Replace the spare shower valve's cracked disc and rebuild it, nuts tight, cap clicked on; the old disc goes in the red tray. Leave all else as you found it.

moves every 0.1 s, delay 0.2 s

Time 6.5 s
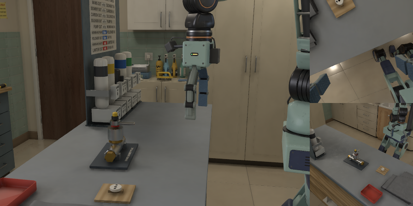C512 R528546462501600500533499594138e604447494

hold
B500502500
B501507500
B501513500
B501520500
B502525500
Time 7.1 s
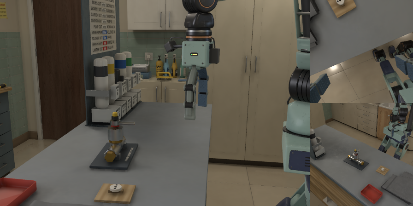C512 R527546460501600500533499594138e602447491

B503529500
B503532500
B502533500
B502534500
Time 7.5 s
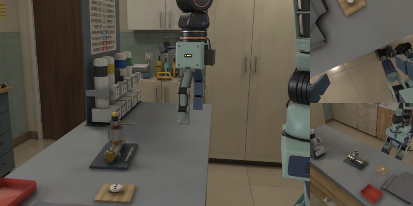C512 R522546448501600500533499594138e597447480

B502532500
B503529500
B502525500
B501520500
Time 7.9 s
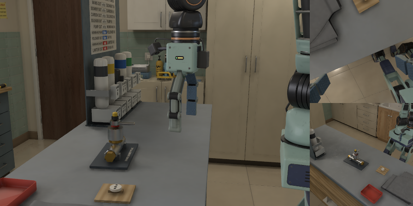C512 R516546435501600501533499594138e592447467

B501514500
B501507500
hold
hold
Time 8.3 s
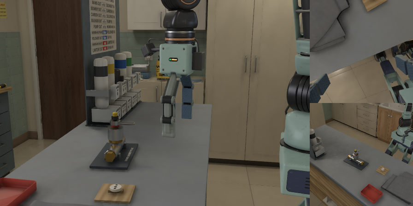C512 R513546429501600501533499594138e589447461

hold
hold
hold
R495500512500499501460
R488500526500498501460
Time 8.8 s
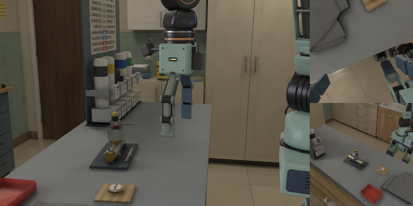C512 R513546429501600500533499594138e589447461

R483500538500497500460
R479500546500497500460
R478500548500498500460
R478500550500498500460
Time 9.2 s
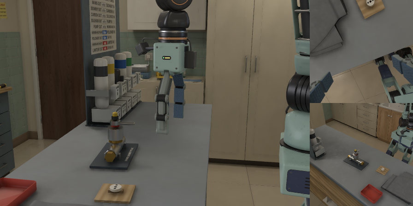C512 R508546442500600500529500596115e587448463

R478501549501497501460
R478501548501497501461
R478501549501498500500
R478501549501498500500
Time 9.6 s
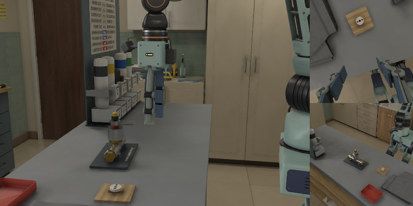C512 R498546463500600500526500597057e580449464

R478501548501497501500
R479501548501497501500
R478501549501497500500
R478501549
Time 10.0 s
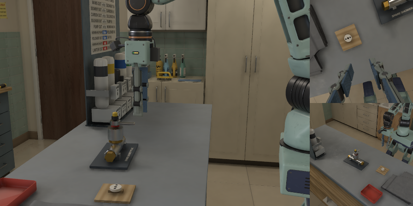C512 R488547484500600500522500598040e569453467

R478502548500498501500
R478502548500497501500e471518515
R478503548501497501500
R478504548501497501500
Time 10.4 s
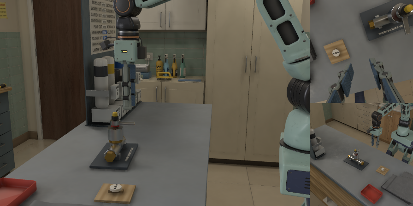C512 R479547506500600499518501598040e556460474

R479504548
R479504548501498500500
R479506545501497500500
R481507540500497501500
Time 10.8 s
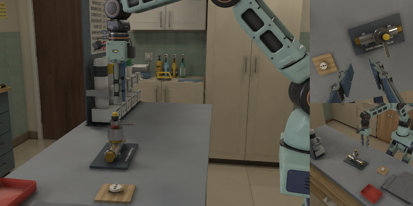C512 R469548527500600500514500599040e543472486

R486506531
R491505521
R495503509
R498501503
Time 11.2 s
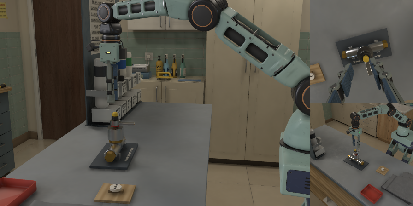C512 R462551543501600499511500599040e536485497

hold
hold
R506506498
R510513497
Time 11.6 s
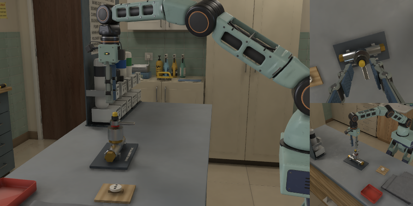C512 R461552545500600500511500599040e535485498

R508521498
R503526500
R500523500
R500515500
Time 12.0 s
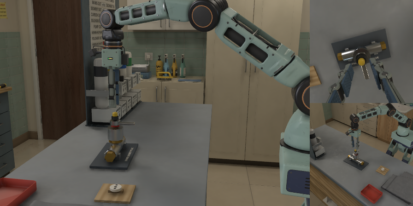C512 R465559544500600500511500599040e537482495

R500507500
hold
hold
R500499500500500500469
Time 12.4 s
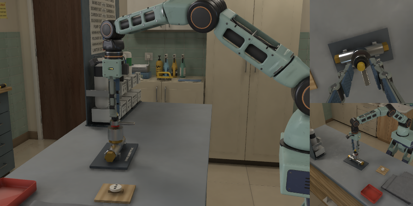C512 R464564544500600500511500599040e536483495

hold
R500500500
hold
hold
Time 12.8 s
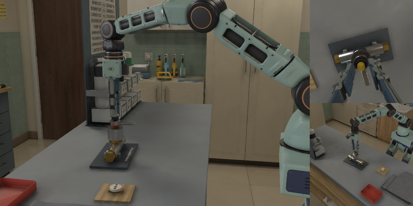C512 R464564544500600500511500599021e536483495

hold
hold
hold
hold
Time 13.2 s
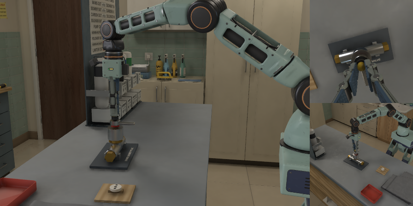C512 R464564544500600500511500599017e536483495

hold
R500489500
R502479500
R514477498
R527488497
R538501496e523470484
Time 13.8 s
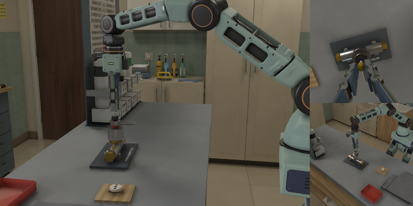C512 R467558544500600500511500599017e539479494

R545513495
R544524495
R541530496
R536537497
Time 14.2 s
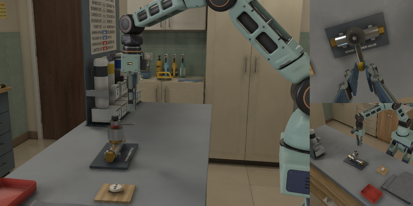C512 R485563541499600500511500599017e550467488

R530542497
R523546498
R517548499
R511548499
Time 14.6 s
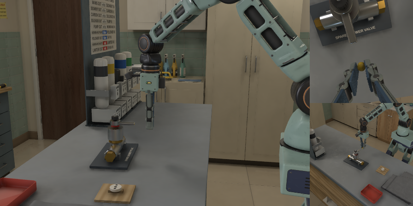C512 R498581540500600500511500599017e552465489

R506544499
R503537500
R501527500
R500513500
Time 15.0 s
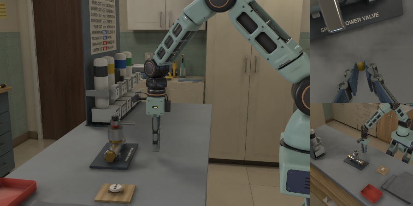C512 R502600540500600500511500599017e546471493

hold
hold
R499501500500500500512
hold
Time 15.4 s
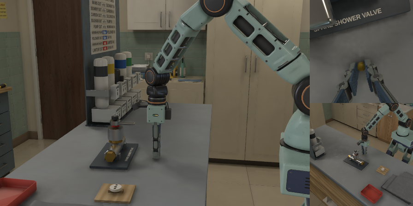C512 R502603540500600500511500599017e545473494

hold
hold
R500495500
R500488500
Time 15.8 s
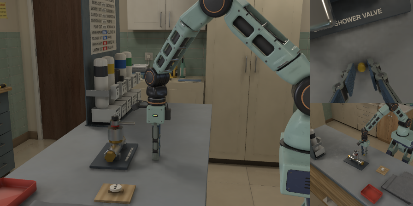C512 R502604540500600500511500599029e545473494

R500478500500512500511e504492487
R499467500500534500500
R496460500500548500500
R495459500500552500500
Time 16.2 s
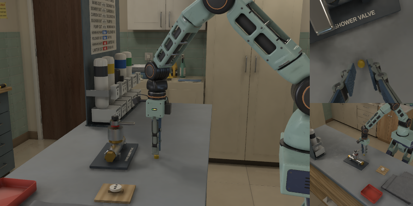C512 R501594540500600500534500594029e547469489

R492460501499553500500
R489461501499553500500
R485462502499553500500
R481463502500553500500
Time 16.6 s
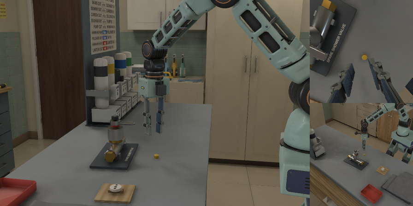C512 R498576540500600500591500541040e548466480

R477467502500552500500e485512488
R473470502499553500500e480518492
R469475503499553500500
R465481504499553500500
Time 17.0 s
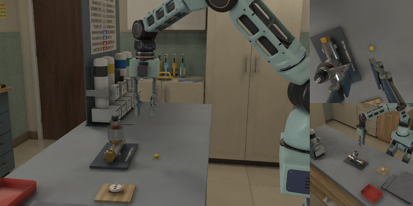C512 R488561541500600500593500462040e543471475

R461488505500553500500
R459497505500553500500
R465507504500552501500
R475516503500552501500
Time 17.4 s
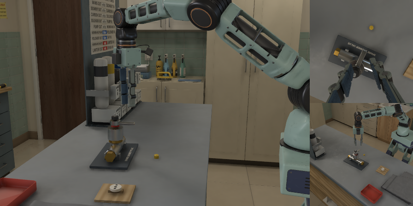C512 R472554543501600500537500407040e532484480

R485516502500541501500
R493509502500519501500
hold
R500500500500500501500
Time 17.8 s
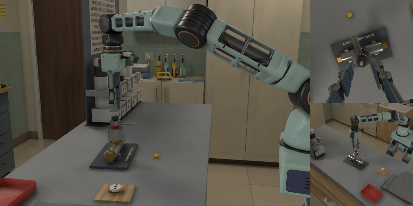C512 R464560544501600500481500402040e527492483

hold
R500506500
R501515500e497505495
R501520500e496506494
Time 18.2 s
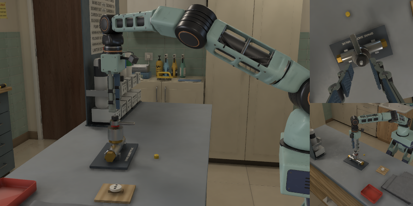C512 R464560544500600500480500402040e527492483

R500518500500500501500e497504495
R500512500
hold
hold
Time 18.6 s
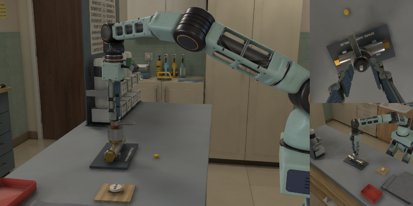C512 R465568544499600500480500402040e526494481

R500500500500500500476
hold
hold
hold
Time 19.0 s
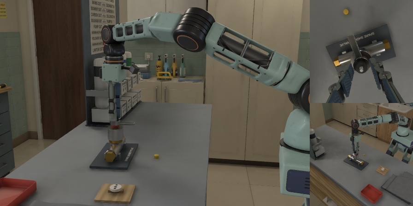C512 R465568544499600500480500402031e526494481

hold
hold
hold
hold
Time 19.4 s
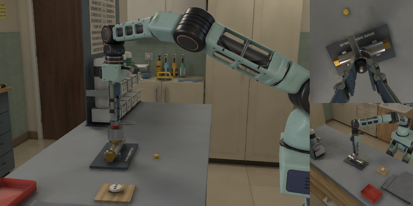C512 R465568544499600500480500402025e526494481

R500500500500475499500
R500500500500450499500
R500500500500442500500
R500500500500441500500e504494505
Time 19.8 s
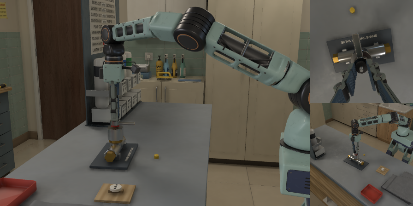C512 R465568544500600500517500401025e527493482

R500500500500441500500
R500499500500441500500
R500499499500442500500
R500499499500442500500
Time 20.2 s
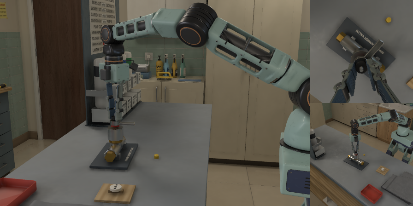C512 R465568544500600499588500452025e529490485

R500499499500441500500
R500499500501442500500e504495504
R501499500501442500500
R501499500501441499500
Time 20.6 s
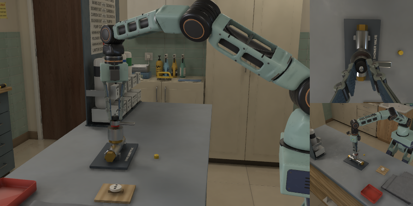C512 R464568544500600500592500538025e531487488

R501499500500441499500
R501499500500442499500
R501499500501442499500
R501499500501441499500e504497505
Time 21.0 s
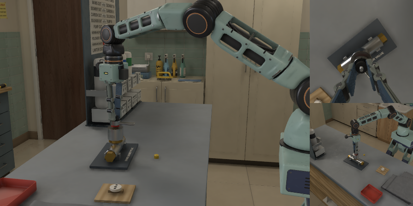C512 R464568544500600500528500596025e534485492

R501499500501442500500
R501499500501442500500
R501499500501441500500
R501499500501441500500
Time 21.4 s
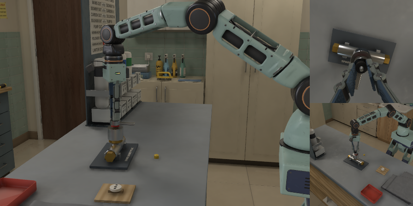C512 R464568544500600500443500582025e536483496

R501499500501441500500
R500499500501442500500
R500499501501442500500e505497507
R500499501500445500500
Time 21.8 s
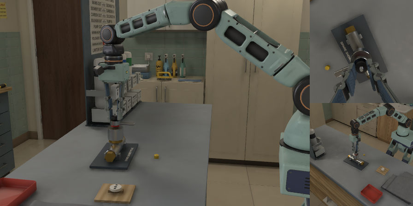C512 R465568544500600500400500506025e539482500

R500499501500466500500
hold
hold
hold
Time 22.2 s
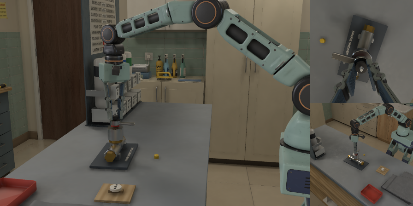C512 R465568544500600500411500455025e540482502

R500499500500500500510
R500499500500500500509
hold
hold
R500501500500513500500
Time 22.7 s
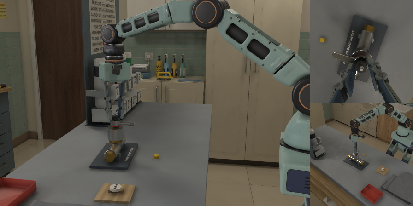C512 R465567544500600500411500455034e540481502

R500501500500537500500
R500500500500553500500
R500500500500558500500
R500500500499558501500e494503488
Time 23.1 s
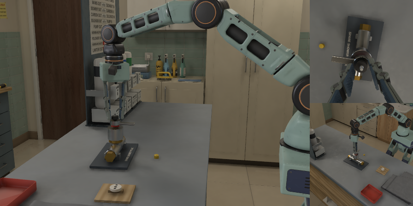C512 R465568544500600500400500490034e539482500

R500500499499558501500
R500500499500558500500
R500500500500557499500
R500500500499557500500
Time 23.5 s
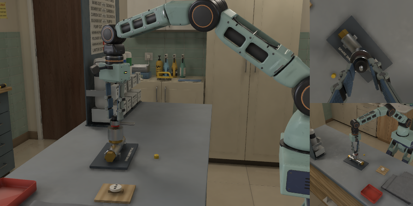C512 R465568544499600500430499571034e537483495

R500500500499557501500
R501500500500558500500
R500500500500558500500e492506490
R499501500499558500500
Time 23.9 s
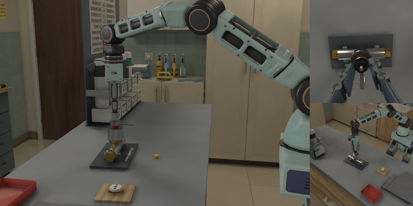C512 R465568544500600500510500600034e534485492

R500501500499557500500
R501500500500558500500
R500500499500557500500
R500500500500558501500e493506491
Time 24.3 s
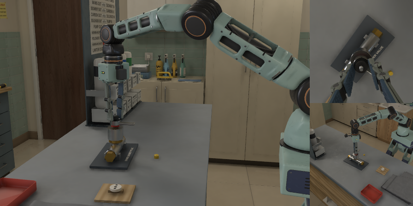C512 R465568544501600500583500555034e532487489

R500500501500558501500
R500500500500558500500
R500501500499559500500
R500500500499558501500
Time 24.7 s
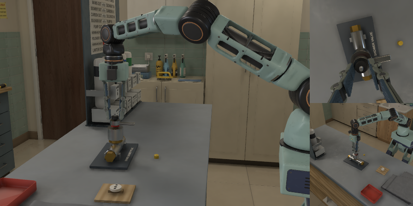C512 R465568544500600500596500471034e529490485

R500500500500558500500e496507492
R500500499500558500500
R499501500500558500500
R500500500500547500500
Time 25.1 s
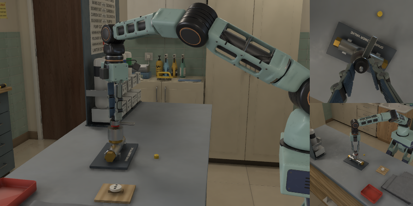C512 R465568544500600500538500407034e527493483

R500500500500526500500e497505496
R501500500500510500482
hold
R500500500
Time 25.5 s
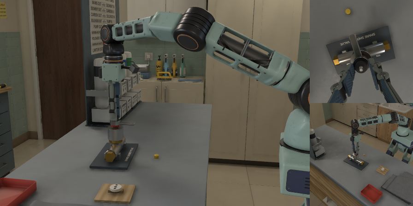C512 R465568544500600500481500402034e526494481

hold
hold
hold
R499500500500487500500
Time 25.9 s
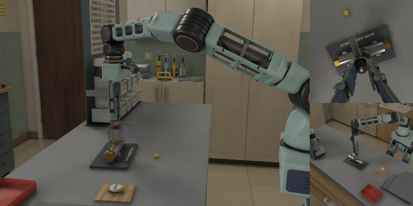C512 R465568544500600500480500402024e526495481

R499500500500463500500
R499500500500447500500
R499500500500442500500
R499500499500440500500e504494504
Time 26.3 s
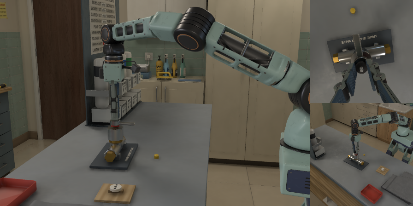C512 R465568544500600500517500401024e527493483

R499500499500441500500
R500500499500442500500
R500500499500442500500
R500500498500442500500
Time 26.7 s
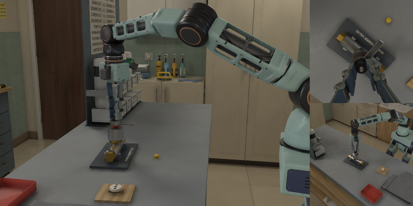C512 R465568544500600500588500452024e529490486

R500500498500441500500e504495505
R500500498500441499500
R501500498500442499500
R501499499500442499500
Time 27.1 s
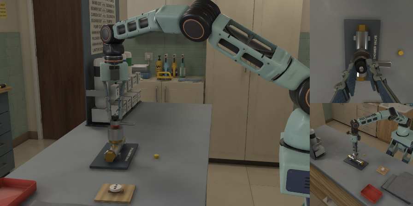C512 R464568544500600500592500539024e531487488

R501499499500441499500
R501499499501441499500
R501499499501441499500
R501499499501441499500e505496505
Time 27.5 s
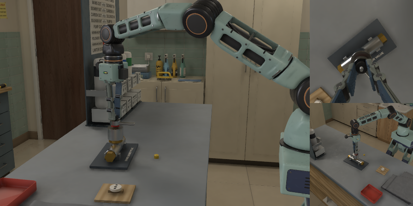C512 R464568544500600500528500596024e534485492

R501499499501441500500
R501499500501442500500
R501499500501441500500
R501499500501441500500
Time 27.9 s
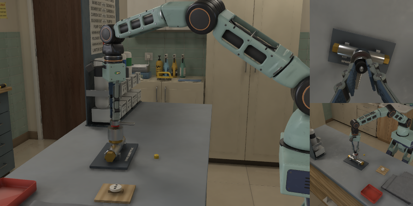C512 R464568544500600500442500582024e536483496

R501499500501442500500
R500499500500442500500e505498507
R500499500500441500500
R500499500500454500500
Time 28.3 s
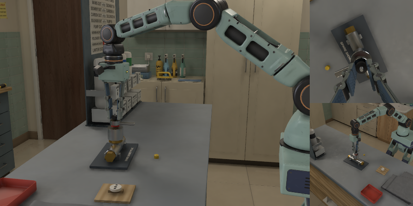C512 R465568544500600500400500506024e539482500

R500499500500479500500
hold
hold
R499499500500500500510
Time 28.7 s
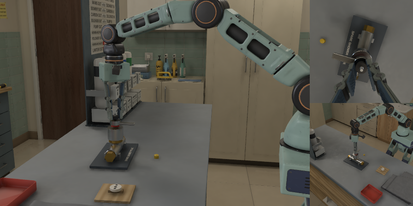C512 R465568544500600500411500455024e540481502

hold
R500500500
hold
R501501500500504500500
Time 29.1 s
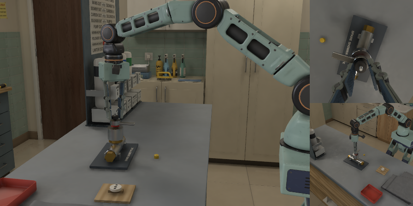C512 R464567544500600500411500455034e540482502

R500500500500525500500
R500500500500546500500
R500500500500556500500
R500500499500558500500
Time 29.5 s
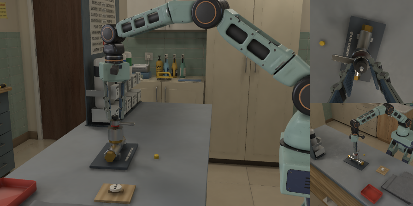C512 R464567544500600500402500480034e539482500

R500500500500557501500e494502488
R500500500500557501500
R500500500499557500500
R500500500499558500500
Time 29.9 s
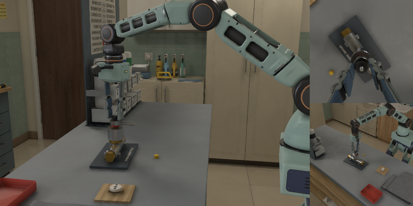C512 R465567544500600501422499562034e537482495

R500500501500558500500
R500500500500558500500
R500500500499559500500e493506490
R500501500499557500500
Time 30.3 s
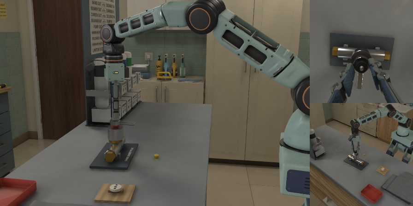C512 R465567544500600501499499600034e534484492

R500501500500558500500
R500500500500558500500
R500500500500558501500
R500500500500559501500
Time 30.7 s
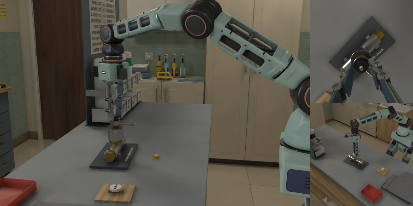C512 R465567544501600500577499564034e532487489

R500500500499559500500e494509491
R500500500499558500500
R500501500500557500500
R501500500500558500500
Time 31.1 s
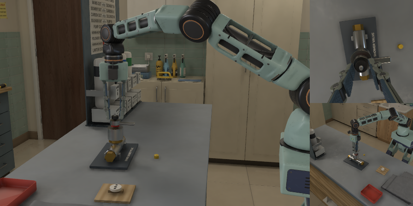C512 R465567544500600499598499480034e529490486

R500500500500557500500
R500500500500558500500
R500500500500559501500e494508491
R500500500500555501500
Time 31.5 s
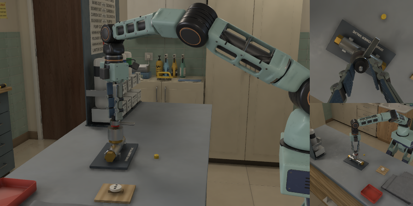C512 R465567544500600500548499412034e527492483

R500501500500536500500
R500500501500516500482
R500500500500505500500
hold
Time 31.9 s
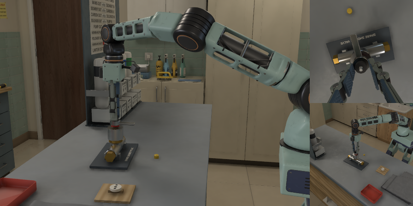C512 R465567544500600500483500401034e526494481

R500500500500500500500
hold
hold
R500500500500496500500
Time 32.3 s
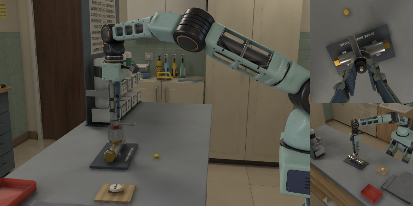C512 R465567544500600500480500402025e526494481

R500500500500475500500
R500500500500453500500
R500500500500443499500
R500500500501441499500
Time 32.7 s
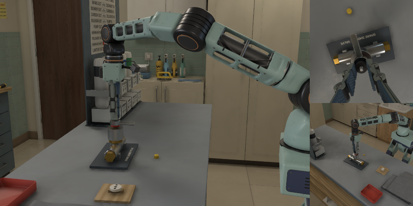C512 R465567544499600500506500400024e527493482

R500500500500442500500e504495504
R500500499500442500500
R500500499500441500500
R500500499500442500500
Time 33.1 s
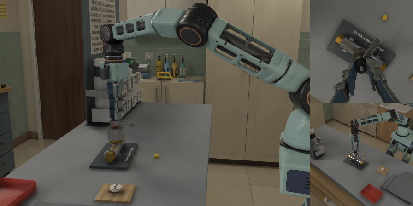C512 R465567544500600500582500442024e529490485

R500500499500442500500
R500500499500442500500
R501500499500441499500e504495506
R501500500500441499500
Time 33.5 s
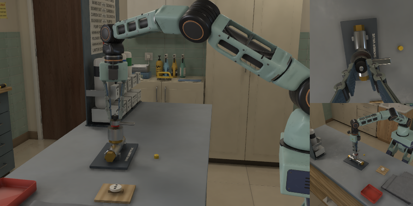C512 R464567544500600500596500528024e531487488

R501500500500441499500
R501500500500441499500
R501500500500442499500
R501500500501442499500e505497506
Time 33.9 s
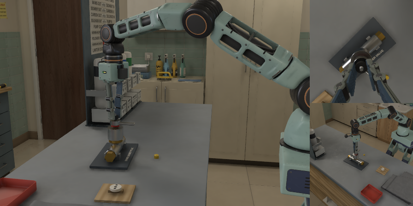C512 R464567544500600500538500592024e534485492

R501500500501442500500
R501500500501441500500
R501499500501441500500
R501499500501441500500
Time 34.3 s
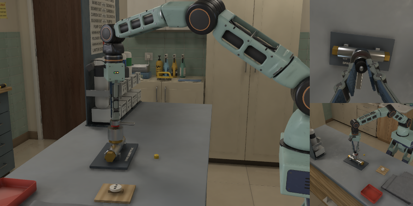C512 R464567544500600500452500588024e537483495

R500499500501442500500e504497506
R500499500501442500500
R500499500501441500500
R500499501500445500500
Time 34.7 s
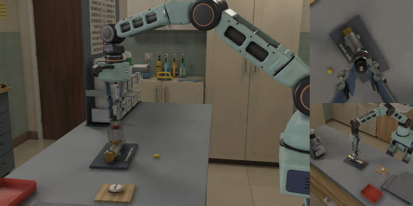C512 R465567544500600500402500517024e539482499

R500499501500466500500
R500499500500488500500
hold
hold
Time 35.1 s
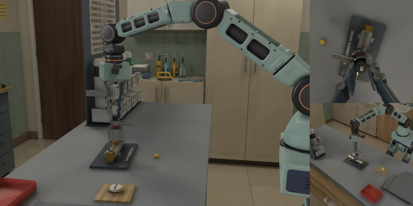C512 R465567544500600500411500455024e540481502

R500499500500500500510
hold
hold
hold
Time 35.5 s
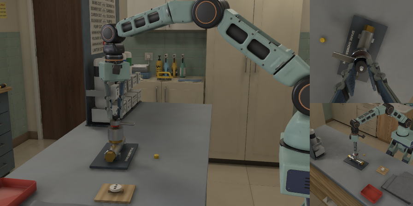C512 R465567544500600500411500455034e540481502

R500501500500504500500
R500501500500525500500
R500501500500547500500
R500500500500556500500
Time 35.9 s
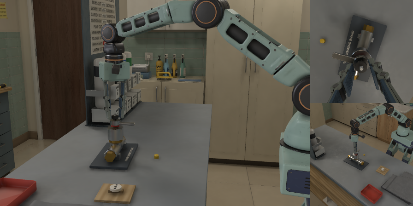C512 R465567544500600500405500470034e540481501

R500500500499557500500e494503488
R500500500499559500500
R500500499500558500500
R500500500500557500500
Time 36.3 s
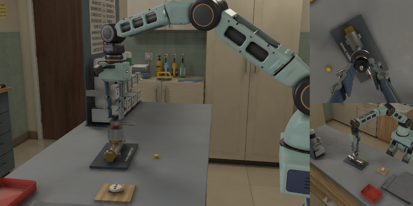C512 R465567544500600500416500554034e537483497

R500500500500557500500
R500500501500558500500
R500500500500559500500e493505490
R500500500499558500500
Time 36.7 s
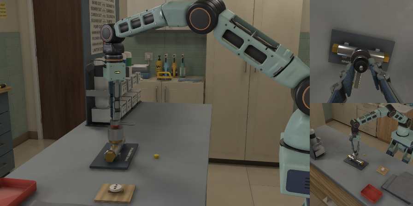C512 R465567544500600501488500599034e535484493

R500500500499558501500
R500501500500557501500
R500500499500557500500
R500500499499558500500e493509491
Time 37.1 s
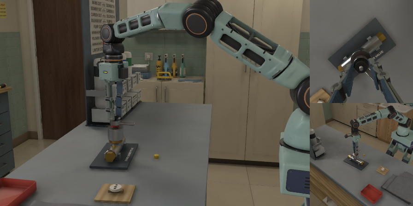C512 R465567544500600500569500572034e533486490

R500500501500557500500
R500500500500558500500
R500500500500558500500
R500501500499559501500
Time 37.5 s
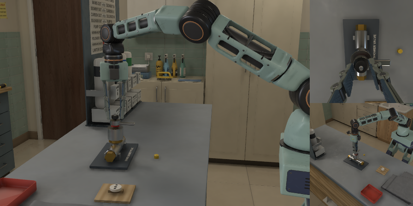C512 R465567544501600500600499493034e530489486

R500500500500558501500
R501500500500558500500e494507492
R500500499499557500500
R499501500500558500500
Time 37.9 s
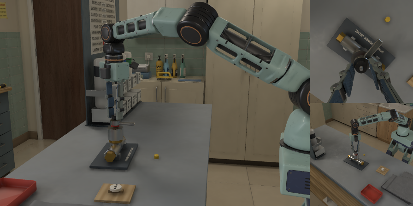C512 R465567544500600500557500418034e528491483

R500500500500555500500
R500500500500536501500
R500500501500517501482
R500500500500506500500
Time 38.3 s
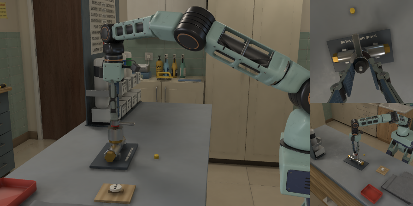C512 R465567544500600500486500401034e526494481

R500500500
hold
hold
hold
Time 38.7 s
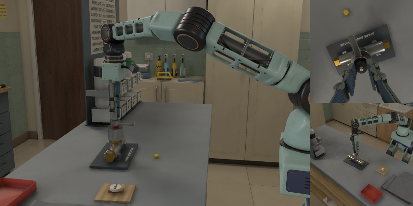C512 R465567544500600500480500402025e526494481

R500500500500496500500
R500500500500475500500e500500501
R500500500500453500500
R500500500500444500500
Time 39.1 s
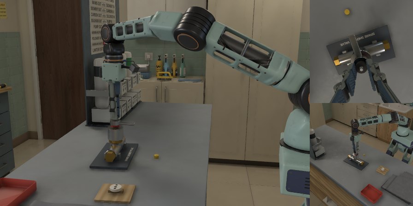C512 R465567544500600500497500400025e526494482

R500500500500441499500
R500500499501440499500
R500500499501441500500
R500500499500442500500e504495505
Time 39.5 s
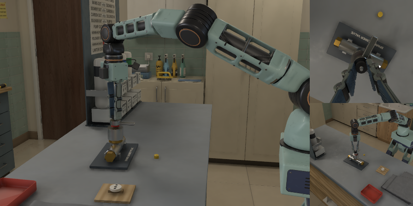C512 R465567544501600500575499434025e528491485

R500499500500441500500
R500499499500442500500
R500499499500441500500
R501499500500442499500
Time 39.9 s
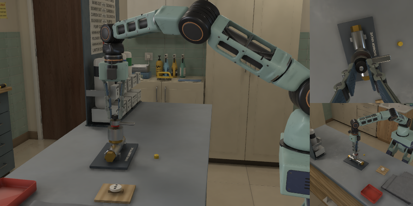C512 R464567544500600500599500517025e531488487

R501499500500441499500e504496506
R501499500500441499500
R501499500501441499500
R501499500501441499500
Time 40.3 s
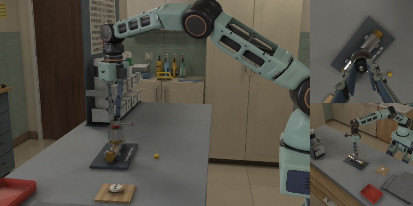C512 R464567544500600500549500587025e533486491

R501499500501441499500
R501499500501441500500
R501499500501441500500e505496505
R501499500501441500500
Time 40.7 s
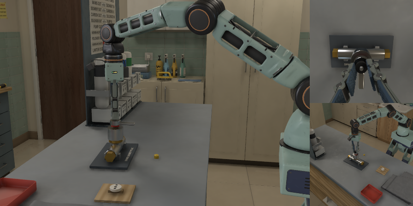C512 R464567544500600500462500593025e536483495

R501499500501442500500
R501499500501442500500
R500499501501441500500
R500499501501441500500
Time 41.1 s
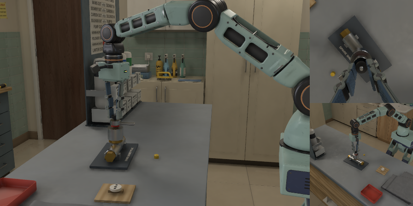C512 R464567544500600500404500528025e538482498

R500499501501446501500
R500499501500466501500
R500499501500488500500
hold
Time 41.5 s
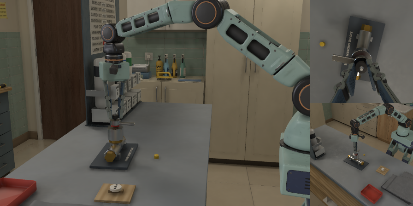C512 R465567544500600500410500456025e540482502

hold
R500499500500501500510
R500499500500501500509
hold
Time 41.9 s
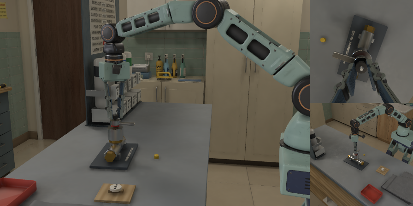C512 R465567544500600500411500454028e540482502

hold
R500501500500504500500
R500501500500524500500e497499492
R500500500500545500500
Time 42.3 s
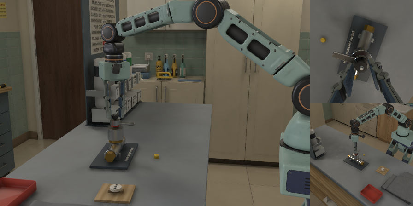C512 R465567544500600500410500457034e540482502

R500500499500555500500
R500500500500557500500
R500500500500556501500
R500500500500557501500
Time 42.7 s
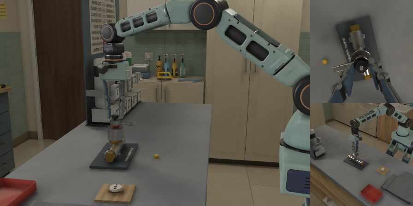C512 R465567544500600501405500532034e538482498

R500499500499557500500e493505490
R500500500499557500500
R500501500500556500500
R501500500500556500500
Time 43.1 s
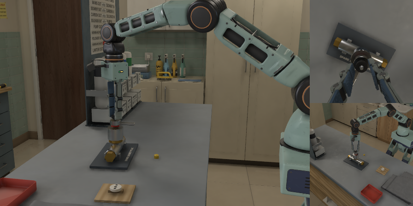C512 R464567544500600500463500593034e535483494

R500500500499557500500
R500500500499557500500
R500501500500557500500e493507491
R500500500500557500500
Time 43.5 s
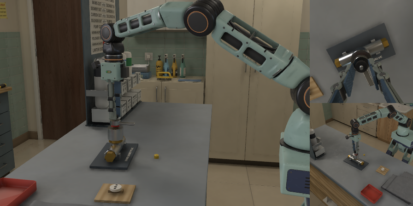C512 R465567544501600500547500588034e533485491

R499500500500556501500
R500500501500556501500
R500500500500557500500
R500500500499557500500e494508492
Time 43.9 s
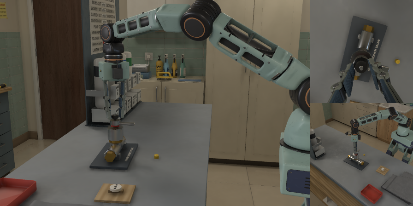C512 R465567544500600500598500521034e531487487

R500500500499557500500
R500500500500552500500
R500500500500535500500
R500501500500518500482
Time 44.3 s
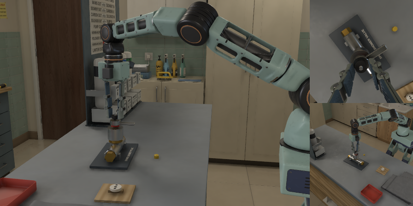C512 R465567544500600499581499441034e528491485

hold
R500500500
hold
hold
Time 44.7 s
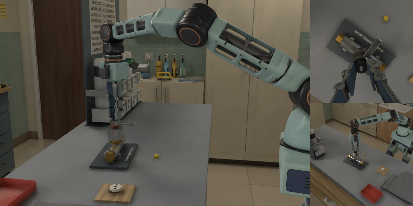C512 R464567544500600499570499429025e528491484

hold
R500499500500496500500
R500499500500476500500
R500499500500454500500
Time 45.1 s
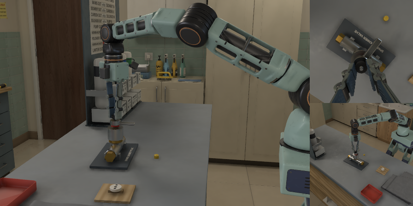C512 R464567544500600499572499431024e528491485

R500499500500444500500e505495504
R500499500500443500500
R500499499500442500500
R500498499500442500500
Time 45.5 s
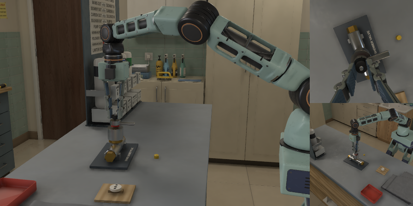C512 R464567544501600499600499500024e530489487

R500498500500442500500
R500498500501443500500
R500498500501442500500e505495504
R500498499501442500500
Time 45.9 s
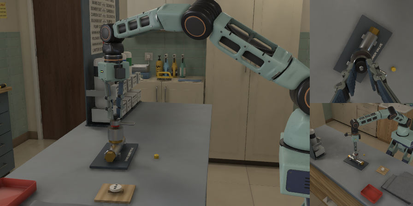C512 R464567544500600500563500578024e533486490

R500498499501443500500
R500498500501442500500
R500498500501443500500
R500497499501443500500
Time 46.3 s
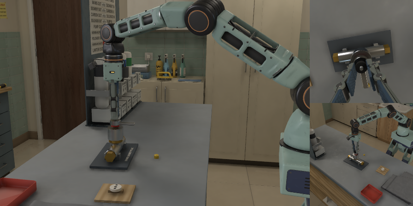C512 R465567544500600500479500598024e535484494

R500497499501442500500e505496505
R500497499501443500500
R500497499501443500500
R500497499500443500500
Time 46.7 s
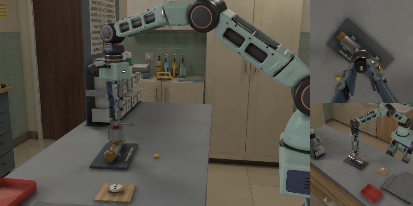C512 R465567544500600501412500547024e537483497

R500497499500442500500
R500498500500446500500
R500499500500468500500
R500497500500489500500
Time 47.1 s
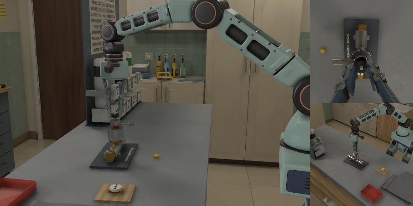C512 R464566544500600501407500464024e540481501

hold
hold
hold
R500487500
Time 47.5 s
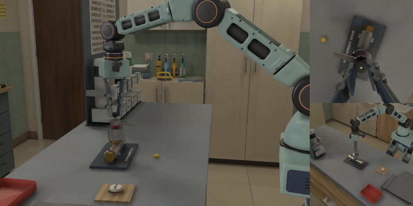C512 R464565544500600501411500455024e541481502

R502476500499502500500
R512479504499511500500
R523493510500521500500e512483494
R533508514500525500500e515480493
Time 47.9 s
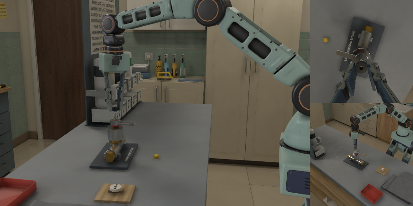C512 R466558544500600500408500461024e543478501

R538518515500526500500
R538526516500526500500
R536531516500526500500
R532535514500526499500
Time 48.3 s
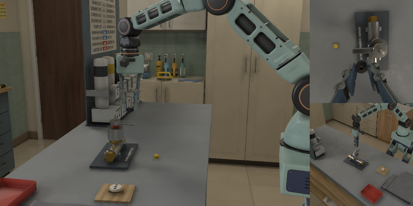C512 R482565551499600500400499500024e550471499

R529538512500526499500
R524541510500526500500
R520544508500525500500
R513545506500526500500
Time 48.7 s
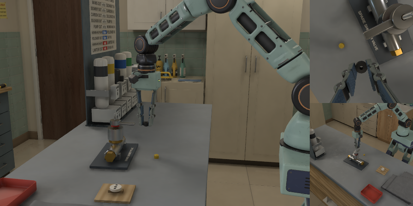C512 R495582556500600500408499539024e550471501

R507541503500524500500e483517502
R504534501500514500500
R501526500
R500514500
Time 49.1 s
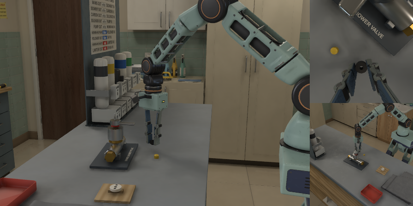C512 R499600557500600500425500567024e544478503

R500504500501500500500
hold
R500500500500500500500
R500500500499500500512
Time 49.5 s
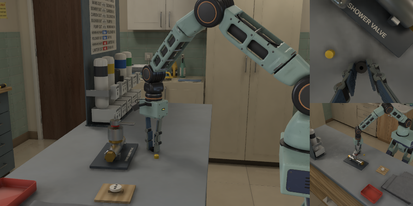C512 R499603558500600501426499567024e543479504

hold
R499500500500500500500
hold
R500499500
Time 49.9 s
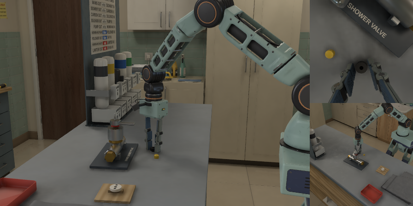C512 R499603558500600500426500567036e543480504

R500493500
R500483500500501500516
R498468499500509500500
R495455498500517500500
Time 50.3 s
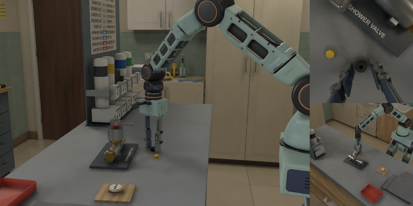C512 R499600558500600500426500567037e544478503

R490449496500520500500
R485449494500520500500
R479453491500520500500
R474457489499521499500e493502486
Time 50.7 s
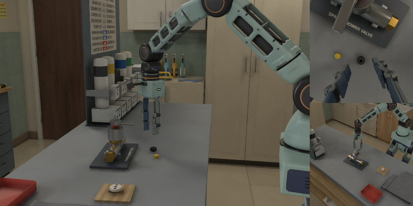C512 R495579556499600501448499585053e548471496

R467462486499521499500
R462469484499520500500
R458476482500520500500
R457485482500521500500
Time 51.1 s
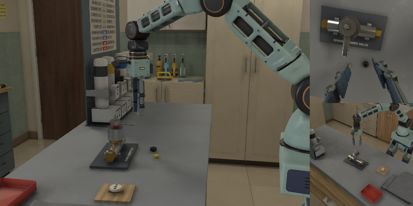C512 R481561550500600500477500597052e544473492

R463499485499521500500
R474508490499519501500
R486508495500511501500
hold
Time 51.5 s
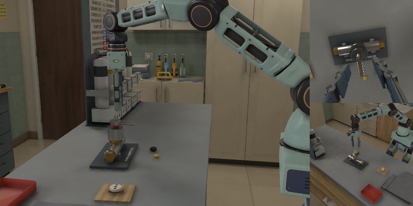C512 R466559544501600500508500600053e535483491

hold
hold
hold
R500515500
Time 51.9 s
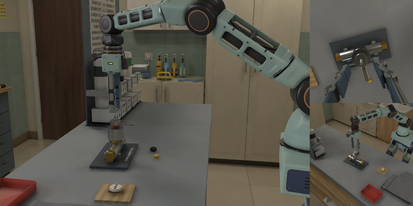C512 R465560544501600501511499599052e535484491

R500529500499501500500
R500530500
R500522501500500501500
R500512500
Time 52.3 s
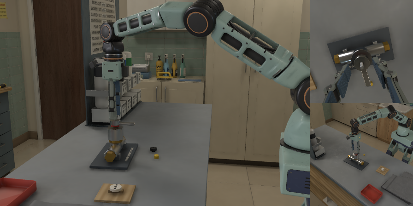C512 R465569544501600500511500599053e533486492

hold
hold
R500500500500500500476
hold
hold
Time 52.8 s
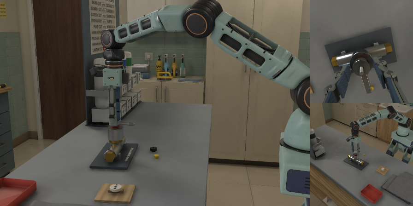C512 R465572544500600500511500599053e533486491

hold
hold
hold
hold
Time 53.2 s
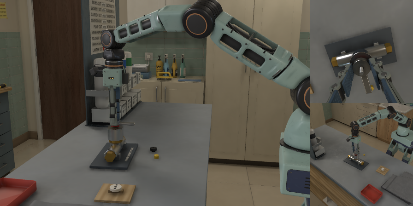C512 R465572544500600500511500599037e533486491

hold
R500488500
R500476500
R501468500
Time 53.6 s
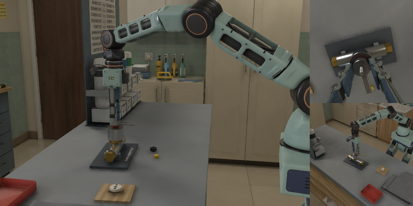C512 R465572544500600500511500599037e533485491

R502469499e504495498
R509477494
R519489487
R529501481
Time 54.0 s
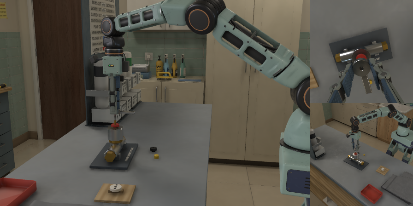C512 R465559544500600500511500599037e536481490

R535510476
R536516475
R535520476
R533523478
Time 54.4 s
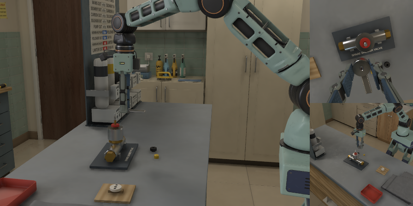C512 R478561534499600500511500599037e547468480

R532526479
R529529480
R525530483500500499500e505496491
R517529488e497501494
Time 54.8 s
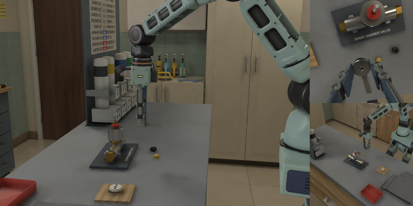C512 R493572525499600500511500599037e554462475

R510527493
R505517498
R501507499
hold
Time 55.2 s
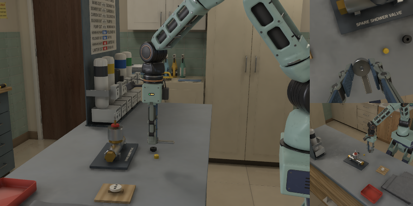C512 R500584520500600500511500599037e553462473

hold
hold
hold
R500514501
R500529501
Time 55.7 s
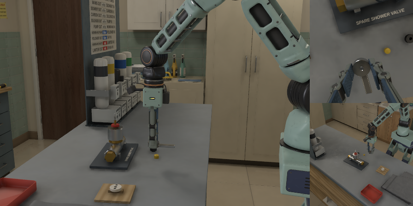C512 R499585520500600500511500599037e553463473

R500536501
R500534500
R501527500
R501518500
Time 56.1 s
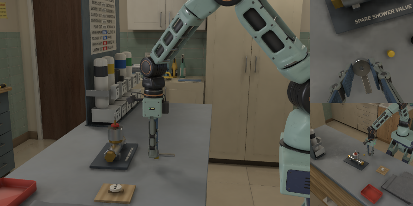C512 R499597520500600500511500599037e545468476

R500508500
R500502500
hold
hold
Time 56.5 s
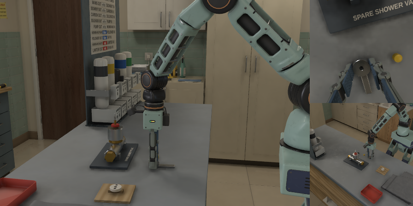C512 R500603520500600500511500599037e543471478

R500500500500500500512
hold
hold
hold
R500496500
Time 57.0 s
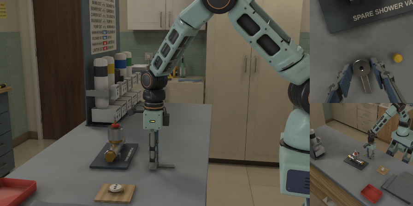C512 R500603520500600500511500599049e543471478

R500488500
R498474501500500500495
R495460503e515486491
R489453507e514488492
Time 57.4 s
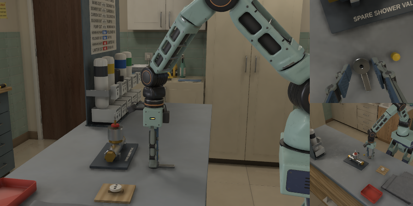C512 R499597520500600500511500599049e546468477

R482451512
R477456516
R472460519
R468464522
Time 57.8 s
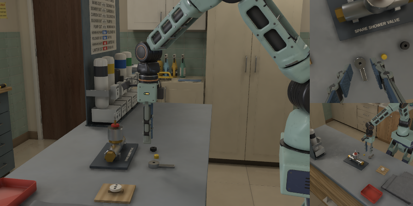C512 R492577525500600500511500599044e551464475

R465469524
R463474525
R461479526
R464487525
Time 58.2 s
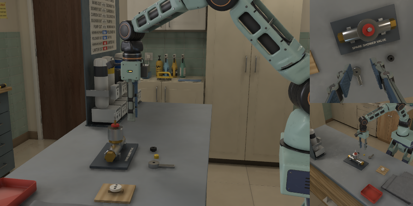C512 R477562535501600500511500599044e543471482

R472499520
R482505512
R492504505
R498501501
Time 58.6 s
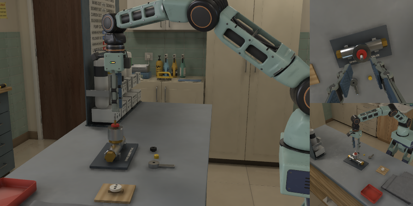C512 R465559544501600500511500599044e535483492

hold
hold
R499511500
R499521500e495505496
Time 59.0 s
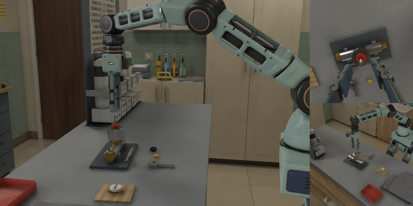C512 R465560544500600500511500599044e535483492

R499528500e494507496
R500528500
R500522500
R500514500
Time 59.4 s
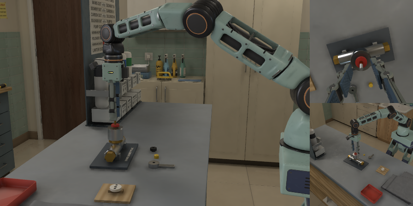C512 R465570544500600500511500599044e533486491

R500507500
R500502500
hold
R500500500500500500476
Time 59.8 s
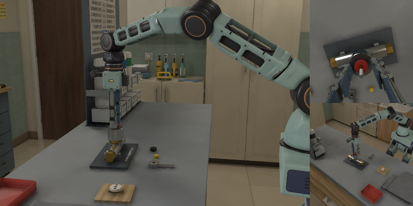C512 R464574544500600500511500599044e532487491

hold
hold
hold
hold
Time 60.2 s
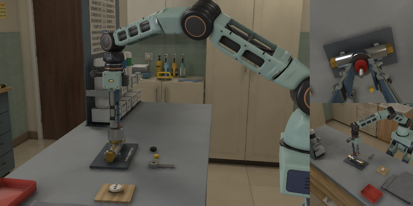C512 R464574544500600500511500599029e532487491

hold
hold
hold
R500486500
R500472500
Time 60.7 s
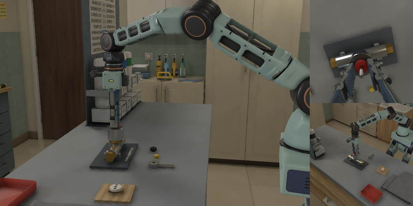C512 R464574544500600500511500599029e532487491

R500464500
R501465498
R506476489
R512489478
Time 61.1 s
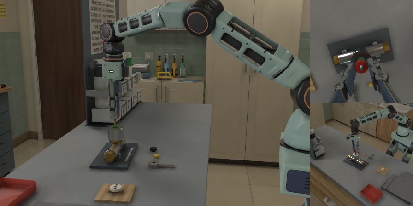C512 R464562544500600500511500599029e535483491

R517502468
R520511463e516476468
R520518461
R520522461
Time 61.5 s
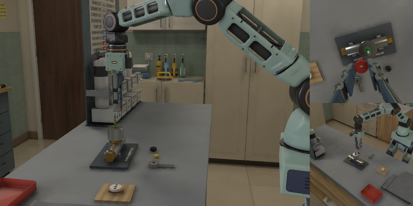C512 R470559533500600500511500599029e541473481

R520525464
R518527466
R517531468
R516534471
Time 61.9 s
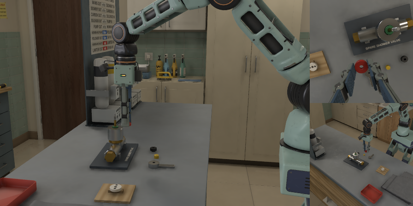C512 R479570517500600500511500599029e547466471

R514538475
R511540479
R507542485
R504540492e485514497
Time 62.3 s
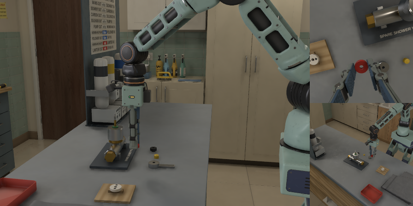C512 R486585505500600500511500599029e547467466

R502534497e485514499
R501525499e489511501
R500513500
R500504500
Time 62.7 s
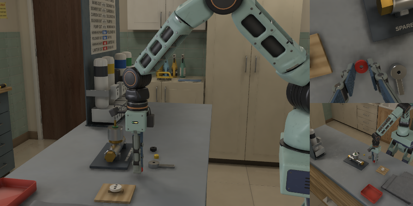C512 R487602501501600500511500599029e541473466

hold
hold
R500501500500500500512
hold
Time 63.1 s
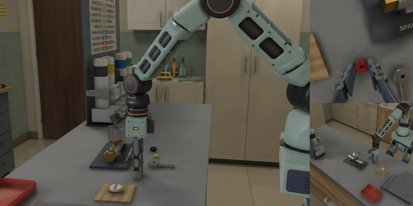C512 R487604501500600500511500599029e540473466

hold
hold
R500497500
R500491500
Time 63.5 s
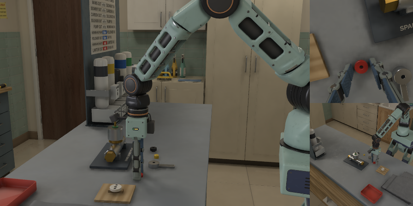C512 R487604501500600500511500599041e540474466

R499479502500500500530
R498464504
R496455508
R492453514
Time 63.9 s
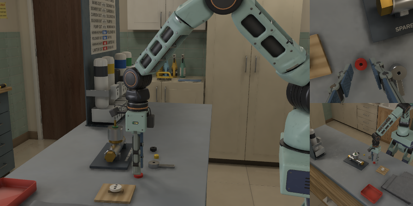C512 R487595502500600500511500599050e545469466

R488456521
R486460526
R484463531e495504511
R482467534
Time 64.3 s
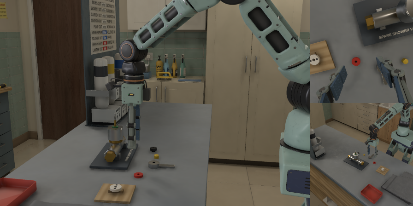C512 R482575510500600500511500599071e549465469

R480473537
R479477540
R478482541
R478487541
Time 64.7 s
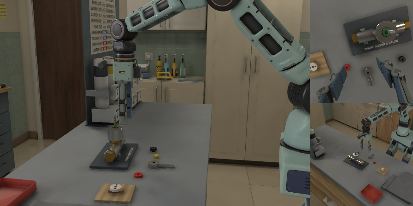C512 R474562526500600500511500599071e543471477

R480495537
R484504529
R490508518
hold
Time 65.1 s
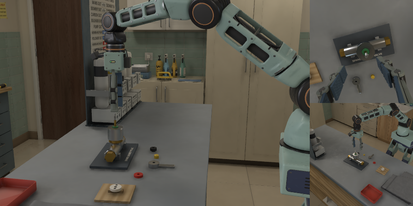C512 R466559542501600500511500599071e535482490

hold
hold
hold
R500514500
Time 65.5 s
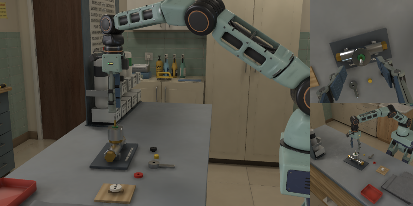C512 R465560544500600500511500599071e535484492

R500529500
R499540500
R499542500
R500533500e493510497
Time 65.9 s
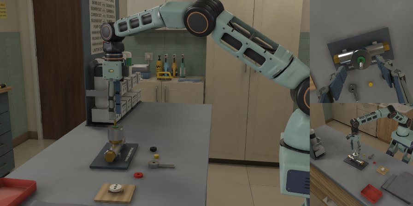C512 R465571544500600500511500599071e533486492

R500521500
R500509500
hold
R500500500
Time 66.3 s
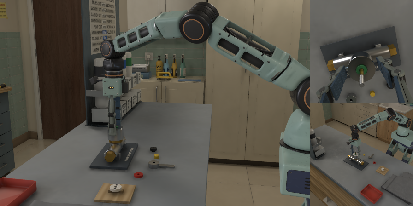C512 R464581544500600500511500599071e531489491

R500500500500500500476
hold
hold
hold
hold
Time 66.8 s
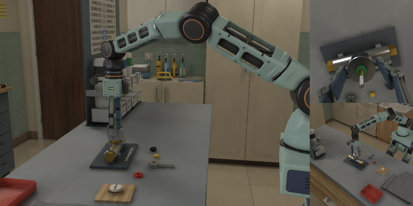C512 R464581544500600500511500599060e531489491

hold
hold
hold
R500487500
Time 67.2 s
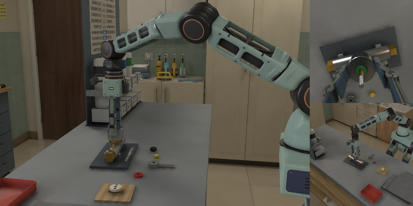C512 R464581544500600500511500599056e531489491

R500472500
R500458500
R500452500
R500454500
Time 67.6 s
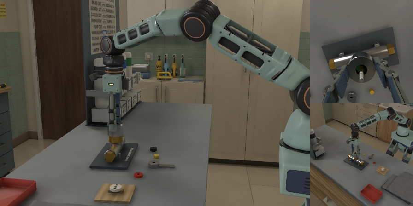C512 R464573544500600500511500599056e533486491

R502461501
R509476508
R519489518
R527503526
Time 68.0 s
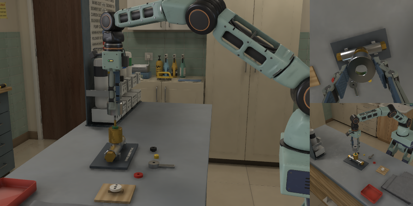C512 R465554544500600500511500599056e536482493

R531511530e509491506
R533518531
R532522530
R531525529
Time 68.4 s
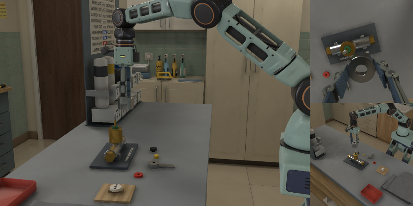C512 R477556556500600499511501599056e541478496

R529527528
R527531526
R525534523
R522538520
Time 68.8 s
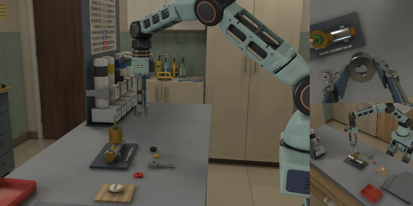C512 R491568568500600499511501599056e543478502

R518540517501500500500
R513542512e492515509
R507540507
R502533503
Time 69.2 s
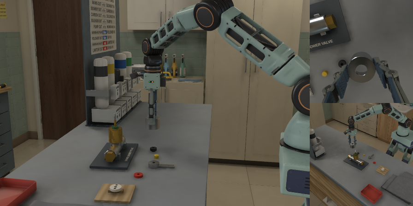C512 R500585577500600499511501599056e541484508

R501526500
R500514499
hold
hold
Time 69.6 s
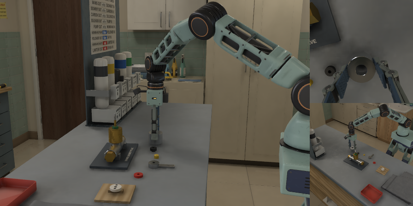C512 R501599578500600500511500599056e539488510

R500501500500500500512
hold
hold
hold
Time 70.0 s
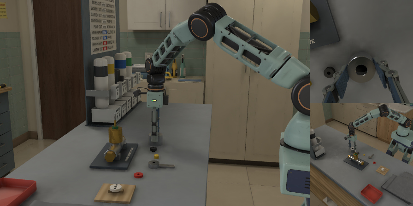C512 R501599578500600500511500599059e539488510

R500492500
R500481500
R499470499500512500496
R496465496500534500500
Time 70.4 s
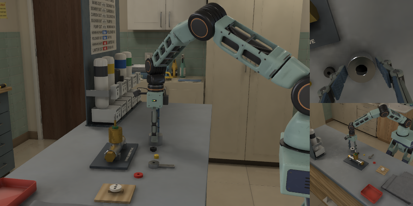C512 R501597578500600500511500599068e540486510

R490465491500548500500
R486468487499552500500e492498479
R483470484499553500500e490501478
R480473482499553500500
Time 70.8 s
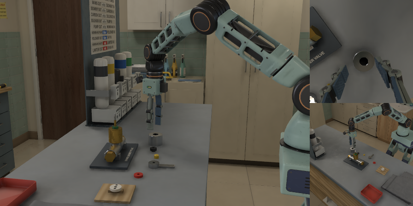C512 R498582575500600500560500580064e539483502

R478475480500553500500
R478478479500553500500
R476480478500553501500
R475482477499553501500e489509483
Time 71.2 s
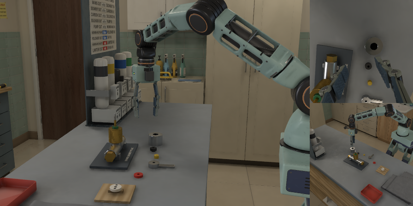C512 R489570567500600500599500512064e535484493

R475484476499553500500
R474486476499553500500
R474488476500552501500
R474490475500552501500
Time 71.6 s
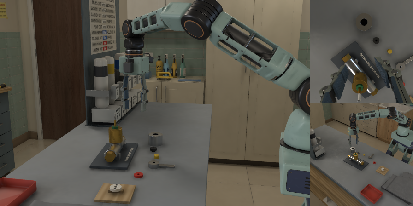C512 R478562557500600500577500436064e530488486

R475495475499553501500
R479502480499553500500e490517492
R485505487499540500500
R493503494500519501500
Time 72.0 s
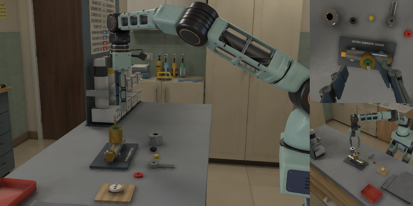C512 R467559546500600500507500400064e526493482

R499500499500505501500
hold
hold
hold
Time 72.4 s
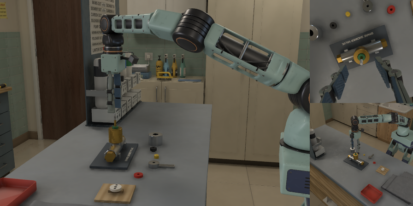C512 R464559544500600500480500402064e526495481

R501515500
R500532501
R499543500
R500545500
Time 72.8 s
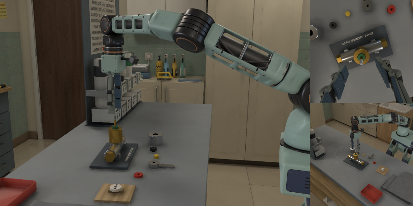C512 R465564544500600500480500402064e525497480

R500535500
R500523500e495512497
R500511500
hold
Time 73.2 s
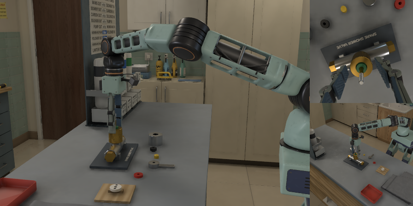C512 R464581544500600500481500402064e522502479

R500499500
R500499500500500500476
hold
hold
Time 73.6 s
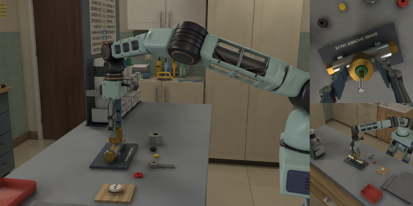C512 R464583544500600500480500402064e522503478

hold
hold
hold
hold
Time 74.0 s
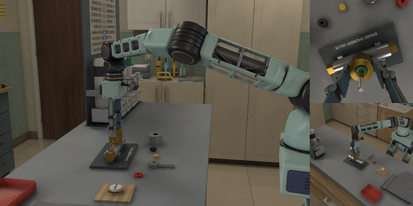C512 R464582544500600500480500402049e522503478

hold
R500500500500475500500
R500500500500450500500
R500500501501441500500
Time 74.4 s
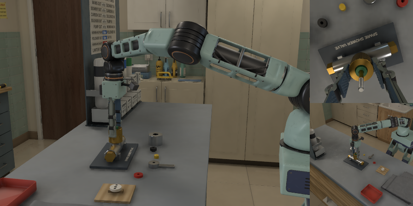C512 R464582544500600500485500401049e522502479

R500500501501440500500e503493504
R500500501501441500500
R500500501501441500500
R500500501501442500500
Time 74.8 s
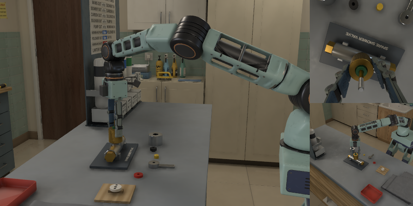C512 R464582544500600499567500426049e524499481

R500500501501442500500
R500500501501442500500e504493505
R500500501501442500500
R500500501501441500500
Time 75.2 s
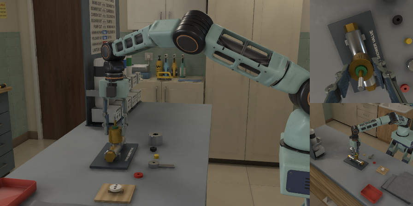C512 R465582544500600500600500506049e526495484

R500500501500441500500
R500500501500442499500e504495508
R500500500501442499500
R499500500501441500500
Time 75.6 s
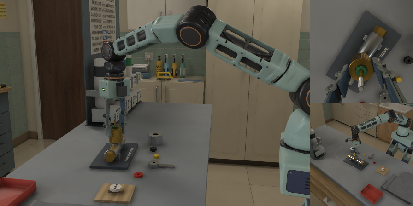C512 R465582544500600500558501581049e529491488

R500500500501441500500
R500500500501441500500
R500500500501442500500e505496506
R500500500501441500500
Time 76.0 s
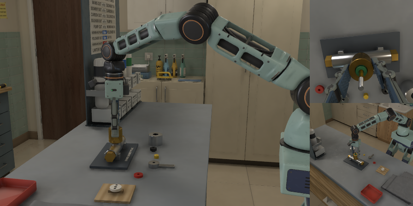C512 R465582544500600499473501596049e531489493

R500500499501440501500
R500500499501441501500
R500500499501441501500
R500500499500441501500e506495508
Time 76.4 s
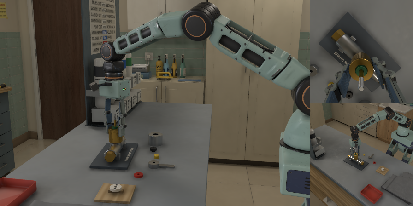C512 R465582544501600500408501539049e534487497

R500500499500445500500
R500500499500466500500
hold
hold
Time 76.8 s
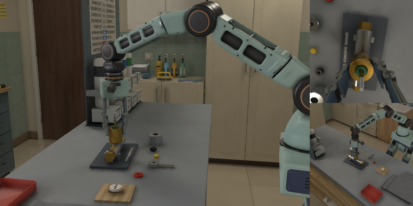C512 R464582544500600501409501458049e536486500

hold
R500500499500500500510
R500500499500500500509
hold
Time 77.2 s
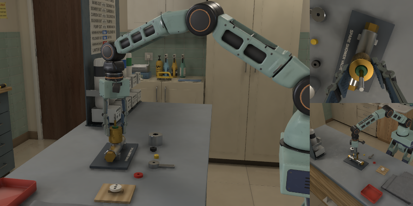C512 R464582544500600501411501455049e536486500

hold
R500500501499513500500
R500500501499537500500
R500500500500553500500
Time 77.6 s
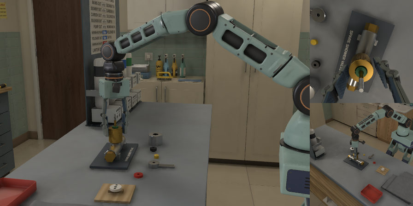C512 R465582544500600500407500462058e536486500

R500500500500557500500
R500500500500558501500e494503487
R500500501500558500500
R500500500500558500500
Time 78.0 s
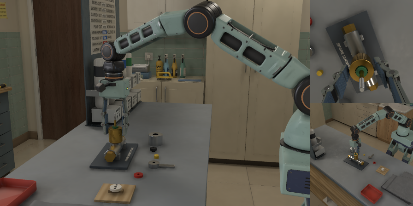C512 R465582544500600500410500544058e533487496

R500500500500557500500
R500500500499557500500
R500500500499559501500e493506489
R500500500500558500500
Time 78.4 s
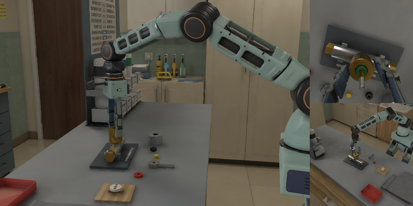C512 R464582544500600500477500597058e531489492

R500500500500557500500
R500500501500558500500
R500500500499558500500
R500501500499558500500
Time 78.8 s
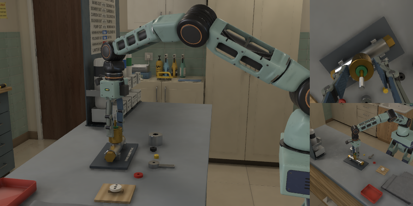C512 R465582544500600500561500580058e528492487

R500501500500558500500e494508489
R500500500500558500500
R500500500500558501500
R500500501500558501500
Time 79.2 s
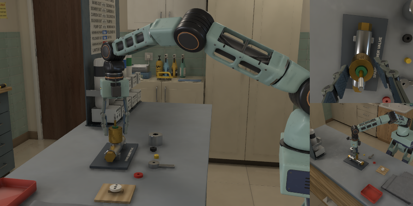C512 R464582544500600500600500503058e526495484

R500500500500557500500e494510492
R499500499500557500500
R500501500500558500500
R501500501499558501500
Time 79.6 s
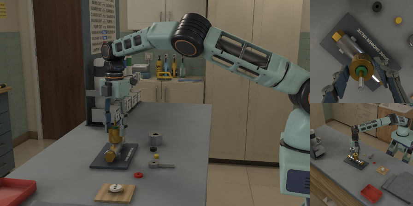C512 R464582544500600500566500425058e524499481

R500500501500557501500e495510494
R500500500500547500500
R499501499500526500500
R500500500500510500482
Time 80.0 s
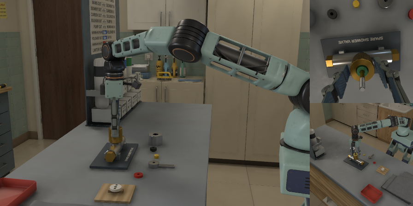C512 R464582544500600500489500401058e522502478

hold
hold
hold
hold
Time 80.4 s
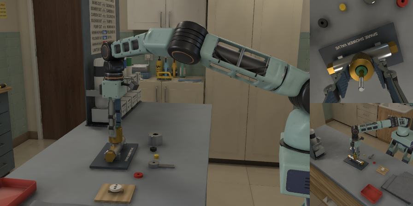C512 R464582544500600500480500402049e522503478

hold
R500500501500487500500
R500500501500463500500
R500500501500447500500
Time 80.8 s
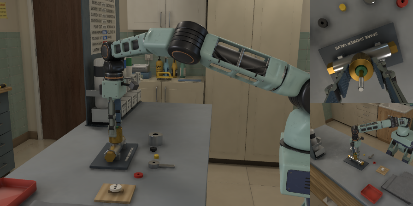C512 R464582544500600500488500401049e522502479

R500500501500442500500e504493504
R500500501501441500500
R500500501501442500500
R500500501501441500500
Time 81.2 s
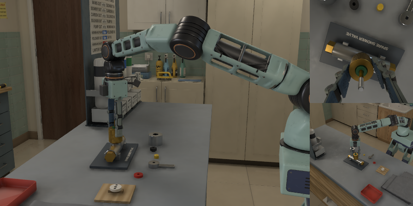C512 R464582544500600500567500426049e524499481

R500500501501442500500e504493506
R500500501501441500500
R500500501501441500500
R500500501501441500500
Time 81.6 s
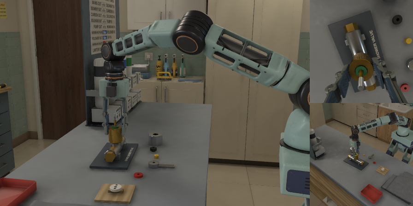C512 R465582544500600500600500506049e526495484

R499500501501442500500e504494507
R499500501501441500500
R499500501501441499500
R499500501501441499500
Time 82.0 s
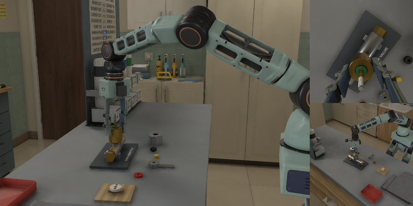C512 R465582544500600500558501581049e529492488

R499500501501442500500e504495507
R499500501501441500500
R499500501501441500500
R499500501501441500500
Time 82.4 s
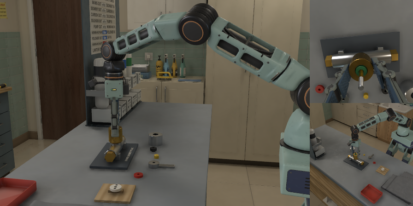C512 R465582544501600499473501596049e531490492

R499500501501441501500
R499500501501441501500e506494507
R499500501501442501500
R499500501501442501500
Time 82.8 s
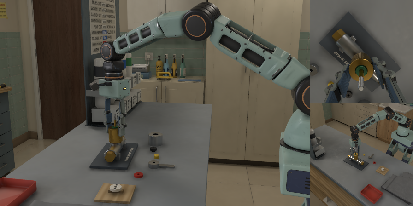C512 R465582544501600499407501538049e533488496

R500500501501442501500
R500500501500456501500
R500500501500479501500
hold
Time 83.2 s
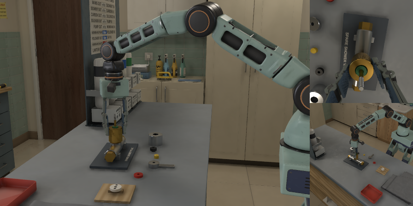C512 R464582544501600500409501459049e536486501

hold
R500500501500500501510
R500500501500500501509
hold
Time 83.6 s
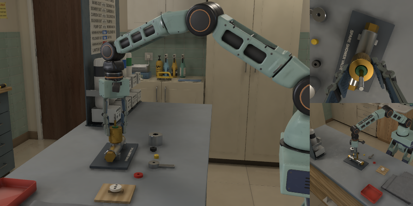C512 R464582544501600500411501454049e536486501

R500500499
R500500499500504500500
R500500499500525500500e496502493
R500500500499547500500
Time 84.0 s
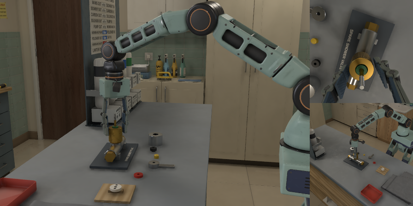C512 R464582544500600500410500457058e536486501

R499500499499556500500
R500500500500558500500
R500500500500558500500e493503486
R500500500500559500500
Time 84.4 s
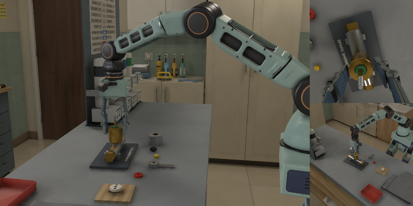C512 R464582544500600500406500533058e534487497

R500501500500558500500
R500501500500557501500
R500500500499557501500
R500500500499558500500e493508490
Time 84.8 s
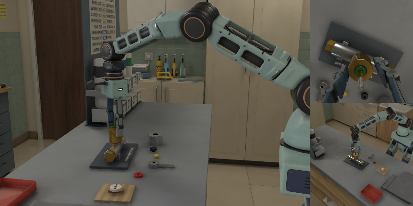C512 R464582544500600500466500594058e531489492

R500500500500558500500
R500500499500558500500
R500500500499558500500
R500501500499558500500e494509491
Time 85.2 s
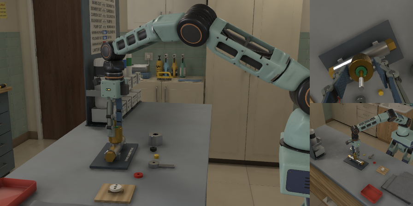C512 R464582544500600500552500586058e528491488

R500501500500558500500
R500500499500557500500
R500500500500558501500
R500500500500558501500
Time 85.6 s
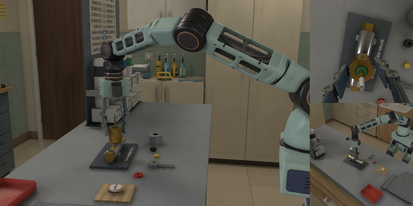C512 R464582544500600500599500515058e526495484

R500500500500557500500e494511492
R500500500499557500500
R500500500500557501500
R501500501500558500500
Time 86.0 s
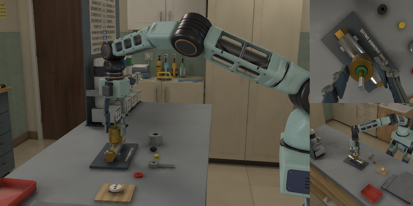C512 R464582544500600500574500433058e524499481

R500500499500558500500e495510494
R499501500500555500500
R500501500500537501500
R500500501500518501482
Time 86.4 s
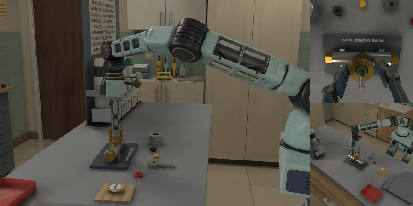C512 R464582544500600500497500400058e522502479

R500500500500506500500
hold
hold
hold
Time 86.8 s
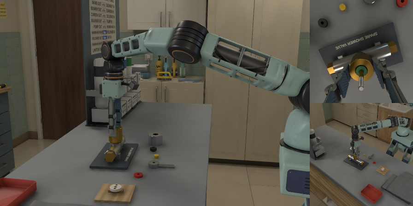C512 R464582544500600500480500402049e522502478

hold
R500500500500496500500
R500500501500475500500
R500500501500453500500e502496503
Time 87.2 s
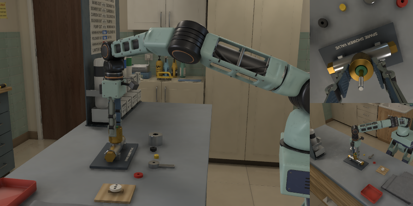C512 R464582544500600500483500402048e522502478

R500500501500443500500
R500500501501441500500
R500500501501441500500
R500500501501442500500
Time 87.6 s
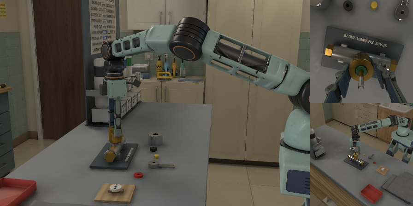C512 R464582544500600500559500419048e524499480

R500500501501442500500e504493505
R500500501501442500500
R500500501501441500500
R500500501501442500500
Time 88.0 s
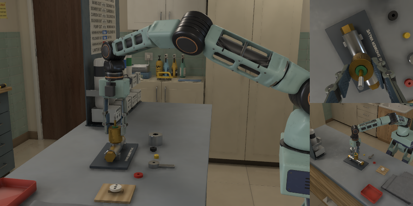C512 R465582544500600500600500495048e526496483

R499500501500441500500e504494507
R499500501500441499500
R499500501501441500500
R499500501501441500500
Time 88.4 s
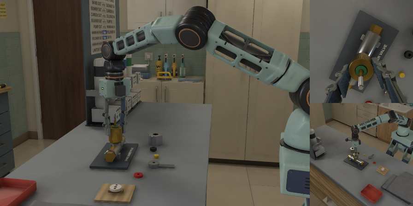C512 R465582544500600499567500575048e528493487

R499500501501441500500
R499500501501442500500
R499500501501441500500e505496507
R499500501501441500500
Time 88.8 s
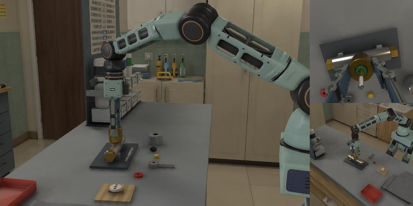C512 R465582544500600499483501599048e531489492

R499500501501442500500
R499500501501442501500
R499500501501442501500
R499500501501441501500e506495507
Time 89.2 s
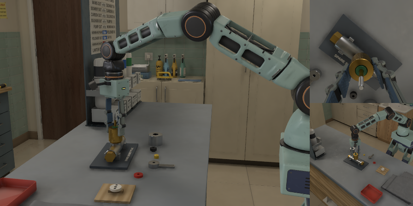C512 R465582544501600499413501548048e533488496

R499500501501441501500
R500500501501446501500
R500500501500467501500
R500500501500488501500
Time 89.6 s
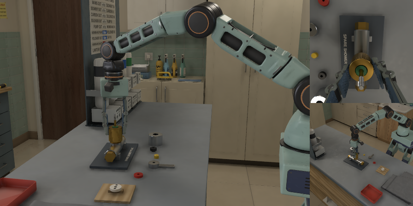C512 R464582544501600500407501464048e535487500

hold
hold
R500500501500501501510
hold
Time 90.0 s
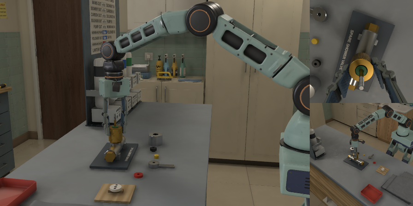C512 R464582544501600500411501454048e536486501

R500500500
hold
R500500499500504500500
R500500499500525500500
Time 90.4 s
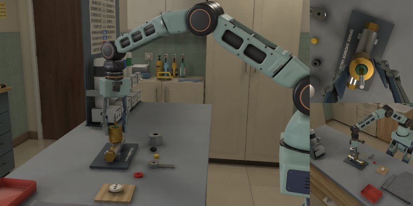C512 R464582544500600500411500455059e536486501

R500500500500547500500
R500501499499556500500e493504488
R500500500499557500500
R500500500500558500500
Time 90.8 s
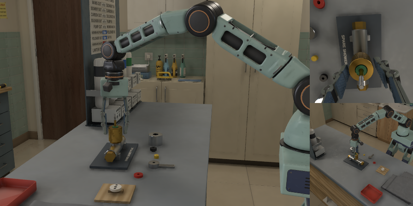C512 R465582544500600500401500512059e534487497

R500500500500559500500
R500500499499558500500
R500500500499558500500e493506489
R500500500500558500500
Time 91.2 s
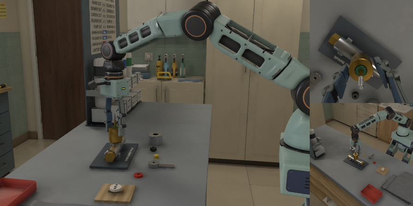C512 R464582544500600500446500584058e532488493

R500500500500558500500
R500501500500557500500
R500501500500558500500
R500500500500558501500e494507489
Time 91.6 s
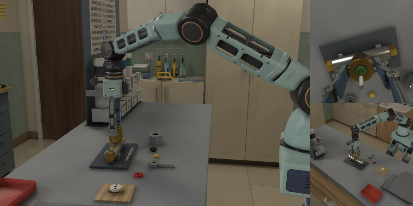C512 R464582544500600500531500595059e529491489

R500500500500557501500
R500500500499557500500
R500500500499558500500
R500501500500558500500e494509491
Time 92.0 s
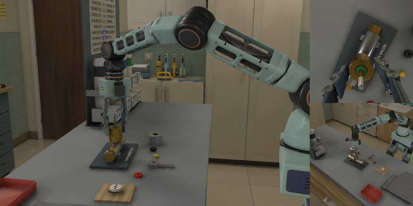C512 R464581544500600500593500536059e527494485

R500500500500558500500
R500500500500559501500
R500500500500558501500
R500500500500557500500e495510493
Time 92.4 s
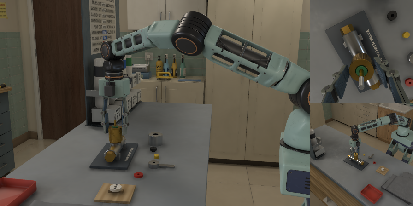C512 R464582544500600500586500450059e525497482

R500501500499557500500
R499501499499557501500
R500500500500554500500e496510494
R500500500500537500500
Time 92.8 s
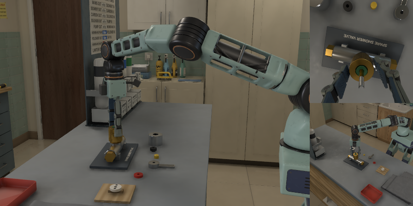C512 R464582544500600500517500401059e523501480

R500500500500517500481
R501500500500506500500
R500500500
hold
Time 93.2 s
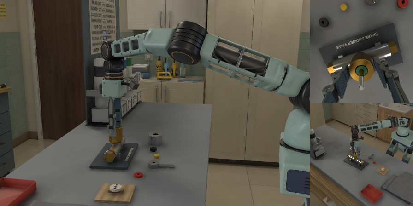C512 R464582544500600500481500402049e522503478

hold
hold
R500500501500496500500
R500500501500475500500
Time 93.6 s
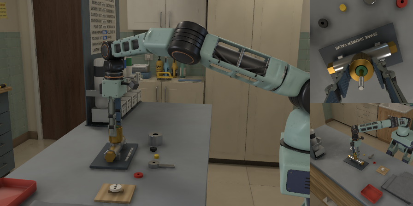C512 R464582544500600500481500402049e522503478

R500500501501453500500
R500500501501443500500
R500500501501441500500e503493504
R500500501501441500500
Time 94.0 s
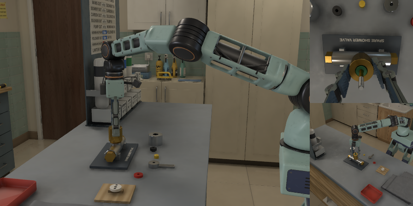C512 R464582544500600500539500408049e523500480

R500500501501441500500
R500500501501441500500
R500500501501442500500e504493505
R500500501501442500500
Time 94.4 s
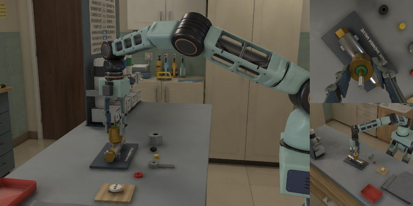C512 R464582544500600500596500473049e525496483

R500500501501441500500
R500500501500441500500
R499500501500441500500e505494508
R499500501501442500500
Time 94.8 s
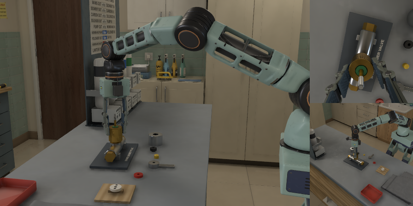C512 R465582544500600500581500558049e528493486

R499500501501442500500
R499500501501441499500
R499500501501442500500
R500500501501441500500e505495506
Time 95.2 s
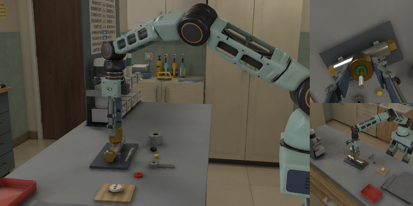C512 R465581544500600499505501600049e530490490

R500500501501441500500
R500500501501441500500
R500500501501441501500
R500500501501441501500
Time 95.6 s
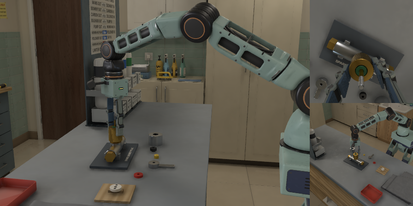C512 R465581544501600499426501567049e532489495

R500500501501441501500e506495507
R500500501501442501500
R500500501501446501500
R500500501500466501500
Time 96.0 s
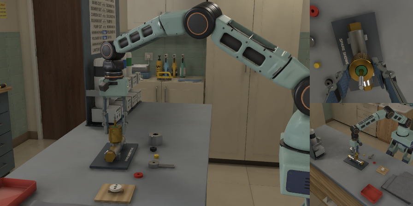C512 R465581544501600500401501484049e535487498

R500500501500488501500
hold
hold
R499500501500501501510
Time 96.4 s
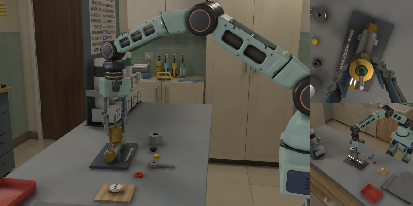C512 R465581544501600500411501454049e536486500

R499500501500501501509
hold
R500500499
R500500499500504500500
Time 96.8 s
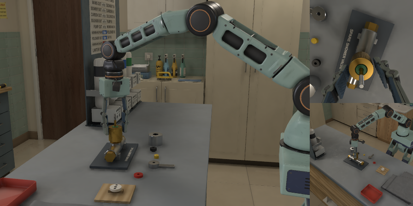C512 R464581544500600500411500455058e536486500

R500500499499524500500
R500500500499545500500
R500500500500555500500e493503488
R500500500500557500500
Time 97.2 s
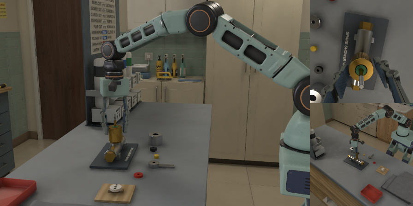C512 R464581544500600500401500489058e535486499

R500500499499556500500
R500500500499557500500
R500501500500556500500e493505488
R500501500500557500500
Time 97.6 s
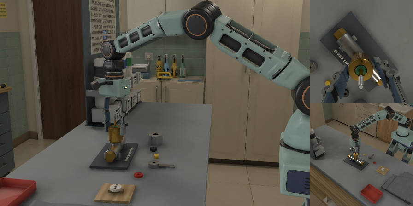C512 R464581544500600500427500568058e533488494

R500500500500557500500
R500500500500556500500
R500500500499557500500e495507490
R500500500499556501500
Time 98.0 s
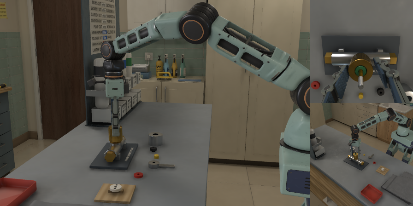C512 R464581544500600500506500600058e530490490

R500500500500556500500
R501500499500557500500
R500501500500557500500e494508490
R500500500500557501500
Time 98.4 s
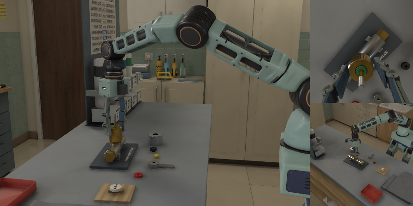C512 R464581544500600500580500561058e528493486

R500500500499556501500
R500500500499557500500
R500500501500557500500e494510493
R500501500500552500500
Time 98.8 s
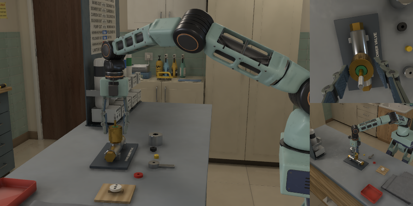C512 R465581544500600500597500477058e525496483

R500500499500536501500
R500500500500517500482
R500500500500506500500
hold
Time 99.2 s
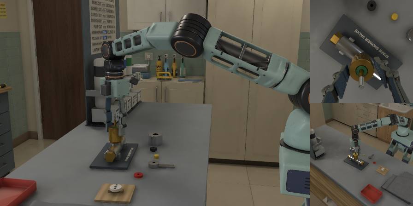C512 R464581544500600500571500430057e524498481

hold
hold
hold
R499500500500495500500
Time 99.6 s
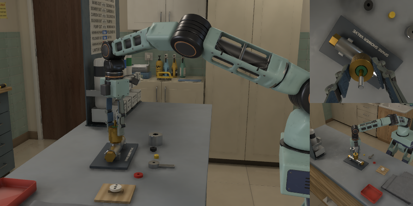C512 R465581544500600500570500429048e524498481

R499500500500475500500
R499500501500454500500e503495504
R499500501500444500500
R499499501501442500500
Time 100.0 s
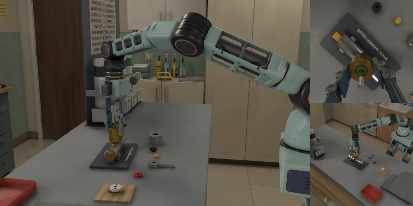C512 R465581544500600500591500458048e525497482

R499499500501442500500
R500499500501442500500
R500499501500442499500e505496507
R500499501500442499500
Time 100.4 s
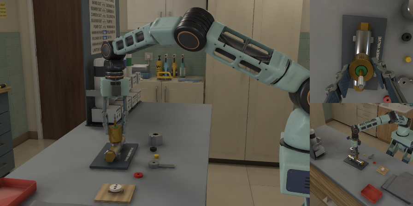C512 R464581544500600500590500544048e527493485

R500499501501443499500
R500499501501443500500
R500499501501442500500
R500499501501442500500e505494506
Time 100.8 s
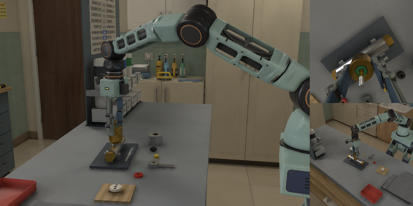C512 R464581544500600499524501597048e529491489

R500498501501442500500
R500498501501443500500
R500498501501443501500
R500498501501442501500
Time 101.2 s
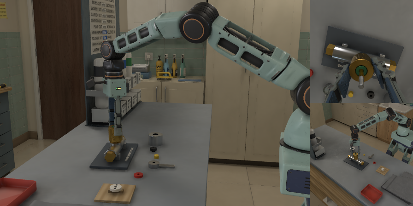C512 R464581544501600499440501580048e532489494

R500498501501443501500e506495506
R500498501501442501500
R500498501501442501500
R500498501501446501500
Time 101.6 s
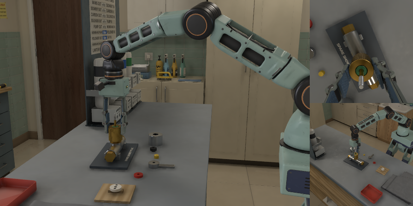C512 R465581544501600500400501505048e534487497

R499496501501468500500
R499495501500489500500
hold
hold
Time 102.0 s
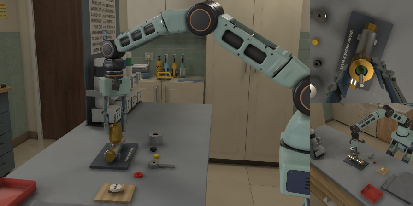C512 R464580544500600500411500455048e536486500

R500485500
R500471500
R500458500
R500452500
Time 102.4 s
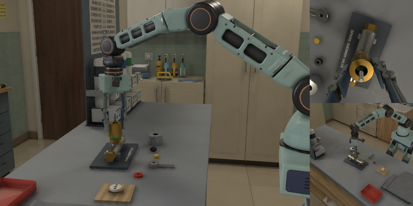C512 R464574544500600500411500455048e537484500

R501453499500500500500
R503461497500502500500e504492495
R511475488500510500500
R521488476500518500500
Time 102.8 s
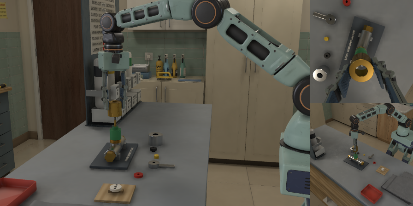C512 R465554544500600500410500456048e540480499

R531501467500521500500
R535509464500522499500
R537515462499522499500
R537518462499522499500
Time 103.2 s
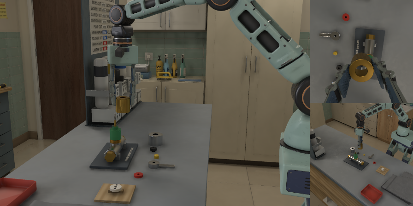C512 R477554531499600501401499485048e551465487

R535522464499522499500
R533525465499522499500
R532529466499522499500
R531532468500523499500e512493483
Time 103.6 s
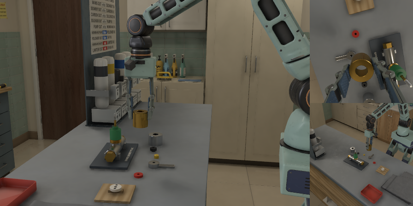C512 R492564515500600500402499518048e563456478

R527536472500522500500e504497485
R523541475499522500500
R517544482499522500500
R510543490500520500500
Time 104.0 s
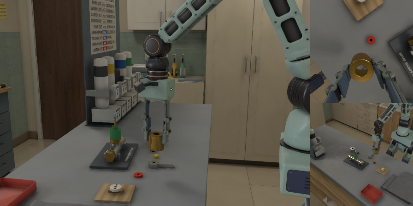C512 R504581502500600500414500551048e565455472

R505537495500513499500
R502527499
R501513501
hold
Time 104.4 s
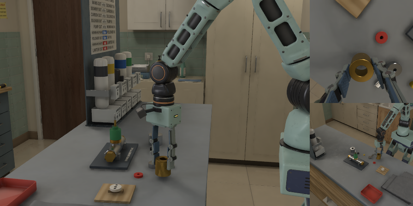C512 R507597499501600500426500567048e556460471

hold
hold
R500500500500500500512
hold
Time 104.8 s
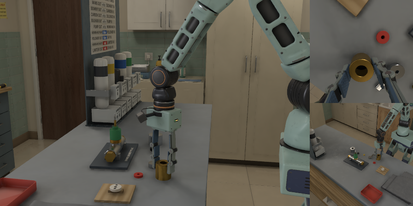C512 R507598499500600500426500567048e556460472

hold
hold
R500498500
R500486499
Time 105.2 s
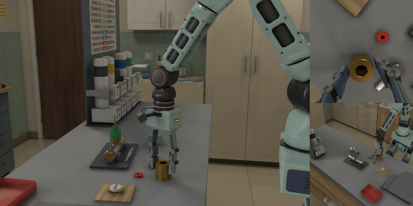C512 R507598499500600500426500567061e556460472

R498471501500501500496
R493461506500507500500
R487458514499514500500
R480460521499517500500
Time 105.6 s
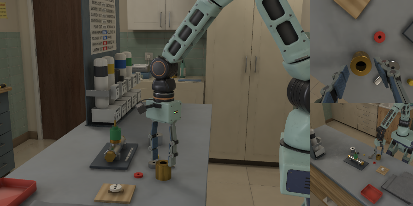C512 R506587500500600500429500570056e562456471

R474466527500518500500e492505500
R470471531500518499500
R468475533500518500500
R468479535500518500500
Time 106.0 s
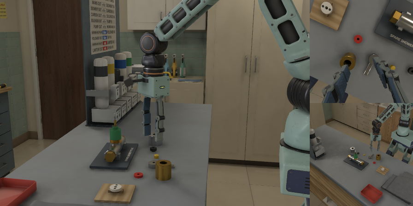C512 R495571511500600500450500586057e560458472

R467481535500518500500
R466483536500517500500
R466485536500517501500
R466489536500518501500
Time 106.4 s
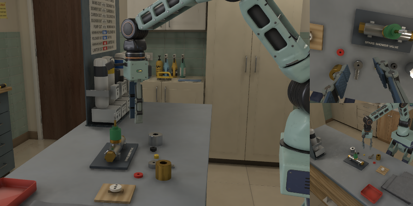C512 R481561527501600500475501597056e548466478

R467493535501518501500
R472501528500517501500
R480506520500516501500
R489505511500510501500
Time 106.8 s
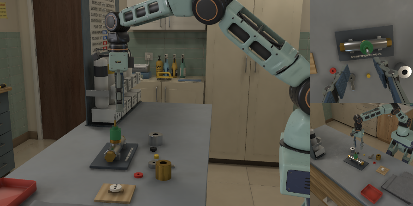C512 R467558541501600500502500600057e537480489

hold
R500500500
hold
R500503501
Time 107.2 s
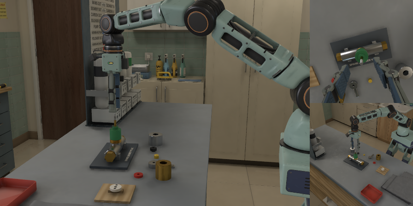C512 R465559544500600499511501599056e534484491

R500515500e496504495
R500530500
R499542500
R500544501
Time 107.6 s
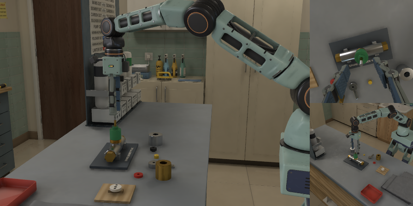C512 R464566544500600499510501599056e533486490

R500535500
R500523500
R501511500
hold
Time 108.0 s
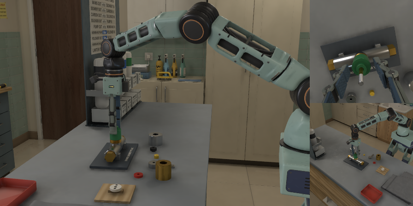C512 R464581544500600499510501599057e530490491

hold
hold
R499500500500501500476
hold
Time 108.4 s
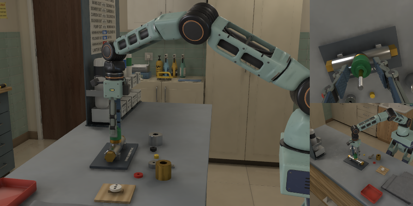C512 R465582544500600500510500599056e530490490

R500500500
hold
hold
hold
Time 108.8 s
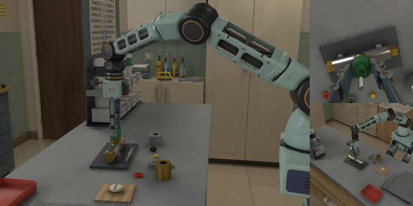C512 R465582544500600500511500599041e530490490

hold
R500500500500499500490
hold
hold
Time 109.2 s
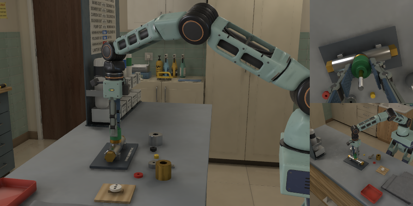C512 R465582544500600500511500599040e530490490

hold
hold
R500486500
R500471500
R500458500
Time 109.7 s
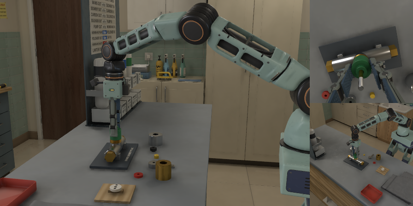C512 R464580544500600500510500599040e531489490

R500452500
R501454500
R503461501
R513475502e508488496
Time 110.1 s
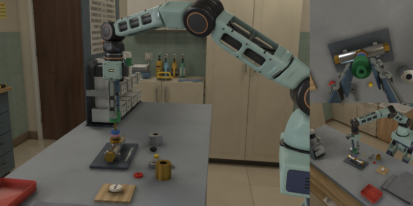C512 R465561544499600500510500599040e534484491

R526490504
R537502505
R544511507
R546517507
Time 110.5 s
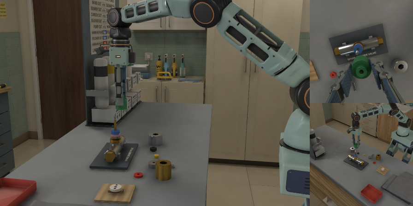C512 R475555545499600499510501599040e541475488

R545521506501501499500
R542523506
R540527506
R539531506
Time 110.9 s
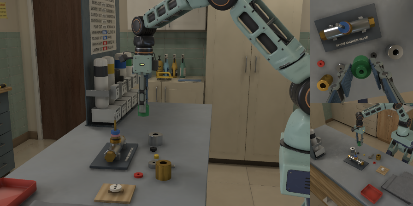C512 R494564548499600500511500599040e550466485

R536534506e503498503
R531537505500500499500
R526541504
R518543502
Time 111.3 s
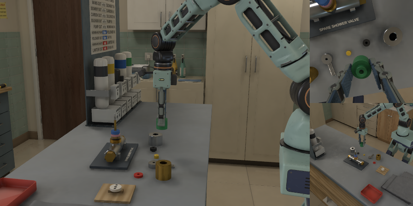C512 R510579550500600500511500599040e552465487

R511541501
R504534501
R501526500
R500514500
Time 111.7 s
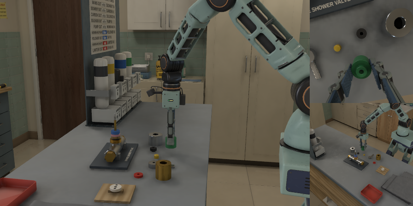C512 R516596551500600500511500599040e547470492

hold
hold
R500501500500500500513
hold
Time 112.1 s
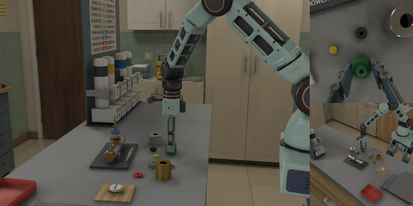C512 R516600551500600500511500599040e546471493

hold
hold
R500496500
R500483500e505493492
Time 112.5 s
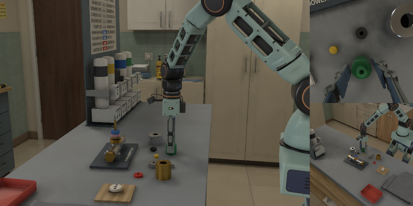C512 R516600551500600500511500599053e546471494

R498468500500500500493e510487488
R491457498e513485486
R483453497e511488487
R473456496e504495489
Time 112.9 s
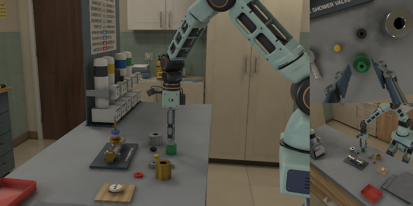C512 R514588551500600500511500599046e550467489

R463461495e496501492
R457467494e490507495
R455472493e486512498
R452475492e482516501
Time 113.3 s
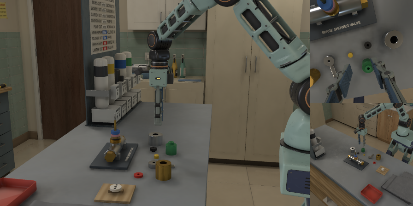C512 R499570549500600500511500599046e550466485

R450479492e479520504
R449484493e477524508
R450489493e477528511
R459497494e480527510
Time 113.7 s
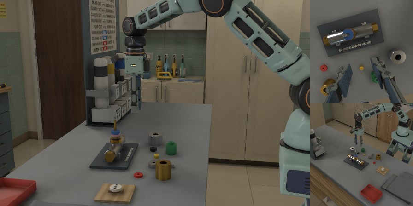C512 R478560546501600500511500599046e541475487

R470504495
R483505498
hold
hold
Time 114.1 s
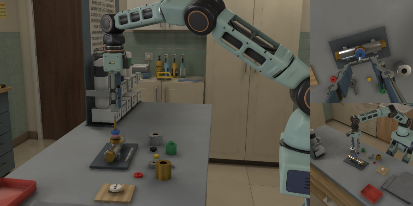C512 R465560544501600500511500599046e534485491

hold
R500515500
R500530500499500501500
R500539500
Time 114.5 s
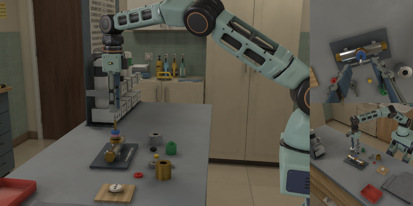C512 R465562544500600500511500599046e533485491

R500541501
R500532500
R501521500
R500509500
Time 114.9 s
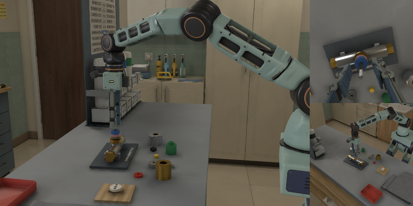C512 R465578544500600499511501599046e531489491

R500503500
hold
hold
R500499500501500500476
hold
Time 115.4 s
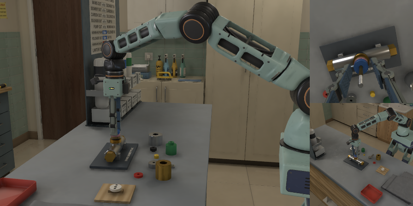C512 R465581544500600499511501599046e531489491

hold
hold
hold
hold
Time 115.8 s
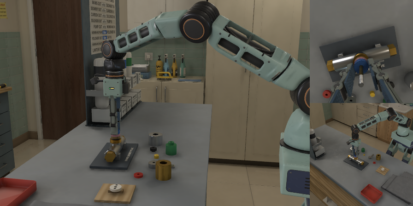C512 R465581544500600500511500599031e531489490

hold
hold
R500490500
R500478500
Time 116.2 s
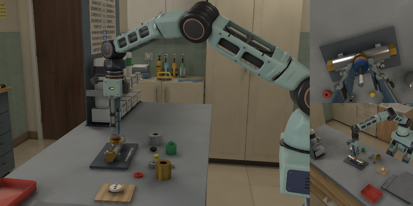C512 R465581544500600500511500599031e531489490

R500466500e505492499
R500461500e506491499
R500461500e505492501
R502466502e505494503
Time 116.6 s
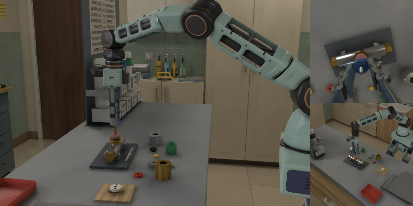C512 R465568544499600500511500599031e533485490

R512480509e507492504
R523490518e511487505
R533500526e513485506
R538507530e514486508
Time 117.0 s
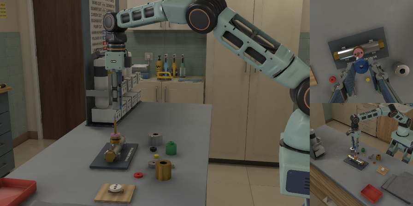C512 R470557548500600500511500599031e537481491

R540513530e513489509
R540515530e511492510
R539517530e509494511
R538519530
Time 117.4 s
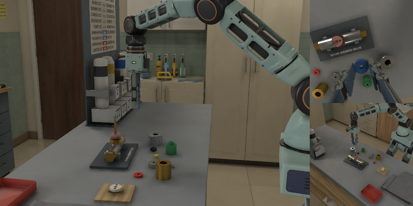C512 R487562561499600500511500599031e543476495

R537522529
R536524527
R534527526
R532530525
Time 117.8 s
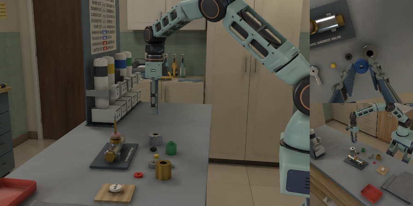C512 R504572573499600499511501599031e546475502

R530536523
R525539520e497514518
R518541514e494517515
R512541509
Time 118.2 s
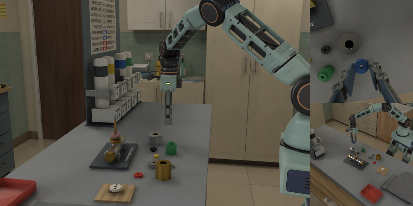C512 R516587583499600499511501599031e547479511

R505535504
R502526501
R500514499
hold
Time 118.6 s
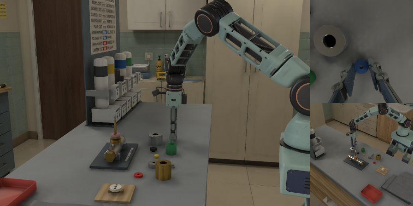C512 R520603586500600499511501599031e544486516

R499501500
hold
R500501500500500500512
hold
hold
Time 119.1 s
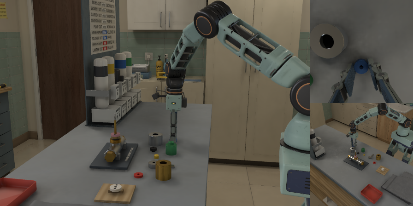C512 R520603586499600500511500599031e544487516

hold
R499498500
R499493500
R499485500500500500505
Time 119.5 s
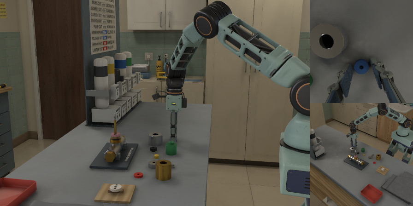C512 R520604585499600500511500599043e544487516

R496471497
R490459492
R482454486
R476458481e499487479
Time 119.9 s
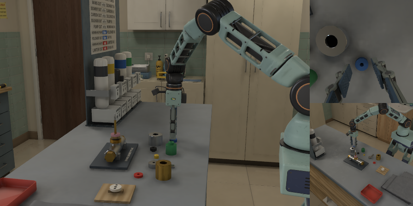C512 R518594585499600500511500599048e546481512

R471464478
R466468475
R465471473
R464475472
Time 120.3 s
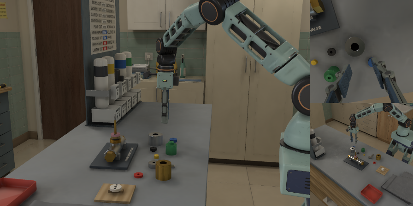C512 R507576576499600500511500599048e546476502

R462478471
R461480470
R461483469
R459485468
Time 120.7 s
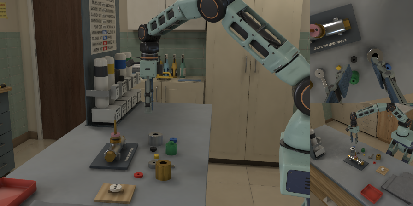C512 R491565564500600500511500599048e543475496

R459488469e485513490
R461492470e485515491
R469500476e487514494
R477505482
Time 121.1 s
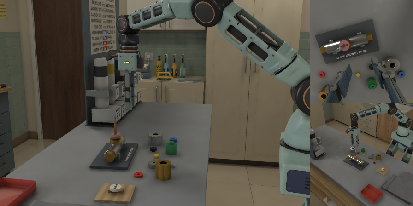C512 R473559550500600500511500599048e537481491

R488504491
hold
hold
hold
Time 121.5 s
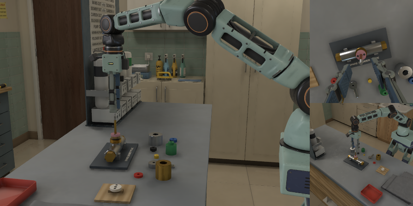C512 R464560544500600500511500599048e534484490

hold
hold
R500500501
hold
hold
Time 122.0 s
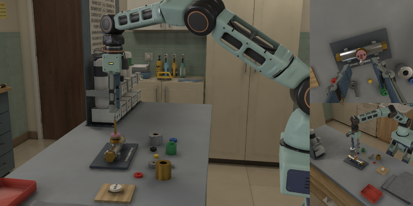C512 R465560544500600500511500599048e534484490

hold
R500516500
R500532500
R500543500
R500544500
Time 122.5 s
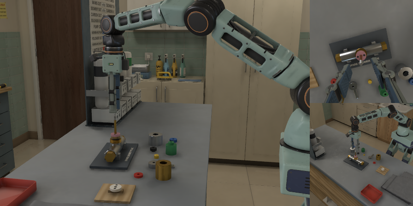C512 R465564544500600500511500599048e533485490

R500535500
R500524500
R500511500
hold
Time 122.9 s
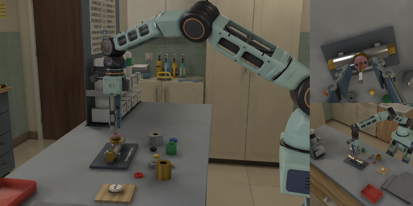C512 R465581544500600500511500599048e530490490

hold
R500499500500500500476
hold
hold
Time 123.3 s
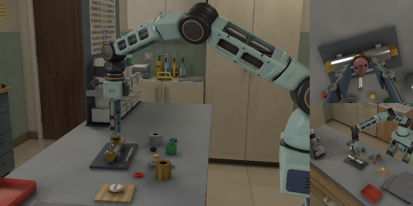C512 R465583544500600500511500599046e530490490

hold
hold
hold
hold
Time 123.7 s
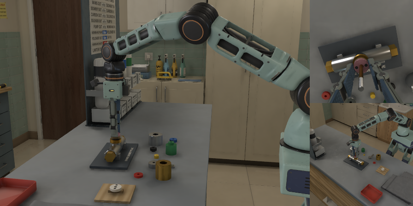C512 R465583544500600500511500599033e530490490

hold
R500489501
R500475501
R500462501e506490498
R500456501e507490498
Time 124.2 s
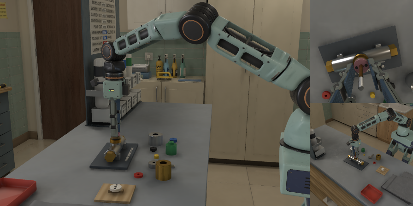C512 R465580544500600500511500599033e531488491

R500458501e507491500
R499464499e506492500
R497477488e503493494
R493490476e502494486
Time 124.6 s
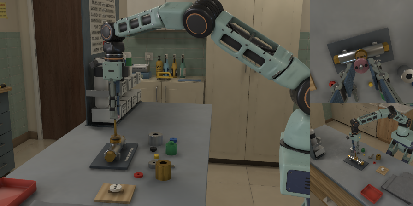C512 R465562544500600500511500599033e534484490

R490502464e500495479
R489511458e499496476
R488518457e498499475
R488521458e497501477
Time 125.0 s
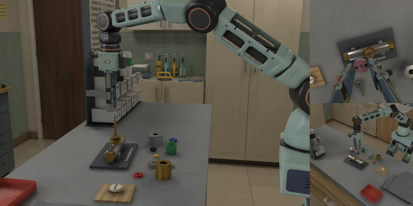C512 R461559532500600500511500599033e534482482

R489526460e496504479
R490529462499499501500e496505480
R491531465
R491534468
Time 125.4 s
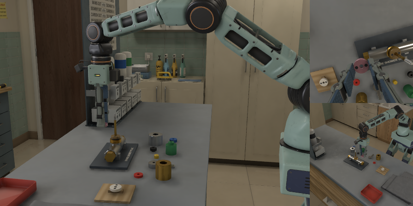C512 R456569514500600500511500599033e532483473

R492538472
R494541477
R496541484
R498539492
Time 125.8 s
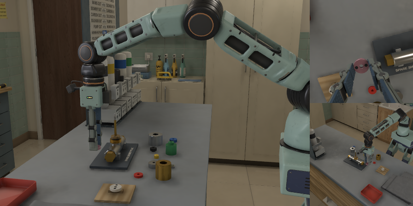C512 R453585501500600500510500599033e528489467

R499534497
R500525499
R500514500
hold
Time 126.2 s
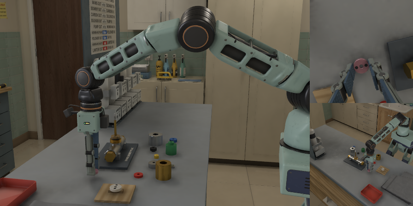C512 R452601498500600500510500599033e525495466

hold
R500501500500501500512
hold
R500500500500500500500
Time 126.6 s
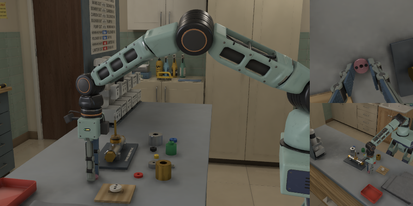C512 R452603498499600500511500599033e525496466

hold
hold
R500494500e500499497
R500486501500500500503
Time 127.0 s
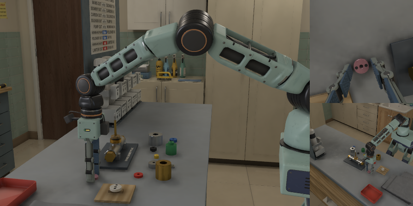C512 R452603498499600500511500599045e525496466

R501472503
R502460507
R504455515
R506457522
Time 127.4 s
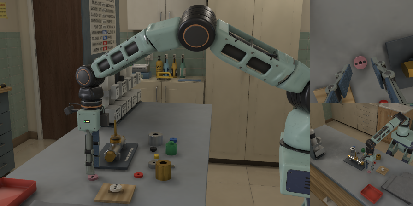C512 R452592499499600500511500599048e528490466

R508460528
R509463531
R510467535e505493516
R510470538
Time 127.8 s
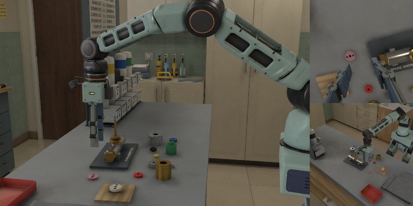C512 R455574511499600500511500599048e532483472

R511474540
R511477542
R512481543
R511487541
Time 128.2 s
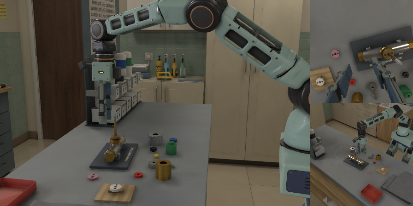C512 R460562528499600500511500599048e534481481

R509496534
R507504525
R504505513
hold
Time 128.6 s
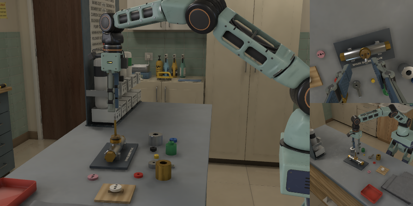C512 R465559543499600499511501599048e535483491

hold
hold
R499510500501500499500
R499523500
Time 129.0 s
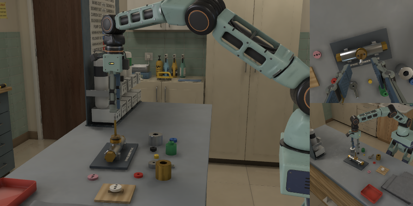C512 R465560544499600500511501599048e535483491

R499535500
R500539500e492511496
R500538499
R500533499
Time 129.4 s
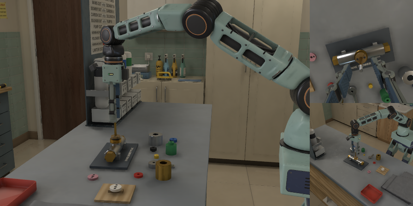C512 R465573544500600500511500599048e532487490

R500523499
R500515500
R500507500
hold
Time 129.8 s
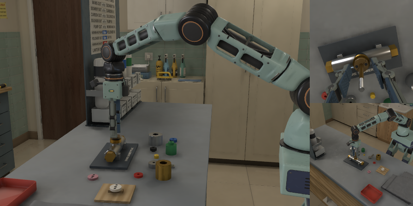C512 R464584544500600500511500599048e530491490

R500500500
hold
R500500500500500500476
hold
hold
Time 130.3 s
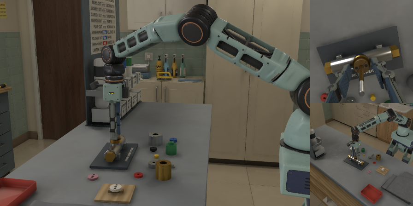C512 R464585544500600500511500599048e530491490

hold
hold
hold
hold
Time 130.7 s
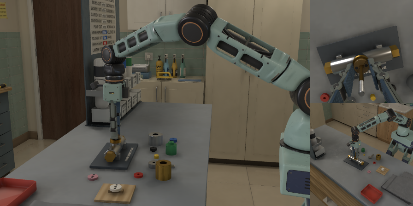C512 R465585544500600500511500599033e530491490

hold
R500487500
R499473500
R500460500
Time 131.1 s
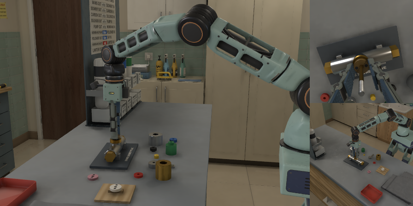C512 R465584544500600500511500599032e530490490

R500454500
R500455500
R498462498
R490476487500499502500
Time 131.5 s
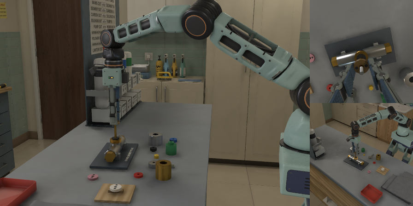C512 R464566544500600501511499599032e534485490

R480488474500498505500e500494484
R473497462501498507500
R469502458501498508500
R468506457501498508500
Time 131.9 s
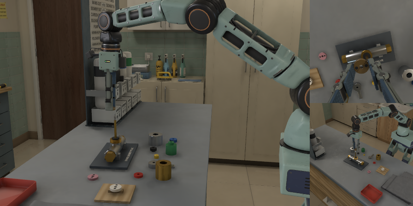C512 R458557536495600501509500600032e534482485

R467507456500498509500
R468509456500498509500
R468509456500498509500
R468511457500498509500
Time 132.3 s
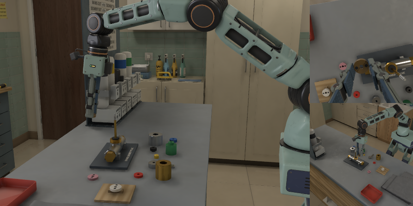C512 R444560517483598501506500600032e534481475

R468512458500498509500e496507478
R469513457500497509500
R469514458501497509500
R469515458500498509500
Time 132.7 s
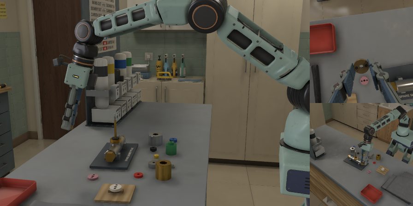C512 R430565498470595501503500600032e532484466

R469517459500498508500
R470519459500498508500
R471522461500498508500
R473525463499498506500
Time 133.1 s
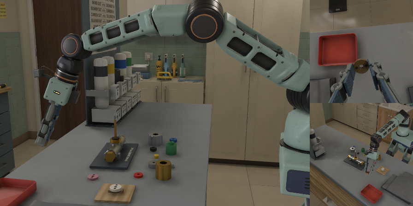C512 R416572480459591501500499600032e528491459

R476529467499498504500
R483530477500498502500
R490526487500498501500
R496516495
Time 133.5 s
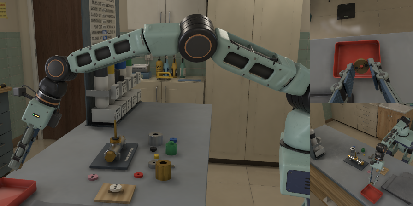C512 R405584464453588499497499600032e523504455

R499507499
hold
hold
R500514501
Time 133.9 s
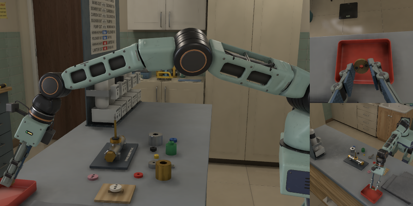C512 R403590462452588498496500600032e522507455

R500527501
R500529501
R501521500e498509498
R501511500e499506497
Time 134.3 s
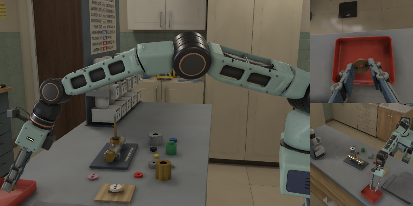C512 R403598462453588498496500600032e520511456

Re500502499
hold
hold
R500501500500499500512
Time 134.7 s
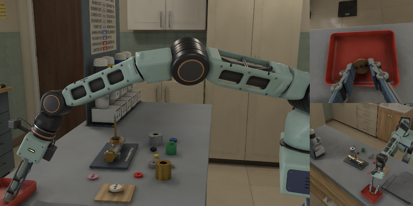C512 R404601462452588498496500600032e520513455

hold
hold
hold
hold
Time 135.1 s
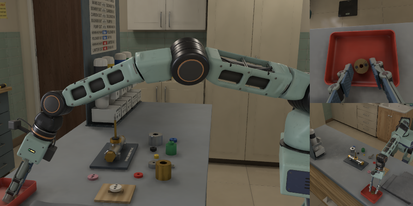C512 R404602462452588498495500600045e520513455

hold
R500483500
R502468500500501500503
R514469502500502499500
R528481504500502498500
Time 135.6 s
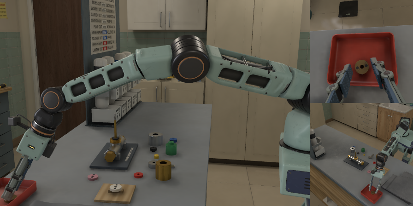C512 R404595462452588498495500600046e521508455

R540488506500503494500
R548492506500503490500e519468489
R551496507500503488500e517474489
R551499507500503487500e516478492
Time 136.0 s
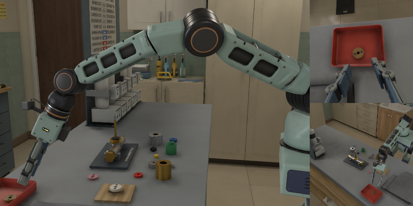C512 R420588465459591500499500600048e529492451

R551500507500503487500
R552501508500503487500
R552503507500503486500
R551504507500503486500
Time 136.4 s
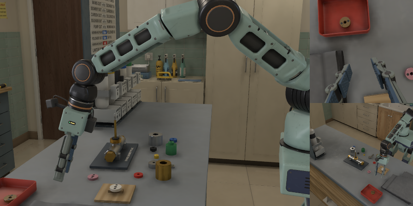C512 R443588467475597500503500600048e537481449

R550506507500503487500
R548508507500503488500
R538512506499503490500
R527514504500503492500
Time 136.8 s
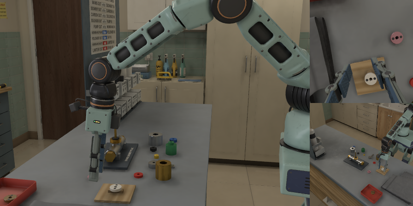C512 R465590470493600501508500600048e542475448

R514512502500502495500
R505507500
R501504501
hold
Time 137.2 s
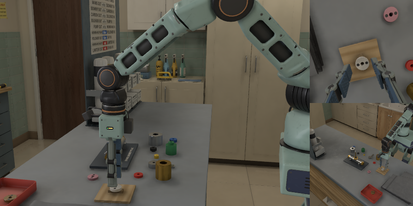C512 R473595471500600500511500599048e542476449

hold
hold
R500509500e497506496
R500516501
R501513501
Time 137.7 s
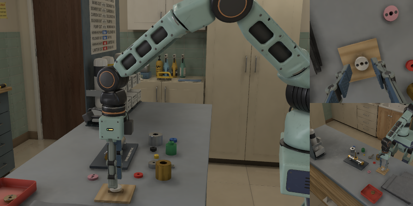C512 R473595471500600500511500599048e541477448

hold
hold
hold
R499500500500500500476
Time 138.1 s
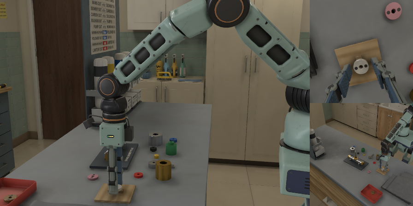C512 R473600472500600500511500599048e540479448

hold
R500500500
hold
hold
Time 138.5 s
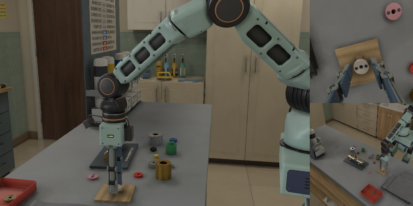C512 R473600472500600500511500599034e540479448

hold
hold
hold
R500494500
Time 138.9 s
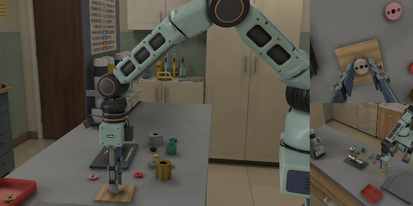C512 R473600472500600500511500599033e540479448

R500486501
R499471507
R498458514500499500500
R497454525
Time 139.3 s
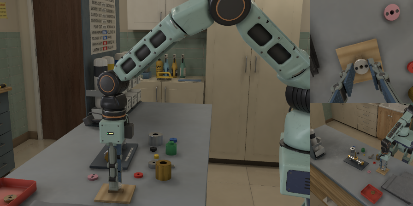C512 R473595472500600500511500599033e542475449

R496459534500499499500
R495465542500499499500
R495470545500499500500e497497519
R495474547500499500500e495501519
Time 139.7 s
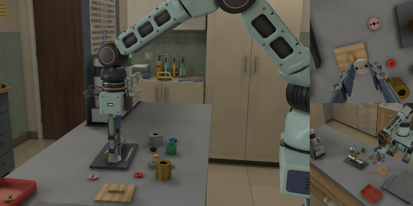C512 R471576484500600500509500600033e545470457

R494477548
R494479550501499500500
R494481550500498500500
R494484551
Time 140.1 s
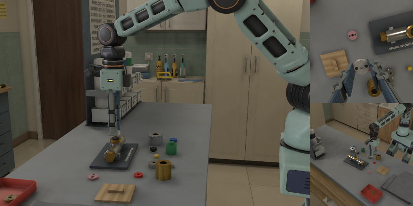C512 R469565505500600500508500600033e542471467

R494487552500499500500
R494489552501499501500
R494493548501499501500
R495500540
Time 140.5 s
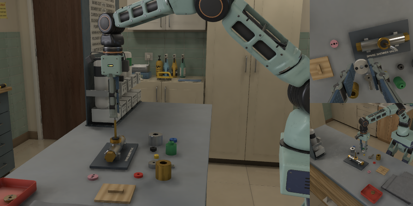C512 R466558528501600500506500600033e537478481

R497506528500499500500
R498506514
R499503504
R500501500501500501500
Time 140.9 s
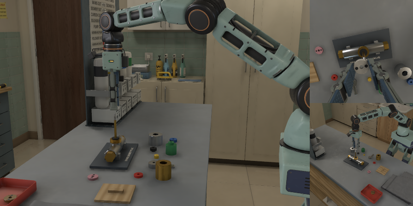C512 R465558544501600499504501600033e534485491

hold
hold
R500500500
R500501500
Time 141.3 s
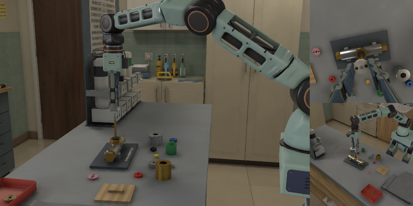C512 R464559544500600500504500600033e534484491

R500504500
R500508500e497503497
R500509499
R499510499
R500516500
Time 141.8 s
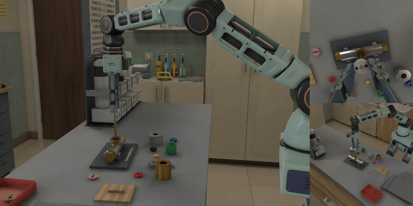C512 R465561544500600500504500600033e534485490

R500525500
R500530500
R500533500
R500531500
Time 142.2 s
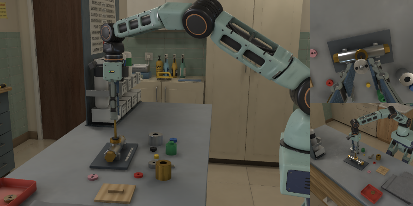C512 R464570544500600500504500600033e532487490

R500528500
R500519500
R500512500
R500506500
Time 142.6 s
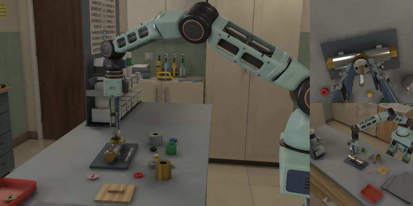C512 R464583544500600500504500600033e530490490

hold
hold
R500500500500500500512
hold
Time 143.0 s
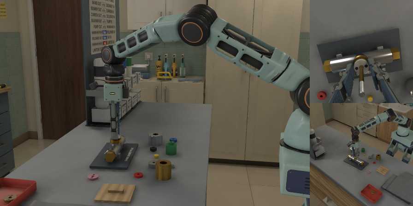C512 R464585544500600500504500600033e530491490

hold
hold
R500493500
R500481500
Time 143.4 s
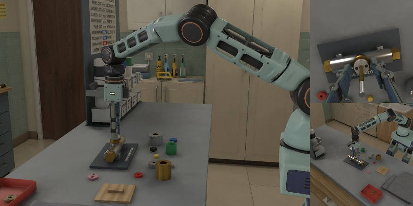C512 R464585544500600500504500600045e530491490

R500467500e504492497
R500457500
R500454499
R501457501
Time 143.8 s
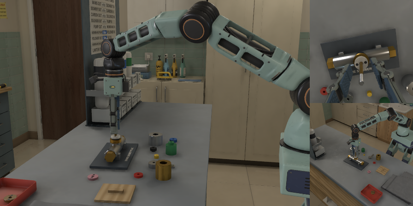C512 R464575544500600500504500600045e532487489

R498469494500500499503
R494482481500501499500
R491496467
R489506458500501500500
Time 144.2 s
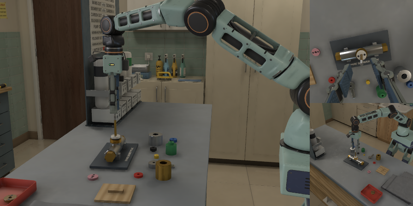C512 R464558542500600501504499600048e534484488

R487514454
R487520454499501500500e496501473
R489524457499502500500
R489529460
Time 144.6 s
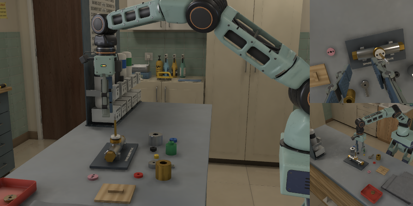C512 R459562523500600501506499600048e533482477

R490533463500501500500
R491537467500501500500
R492541472500501500500
R494544479500501501500
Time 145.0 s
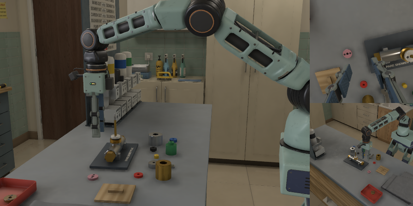C512 R454575506500600500508500600048e530486468

R496541486500502501500
R498534493e492515494
R500524497
R500513499
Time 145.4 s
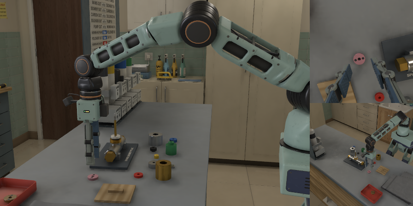C512 R452594498500600501510499599048e526493465

R500505500
hold
hold
R500500500
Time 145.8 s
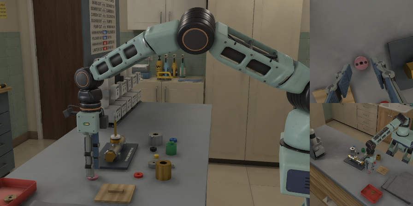C512 R452599498500600500510500599048e525495464

hold
R500505500
R500513500
R499514500
R499507500
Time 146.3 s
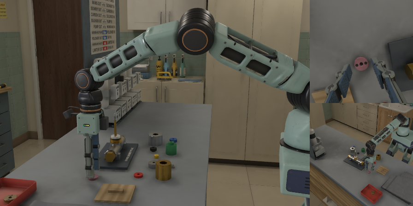C512 R452602498500600500510500599048e525496465

hold
hold
R500500500500500500476
hold
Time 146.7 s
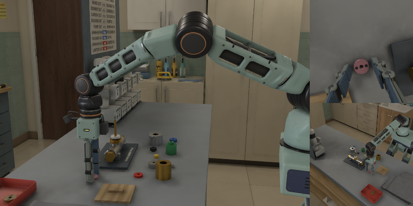C512 R452603498500600500510500599048e524497465

hold
hold
hold
hold
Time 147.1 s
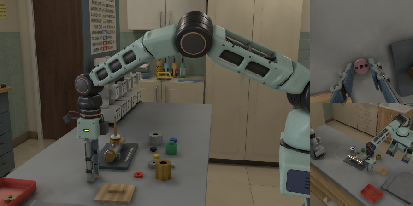C512 R452603498500600500510500599033e524497465

hold
hold
R500494500
R500486501
R501471503
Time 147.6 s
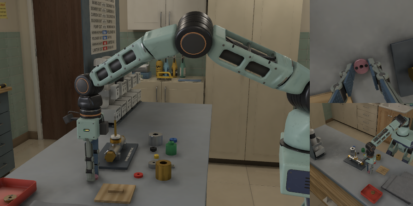C512 R452603498500600500510500599033e525496465

R502458507
R504454514500499500500
R506455521e509484510
R508458527500499499500e508487513
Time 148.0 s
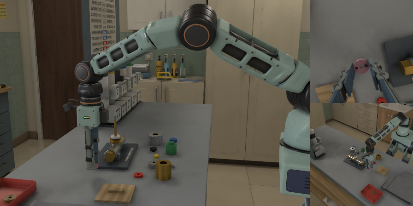C512 R452589500499600501510499599033e529489466

R509462532500499499500e507489516
R509465536e506491519
R511469539500499500500e505493521
R511473541500498500500
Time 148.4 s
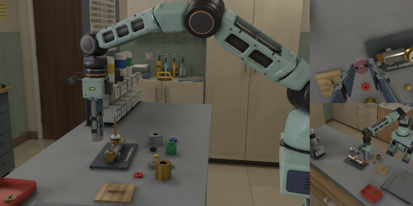C512 R456571512500600500509500600033e532483473

R512477542
R512481543500499499500
R512486542
R510496534500499500500
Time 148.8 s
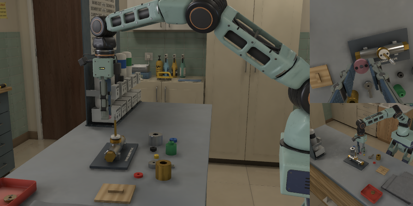C512 R461559531500600500507500600033e534482484

R506504524
R503506512501499500500
R500504503
hold
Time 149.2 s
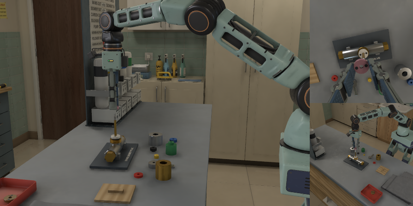C512 R465558544500600500505500600033e534484491

hold
hold
R501504500
R501508499
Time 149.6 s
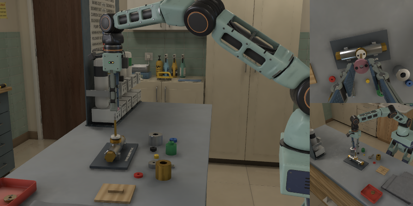C512 R464559544500600500505500600033e534484491

R500510499
R500510500
R500516500
R500523500
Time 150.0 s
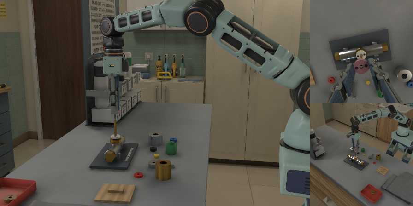C512 R465563544500600500505500600033e534485490

R500528500e494508496
R500530500e493509496
R500530500
R500524500
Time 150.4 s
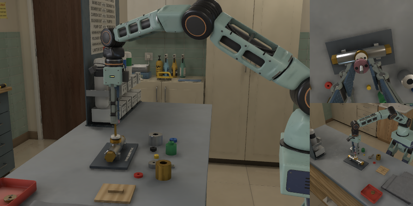C512 R465574544500600500505500600033e531488489

R501517500
R501511500
R500506500
hold
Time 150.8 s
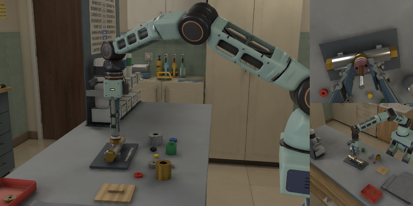C512 R465583544500600500505500600033e530490489

hold
R500501500500500500512
hold
hold
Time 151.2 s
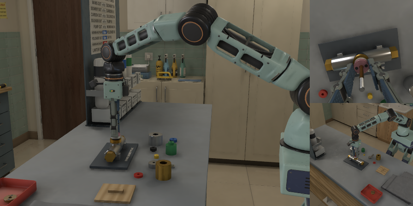C512 R465583544500600500505500600034e530490489

R500499500
R500493500
R500482500
R500470500
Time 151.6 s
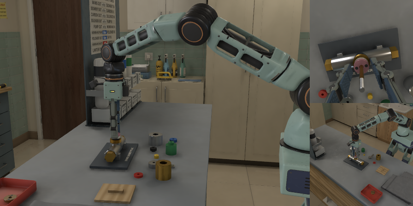C512 R465582544500600500505500600045e530490489

R500460500
R500457500
R500461500
R507472505
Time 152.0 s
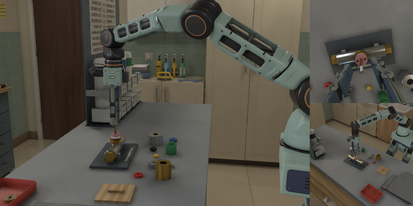C512 R465566544500600501505499600045e533485490

R518484514499501500500
R530495523e511487503
R538504530500501500500
R540510531
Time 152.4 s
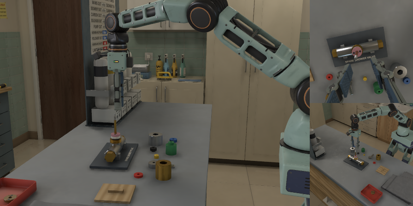C512 R472558550500600500506500600045e537480491

R541514532500501499500
R541517532500502499500
R540518531
R538520529501501500500
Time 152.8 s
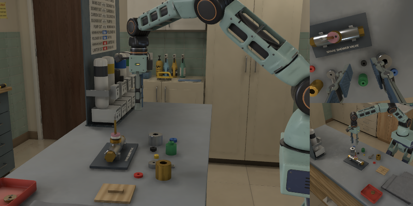C512 R490564563500600500507500600045e543476496

R538524529
R537527528500501500500e503505516
R534530527500501500500
R531534524501502499500
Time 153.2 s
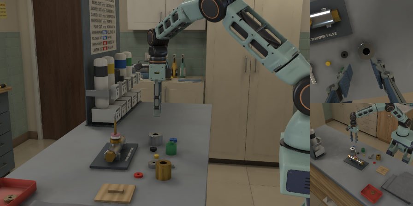C512 R507574576499600500509501600045e546476503

R527538521
R521539515
R512534509500501500500
R505525504
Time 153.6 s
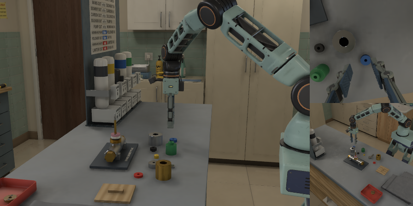C512 R519591585500600500510500599045e546481511

R502515501
R500506500
hold
hold
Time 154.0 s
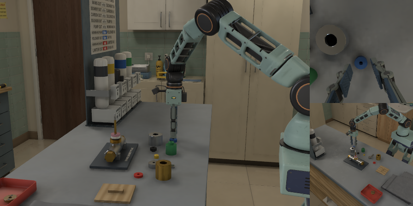C512 R520598586500600500511500599045e545484514

hold
R500506500
R500512500
R499513500
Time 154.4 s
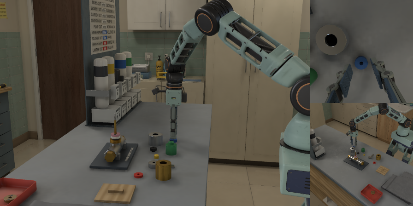C512 R520599585500600500511500599045e544485514

R499509500
R499504500
hold
hold
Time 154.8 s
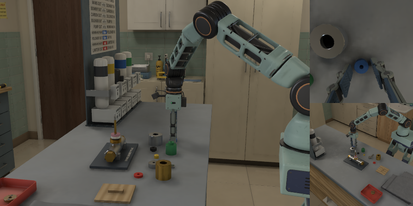C512 R520603586500600500511500599045e544487515

R500500500500500500477
hold
hold
hold
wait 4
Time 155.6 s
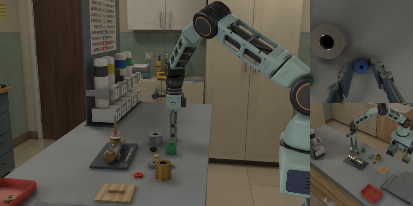C512 R519603586500600500511500599032e544487515

hold
hold
hold
hold
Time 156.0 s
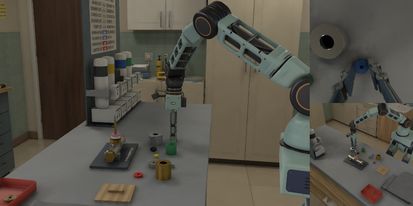C512 R519603586500600500511500599031e544487515

R500494500
R500486499e500494493
R496470496
R490457493
R483454487
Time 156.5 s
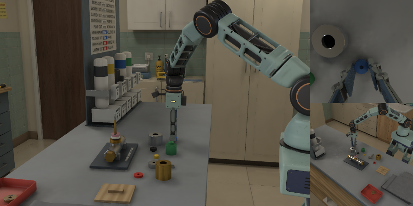C512 R519599585500600500511500599031e544484512

R477457482
R470461477
R467465475
R465470473
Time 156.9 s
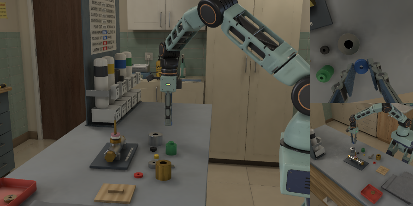C512 R511579579500600500511500599031e546476504

R463473471e493499481
R461476470e491502482
R459479469e490505486
R459482469
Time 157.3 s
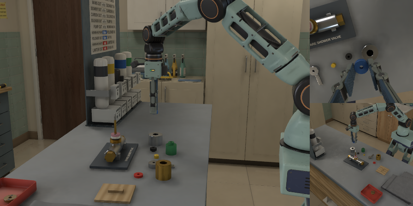C512 R495566567500600500511500599031e543475496

R460485469
R460488469
R461492470
R468499476
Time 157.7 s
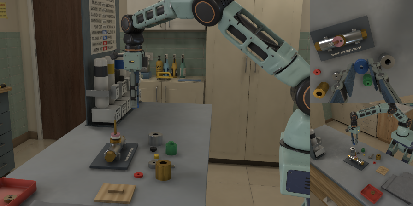C512 R477558553501600500511500599031e538479492

R478505483
R489507491
R496504497
R500502500500500501500
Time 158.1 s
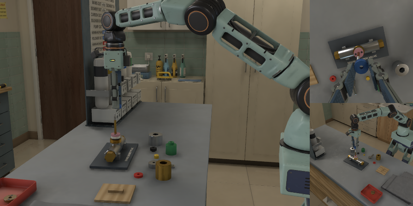C512 R465558544501600500511500599031e534484490

hold
hold
hold
R500503501
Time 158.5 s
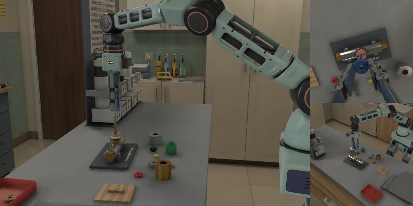C512 R465559544500600500511500599031e534484490

R499507501
R499509500
R500511500
R500519500
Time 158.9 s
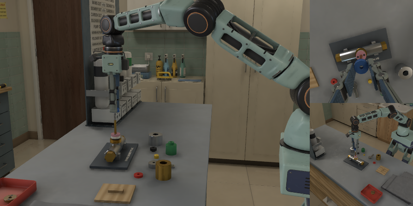C512 R464561544500600500511500599031e533485490

R500529500
R500534500e493509496
R500535500e492511496
R500542500
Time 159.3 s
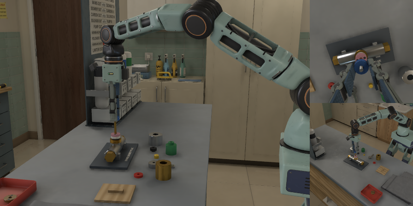C512 R465569544499600501511499599031e532486489

R500528500
R500504500
hold
hold
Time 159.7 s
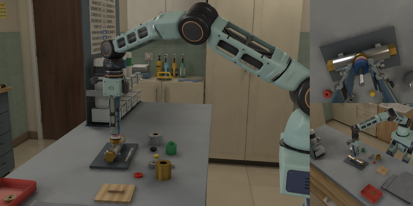C512 R465580544500600501511499599030e530490489

hold
hold
hold
R500500500500500500512
hold
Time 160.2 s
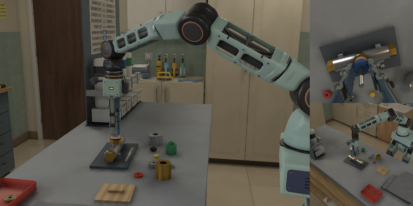C512 R464581544500600500511500599030e530490489

hold
hold
R500495500
R500485500
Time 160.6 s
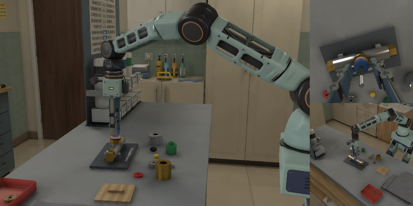C512 R464581544500600500511500599043e530490489

R501473500
R501464500
R500461500
R500464500
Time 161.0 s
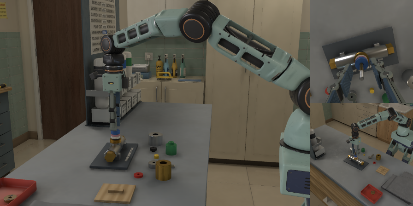C512 R465572544500600500511500599043e532486489

R508474501499500500513
R523486503
R537497506500500500500
R546507507e521473486
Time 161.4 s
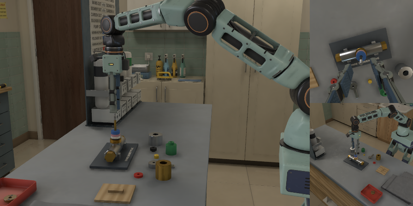C512 R467559544500600500511500599047e537480489

R551515508
R551519507
R550522508
R548526507
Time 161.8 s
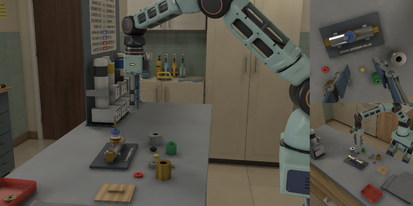C512 R488563547499600500511500599056e547469485

R544531507
R540535506
R531535505
R520533503e492507505
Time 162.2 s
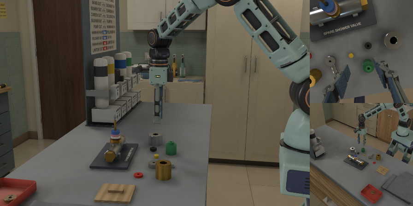C512 R508576550499600500511500599056e552464486

R509526501e490508503
R503515500501500499500e493506502
R501506501
hold
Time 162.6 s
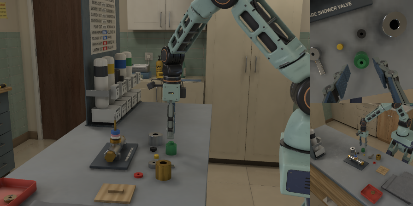C512 R515588551500600500511500599056e549467489

hold
hold
R500511499
R500523499
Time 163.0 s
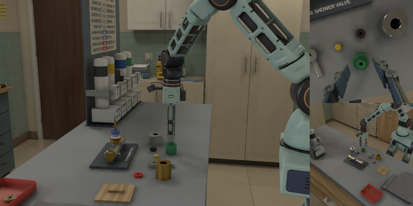C512 R516589551500600500511500599056e549467489

R500525500
R500520500
R501511500
hold
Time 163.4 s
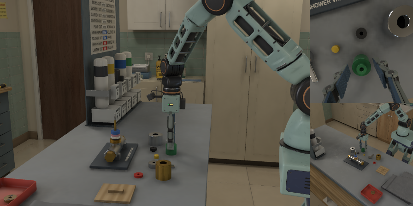C512 R516599551500600500511500599056e545471492

hold
R500500500500500500476
hold
hold
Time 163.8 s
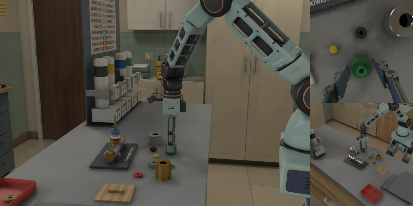C512 R516599551500600500511500599053e545472492

hold
hold
hold
hold
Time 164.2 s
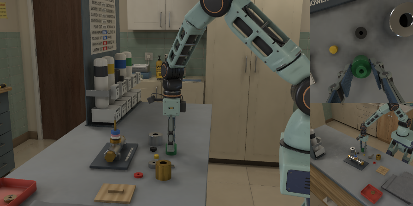C512 R516600551500600500511500599040e545472492

hold
R500494500
R499486499
R496471499
R491457499
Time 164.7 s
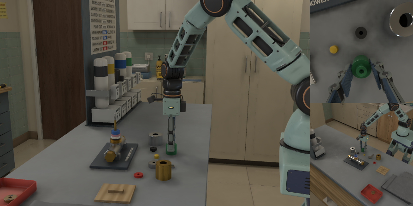C512 R516598551500600500511500599040e546470491

R484452498
R476454496e505494488
R469458495e498500490
R464462495e494503494
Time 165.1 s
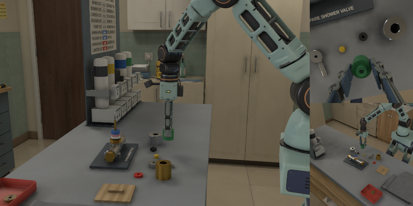C512 R510580550500600501511499599040e551465485

R461467494e490507498
R457470494e486511501
R455474493e483516503
R453477493e480520506
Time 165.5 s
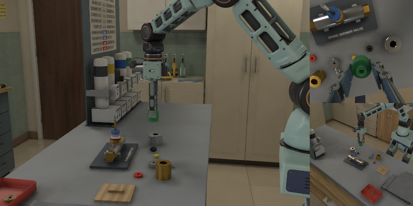C512 R495563548501600501511499599040e547468484

R453483493499500501500
R454489493
R463498495
R473505496
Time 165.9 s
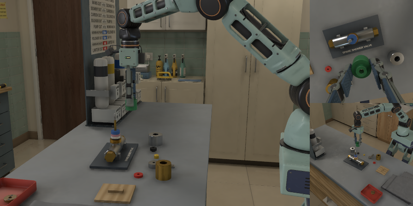C512 R474553545501600500512500599040e538478488

R486506498
R496505500
hold
hold
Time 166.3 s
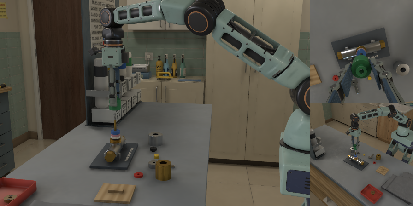C512 R464555544500600500512500599040e534484491

hold
R500511500
R500522500
R499525500
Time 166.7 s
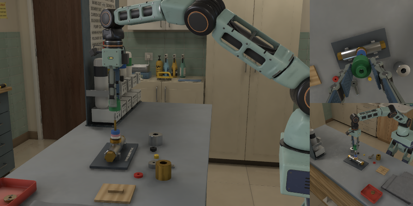C512 R465555544500600500512500599040e534484490

R499521500
R500515500
R501512499
R500515499
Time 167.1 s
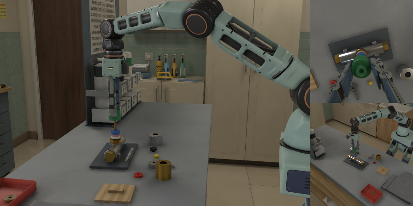C512 R464566544500600500512500599040e533486490

R500522500
R499526501e493509497
R500527500
R500522500
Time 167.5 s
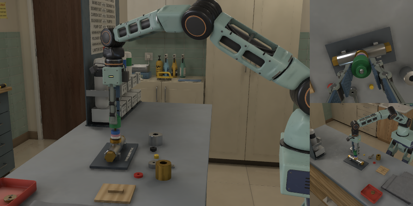C512 R465574544500600500512500599040e531488489

R500518500
R500509500
hold
hold
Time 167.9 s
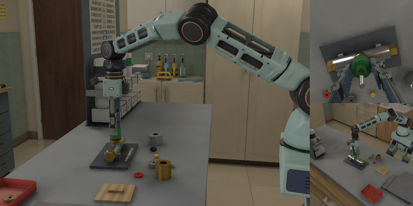C512 R465582544500600500512500599040e529490489

R500501500500500500513
hold
hold
hold
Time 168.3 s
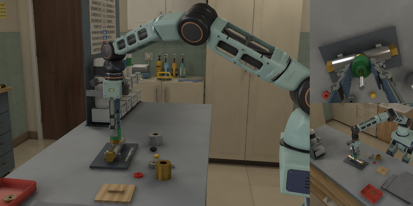C512 R465582544500600500512500599042e529490489

R500497500
R500488501
R500477501
R500466500
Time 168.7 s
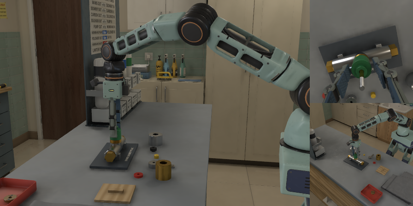C512 R465582544500600500512500599053e530490489

R500459499
R500459500
R502466499500499499511
R510478490500493500500
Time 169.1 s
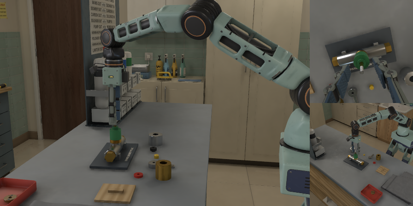C512 R464566544500600500512500599053e533485489

R520490479500486500500
R529500469500482500500e523468471
R534507464500482499500
R535512463500483499500
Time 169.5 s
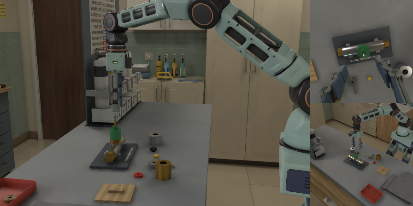C512 R471558537499600500497500600064e541474482

R535514464500482499500
R535517464500482499500
R534520465500483499500
R533522466500483499500
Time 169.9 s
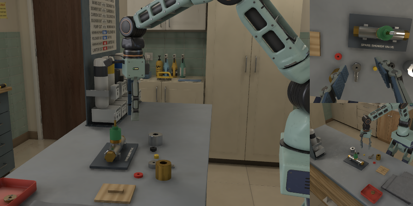C512 R486564521499600500470499595064e555461472

R531524467500483499500
R529528470500483499500
R526532473500482499500
R518531482500482499500e498501497
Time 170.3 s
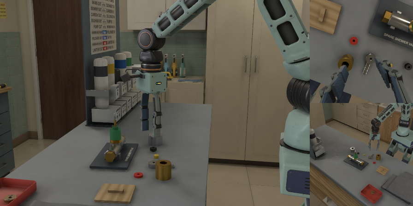C512 R500574506499600501446499584064e565455469

R510527489499484499500e491504499
R504518495499491500500e491504501
R501510499500497500500
hold
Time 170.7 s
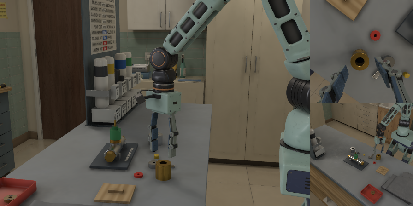C512 R507587499500600500427500568064e562456469

hold
hold
R501510500
R501521500
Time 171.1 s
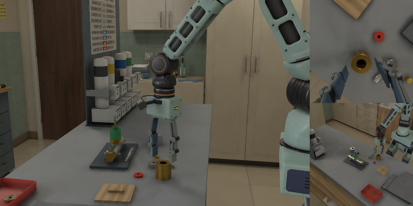C512 R507588499500600501426500567064e562457469

R500522501
R500517501
R500510500
hold
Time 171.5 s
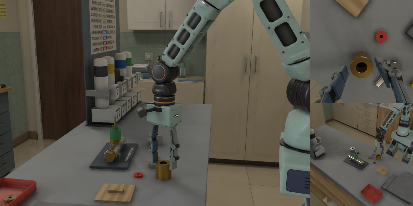C512 R507596499500600500426500567064e556460470

hold
R500499500500500500476
R500500500
hold
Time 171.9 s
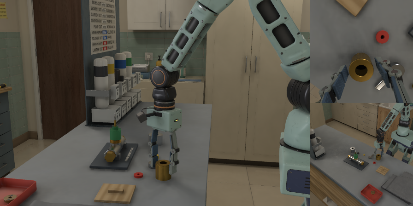C512 R507598499500600500426500567064e555460470

hold
hold
hold
hold
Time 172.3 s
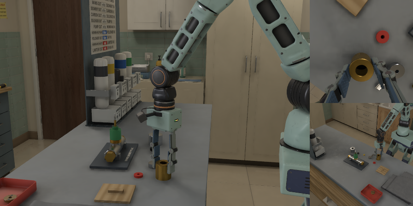C512 R507598499500600500426500567049e555460470

hold
R500494500
R500486500
R497471503
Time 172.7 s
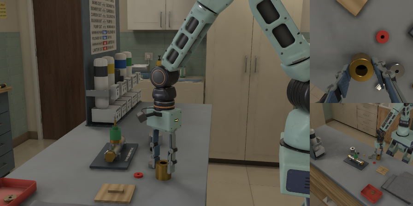C512 R507597499500600500426500567048e556460470

R493458507
R487453513
R483457518
R478461523
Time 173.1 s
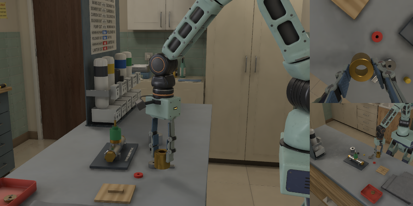C512 R505583501500600501426500567048e564455470

R475464527e491505505
R472468529e485509506
R470472530e481512510
R469475532e477515513
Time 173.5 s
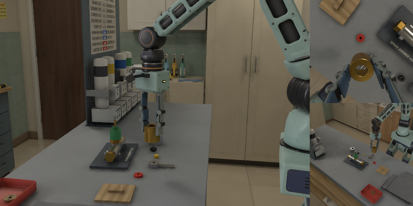C512 R496567512501600500426500567048e561457473

R468478533e475517515
R467481534e473521519
R467484534e473525522
R467487534e473529525
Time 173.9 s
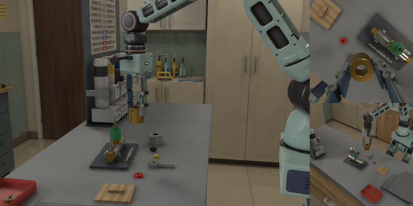C512 R482556526501600500426501567048e550465480

R469491531e475531527
R475498525e480528523
R483504518
R491504509
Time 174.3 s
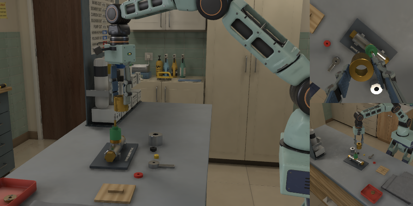C512 R468551540501600500426501567048e538479491

R497502503
hold
R500500500
hold
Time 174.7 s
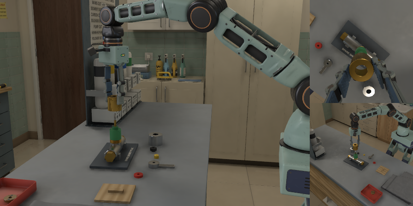C512 R465553544500600500426500567048e537482494

hold
R500511500
R500524500
R500533499
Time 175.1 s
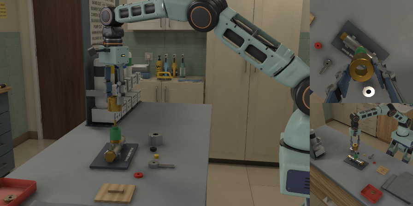C512 R465555544500600500426500567048e536482494

R500536499
R500536499
R500533500
R500525500
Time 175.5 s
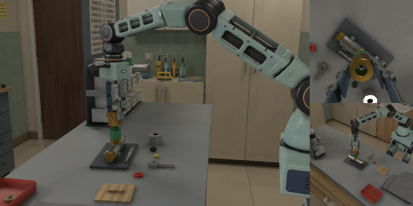C512 R465571544500600500426500567048e534485493

R501517500
R500510500
R500505500500498500500
R500502500500486500500e499501500
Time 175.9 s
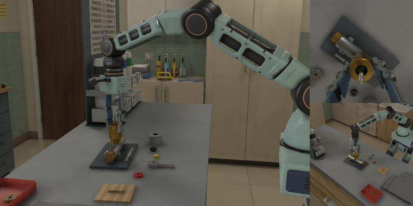C512 R465580544500600500426500567048e533487494

R500500500500475500500
R500499499500470500500
R500498499500468500500
R501499500500469500500
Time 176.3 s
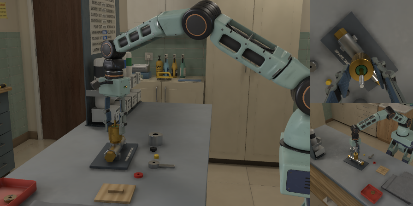C512 R464581544500600500409500541048e533487495

R501499500500469500500
R501499501500469500500
R500499501500469500500
R500501500500469500500
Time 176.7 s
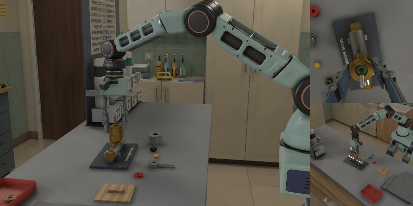C512 R465580544500600500400500493048e535486498

R500503500500471500500e501500502
R500502500500482500500
hold
hold
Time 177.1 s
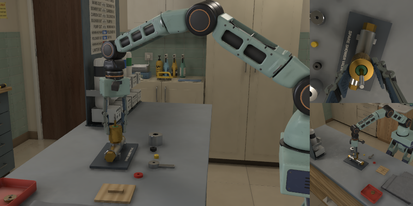C512 R464581544499600499410499457049e536486499

R500501500500522500500
R500501500500547500500
R500501499500558500500
R500501499500559500500
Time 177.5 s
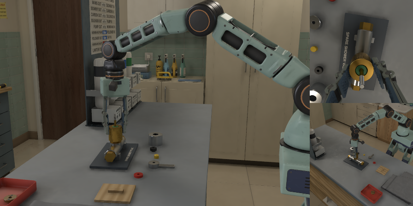C512 R465581544500600500400500490049e535486498

R500501500499559500500e493506488
R500500500499558500500
R500500500500558500500
R499500500500558500500
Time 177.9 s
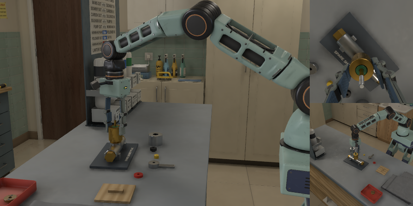C512 R465581544500600500430500572049e532488493

R499500500500558500500
R499500500499558500500e492509490
R499500500499560500500
R499500500500559500500
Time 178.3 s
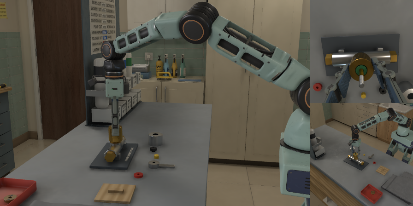C512 R465581544500600500512500599049e529491488

R500500500500558501500
R500500500500559501500
R500500500499558501500e494509492
R500500500499559501500
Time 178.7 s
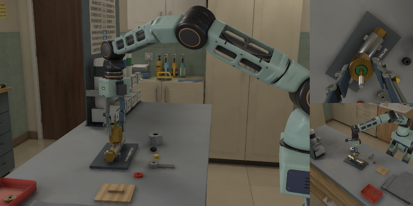C512 R465581544500600500585500552049e527493485

R500500500500558501500
R500500500500559501500
R500500500500559501500
R500500500500559501500e494509493
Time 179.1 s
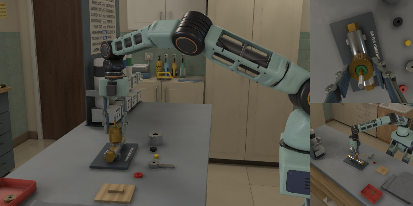C512 R464581544501600500594499466049e525497482

R500500500500559501500
R500500500500559501500
R500500500500558501500
R500500500500555501500e496509493
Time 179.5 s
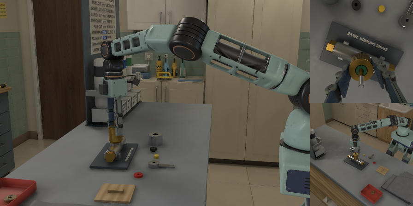C512 R464581544500600499532499405048e523501480

R500500500500534500500
hold
hold
hold
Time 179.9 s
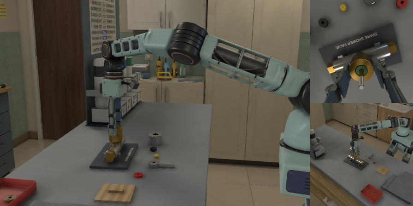C512 R464581544500600499480499402048e522503478

hold
R500501500501500500510
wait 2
R500500500
R500500500500496500500
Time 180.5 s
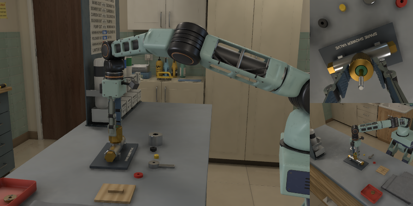C512 R464581544500600500480500402059e522503478

R500500500500475500500
R500500500500453499500
R500499500500444499500
R499499500500442500500e503493505
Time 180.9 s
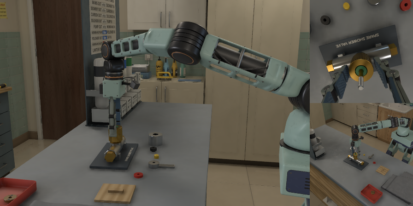C512 R464581544500600500506500400059e522502479

R500499501500443500500
R501501500500442500500
R500500500500442500500
R500499500501442500500e503493505
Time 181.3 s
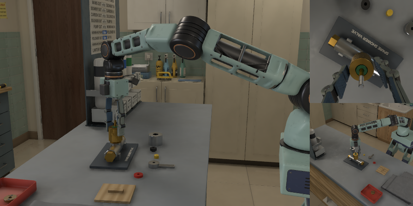C512 R464581544500600500581500441059e524498481

R500500500501442500500
R500500500500442499500
R500500501500443499500
R500500501501442500500
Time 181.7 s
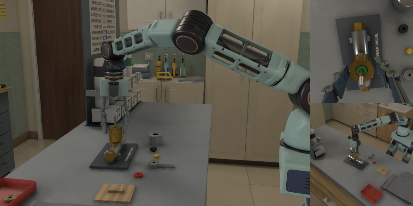C512 R464581544500600500597500526059e526495484

R500500499500443500500e505493505
R500499499500443500500
R500500500500442500500
R501500501501443500500
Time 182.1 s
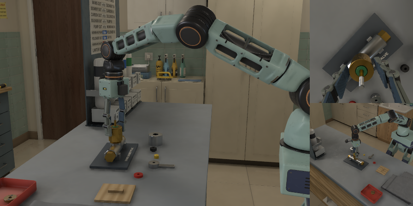C512 R464581544500600500541500591059e529491488

R499500500501442500500e505496507
R500500500501442499500
R500500500500443499500
R500499500500442500500
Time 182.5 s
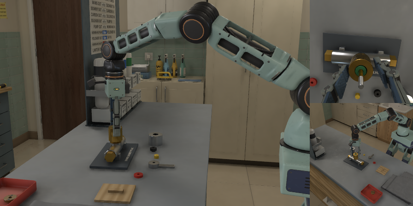C512 R464582544500600500455500590059e531489492

R500499500500442500500
R500500500501442500500e505496508
R500500500501442500500
R500500500500445500500
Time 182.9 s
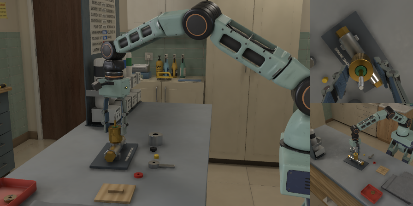C512 R464581544500600500402500522059e534487496

R500500500500463500500
R500500500500483500481
hold
R500500501500499500500
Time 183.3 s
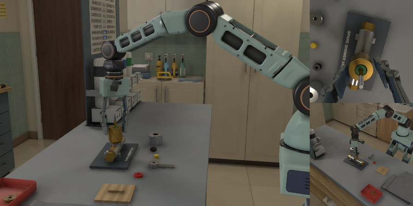C512 R464581544500600500410500457059e536486500

hold
hold
hold
R499501500500505500500
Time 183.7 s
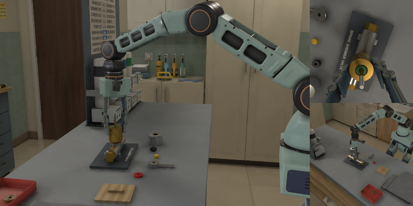C512 R465581544500600500411500455049e536486500

R499501500500525500500
R499501500500547500500e494502488
R499501500500558500500
R499501500500559501500
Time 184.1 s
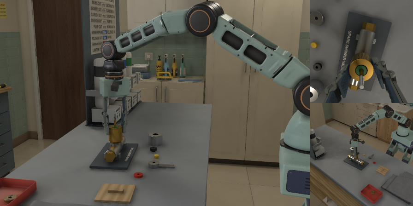C512 R465581544500600500402500479049e534487497

R499501500500559501500
R499501500500559501500e493505488
R499501500500558501500
R499501500500559501500
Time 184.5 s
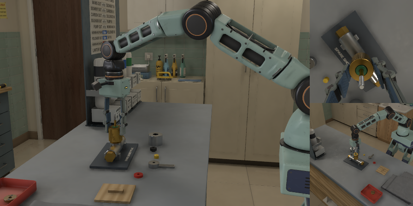C512 R465581544500600500423500563049e532488493

R499501500500559501500
R499501500500558501500e493507489
R499501500500559501500
R499501500500560500500
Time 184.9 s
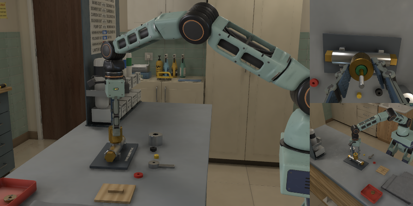C512 R465581544500600500500500600049e529491488

R499501500499558501500
R499501500500559501500e494507491
R499501500500559501500
R499501500500559501500
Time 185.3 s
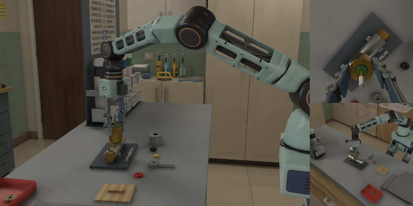C512 R465581544501600500579499562049e527494485

R499501500500558501500e495508492
R499501500500558501500
R500501500500558502500
R500501500500558502500e495508491
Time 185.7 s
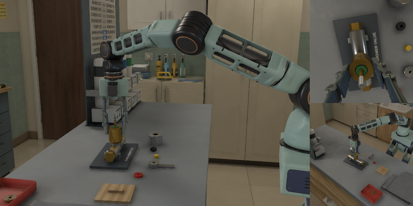C512 R464581544501600500597499476049e524498482

R500501500500559501500
R500501500501558500500
R500501500501559500500
R500501500500555500500
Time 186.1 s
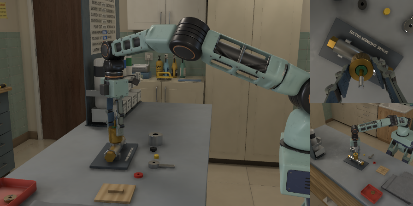C512 R464581544500600499543499410049e523501480

R500501500500534500500
R500501500501512500500
Re498503496
hold
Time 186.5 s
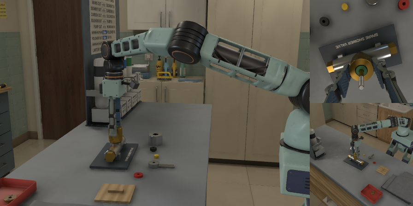C512 R464581544500600499481499402049e522503479

hold
R500501500500499500510
R500501500500499500509
R500500500501500500500
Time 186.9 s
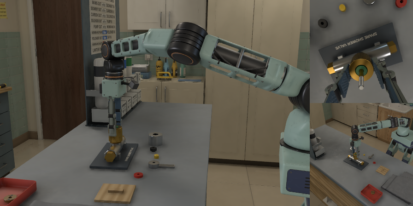C512 R464581544500600499480499402049e522503478

hold
R500500500500496500500
R500500501500475500500
R499500500500454500500
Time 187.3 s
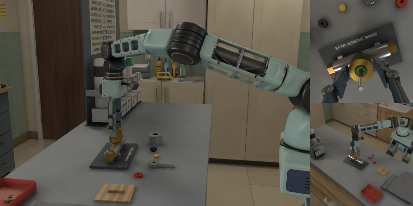C512 R464582544500600500481500402058e522503478

R500499500500444500500e504493504
R500500500501442500500
R500500500501441500500
R500499500500442499500
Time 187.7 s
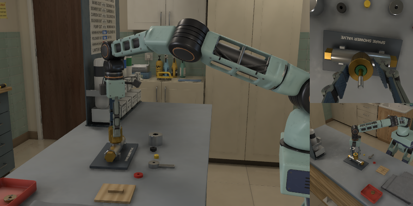C512 R464582544500600500548500412058e523500480

R500499501500442499500e504494506
R500500500500442500500
R500501500500442500500
R500500500500442500500
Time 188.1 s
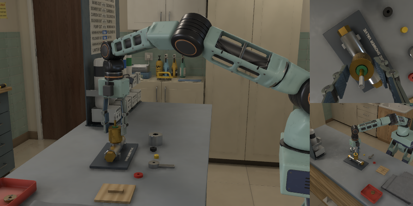C512 R464582544500600500598500482058e525497483

R500499500501443500500e504493505
R500499500501442500500
R500500500500441499500
R500500501500442499500
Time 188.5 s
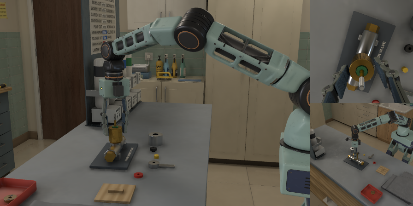C512 R464582544500600500577500564058e527493486

R500500500500443500500e505494506
R500500499501442500500
R500500500501442500500
R500499501500442500500
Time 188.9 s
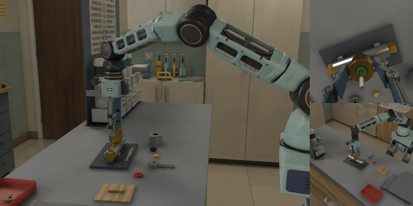C512 R464582544500600500499500600058e530490489

R500500500500442500500
R500500500501442500500e505495508
R500500500501442500500
R500500500500442499500
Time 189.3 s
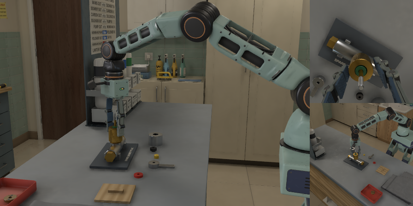C512 R464582544500600500422500562058e532488494

R500500501500443499500
R500500500500446500500
R500500499500463501500e504497504
R500500500500483500482
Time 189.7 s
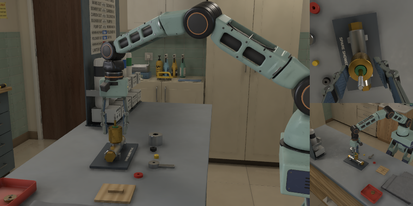C512 R464582544500600500402500479058e535487499

R500500500500494500500
hold
hold
hold
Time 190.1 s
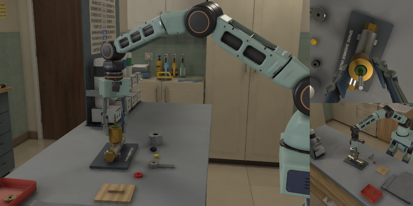C512 R464582544500600500411500454050e535486499

hold
R499500500500505500500
R499500500500525500500
R499500500500547500500
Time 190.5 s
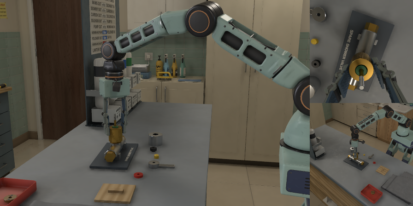C512 R464582544500600500410500456049e535487499

R499500500500557501500
R499500499500560501500
R499500499500559501500e493503487
R499500500500559501500
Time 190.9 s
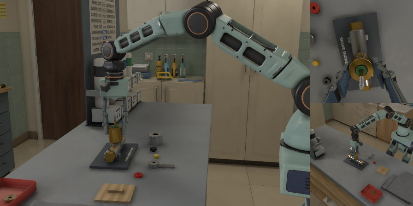C512 R465582544500600500403500523049e533487495

R499500500500559501500
R499500500500559501500e493506488
R498500500500559501500
R498500500500558501500
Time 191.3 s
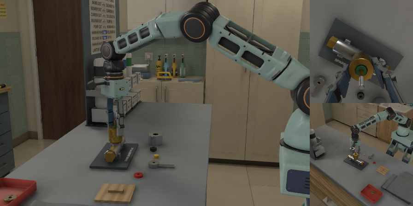C512 R465582544501600500458500591049e530490490

R498500500500558501500
R498500500500559501500
R499500500500559501500e494507490
R499500501500559501500
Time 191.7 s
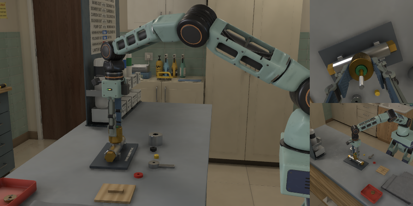C512 R465582544501600500544500590049e528492487

R499500501500559501500
R499500501500559501500e495508491
R499500501500559501500
R499500501500559501500
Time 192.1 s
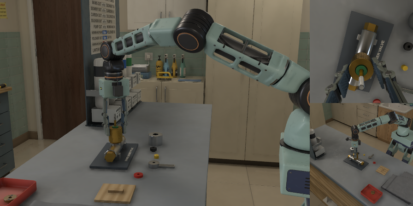C512 R465582544501600500598499522049e525496483

R500500501500559501500
R500501501501559501500e496508491
R500501500501559501500
R500501500501559501500
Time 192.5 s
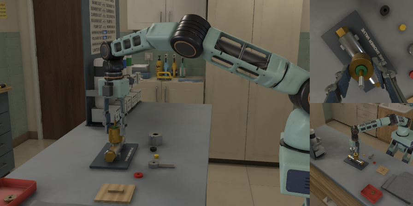C512 R464582544501600499578499437049e523500481

R500501500501558501500e495508491
R500501500501555501500
R500501500501534500500
hold
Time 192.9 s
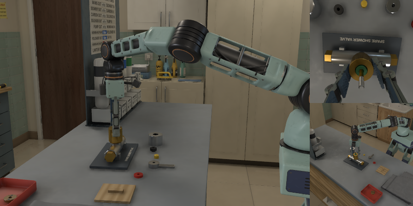C512 R464582544500600499500499400049e522503479

hold
R500500500501500500500
hold
R500500500501500500510
R500500500501500500509
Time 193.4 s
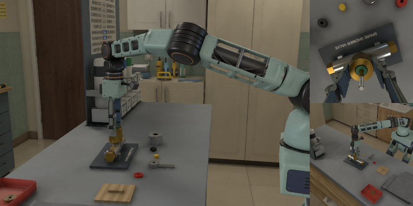C512 R464582544500600499480499402049e522503479

hold
hold
R500500500500496500500
R500500500500475500500
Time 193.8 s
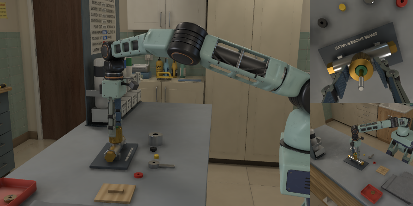C512 R464582544500600500480500402058e522503478

R500500500501454500500e501495503
R500500500501444499500
R500500500500442499500
R500500500500441500500
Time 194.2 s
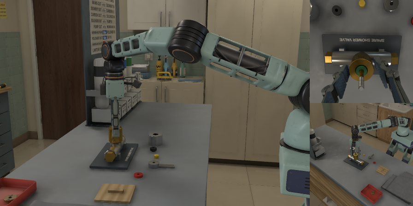C512 R464582544500600500537500407058e522501479

R500500500500442500500e504493504
R500500500500443500500
R500500500500443500500
R501499501501442500500
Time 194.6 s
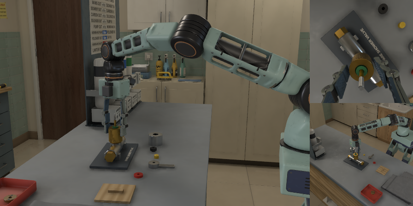C512 R464582544500600500596500471058e524498482

R500499500501442499500e504494505
R500500500500442499500
R500500500500442500500
R500499500500442500500
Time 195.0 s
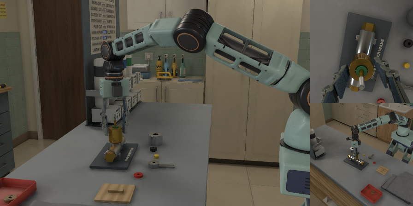C512 R464582544501600500583500556058e527494485

R500500500501442500500e504494505
R499500500501442500500
R500500500500443499500
R500500501500442499500
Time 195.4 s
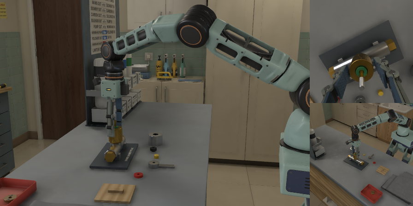C512 R464582544500600500509500600058e529491488

R500500500500443500500
R500500499500442500500e506494507
R501500500501441500500
R500500501501442500500
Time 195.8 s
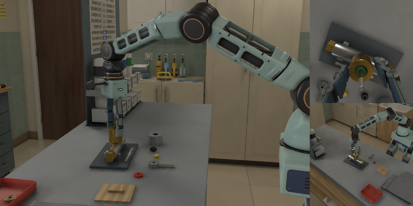C512 R464582544500600500429500570058e531489493

R500499500500442500500
R500500500500442500500
R500500500500446500500e504498507
R500500500500463500500
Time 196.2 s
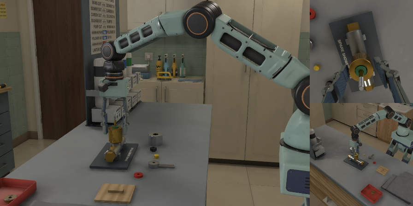C512 R464582544500600500401500489058e535487498

R499500500500483500482
hold
hold
hold
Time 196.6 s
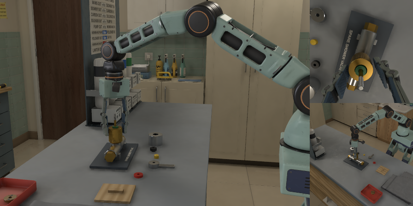C512 R464582544500600500411500455050e535487499

hold
hold
R500500499500504500500
R500500499500525500500
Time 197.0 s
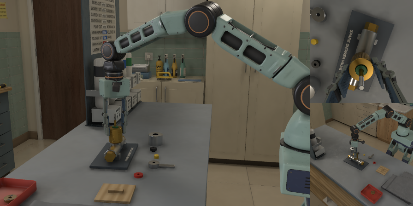C512 R464582544500600500411500455049e535487499

R500500499500547500500
R499500499500557501500
R499500499500558501500
R499500499500559501500e493505488
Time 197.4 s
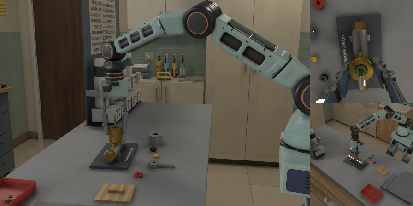C512 R465582544500600500401500513049e534487496

R499500499500559501500
R499500499500558501500
R498500500500559501500
R498500500500558501500e493506489
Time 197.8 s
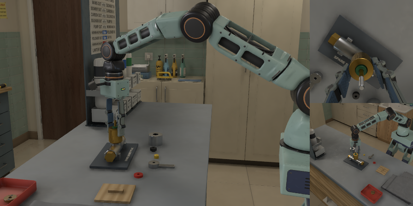C512 R465582544501600500448500586049e531489492

R498500500500559501500
R498501500500559501500
R498501500500559501500
R498501500500559501500e494508490
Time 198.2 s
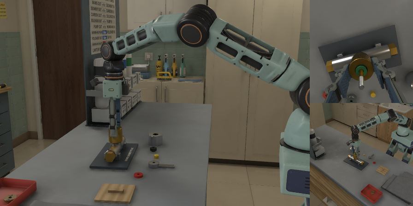C512 R465582544501600500533500594049e528492488

R499501501500558501500
R499501501500559501500
R499501501500559501500e494509491
R499501500500558501500
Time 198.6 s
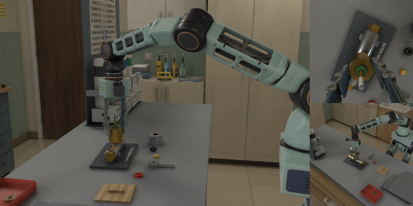C512 R465582544501600500595500532048e526495484

R499501500500558501500
R499501500500558501500
R500501501500559501500e496508493
R500501500500559501500
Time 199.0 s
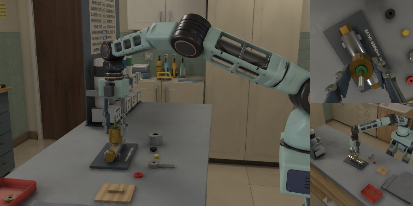C512 R464582544501600500585499447048e524499481

R500501500500559501500
R500501500500559501500e496508492
R500501500500554500500
R500501500501535500500
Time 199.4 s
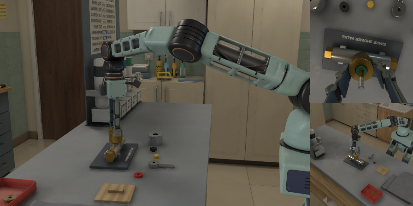C512 R464582544500600499511499401048e522502479

hold
hold
hold
R500501500500500500510
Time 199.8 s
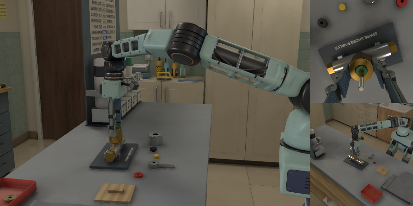C512 R464582544500600500480499402048e521504478

hold
hold
hold
R500500500501487500500
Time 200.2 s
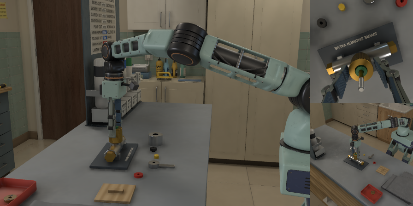C512 R464582544500600499480499402059e521504478

R500500500501463499500
R500499500500447499500e503495504
R500499501500443500500
R500500500500442500500
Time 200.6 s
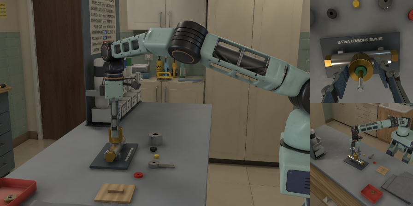C512 R464582544500600500527500404059e522502479

R500500500500442500500
R500500500500442500500e503494505
R500500500500443500500
R500499500501442500500
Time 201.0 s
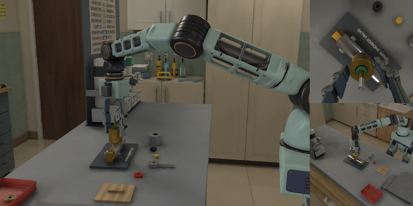C512 R464582544500600499592500460059e524498481

R500499501501443500500
R500500500500443499500
R500500500500442499500e504495507
R500500500500442500500
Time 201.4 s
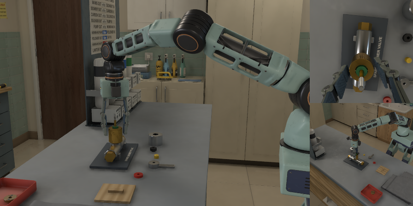C512 R464582544500600500589500545059e526495485

R500500499500442500500
R500500501501442500500
R500499500501443500500e505493506
R500500500500442500500
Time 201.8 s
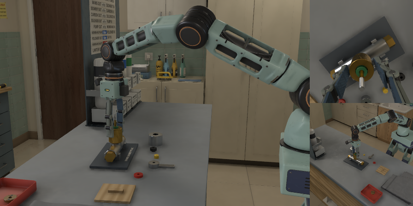C512 R464582544500600500521500598059e529491488

R499500500500442500500
R500500501501443500500
R501500500501443500500e504496507
R500499499500454500500
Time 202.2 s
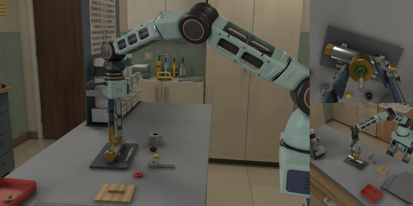C512 R464582544500600500437500578059e531489492

R500500500500474499500
R500500500500490500481
R500501500500497500500
R500500500
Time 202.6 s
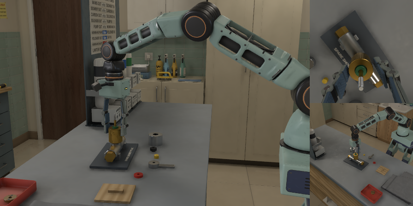C512 R464582544500600500409500542057e532488494

hold
hold
hold
R499500501500514500500
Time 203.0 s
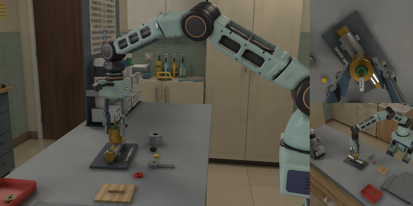C512 R464582544500600500409500542049e532488494

R499500501500537500500
R499500500500553500500
R499500500500559500500
R499500500500560501500e493506488
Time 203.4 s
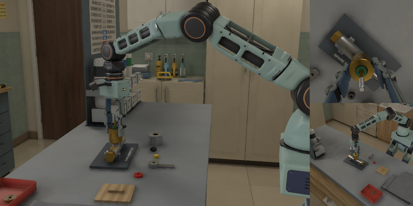C512 R464582544500600500438500578049e531489492

R499500500500559501500
R499500500500558500500
R500500500500559500500
R500500500500559501500e493507490
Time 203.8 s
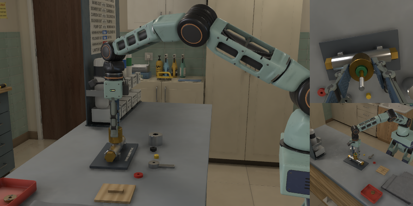C512 R464582544500600500524500597049e528492488

R500500500500558501500
R500500500499558501500
R500500500499559501500
R500500500499559501500e495509492
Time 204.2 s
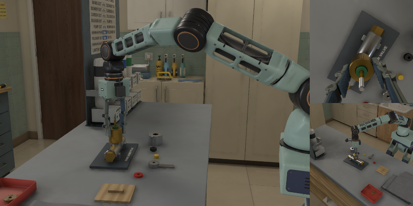C512 R464582544501600500591499542049e526495484

R500500500500558501500
R499500500500559501500
R499500500500559501500
R499500500501558501500e496507491
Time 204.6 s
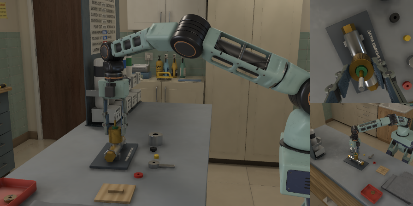C512 R464582544501600499589499455049e524499482

R499500500501558501500
R499500500501559501500
R500501500501560501500e496508491
R501500500499548500500
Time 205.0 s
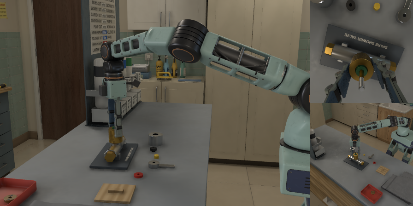C512 R464582544499600500524500403049e522502479

R502500500499524499500
hold
hold
R501500500500506500500
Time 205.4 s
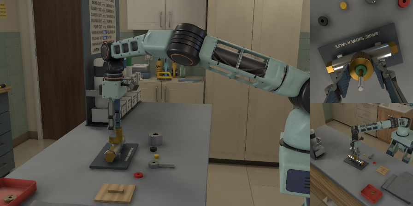C512 R464583544500600500482500402049e521504478

R501500500500510500500
hold
hold
hold
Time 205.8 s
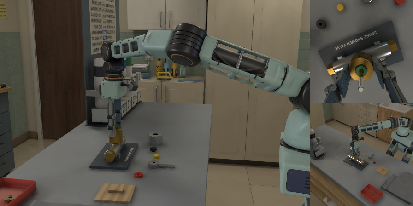C512 R464582544500600500475500403049e521504478

R501500499500502500512
hold
R500500500
hold
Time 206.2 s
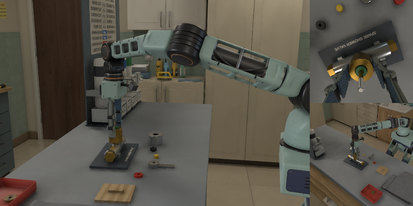C512 R464583544500600500474500403061e521504477

R500494500
R500483500
R500471500500488500500
R500461501500466500500
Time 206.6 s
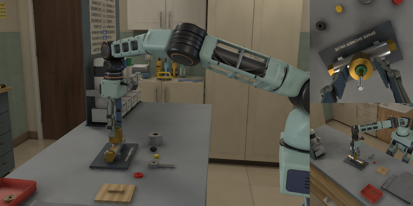C512 R464579544500600500474500404061e522503478

R500458500500451499500e509482510
R500461499500447499500e509485510
R506472506500446499510e510485510
R517484516500446500500e510484510
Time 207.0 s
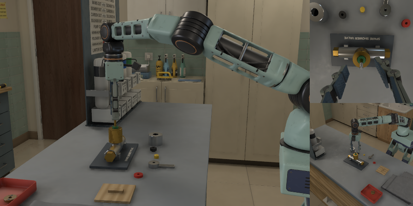C512 R464562544500600500537500407061e526495481

R527498526500446500500
R534509532500446499500
R536516534500447499500
R537520535500446499500
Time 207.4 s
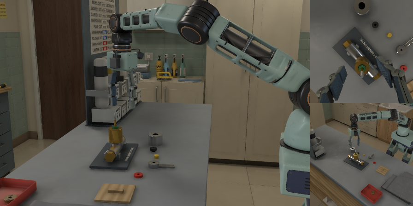C512 R475560554500600500593500464071e531488486

R536524533500446499500e509493519
R534528532501445500500e508496520
R531532530501446500500e509498521
R529536526501446499500e508501524
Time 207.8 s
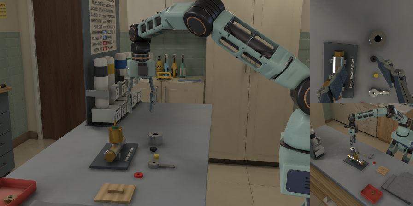C512 R491571568500600500590500544071e535484495

R521536520501446499500e507503522
R513534512501446499500e506504519
R506525506501459500500e503503512
R502514502500480500500
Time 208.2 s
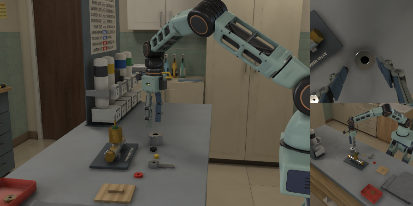C512 R500586577500600500528500596071e539485505

R500505500
hold
R500500500
hold
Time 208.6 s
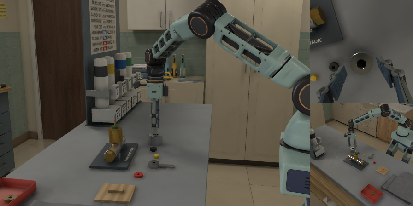C512 R501590578500600500511500599071e539486507

hold
R501510499
R501519499
R501521500
R501516500
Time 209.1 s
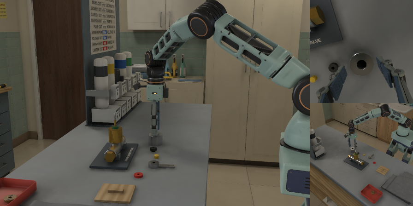C512 R501594577500600500511500599071e538488507

R500509500
hold
hold
R500499500501500500476
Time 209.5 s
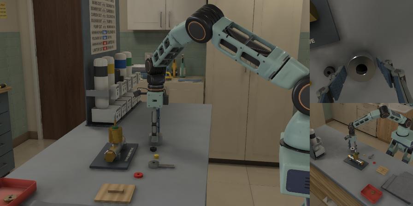C512 R501599578500600500511500599071e537490508

hold
hold
hold
hold
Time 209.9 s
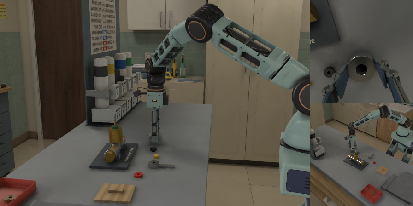C512 R501599577500600501511499599057e537489508

hold
hold
hold
R500495500
R500486500
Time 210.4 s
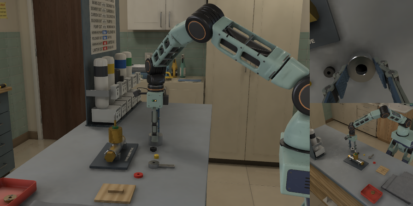C512 R501599577500600501511499599056e537489508

R497470498
R494458494
R488453489
R483454484499500500500e503488485
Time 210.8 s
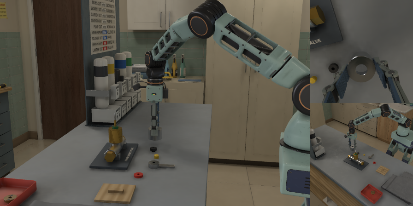C512 R500587576500600501511499599056e540484505

R478458480
R475462477
R473466474
R470470472
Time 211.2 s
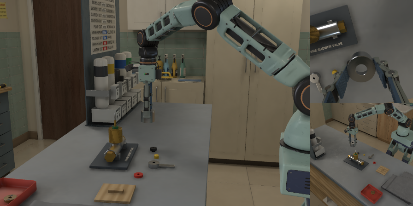C512 R491568568500600500511500599056e541479498

R467473469
R466476468
R467482469
R468487470
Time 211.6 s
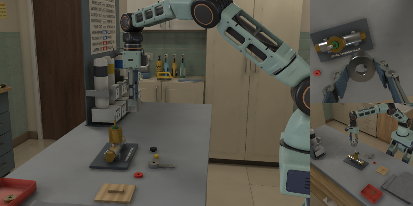C512 R477555555501600500511499599056e539479493

R474497475
R481504483
R490506491
R497504498
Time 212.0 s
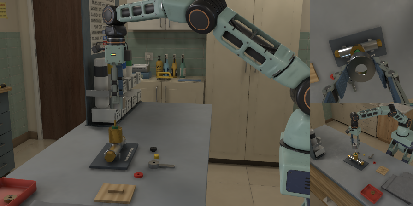C512 R465553544501600500511499599056e535484491

hold
hold
R500500500
hold
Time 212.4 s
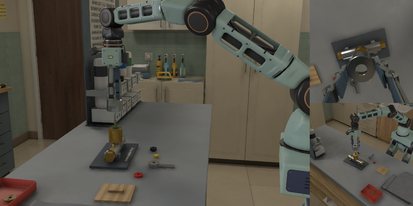C512 R465554544500600500511500599056e534484491

R500502500
R500512500e497503495
R500522500
R500529500
R500530500
R500525500
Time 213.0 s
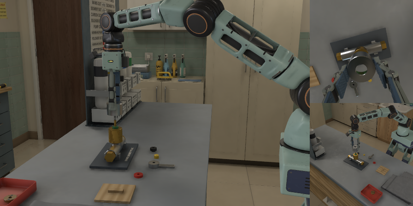C512 R465561544500600500511500599056e533486489

R500518500
R501512500
R500507500500499500500
R499503500500492500500
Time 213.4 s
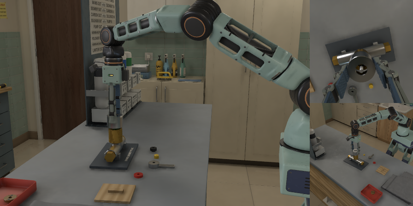C512 R465571544500600500511500599056e531487489

R499501500500485500500
R500499499500483500500
R500499499500482501500
R501500499500482500500
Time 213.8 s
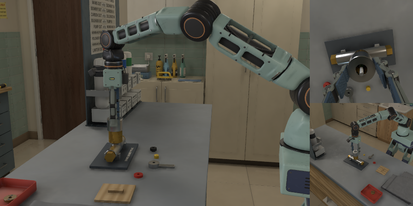C512 R464572544501600500496500600056e532487490

R501500500500482500500
R500500501500482500500
R500500501500482500500
R500502500500482500500e500501501
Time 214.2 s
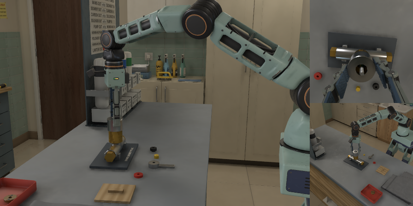C512 R465572544500600500469500595056e533486491

R500506500500483500500
R500513499500490500500
R500518500
R500515500
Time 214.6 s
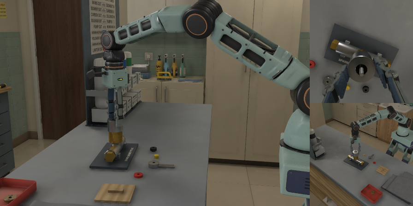C512 R465574544500600500445500584056e533487492

R500508500500501500500
R499503500500508500500
R499501500500515500500
R500500499500517500500
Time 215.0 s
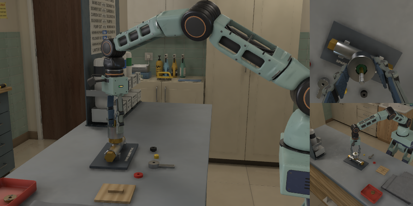C512 R465580544500600500447500585056e532488492

R501500499500518500500
R501500499500518500500
R501500500500518500500
R501500501500518500500
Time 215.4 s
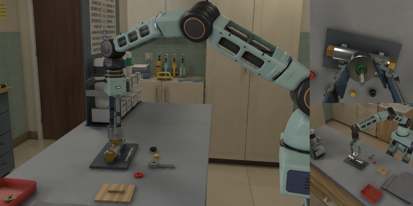C512 R465580544500600500471500596056e531489490

R500500501499518500500
R499502500499518500500e496505496
R499504500500517500500
R500504499500510500500
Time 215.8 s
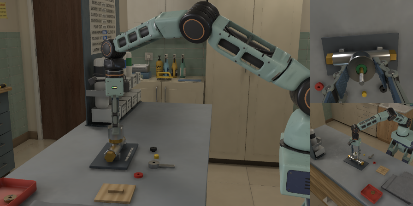C512 R465580544500600500499500600056e530490489

hold
hold
R500501500500500500500
R500501500500500500512
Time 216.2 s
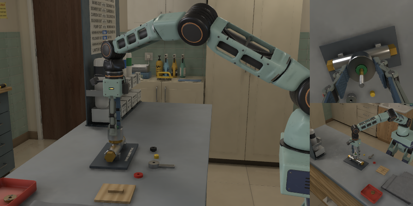C512 R465581544500600500511500599056e529490488

hold
hold
hold
R500498500
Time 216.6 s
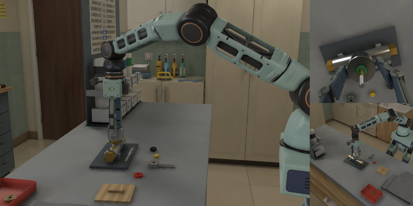C512 R465581544500600500511500599068e529491488

R500490500
R500479500
R500467500
R500461500
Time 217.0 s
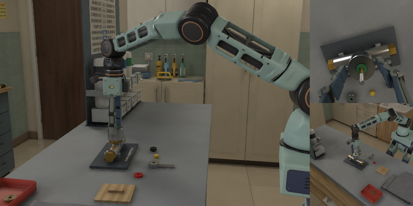C512 R465577544500600500511500599068e530489488

R500462500
R501468499500500500476
R506479489
R513491477
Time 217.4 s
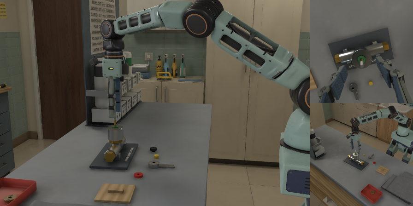C512 R465560543500600500511500599068e534484489

R518503466e514476468
R521513461
R521519459
R521522461
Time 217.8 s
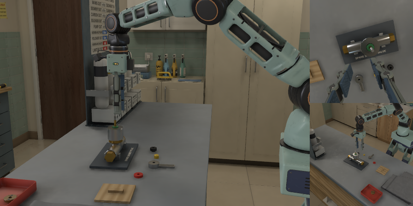C512 R472561530499600500511500599044e540474477

R520526463
R518530464
R517533468
R516537471
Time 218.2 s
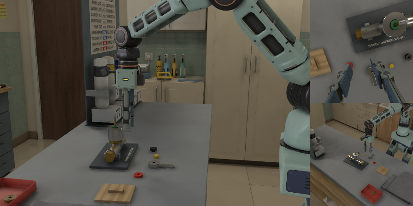C512 R481573513499600500511500599044e547468467

R512539476e495505487
R509540482e490510490
R506537488
R503530494
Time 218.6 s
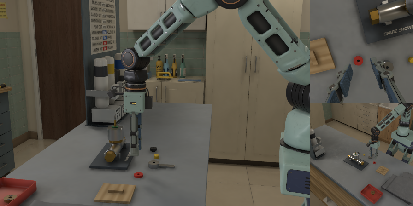C512 R486590503500600500511500599044e545469461

R502518499
R501509500
hold
hold
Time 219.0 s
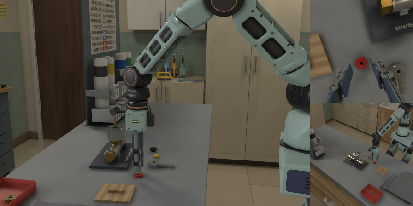C512 R487599501500600500511500599044e542473461

hold
R500509500
R500516500
R500512500
hold
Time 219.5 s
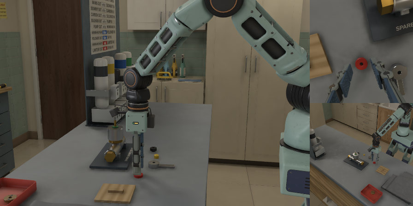C512 R488602501500600500511500599044e540474462

hold
R500500500500501500476
hold
R500500500500500500500
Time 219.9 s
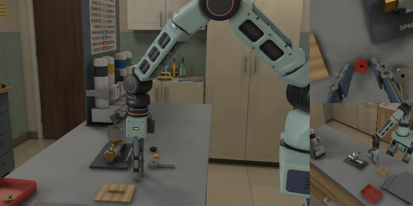C512 R487603501500600500511500599044e540475462

hold
hold
hold
hold
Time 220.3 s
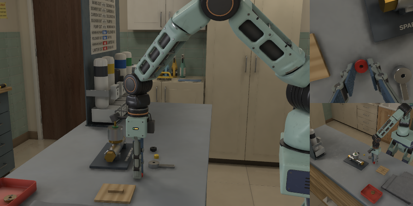C512 R487603501500600500511500599029e540475462

hold
R500494500
R500486500
R499471503
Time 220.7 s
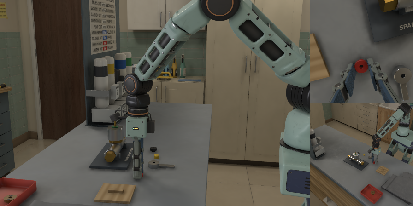C512 R487603501500600500511500599029e540474462

R496459507
R493453513e513488501
R490455519
R486458525
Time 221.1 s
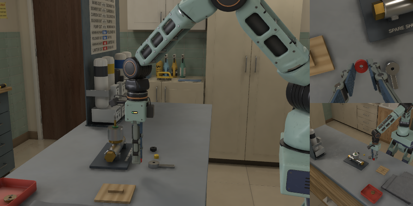C512 R486586504500600500512500599029e546468462

R484462530
R482466533
R481470535
R479473538
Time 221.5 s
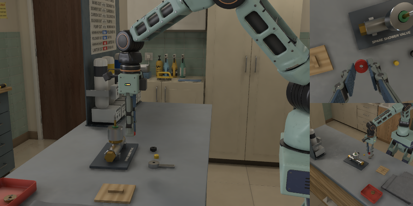C512 R479569516500600500512500599029e546468468

R478477540
R478483540
R479488538
R483497531
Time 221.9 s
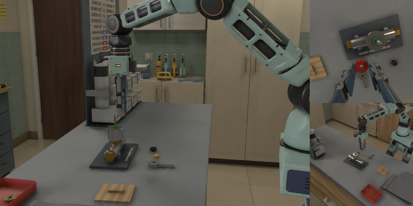C512 R470558534501600500512500599029e538476481

R488505522
R493507511
R497504504
hold
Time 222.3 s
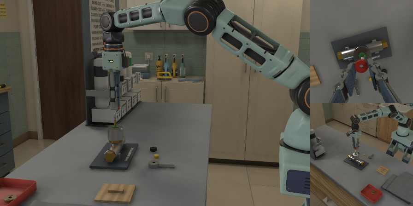C512 R465558544500600500512500599029e534485490

R500501500
R500501500
hold
hold
hold
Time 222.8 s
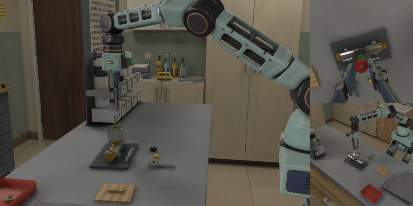C512 R464559544500600500512500599029e534485490

R500504500
R501508500
R501510499
R500509499e497503496
R500514500
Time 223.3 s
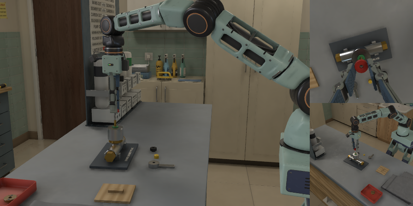C512 R465562544500600500512500599029e533485490

R500521500
R500522500
R500519500
R500520500
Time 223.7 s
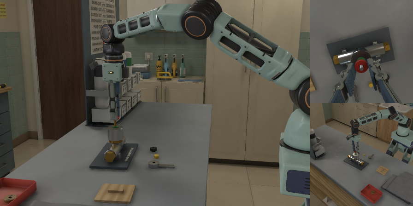C512 R465568544500600500512500599029e532487489

R500523500
R500510500
hold
R500500500
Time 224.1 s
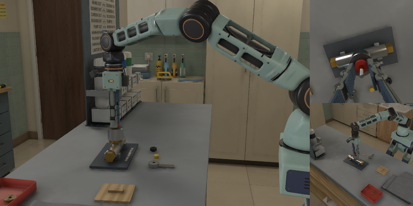C512 R465574544500600500512500599029e531488489

hold
R500500500500500500512
hold
hold
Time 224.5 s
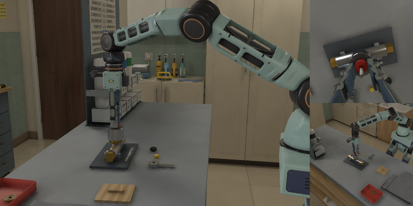C512 R465574544500600500512500599032e531488489

hold
R500497500
R500487500
R500474500
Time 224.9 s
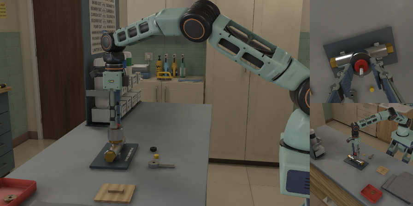C512 R465574544500600500512500599041e531488489

R500466500
R502465499500500500511
R512477493
R523492485e514475478
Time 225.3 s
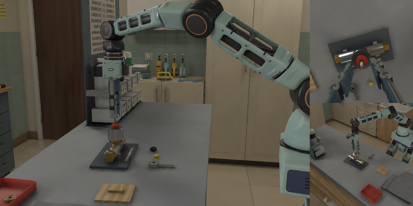C512 R465561543500600500511500599042e534484489

R533506477
R538517473
R539524474
R537529476
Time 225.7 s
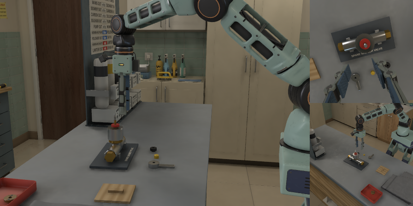C512 R478562534499600500512500599052e542471478

R534534478
R531538479
R525541483e500501491
R520544486
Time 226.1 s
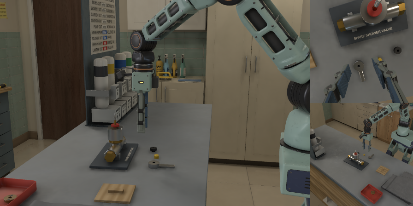C512 R493577524499600500511500599052e550465472

R513540491
R507533496
R502521499
R501510500
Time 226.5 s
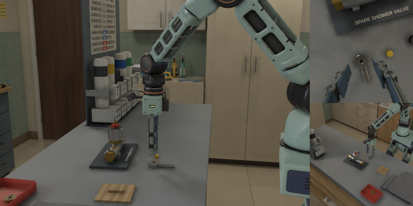C512 R499594520500600500511500599052e546468471

hold
hold
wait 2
R499508500
R499515500
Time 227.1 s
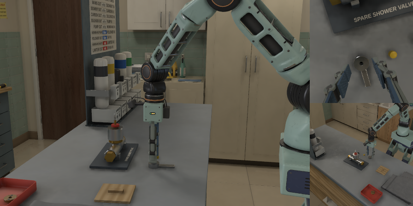C512 R500597520500600500511500599052e545469472

R500515500
R501511500
R501506500
R500502500
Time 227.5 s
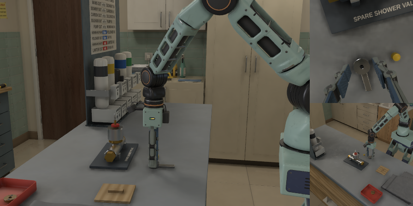C512 R499602520500600500511500599052e542472473

hold
R500500500500500500476
R500500500
hold
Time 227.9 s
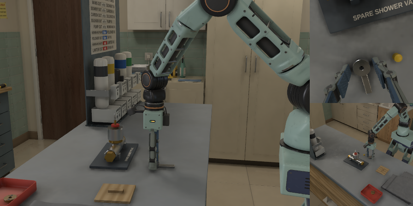C512 R500603520500600500511500599050e542472473

hold
hold
hold
hold
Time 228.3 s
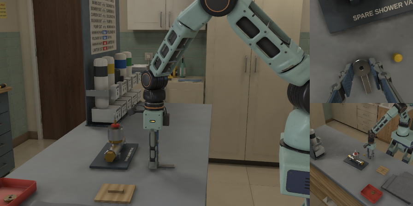C512 R500603520500600500511500599037e542472473

hold
R500494500
R499486500
R498472501
R495460503e514487492
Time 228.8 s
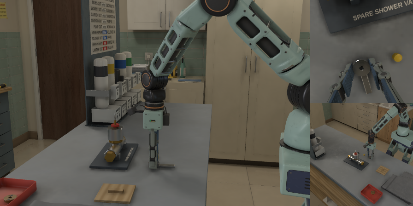C512 R500601520500600500511500599037e543471473

R491456507
R485456510
R480458513
R477462515
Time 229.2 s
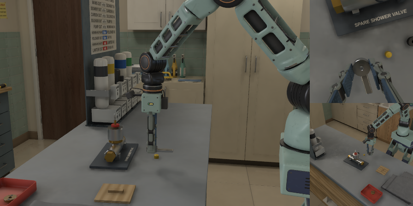C512 R496584522500600500511500599037e549465471

R473465518
R470468521
R468472522
R467476522e479521517
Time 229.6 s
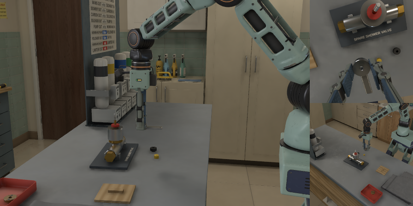C512 R486567529500600500511500599037e546468475

R466481522
R467487521
R474497518
R481505513
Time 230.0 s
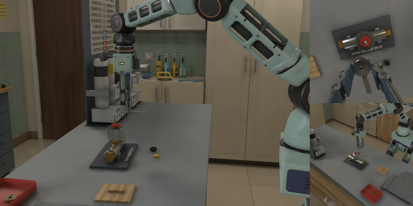C512 R471557539501600500512500599037e536479485

R490506506
R497504502
hold
hold
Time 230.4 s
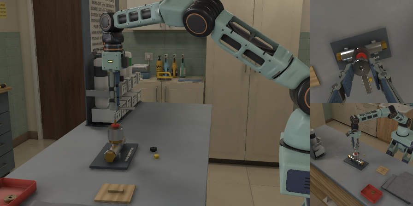C512 R464558544500600500512500599037e533485490

hold
hold
R500504500
R500508500
R500510500
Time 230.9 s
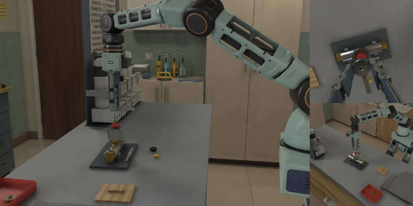C512 R464559544500600500512500599037e533485489

R500510500
R500516500
R500523500
R500522500
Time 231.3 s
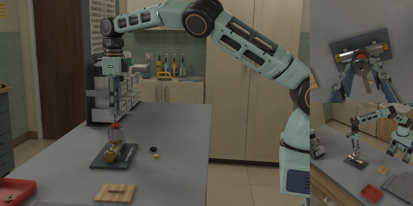C512 R464564544500600500512500599037e532486489

R500516500
R500508500
hold
hold
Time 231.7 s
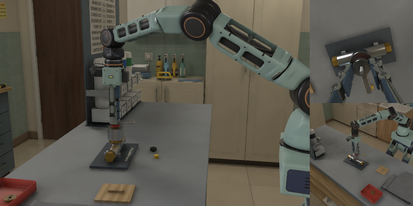C512 R464572544500600500512500599037e531487489

R500501500500500500512
hold
hold
hold
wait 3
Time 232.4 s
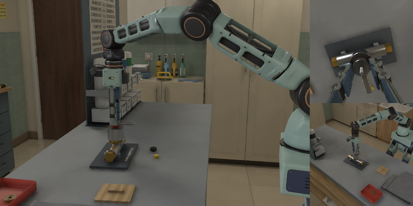C512 R464572544500600500512500599038e531487489

hold
R500494500
R500483500
R500474500
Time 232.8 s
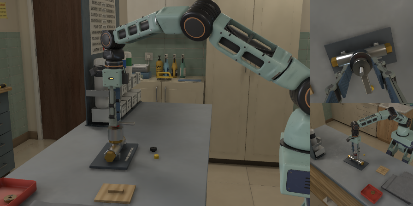C512 R464572544500600500512500599049e531487489

R500469500
R507472503500495499491e506492500
R520480508500487499500e511485498
R532495513500481500500e517478498
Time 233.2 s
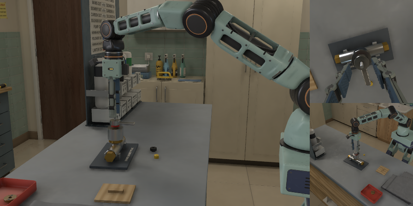C512 R465561544500600500511500599049e534484489

R541508517500479500500e520476499
R543519518500480499500
R540528516500480499500
R536535515501480499500
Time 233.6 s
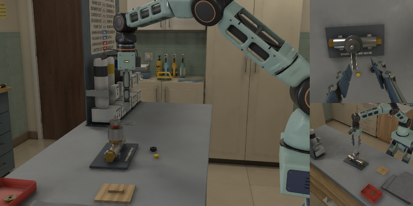C512 R480560550499600500482500598040e542474489

R530540513501480500500
R524544510500479500500
R518548507500479499500
R511546504501480499500e492513511
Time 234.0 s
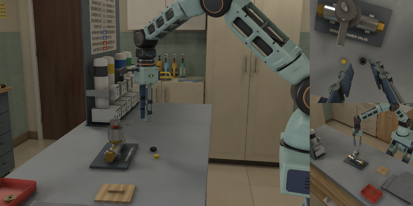C512 R494577556499600500453500588040e545472494

R505538502501480500500e492512509
R503527501501484500500
R501514501500493500500
R500505500
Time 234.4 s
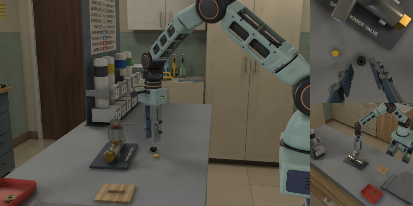C512 R499595557500600500428500570040e542477499

hold
hold
hold
hold
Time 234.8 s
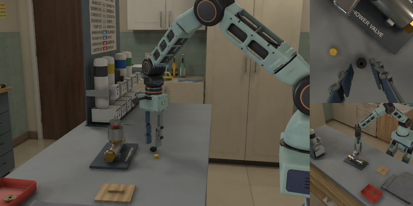C512 R499597557500600500426500567040e542478499

R500507500
R500514500
R500515500
R499510500
R500505500
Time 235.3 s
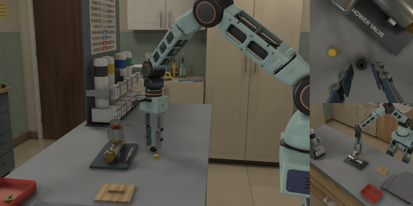C512 R499601557500600500426500567040e541480501

hold
hold
R500500500500500500476
hold
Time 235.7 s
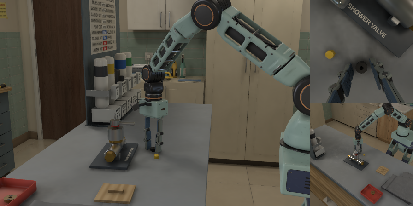C512 R499603558500600500426500567040e540481501

hold
hold
hold
hold
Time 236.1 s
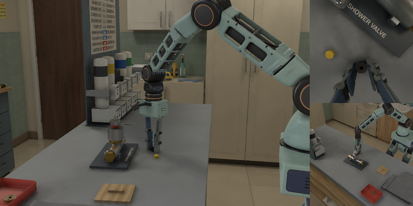C512 R499603557500600500426500567025e540481501

hold
hold
R500494500
R499485500
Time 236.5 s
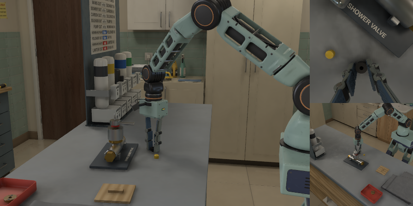C512 R499603558500600500426500567024e540481501

R497470499
R494457497
R488450494
R483452492e505490487
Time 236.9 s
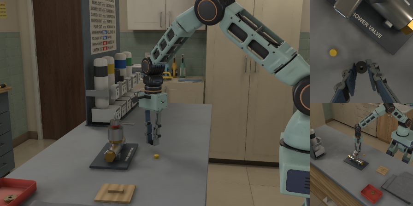C512 R497591557500600500426500567024e544475498

R476455491e500496488
R471458489
R467462487
R463467485
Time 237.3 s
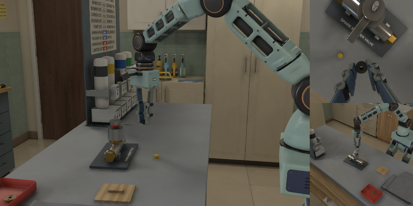C512 R488570553500600500426500567024e545472493

R460472483
R460479483
R467492487
R476503491
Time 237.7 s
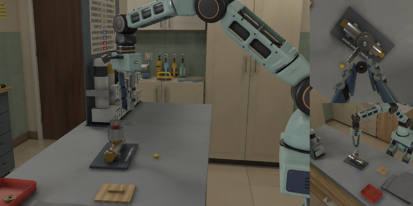C512 R471557546501600500426500567024e540478493

R487506495
R496505498
hold
hold
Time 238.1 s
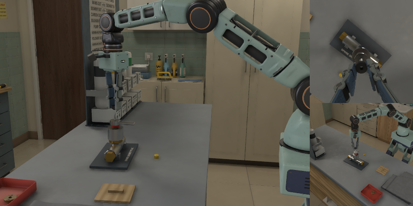C512 R464559544500600500426500567024e536483494

hold
R500504500
R500508500
R500510500
R500509500500496500500
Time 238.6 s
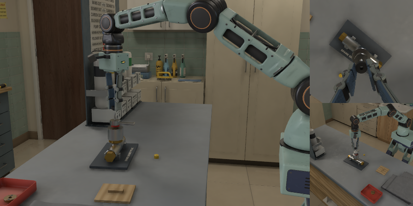C512 R465560544500600500426500567024e536483494

R500508500500478500500
R500508501501458500500
R500508501501450500500e503498504
R500508500500449500500e502499505
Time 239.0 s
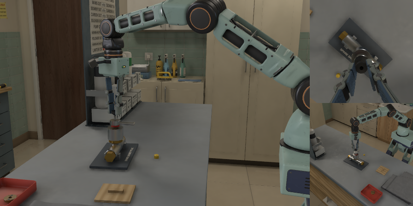C512 R464564544500600500412500548024e536483495

R500506500500448500500e503499508
R500504500500451500500e504499508
R500501500500471501500
R500501500500489500500
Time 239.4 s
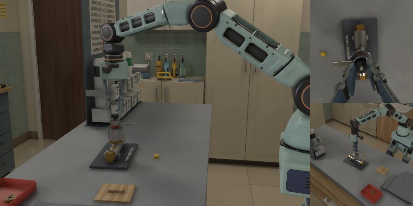C512 R465567544500600500404500472025e538483498

R500501500500497500500
hold
R500501500500503500500
R500501500500524500500
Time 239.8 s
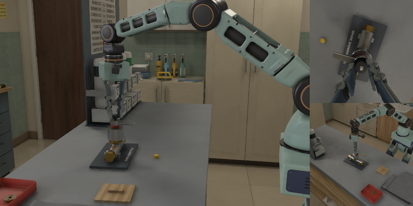C512 R465567544500600500410500456025e538482498

R500501500500547500500
R500501500500557501500
R500501500499559501500
R500501500499559501500e493504490
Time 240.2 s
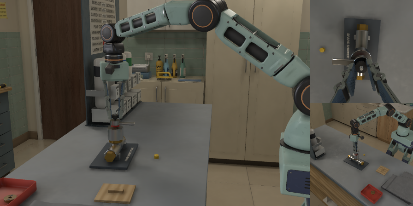C512 R465567544500600500400500502025e537483496

R499501500500558500500
R499500500500558500500
R499500500500559500500
R499500500500559501500
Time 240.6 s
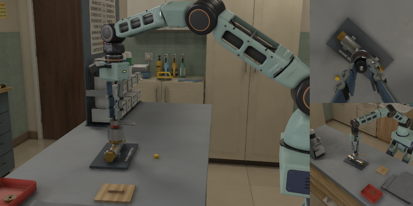C512 R465567544500600500439500579025e534485492

R499500501499559501500e493506491
R499500501499558501500
R499500501500559500500
R499500501500559500500
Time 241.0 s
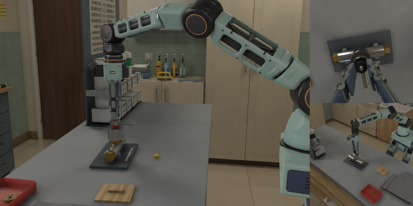C512 R465567544500600500523500597025e531487488

R499500501500558501500
R499500501500558501500e494508493
R499500501500559501500
R499500501500559501500
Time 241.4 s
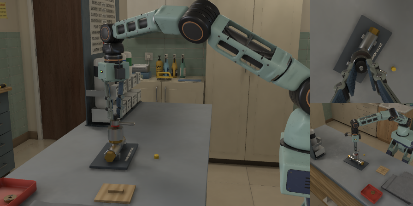C512 R464567544501600500591499542025e529490485

R499500501500559501500
R500500501500558501500e495506493
R500500501500558502500
R500500501501558501500
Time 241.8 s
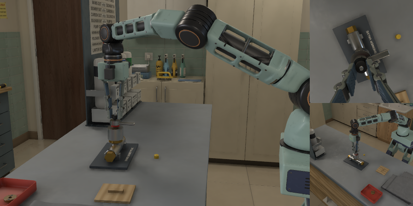C512 R464567544501600499589499455025e527493483

R499500501501559501500
R499500501501559501500e494509493
R499500501500554500500
R499500501500533500500
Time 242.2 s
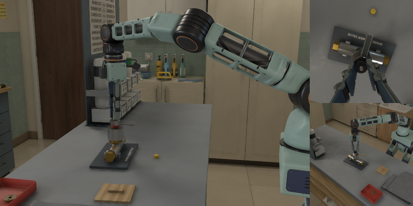C512 R464567544500600499520499402025e525496481

R499500501501512501500
hold
hold
R499500501500499500510
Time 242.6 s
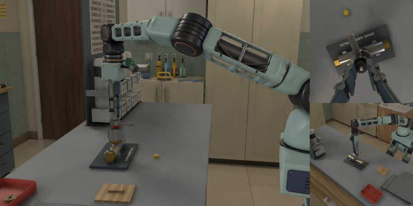C512 R464567544500600500480500402025e524497480

R499500501500499500509
hold
hold
R500500500501496500500
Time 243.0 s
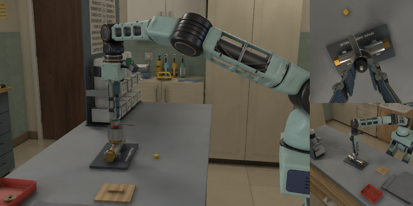C512 R464567544500600499480499402034e524498481

R500500500501475500500
R501500499500453499500
R501500500500444499500e503495504
R500500500500443500500
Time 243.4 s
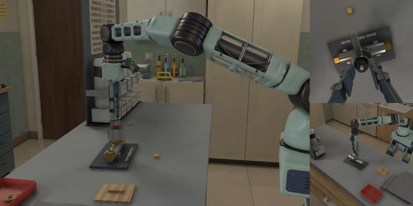C512 R464567544500600500507500400034e525496481

R500500500500443500500
R500499500500443500500
R500499500500442500500e504494504
R500500500501442500500
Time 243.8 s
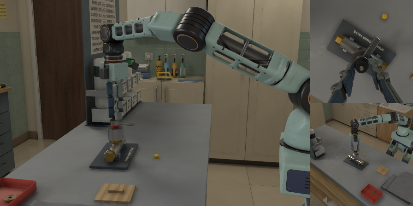C512 R464567544500600500581500441034e527493483

R500501500501441500500
R500500500500442499500
R500500500500442499500
R500499500500442500500e505494505
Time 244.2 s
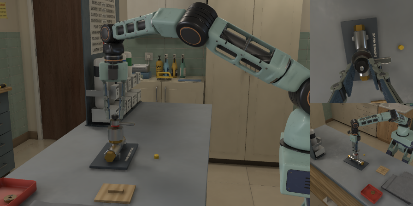C512 R464567544500600500597500526034e529490486

R500499500500443500500
R500500499501443500500
R500500500501443500500
R500500500500442500500
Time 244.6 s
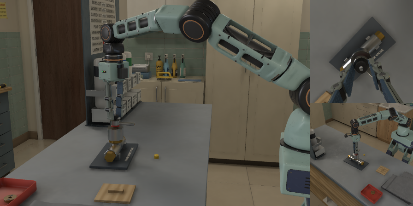C512 R464567544500600500542500591034e531487488

R500500501500442499500e505498507
R500500500501442500500
R500500499501441500500
R501500500500442500500
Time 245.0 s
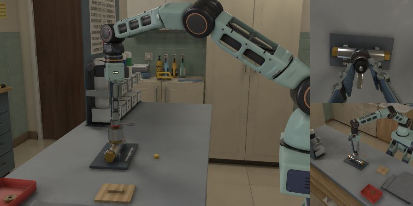C512 R464567544500600500456500590034e534485492

R500500500500442499500
R500500500501442500500
R500500499501442500500e504497506
R501499500500446500500
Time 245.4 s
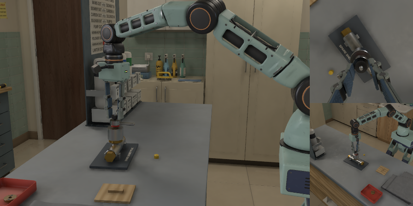C512 R464567544500600500403500522034e537483496

R499500500500464500500
R500500501500483500482
R500500499500494500500
hold
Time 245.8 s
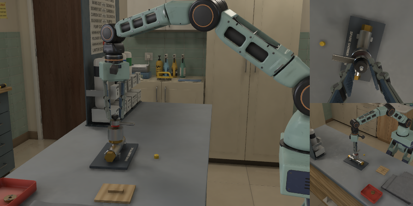C512 R464567544500600500409500458034e538483498

hold
hold
hold
R500500500500504500500
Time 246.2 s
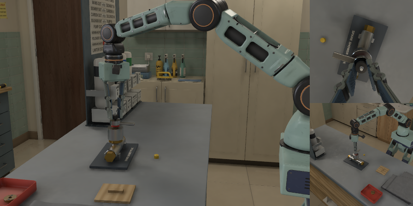C512 R465567544500600500411500455024e538482498

R500500500500525500500
R500500500500547500500
R500500500500556500500e493503489
R500500500500559500500
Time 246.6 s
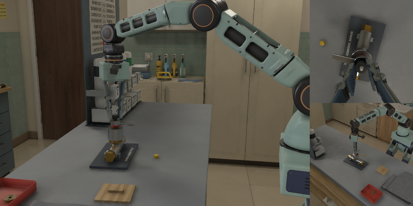C512 R465567544500600500402500480024e537483497

R500500500500559500500
R500500500499558501500
R500500500499559501500
R500500500500559500500e493506490
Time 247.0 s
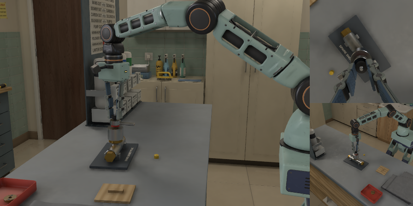C512 R465567544500600500423500564024e535484493

R500500500500558500500
R500500500500558500500
R500500500499559500500
R500500500499559501500e493507491
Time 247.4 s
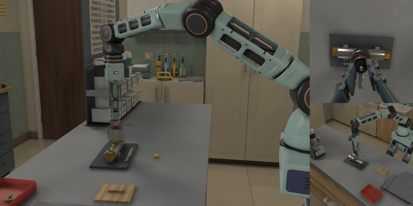C512 R464567544500600500501500600024e532486489

R500500500500559501500
R500500500500559500500
R500500500499558501500
R500500500499559501500
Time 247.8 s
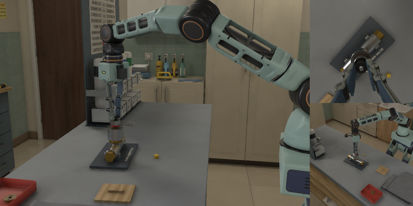C512 R464567544500600500579499561024e529489486

R500500500500559501500e493508493
R500500500500559501500
R500500500500558501500
R500500500500558501500
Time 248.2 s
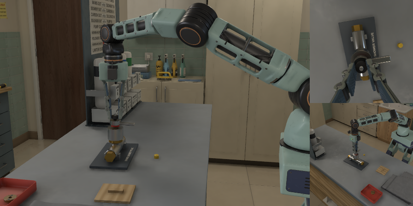C512 R464567544500600500597499476024e527493483

R500500499500559501500
R500501499500559501500e494508493
R500501500500559500500
R500501500500554500500
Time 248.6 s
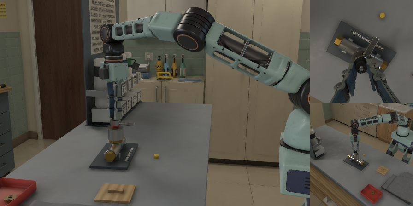C512 R465567544500600500542500409024e525495481

R500501500500534500500
hold
hold
R500500500500500500500
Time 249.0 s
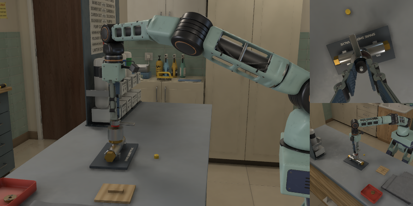C512 R464567544500600500480500402024e524497480

R500500500500500500510
hold
hold
R500500500
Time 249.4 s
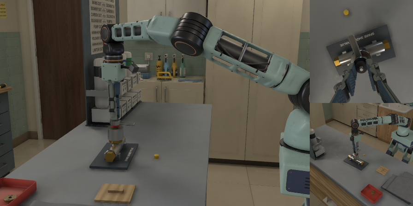C512 R464567544500600500480500402030e524497480

R500500500500496500500
R500500500500476500500
R500500500500454500500e503496501
R500500500501443500500
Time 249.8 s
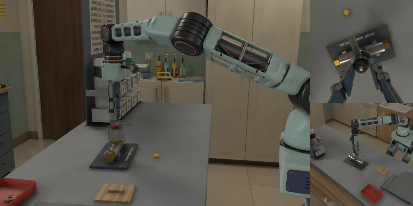C512 R464567544500600500487500401034e525496480

R500500500501442500500
R500499500500442499500
R500500500500443499500e503495506
R500500501500442500500
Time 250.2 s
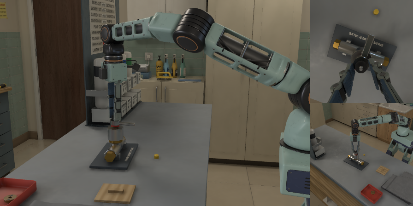C512 R465567544500600500566500425034e527493482

R500500500500442500500
R500500500500442500500
R500499500501442500500e504494503
R500500500501442500500
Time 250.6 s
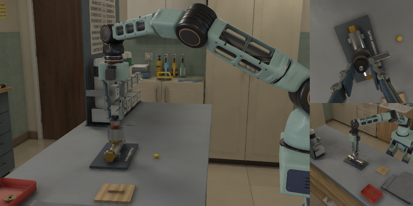C512 R464567544500600500600500503034e529490485

R500500500500443500500
R500500501500443499500
R500500500501442499500
R500499499501442500500e504494505
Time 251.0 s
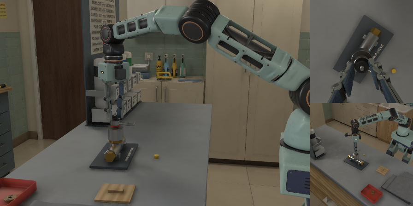C512 R465567544500600500561500579034e531488488

R500499500500443500500
R500500501500442499500
R500500500500442500500
R500500499500442500500
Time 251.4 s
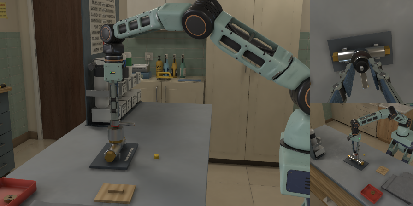C512 R464567544500600500477500597034e533486491

R500500500501442500500e505496506
R500500501501443500500
R500500500500442500500
R500500500500442500500
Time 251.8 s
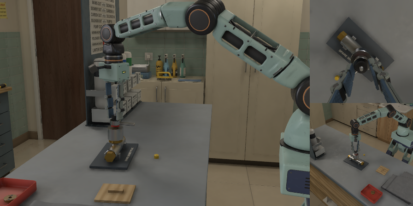C512 R464567544500600500410500544034e536483495

R500500500501445500500
R500500500501463500500e502498503
R500500500500483500482
R500500500500494500500
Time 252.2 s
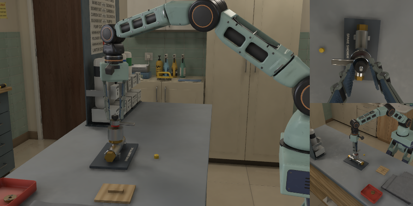C512 R464567544500600500407500464034e538482498

hold
hold
hold
hold
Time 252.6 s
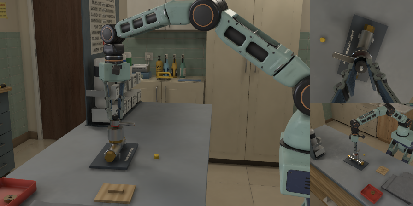C512 R464568544500600500411500455025e538482498

R500499500500504500500
R500500500500525500500
R500500500499547500500
R500500499499557500500
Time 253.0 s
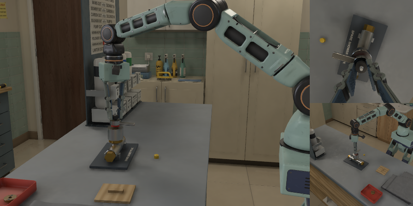C512 R464568544500600500408500462024e538482497

R500500499500558500500e494503489
R500500499500558501500
R500500500500559501500
R500500500500559501500e493505490
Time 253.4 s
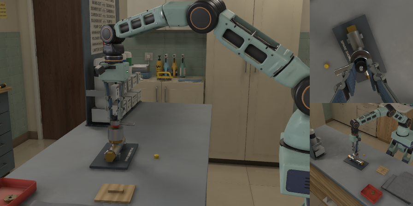C512 R465568544500600500411500545024e535484494

R499500500500559500500
R499500500500558500500
R499500500500559501500
R499500500500559501500e494505491
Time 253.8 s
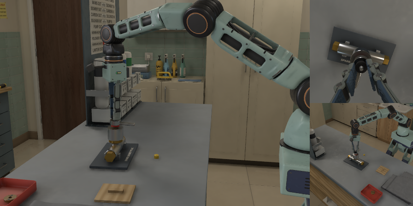C512 R465568544501600500479500598024e532486490

R499500500500558501500
R499500500500558501500
R500500500500559501500
R500500500500558501500e493507493
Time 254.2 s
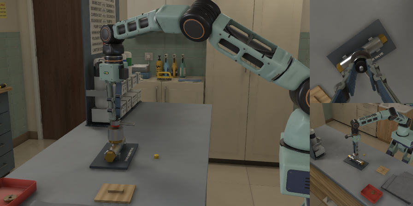C512 R465568544501600500564500577024e530489486

R500500500499558501500
R500500500499559501500
R500500500500558501500
R500500500500559501500e494508493
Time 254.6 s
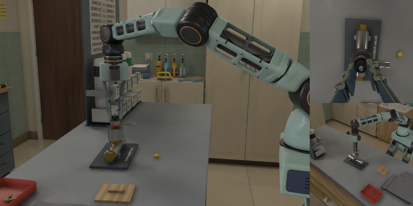C512 R464568544501600500600499499024e528492484

R500500500500559501500
R500500500500558501500
R500500500500558501500
R500500500500559500500e496508494
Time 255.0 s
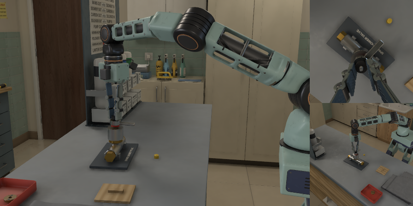C512 R464568544500600500561499421024e526495482

R500500500500554500500
R501500500500534500500
hold
R501500499500502500500
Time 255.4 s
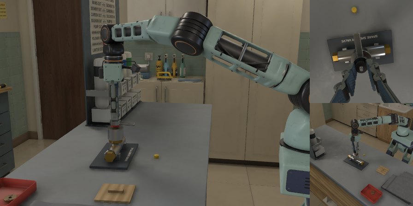C512 R464568544500600500484500401024e524497480

hold
hold
R500500499500500500510
hold
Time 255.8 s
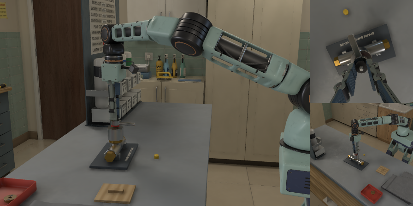C512 R464568544500600500480500402024e524497480

hold
hold
R500500501500495500500
R500500501500475499500
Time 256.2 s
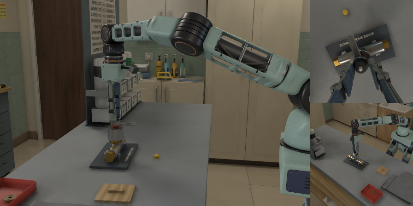C512 R464568544500600500480500402035e524497479

R500500500501454499500e501497503
R500500500501444500500
R500500499500442500500
R501499501500442500500
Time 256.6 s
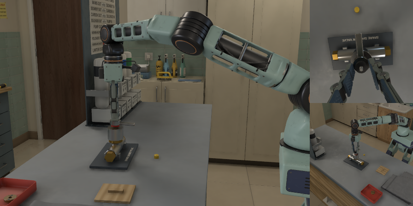C512 R464568544500600500526500404035e525496481

R500500501500442500500e503495505
R500500500500442499500
R500500499500441499500
R500499500500442500500
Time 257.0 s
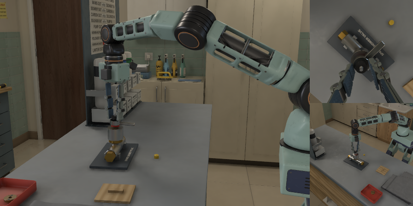C512 R465568544500600500592500460035e527493483

R500499501500443500500
R500500500501442500500e504494504
R500500500501442500500
R500500500500442500500
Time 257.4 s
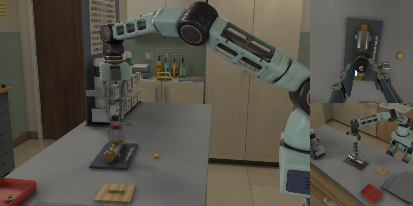C512 R464568544500600500589500546035e530489486

R500500501500442499500
R500500500500442500500e504495506
R500500499500442500500
R500500500501442500500
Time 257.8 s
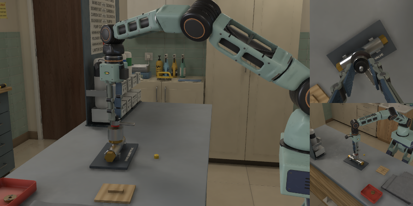C512 R464568544500600500520500598035e532487489

R500500501501442500500
R500500500500442500500
R500500500500443499500
R500499500501443500500e504496506
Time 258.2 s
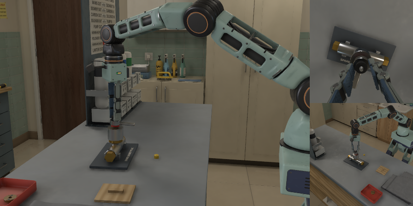C512 R465568544500600500437500577035e535484493

R500499499501442500500
R500500500500442500500
R500501501500446500500
R500500501500463500500
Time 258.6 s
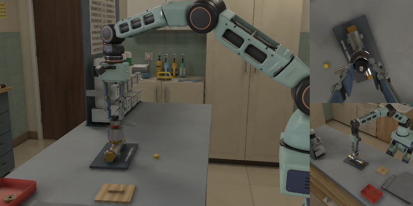C512 R464568544500600500400500501035e537483497

R500499499500483500481
hold
R500500500500499500500
R500500500
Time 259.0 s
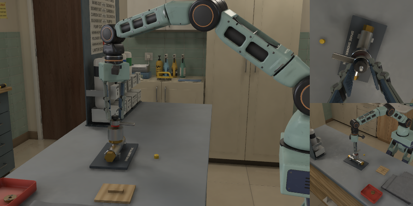C512 R464568544500600500410500455029e538482499

hold
hold
R500500500500504500500
R500500500500525500500
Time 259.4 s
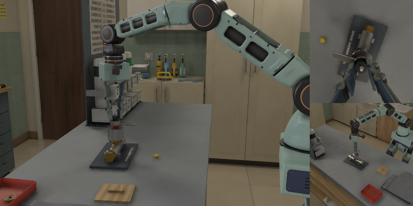C512 R465568544500600500411500455025e538482499

R500500500500547500500e494502489
R500500500500557500500
R500500500500558500500
R500500500500558501500
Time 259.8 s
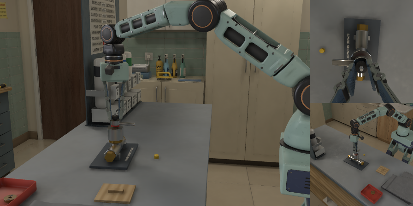C512 R465568544500600500400500502025e536483495

R500500500500558501500
R500500500500558500500e494506490
R500500500500559500500
R500500500500559500500
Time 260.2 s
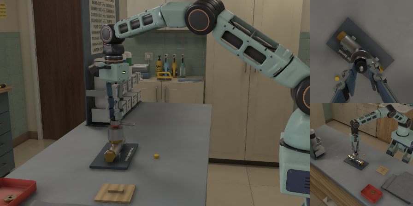C512 R464568544500600500438500579025e534485492

R500501500500560501500
R500501500500559501500e494506490
R500501500499559500500
R500501500499557500500
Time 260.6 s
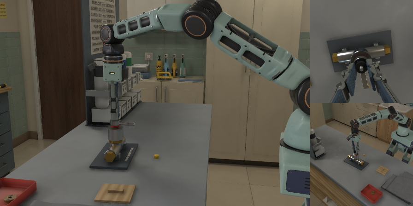C512 R464568544500600500525500597025e531487488

R500501500499558501500
R500501500500558501500e494506492
R500501500500558501500
R500501500499559501500
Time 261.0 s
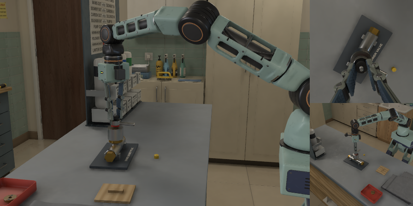C512 R464568544500600500591500542025e529490485

R500501500499559501500e495508493
R500501499500559501500
R500501499500559500500
R500501499500559501500
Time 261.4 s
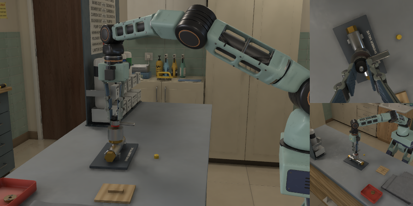C512 R464568544500600499590499456025e526494482

R500501499500559501500e494508493
R500501499500559500500
R500501499500554500500
R500501500500534500500
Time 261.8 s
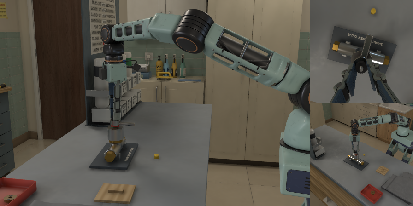C512 R465568544500600500521500402025e525497480

R500501500500512500500
hold
hold
R500501500500500500510
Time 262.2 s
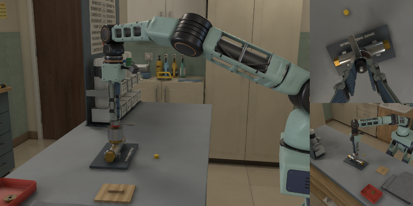C512 R465568544500600500480500402025e524498480

R500501500500500500509
R500500500
hold
R500499500500487500500
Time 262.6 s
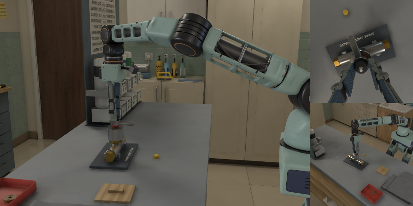C512 R464568544500600500480500402034e524498480

R500500500500464500500
R500500501500449500500e503495503
R500500501501445500500
R499500500501445500500
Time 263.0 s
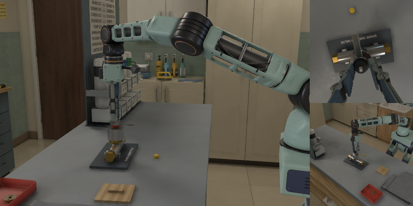C512 R464568544500600499516499401034e525496481

R500499499500444499500
R500500500500445499500e504495505
R500500501500444500500
R500500500500444500500
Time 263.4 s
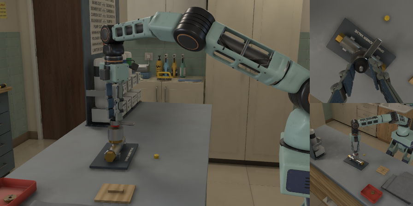C512 R464568544500600500584500446034e527493483

R500500500500444500500
R500500500501445500500e504494504
R500500500501444500500
R500500500500445500500
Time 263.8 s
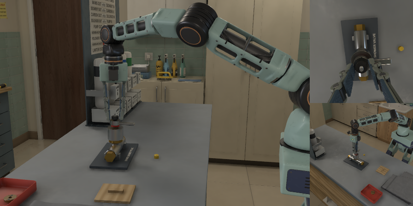C512 R464568544500600500596500528034e529490485

R500499500500444499500
R500500500501444499500e504496505
R500500500501444500500
R500500500500444500500
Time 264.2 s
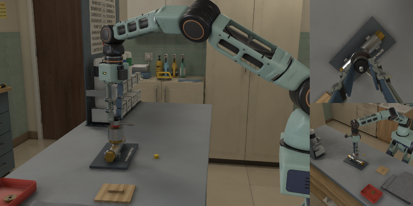C512 R464568544500600500542500591034e531487488

R500499500500445500500
R500499500500444500500e504496506
R500500500501445499500
R500501500501444499500
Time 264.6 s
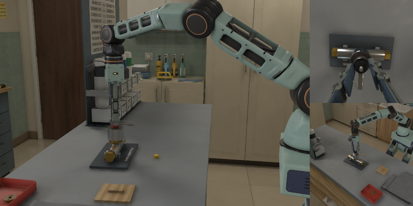C512 R464568544500600500459500591034e534485491

R500500500500445500500
R501500500500455500500
R500500500500474500500
R499500499500490500482
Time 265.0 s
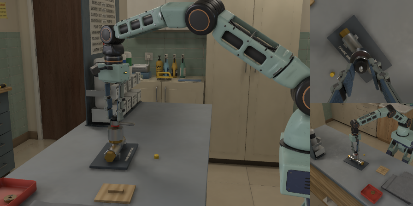C512 R464568544500600500405500532034e536483495

hold
R500500501500500500500
R500500501
hold
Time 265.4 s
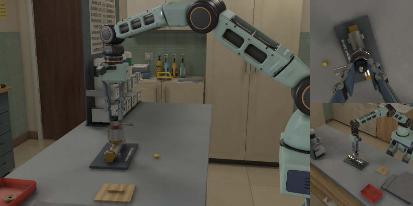C512 R465568544500600500401500516025e536483495

hold
R500500501500513500500
R500500501500536500500
R500500501500551500500e494504489
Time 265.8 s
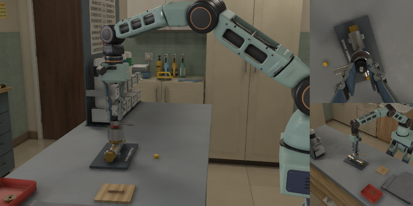C512 R464568544500600500402500519025e536484495

R500500500500556500500
R500500500500557500500
R500500500500556500500
R500500500500556501500
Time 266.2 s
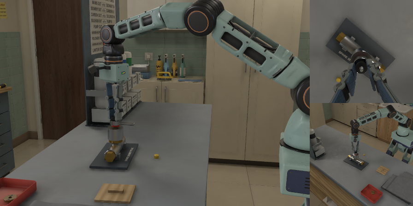C512 R464568544500600500442500582025e533485491

R501500500500557501500e493505490
R500500500500557500500
R500500500499557500500
R500500500499557500500
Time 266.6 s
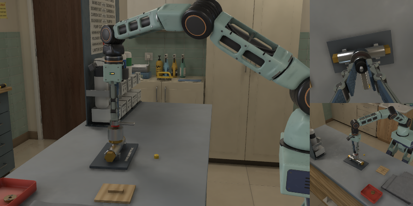C512 R464568544500600500524500597025e531488488

R500500500499556500500
R500500499500557501500e495506491
R500500499500557501500
R500500499500557501500
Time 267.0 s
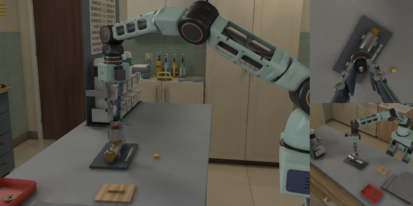C512 R464568544501600500589499545025e529490485

R500500499499556501500
R500500499499555501500e495508493
R500501499500557501500
R500501499500556501500
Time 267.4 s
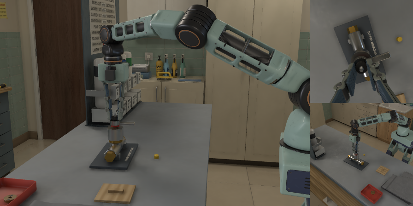C512 R465568544501600500592499461025e526494483

R500501499500556501500
R500501499500557500500
R500501500500558500500e495510494
R500501500500544500500
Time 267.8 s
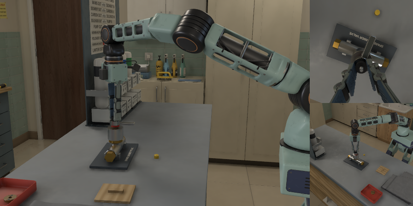C512 R464568544500600500531500405025e525496481

R501501500500522500500
hold
hold
R501501499500509499500
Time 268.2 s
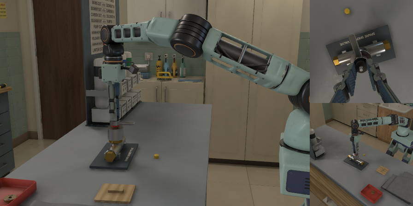C512 R464568544499600500481500402025e524498479

R501501499500515500500
R500501499500511500500
hold
hold
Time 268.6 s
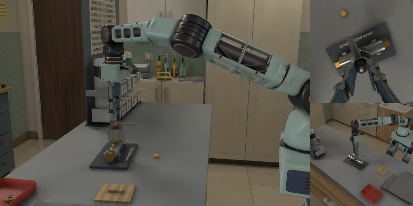C512 R465568544499600500469500405025e524498479

R500500500500500500512
hold
R500500500
hold
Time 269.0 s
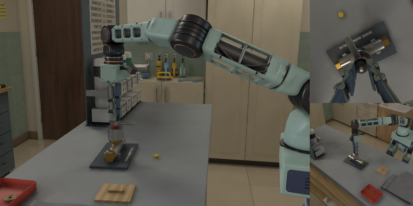C512 R464568544500600500468500405033e524498479

R500497500
R500483500
R502468500500497500495
R512466500500477500500
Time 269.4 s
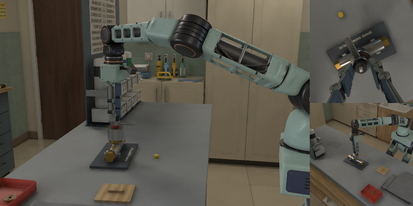C512 R464567544500600500468500405037e524497479

R522475499500456499500e512476491
R531487497500447499500e515473483
R536499496500446499500e518471482
R538508496500445499500e520471484
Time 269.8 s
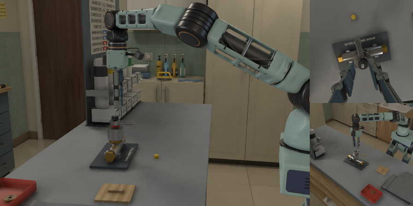C512 R471554543500600500512500401032e530487476

R536515497501445499500e520474489
R532522497501445499500e519478495
R528525497500445499500e517482501
R525529498500445499500
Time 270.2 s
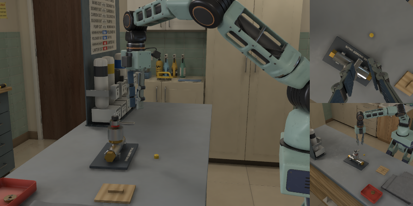C512 R487559541499600500582500442032e539475471

R522533499501445499500
R517535499501445499500
R513537499501445499500
R509538499500445499500e500501516
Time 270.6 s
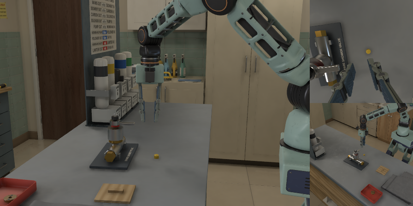C512 R498573540500600500598500522032e545469475

R507538499500444499500e497504517
R504536499500445500500e498505519
R502531500500450500500
R501520500501469500500
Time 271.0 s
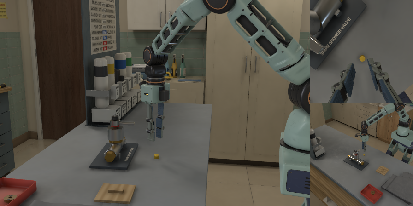C512 R501590540501600500548500588032e544471483

R500509500501489500500
R500503499
R500501500
hold
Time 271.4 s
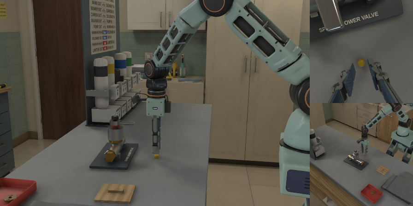C512 R502597540500600500511499599032e543472486

hold
R500507500
R501513500
R501514500
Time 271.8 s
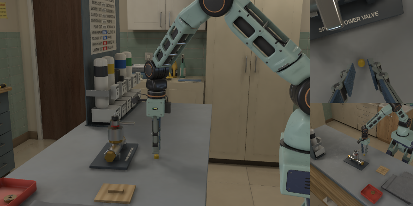C512 R502599540500600501512499599032e543473487

R500510501
R500505500
hold
hold
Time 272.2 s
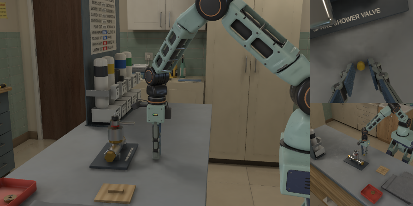C512 R502603540501600500512499599032e541475488

R500500500500500500477
hold
hold
hold
hold
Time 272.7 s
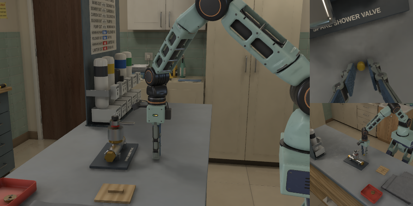C512 R502603540500600500512499599018e541475488

hold
hold
hold
R500494500
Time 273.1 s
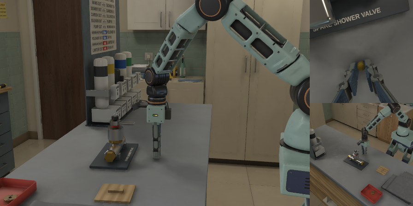C512 R502603540500600500512499599017e541475488

R500486500
R498469500
R495454500
R490447501
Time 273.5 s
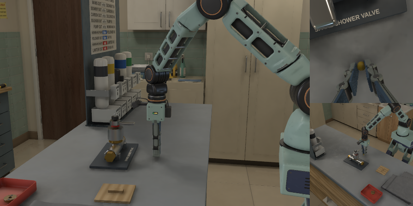C512 R502599540500600500512500599017e544471486

R484447502e510489492
R477451502e503496495
R471455503499500500500e497503499
R463459504
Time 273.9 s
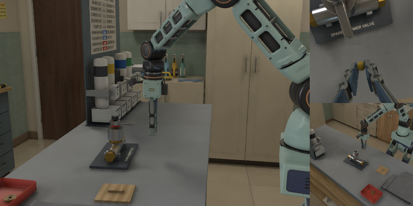C512 R497576540500600501512499599017e549466483

R457465504
R453475505
R452484505
R460498504
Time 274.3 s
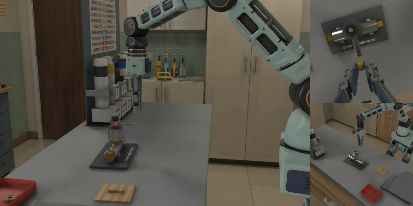C512 R480558542501600500512500599017e542473486

R472508503
R486509501
R495506501
hold
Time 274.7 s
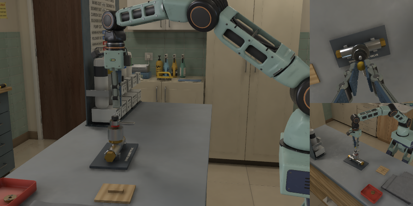C512 R465558544501600500512500599017e535484492

hold
hold
R500505499
R500510499
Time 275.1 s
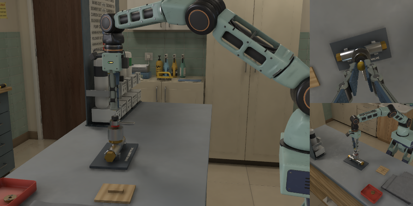C512 R465559544500600500512500599017e535483492

R500511500
R500509500
R500508500
R500507500
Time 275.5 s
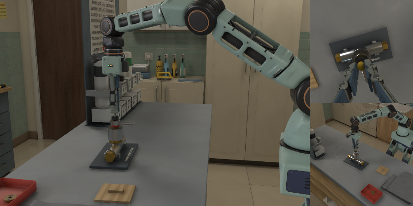C512 R465562544500600500512500599017e534484492

R500507500
R500508500
R500509500
hold
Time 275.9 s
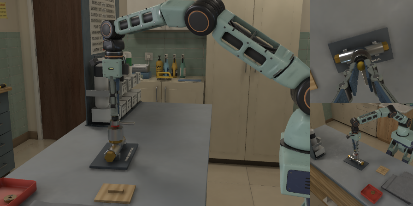C512 R465564544500600500512500599017e534484491

hold
R500503500
R500500500
R500499500
hold
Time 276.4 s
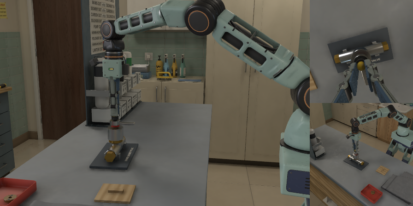C512 R465564544500600500512500599017e534484491

hold
R500498500500500500512
hold
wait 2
R501493500
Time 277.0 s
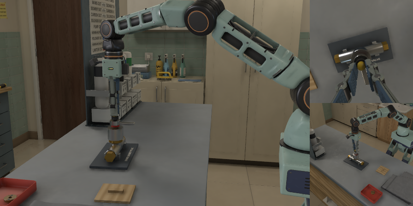C512 R465564544500600500512500599029e534484491

R502480499
R507467499500500500540
R515458499500500500540e512482494
R523458498500500500540
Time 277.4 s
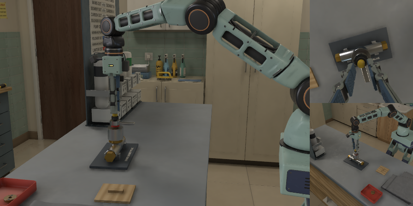C512 R465558544500600500512500599029e536481491

R530465496500500500540
R531476497500500500531
R525485497
R515493498
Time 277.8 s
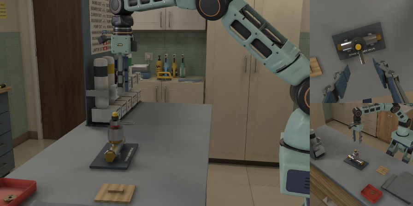C512 R476541542499600501512500599070e546469486

R506498499
hold
hold
hold
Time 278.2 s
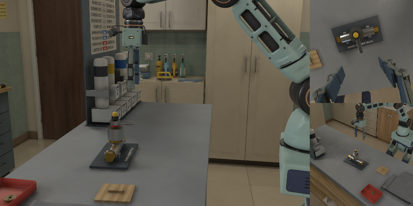C512 R482538542499600500512500599080e549466485

hold
hold
hold
hold
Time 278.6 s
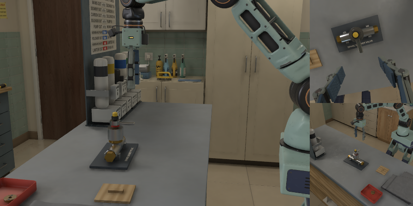C512 R482538542500600500512500599080e549466485

hold
hold
hold
hold
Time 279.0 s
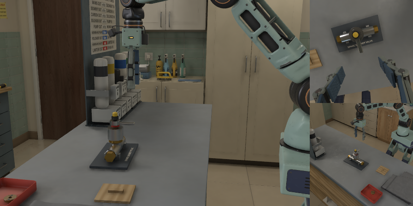C512 R482538542500600500512500599080e549466485

hold
hold
hold
hold
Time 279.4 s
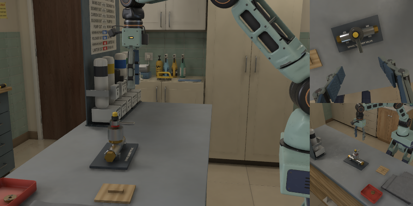C512 R482538542500600500512500599080e549466485

done
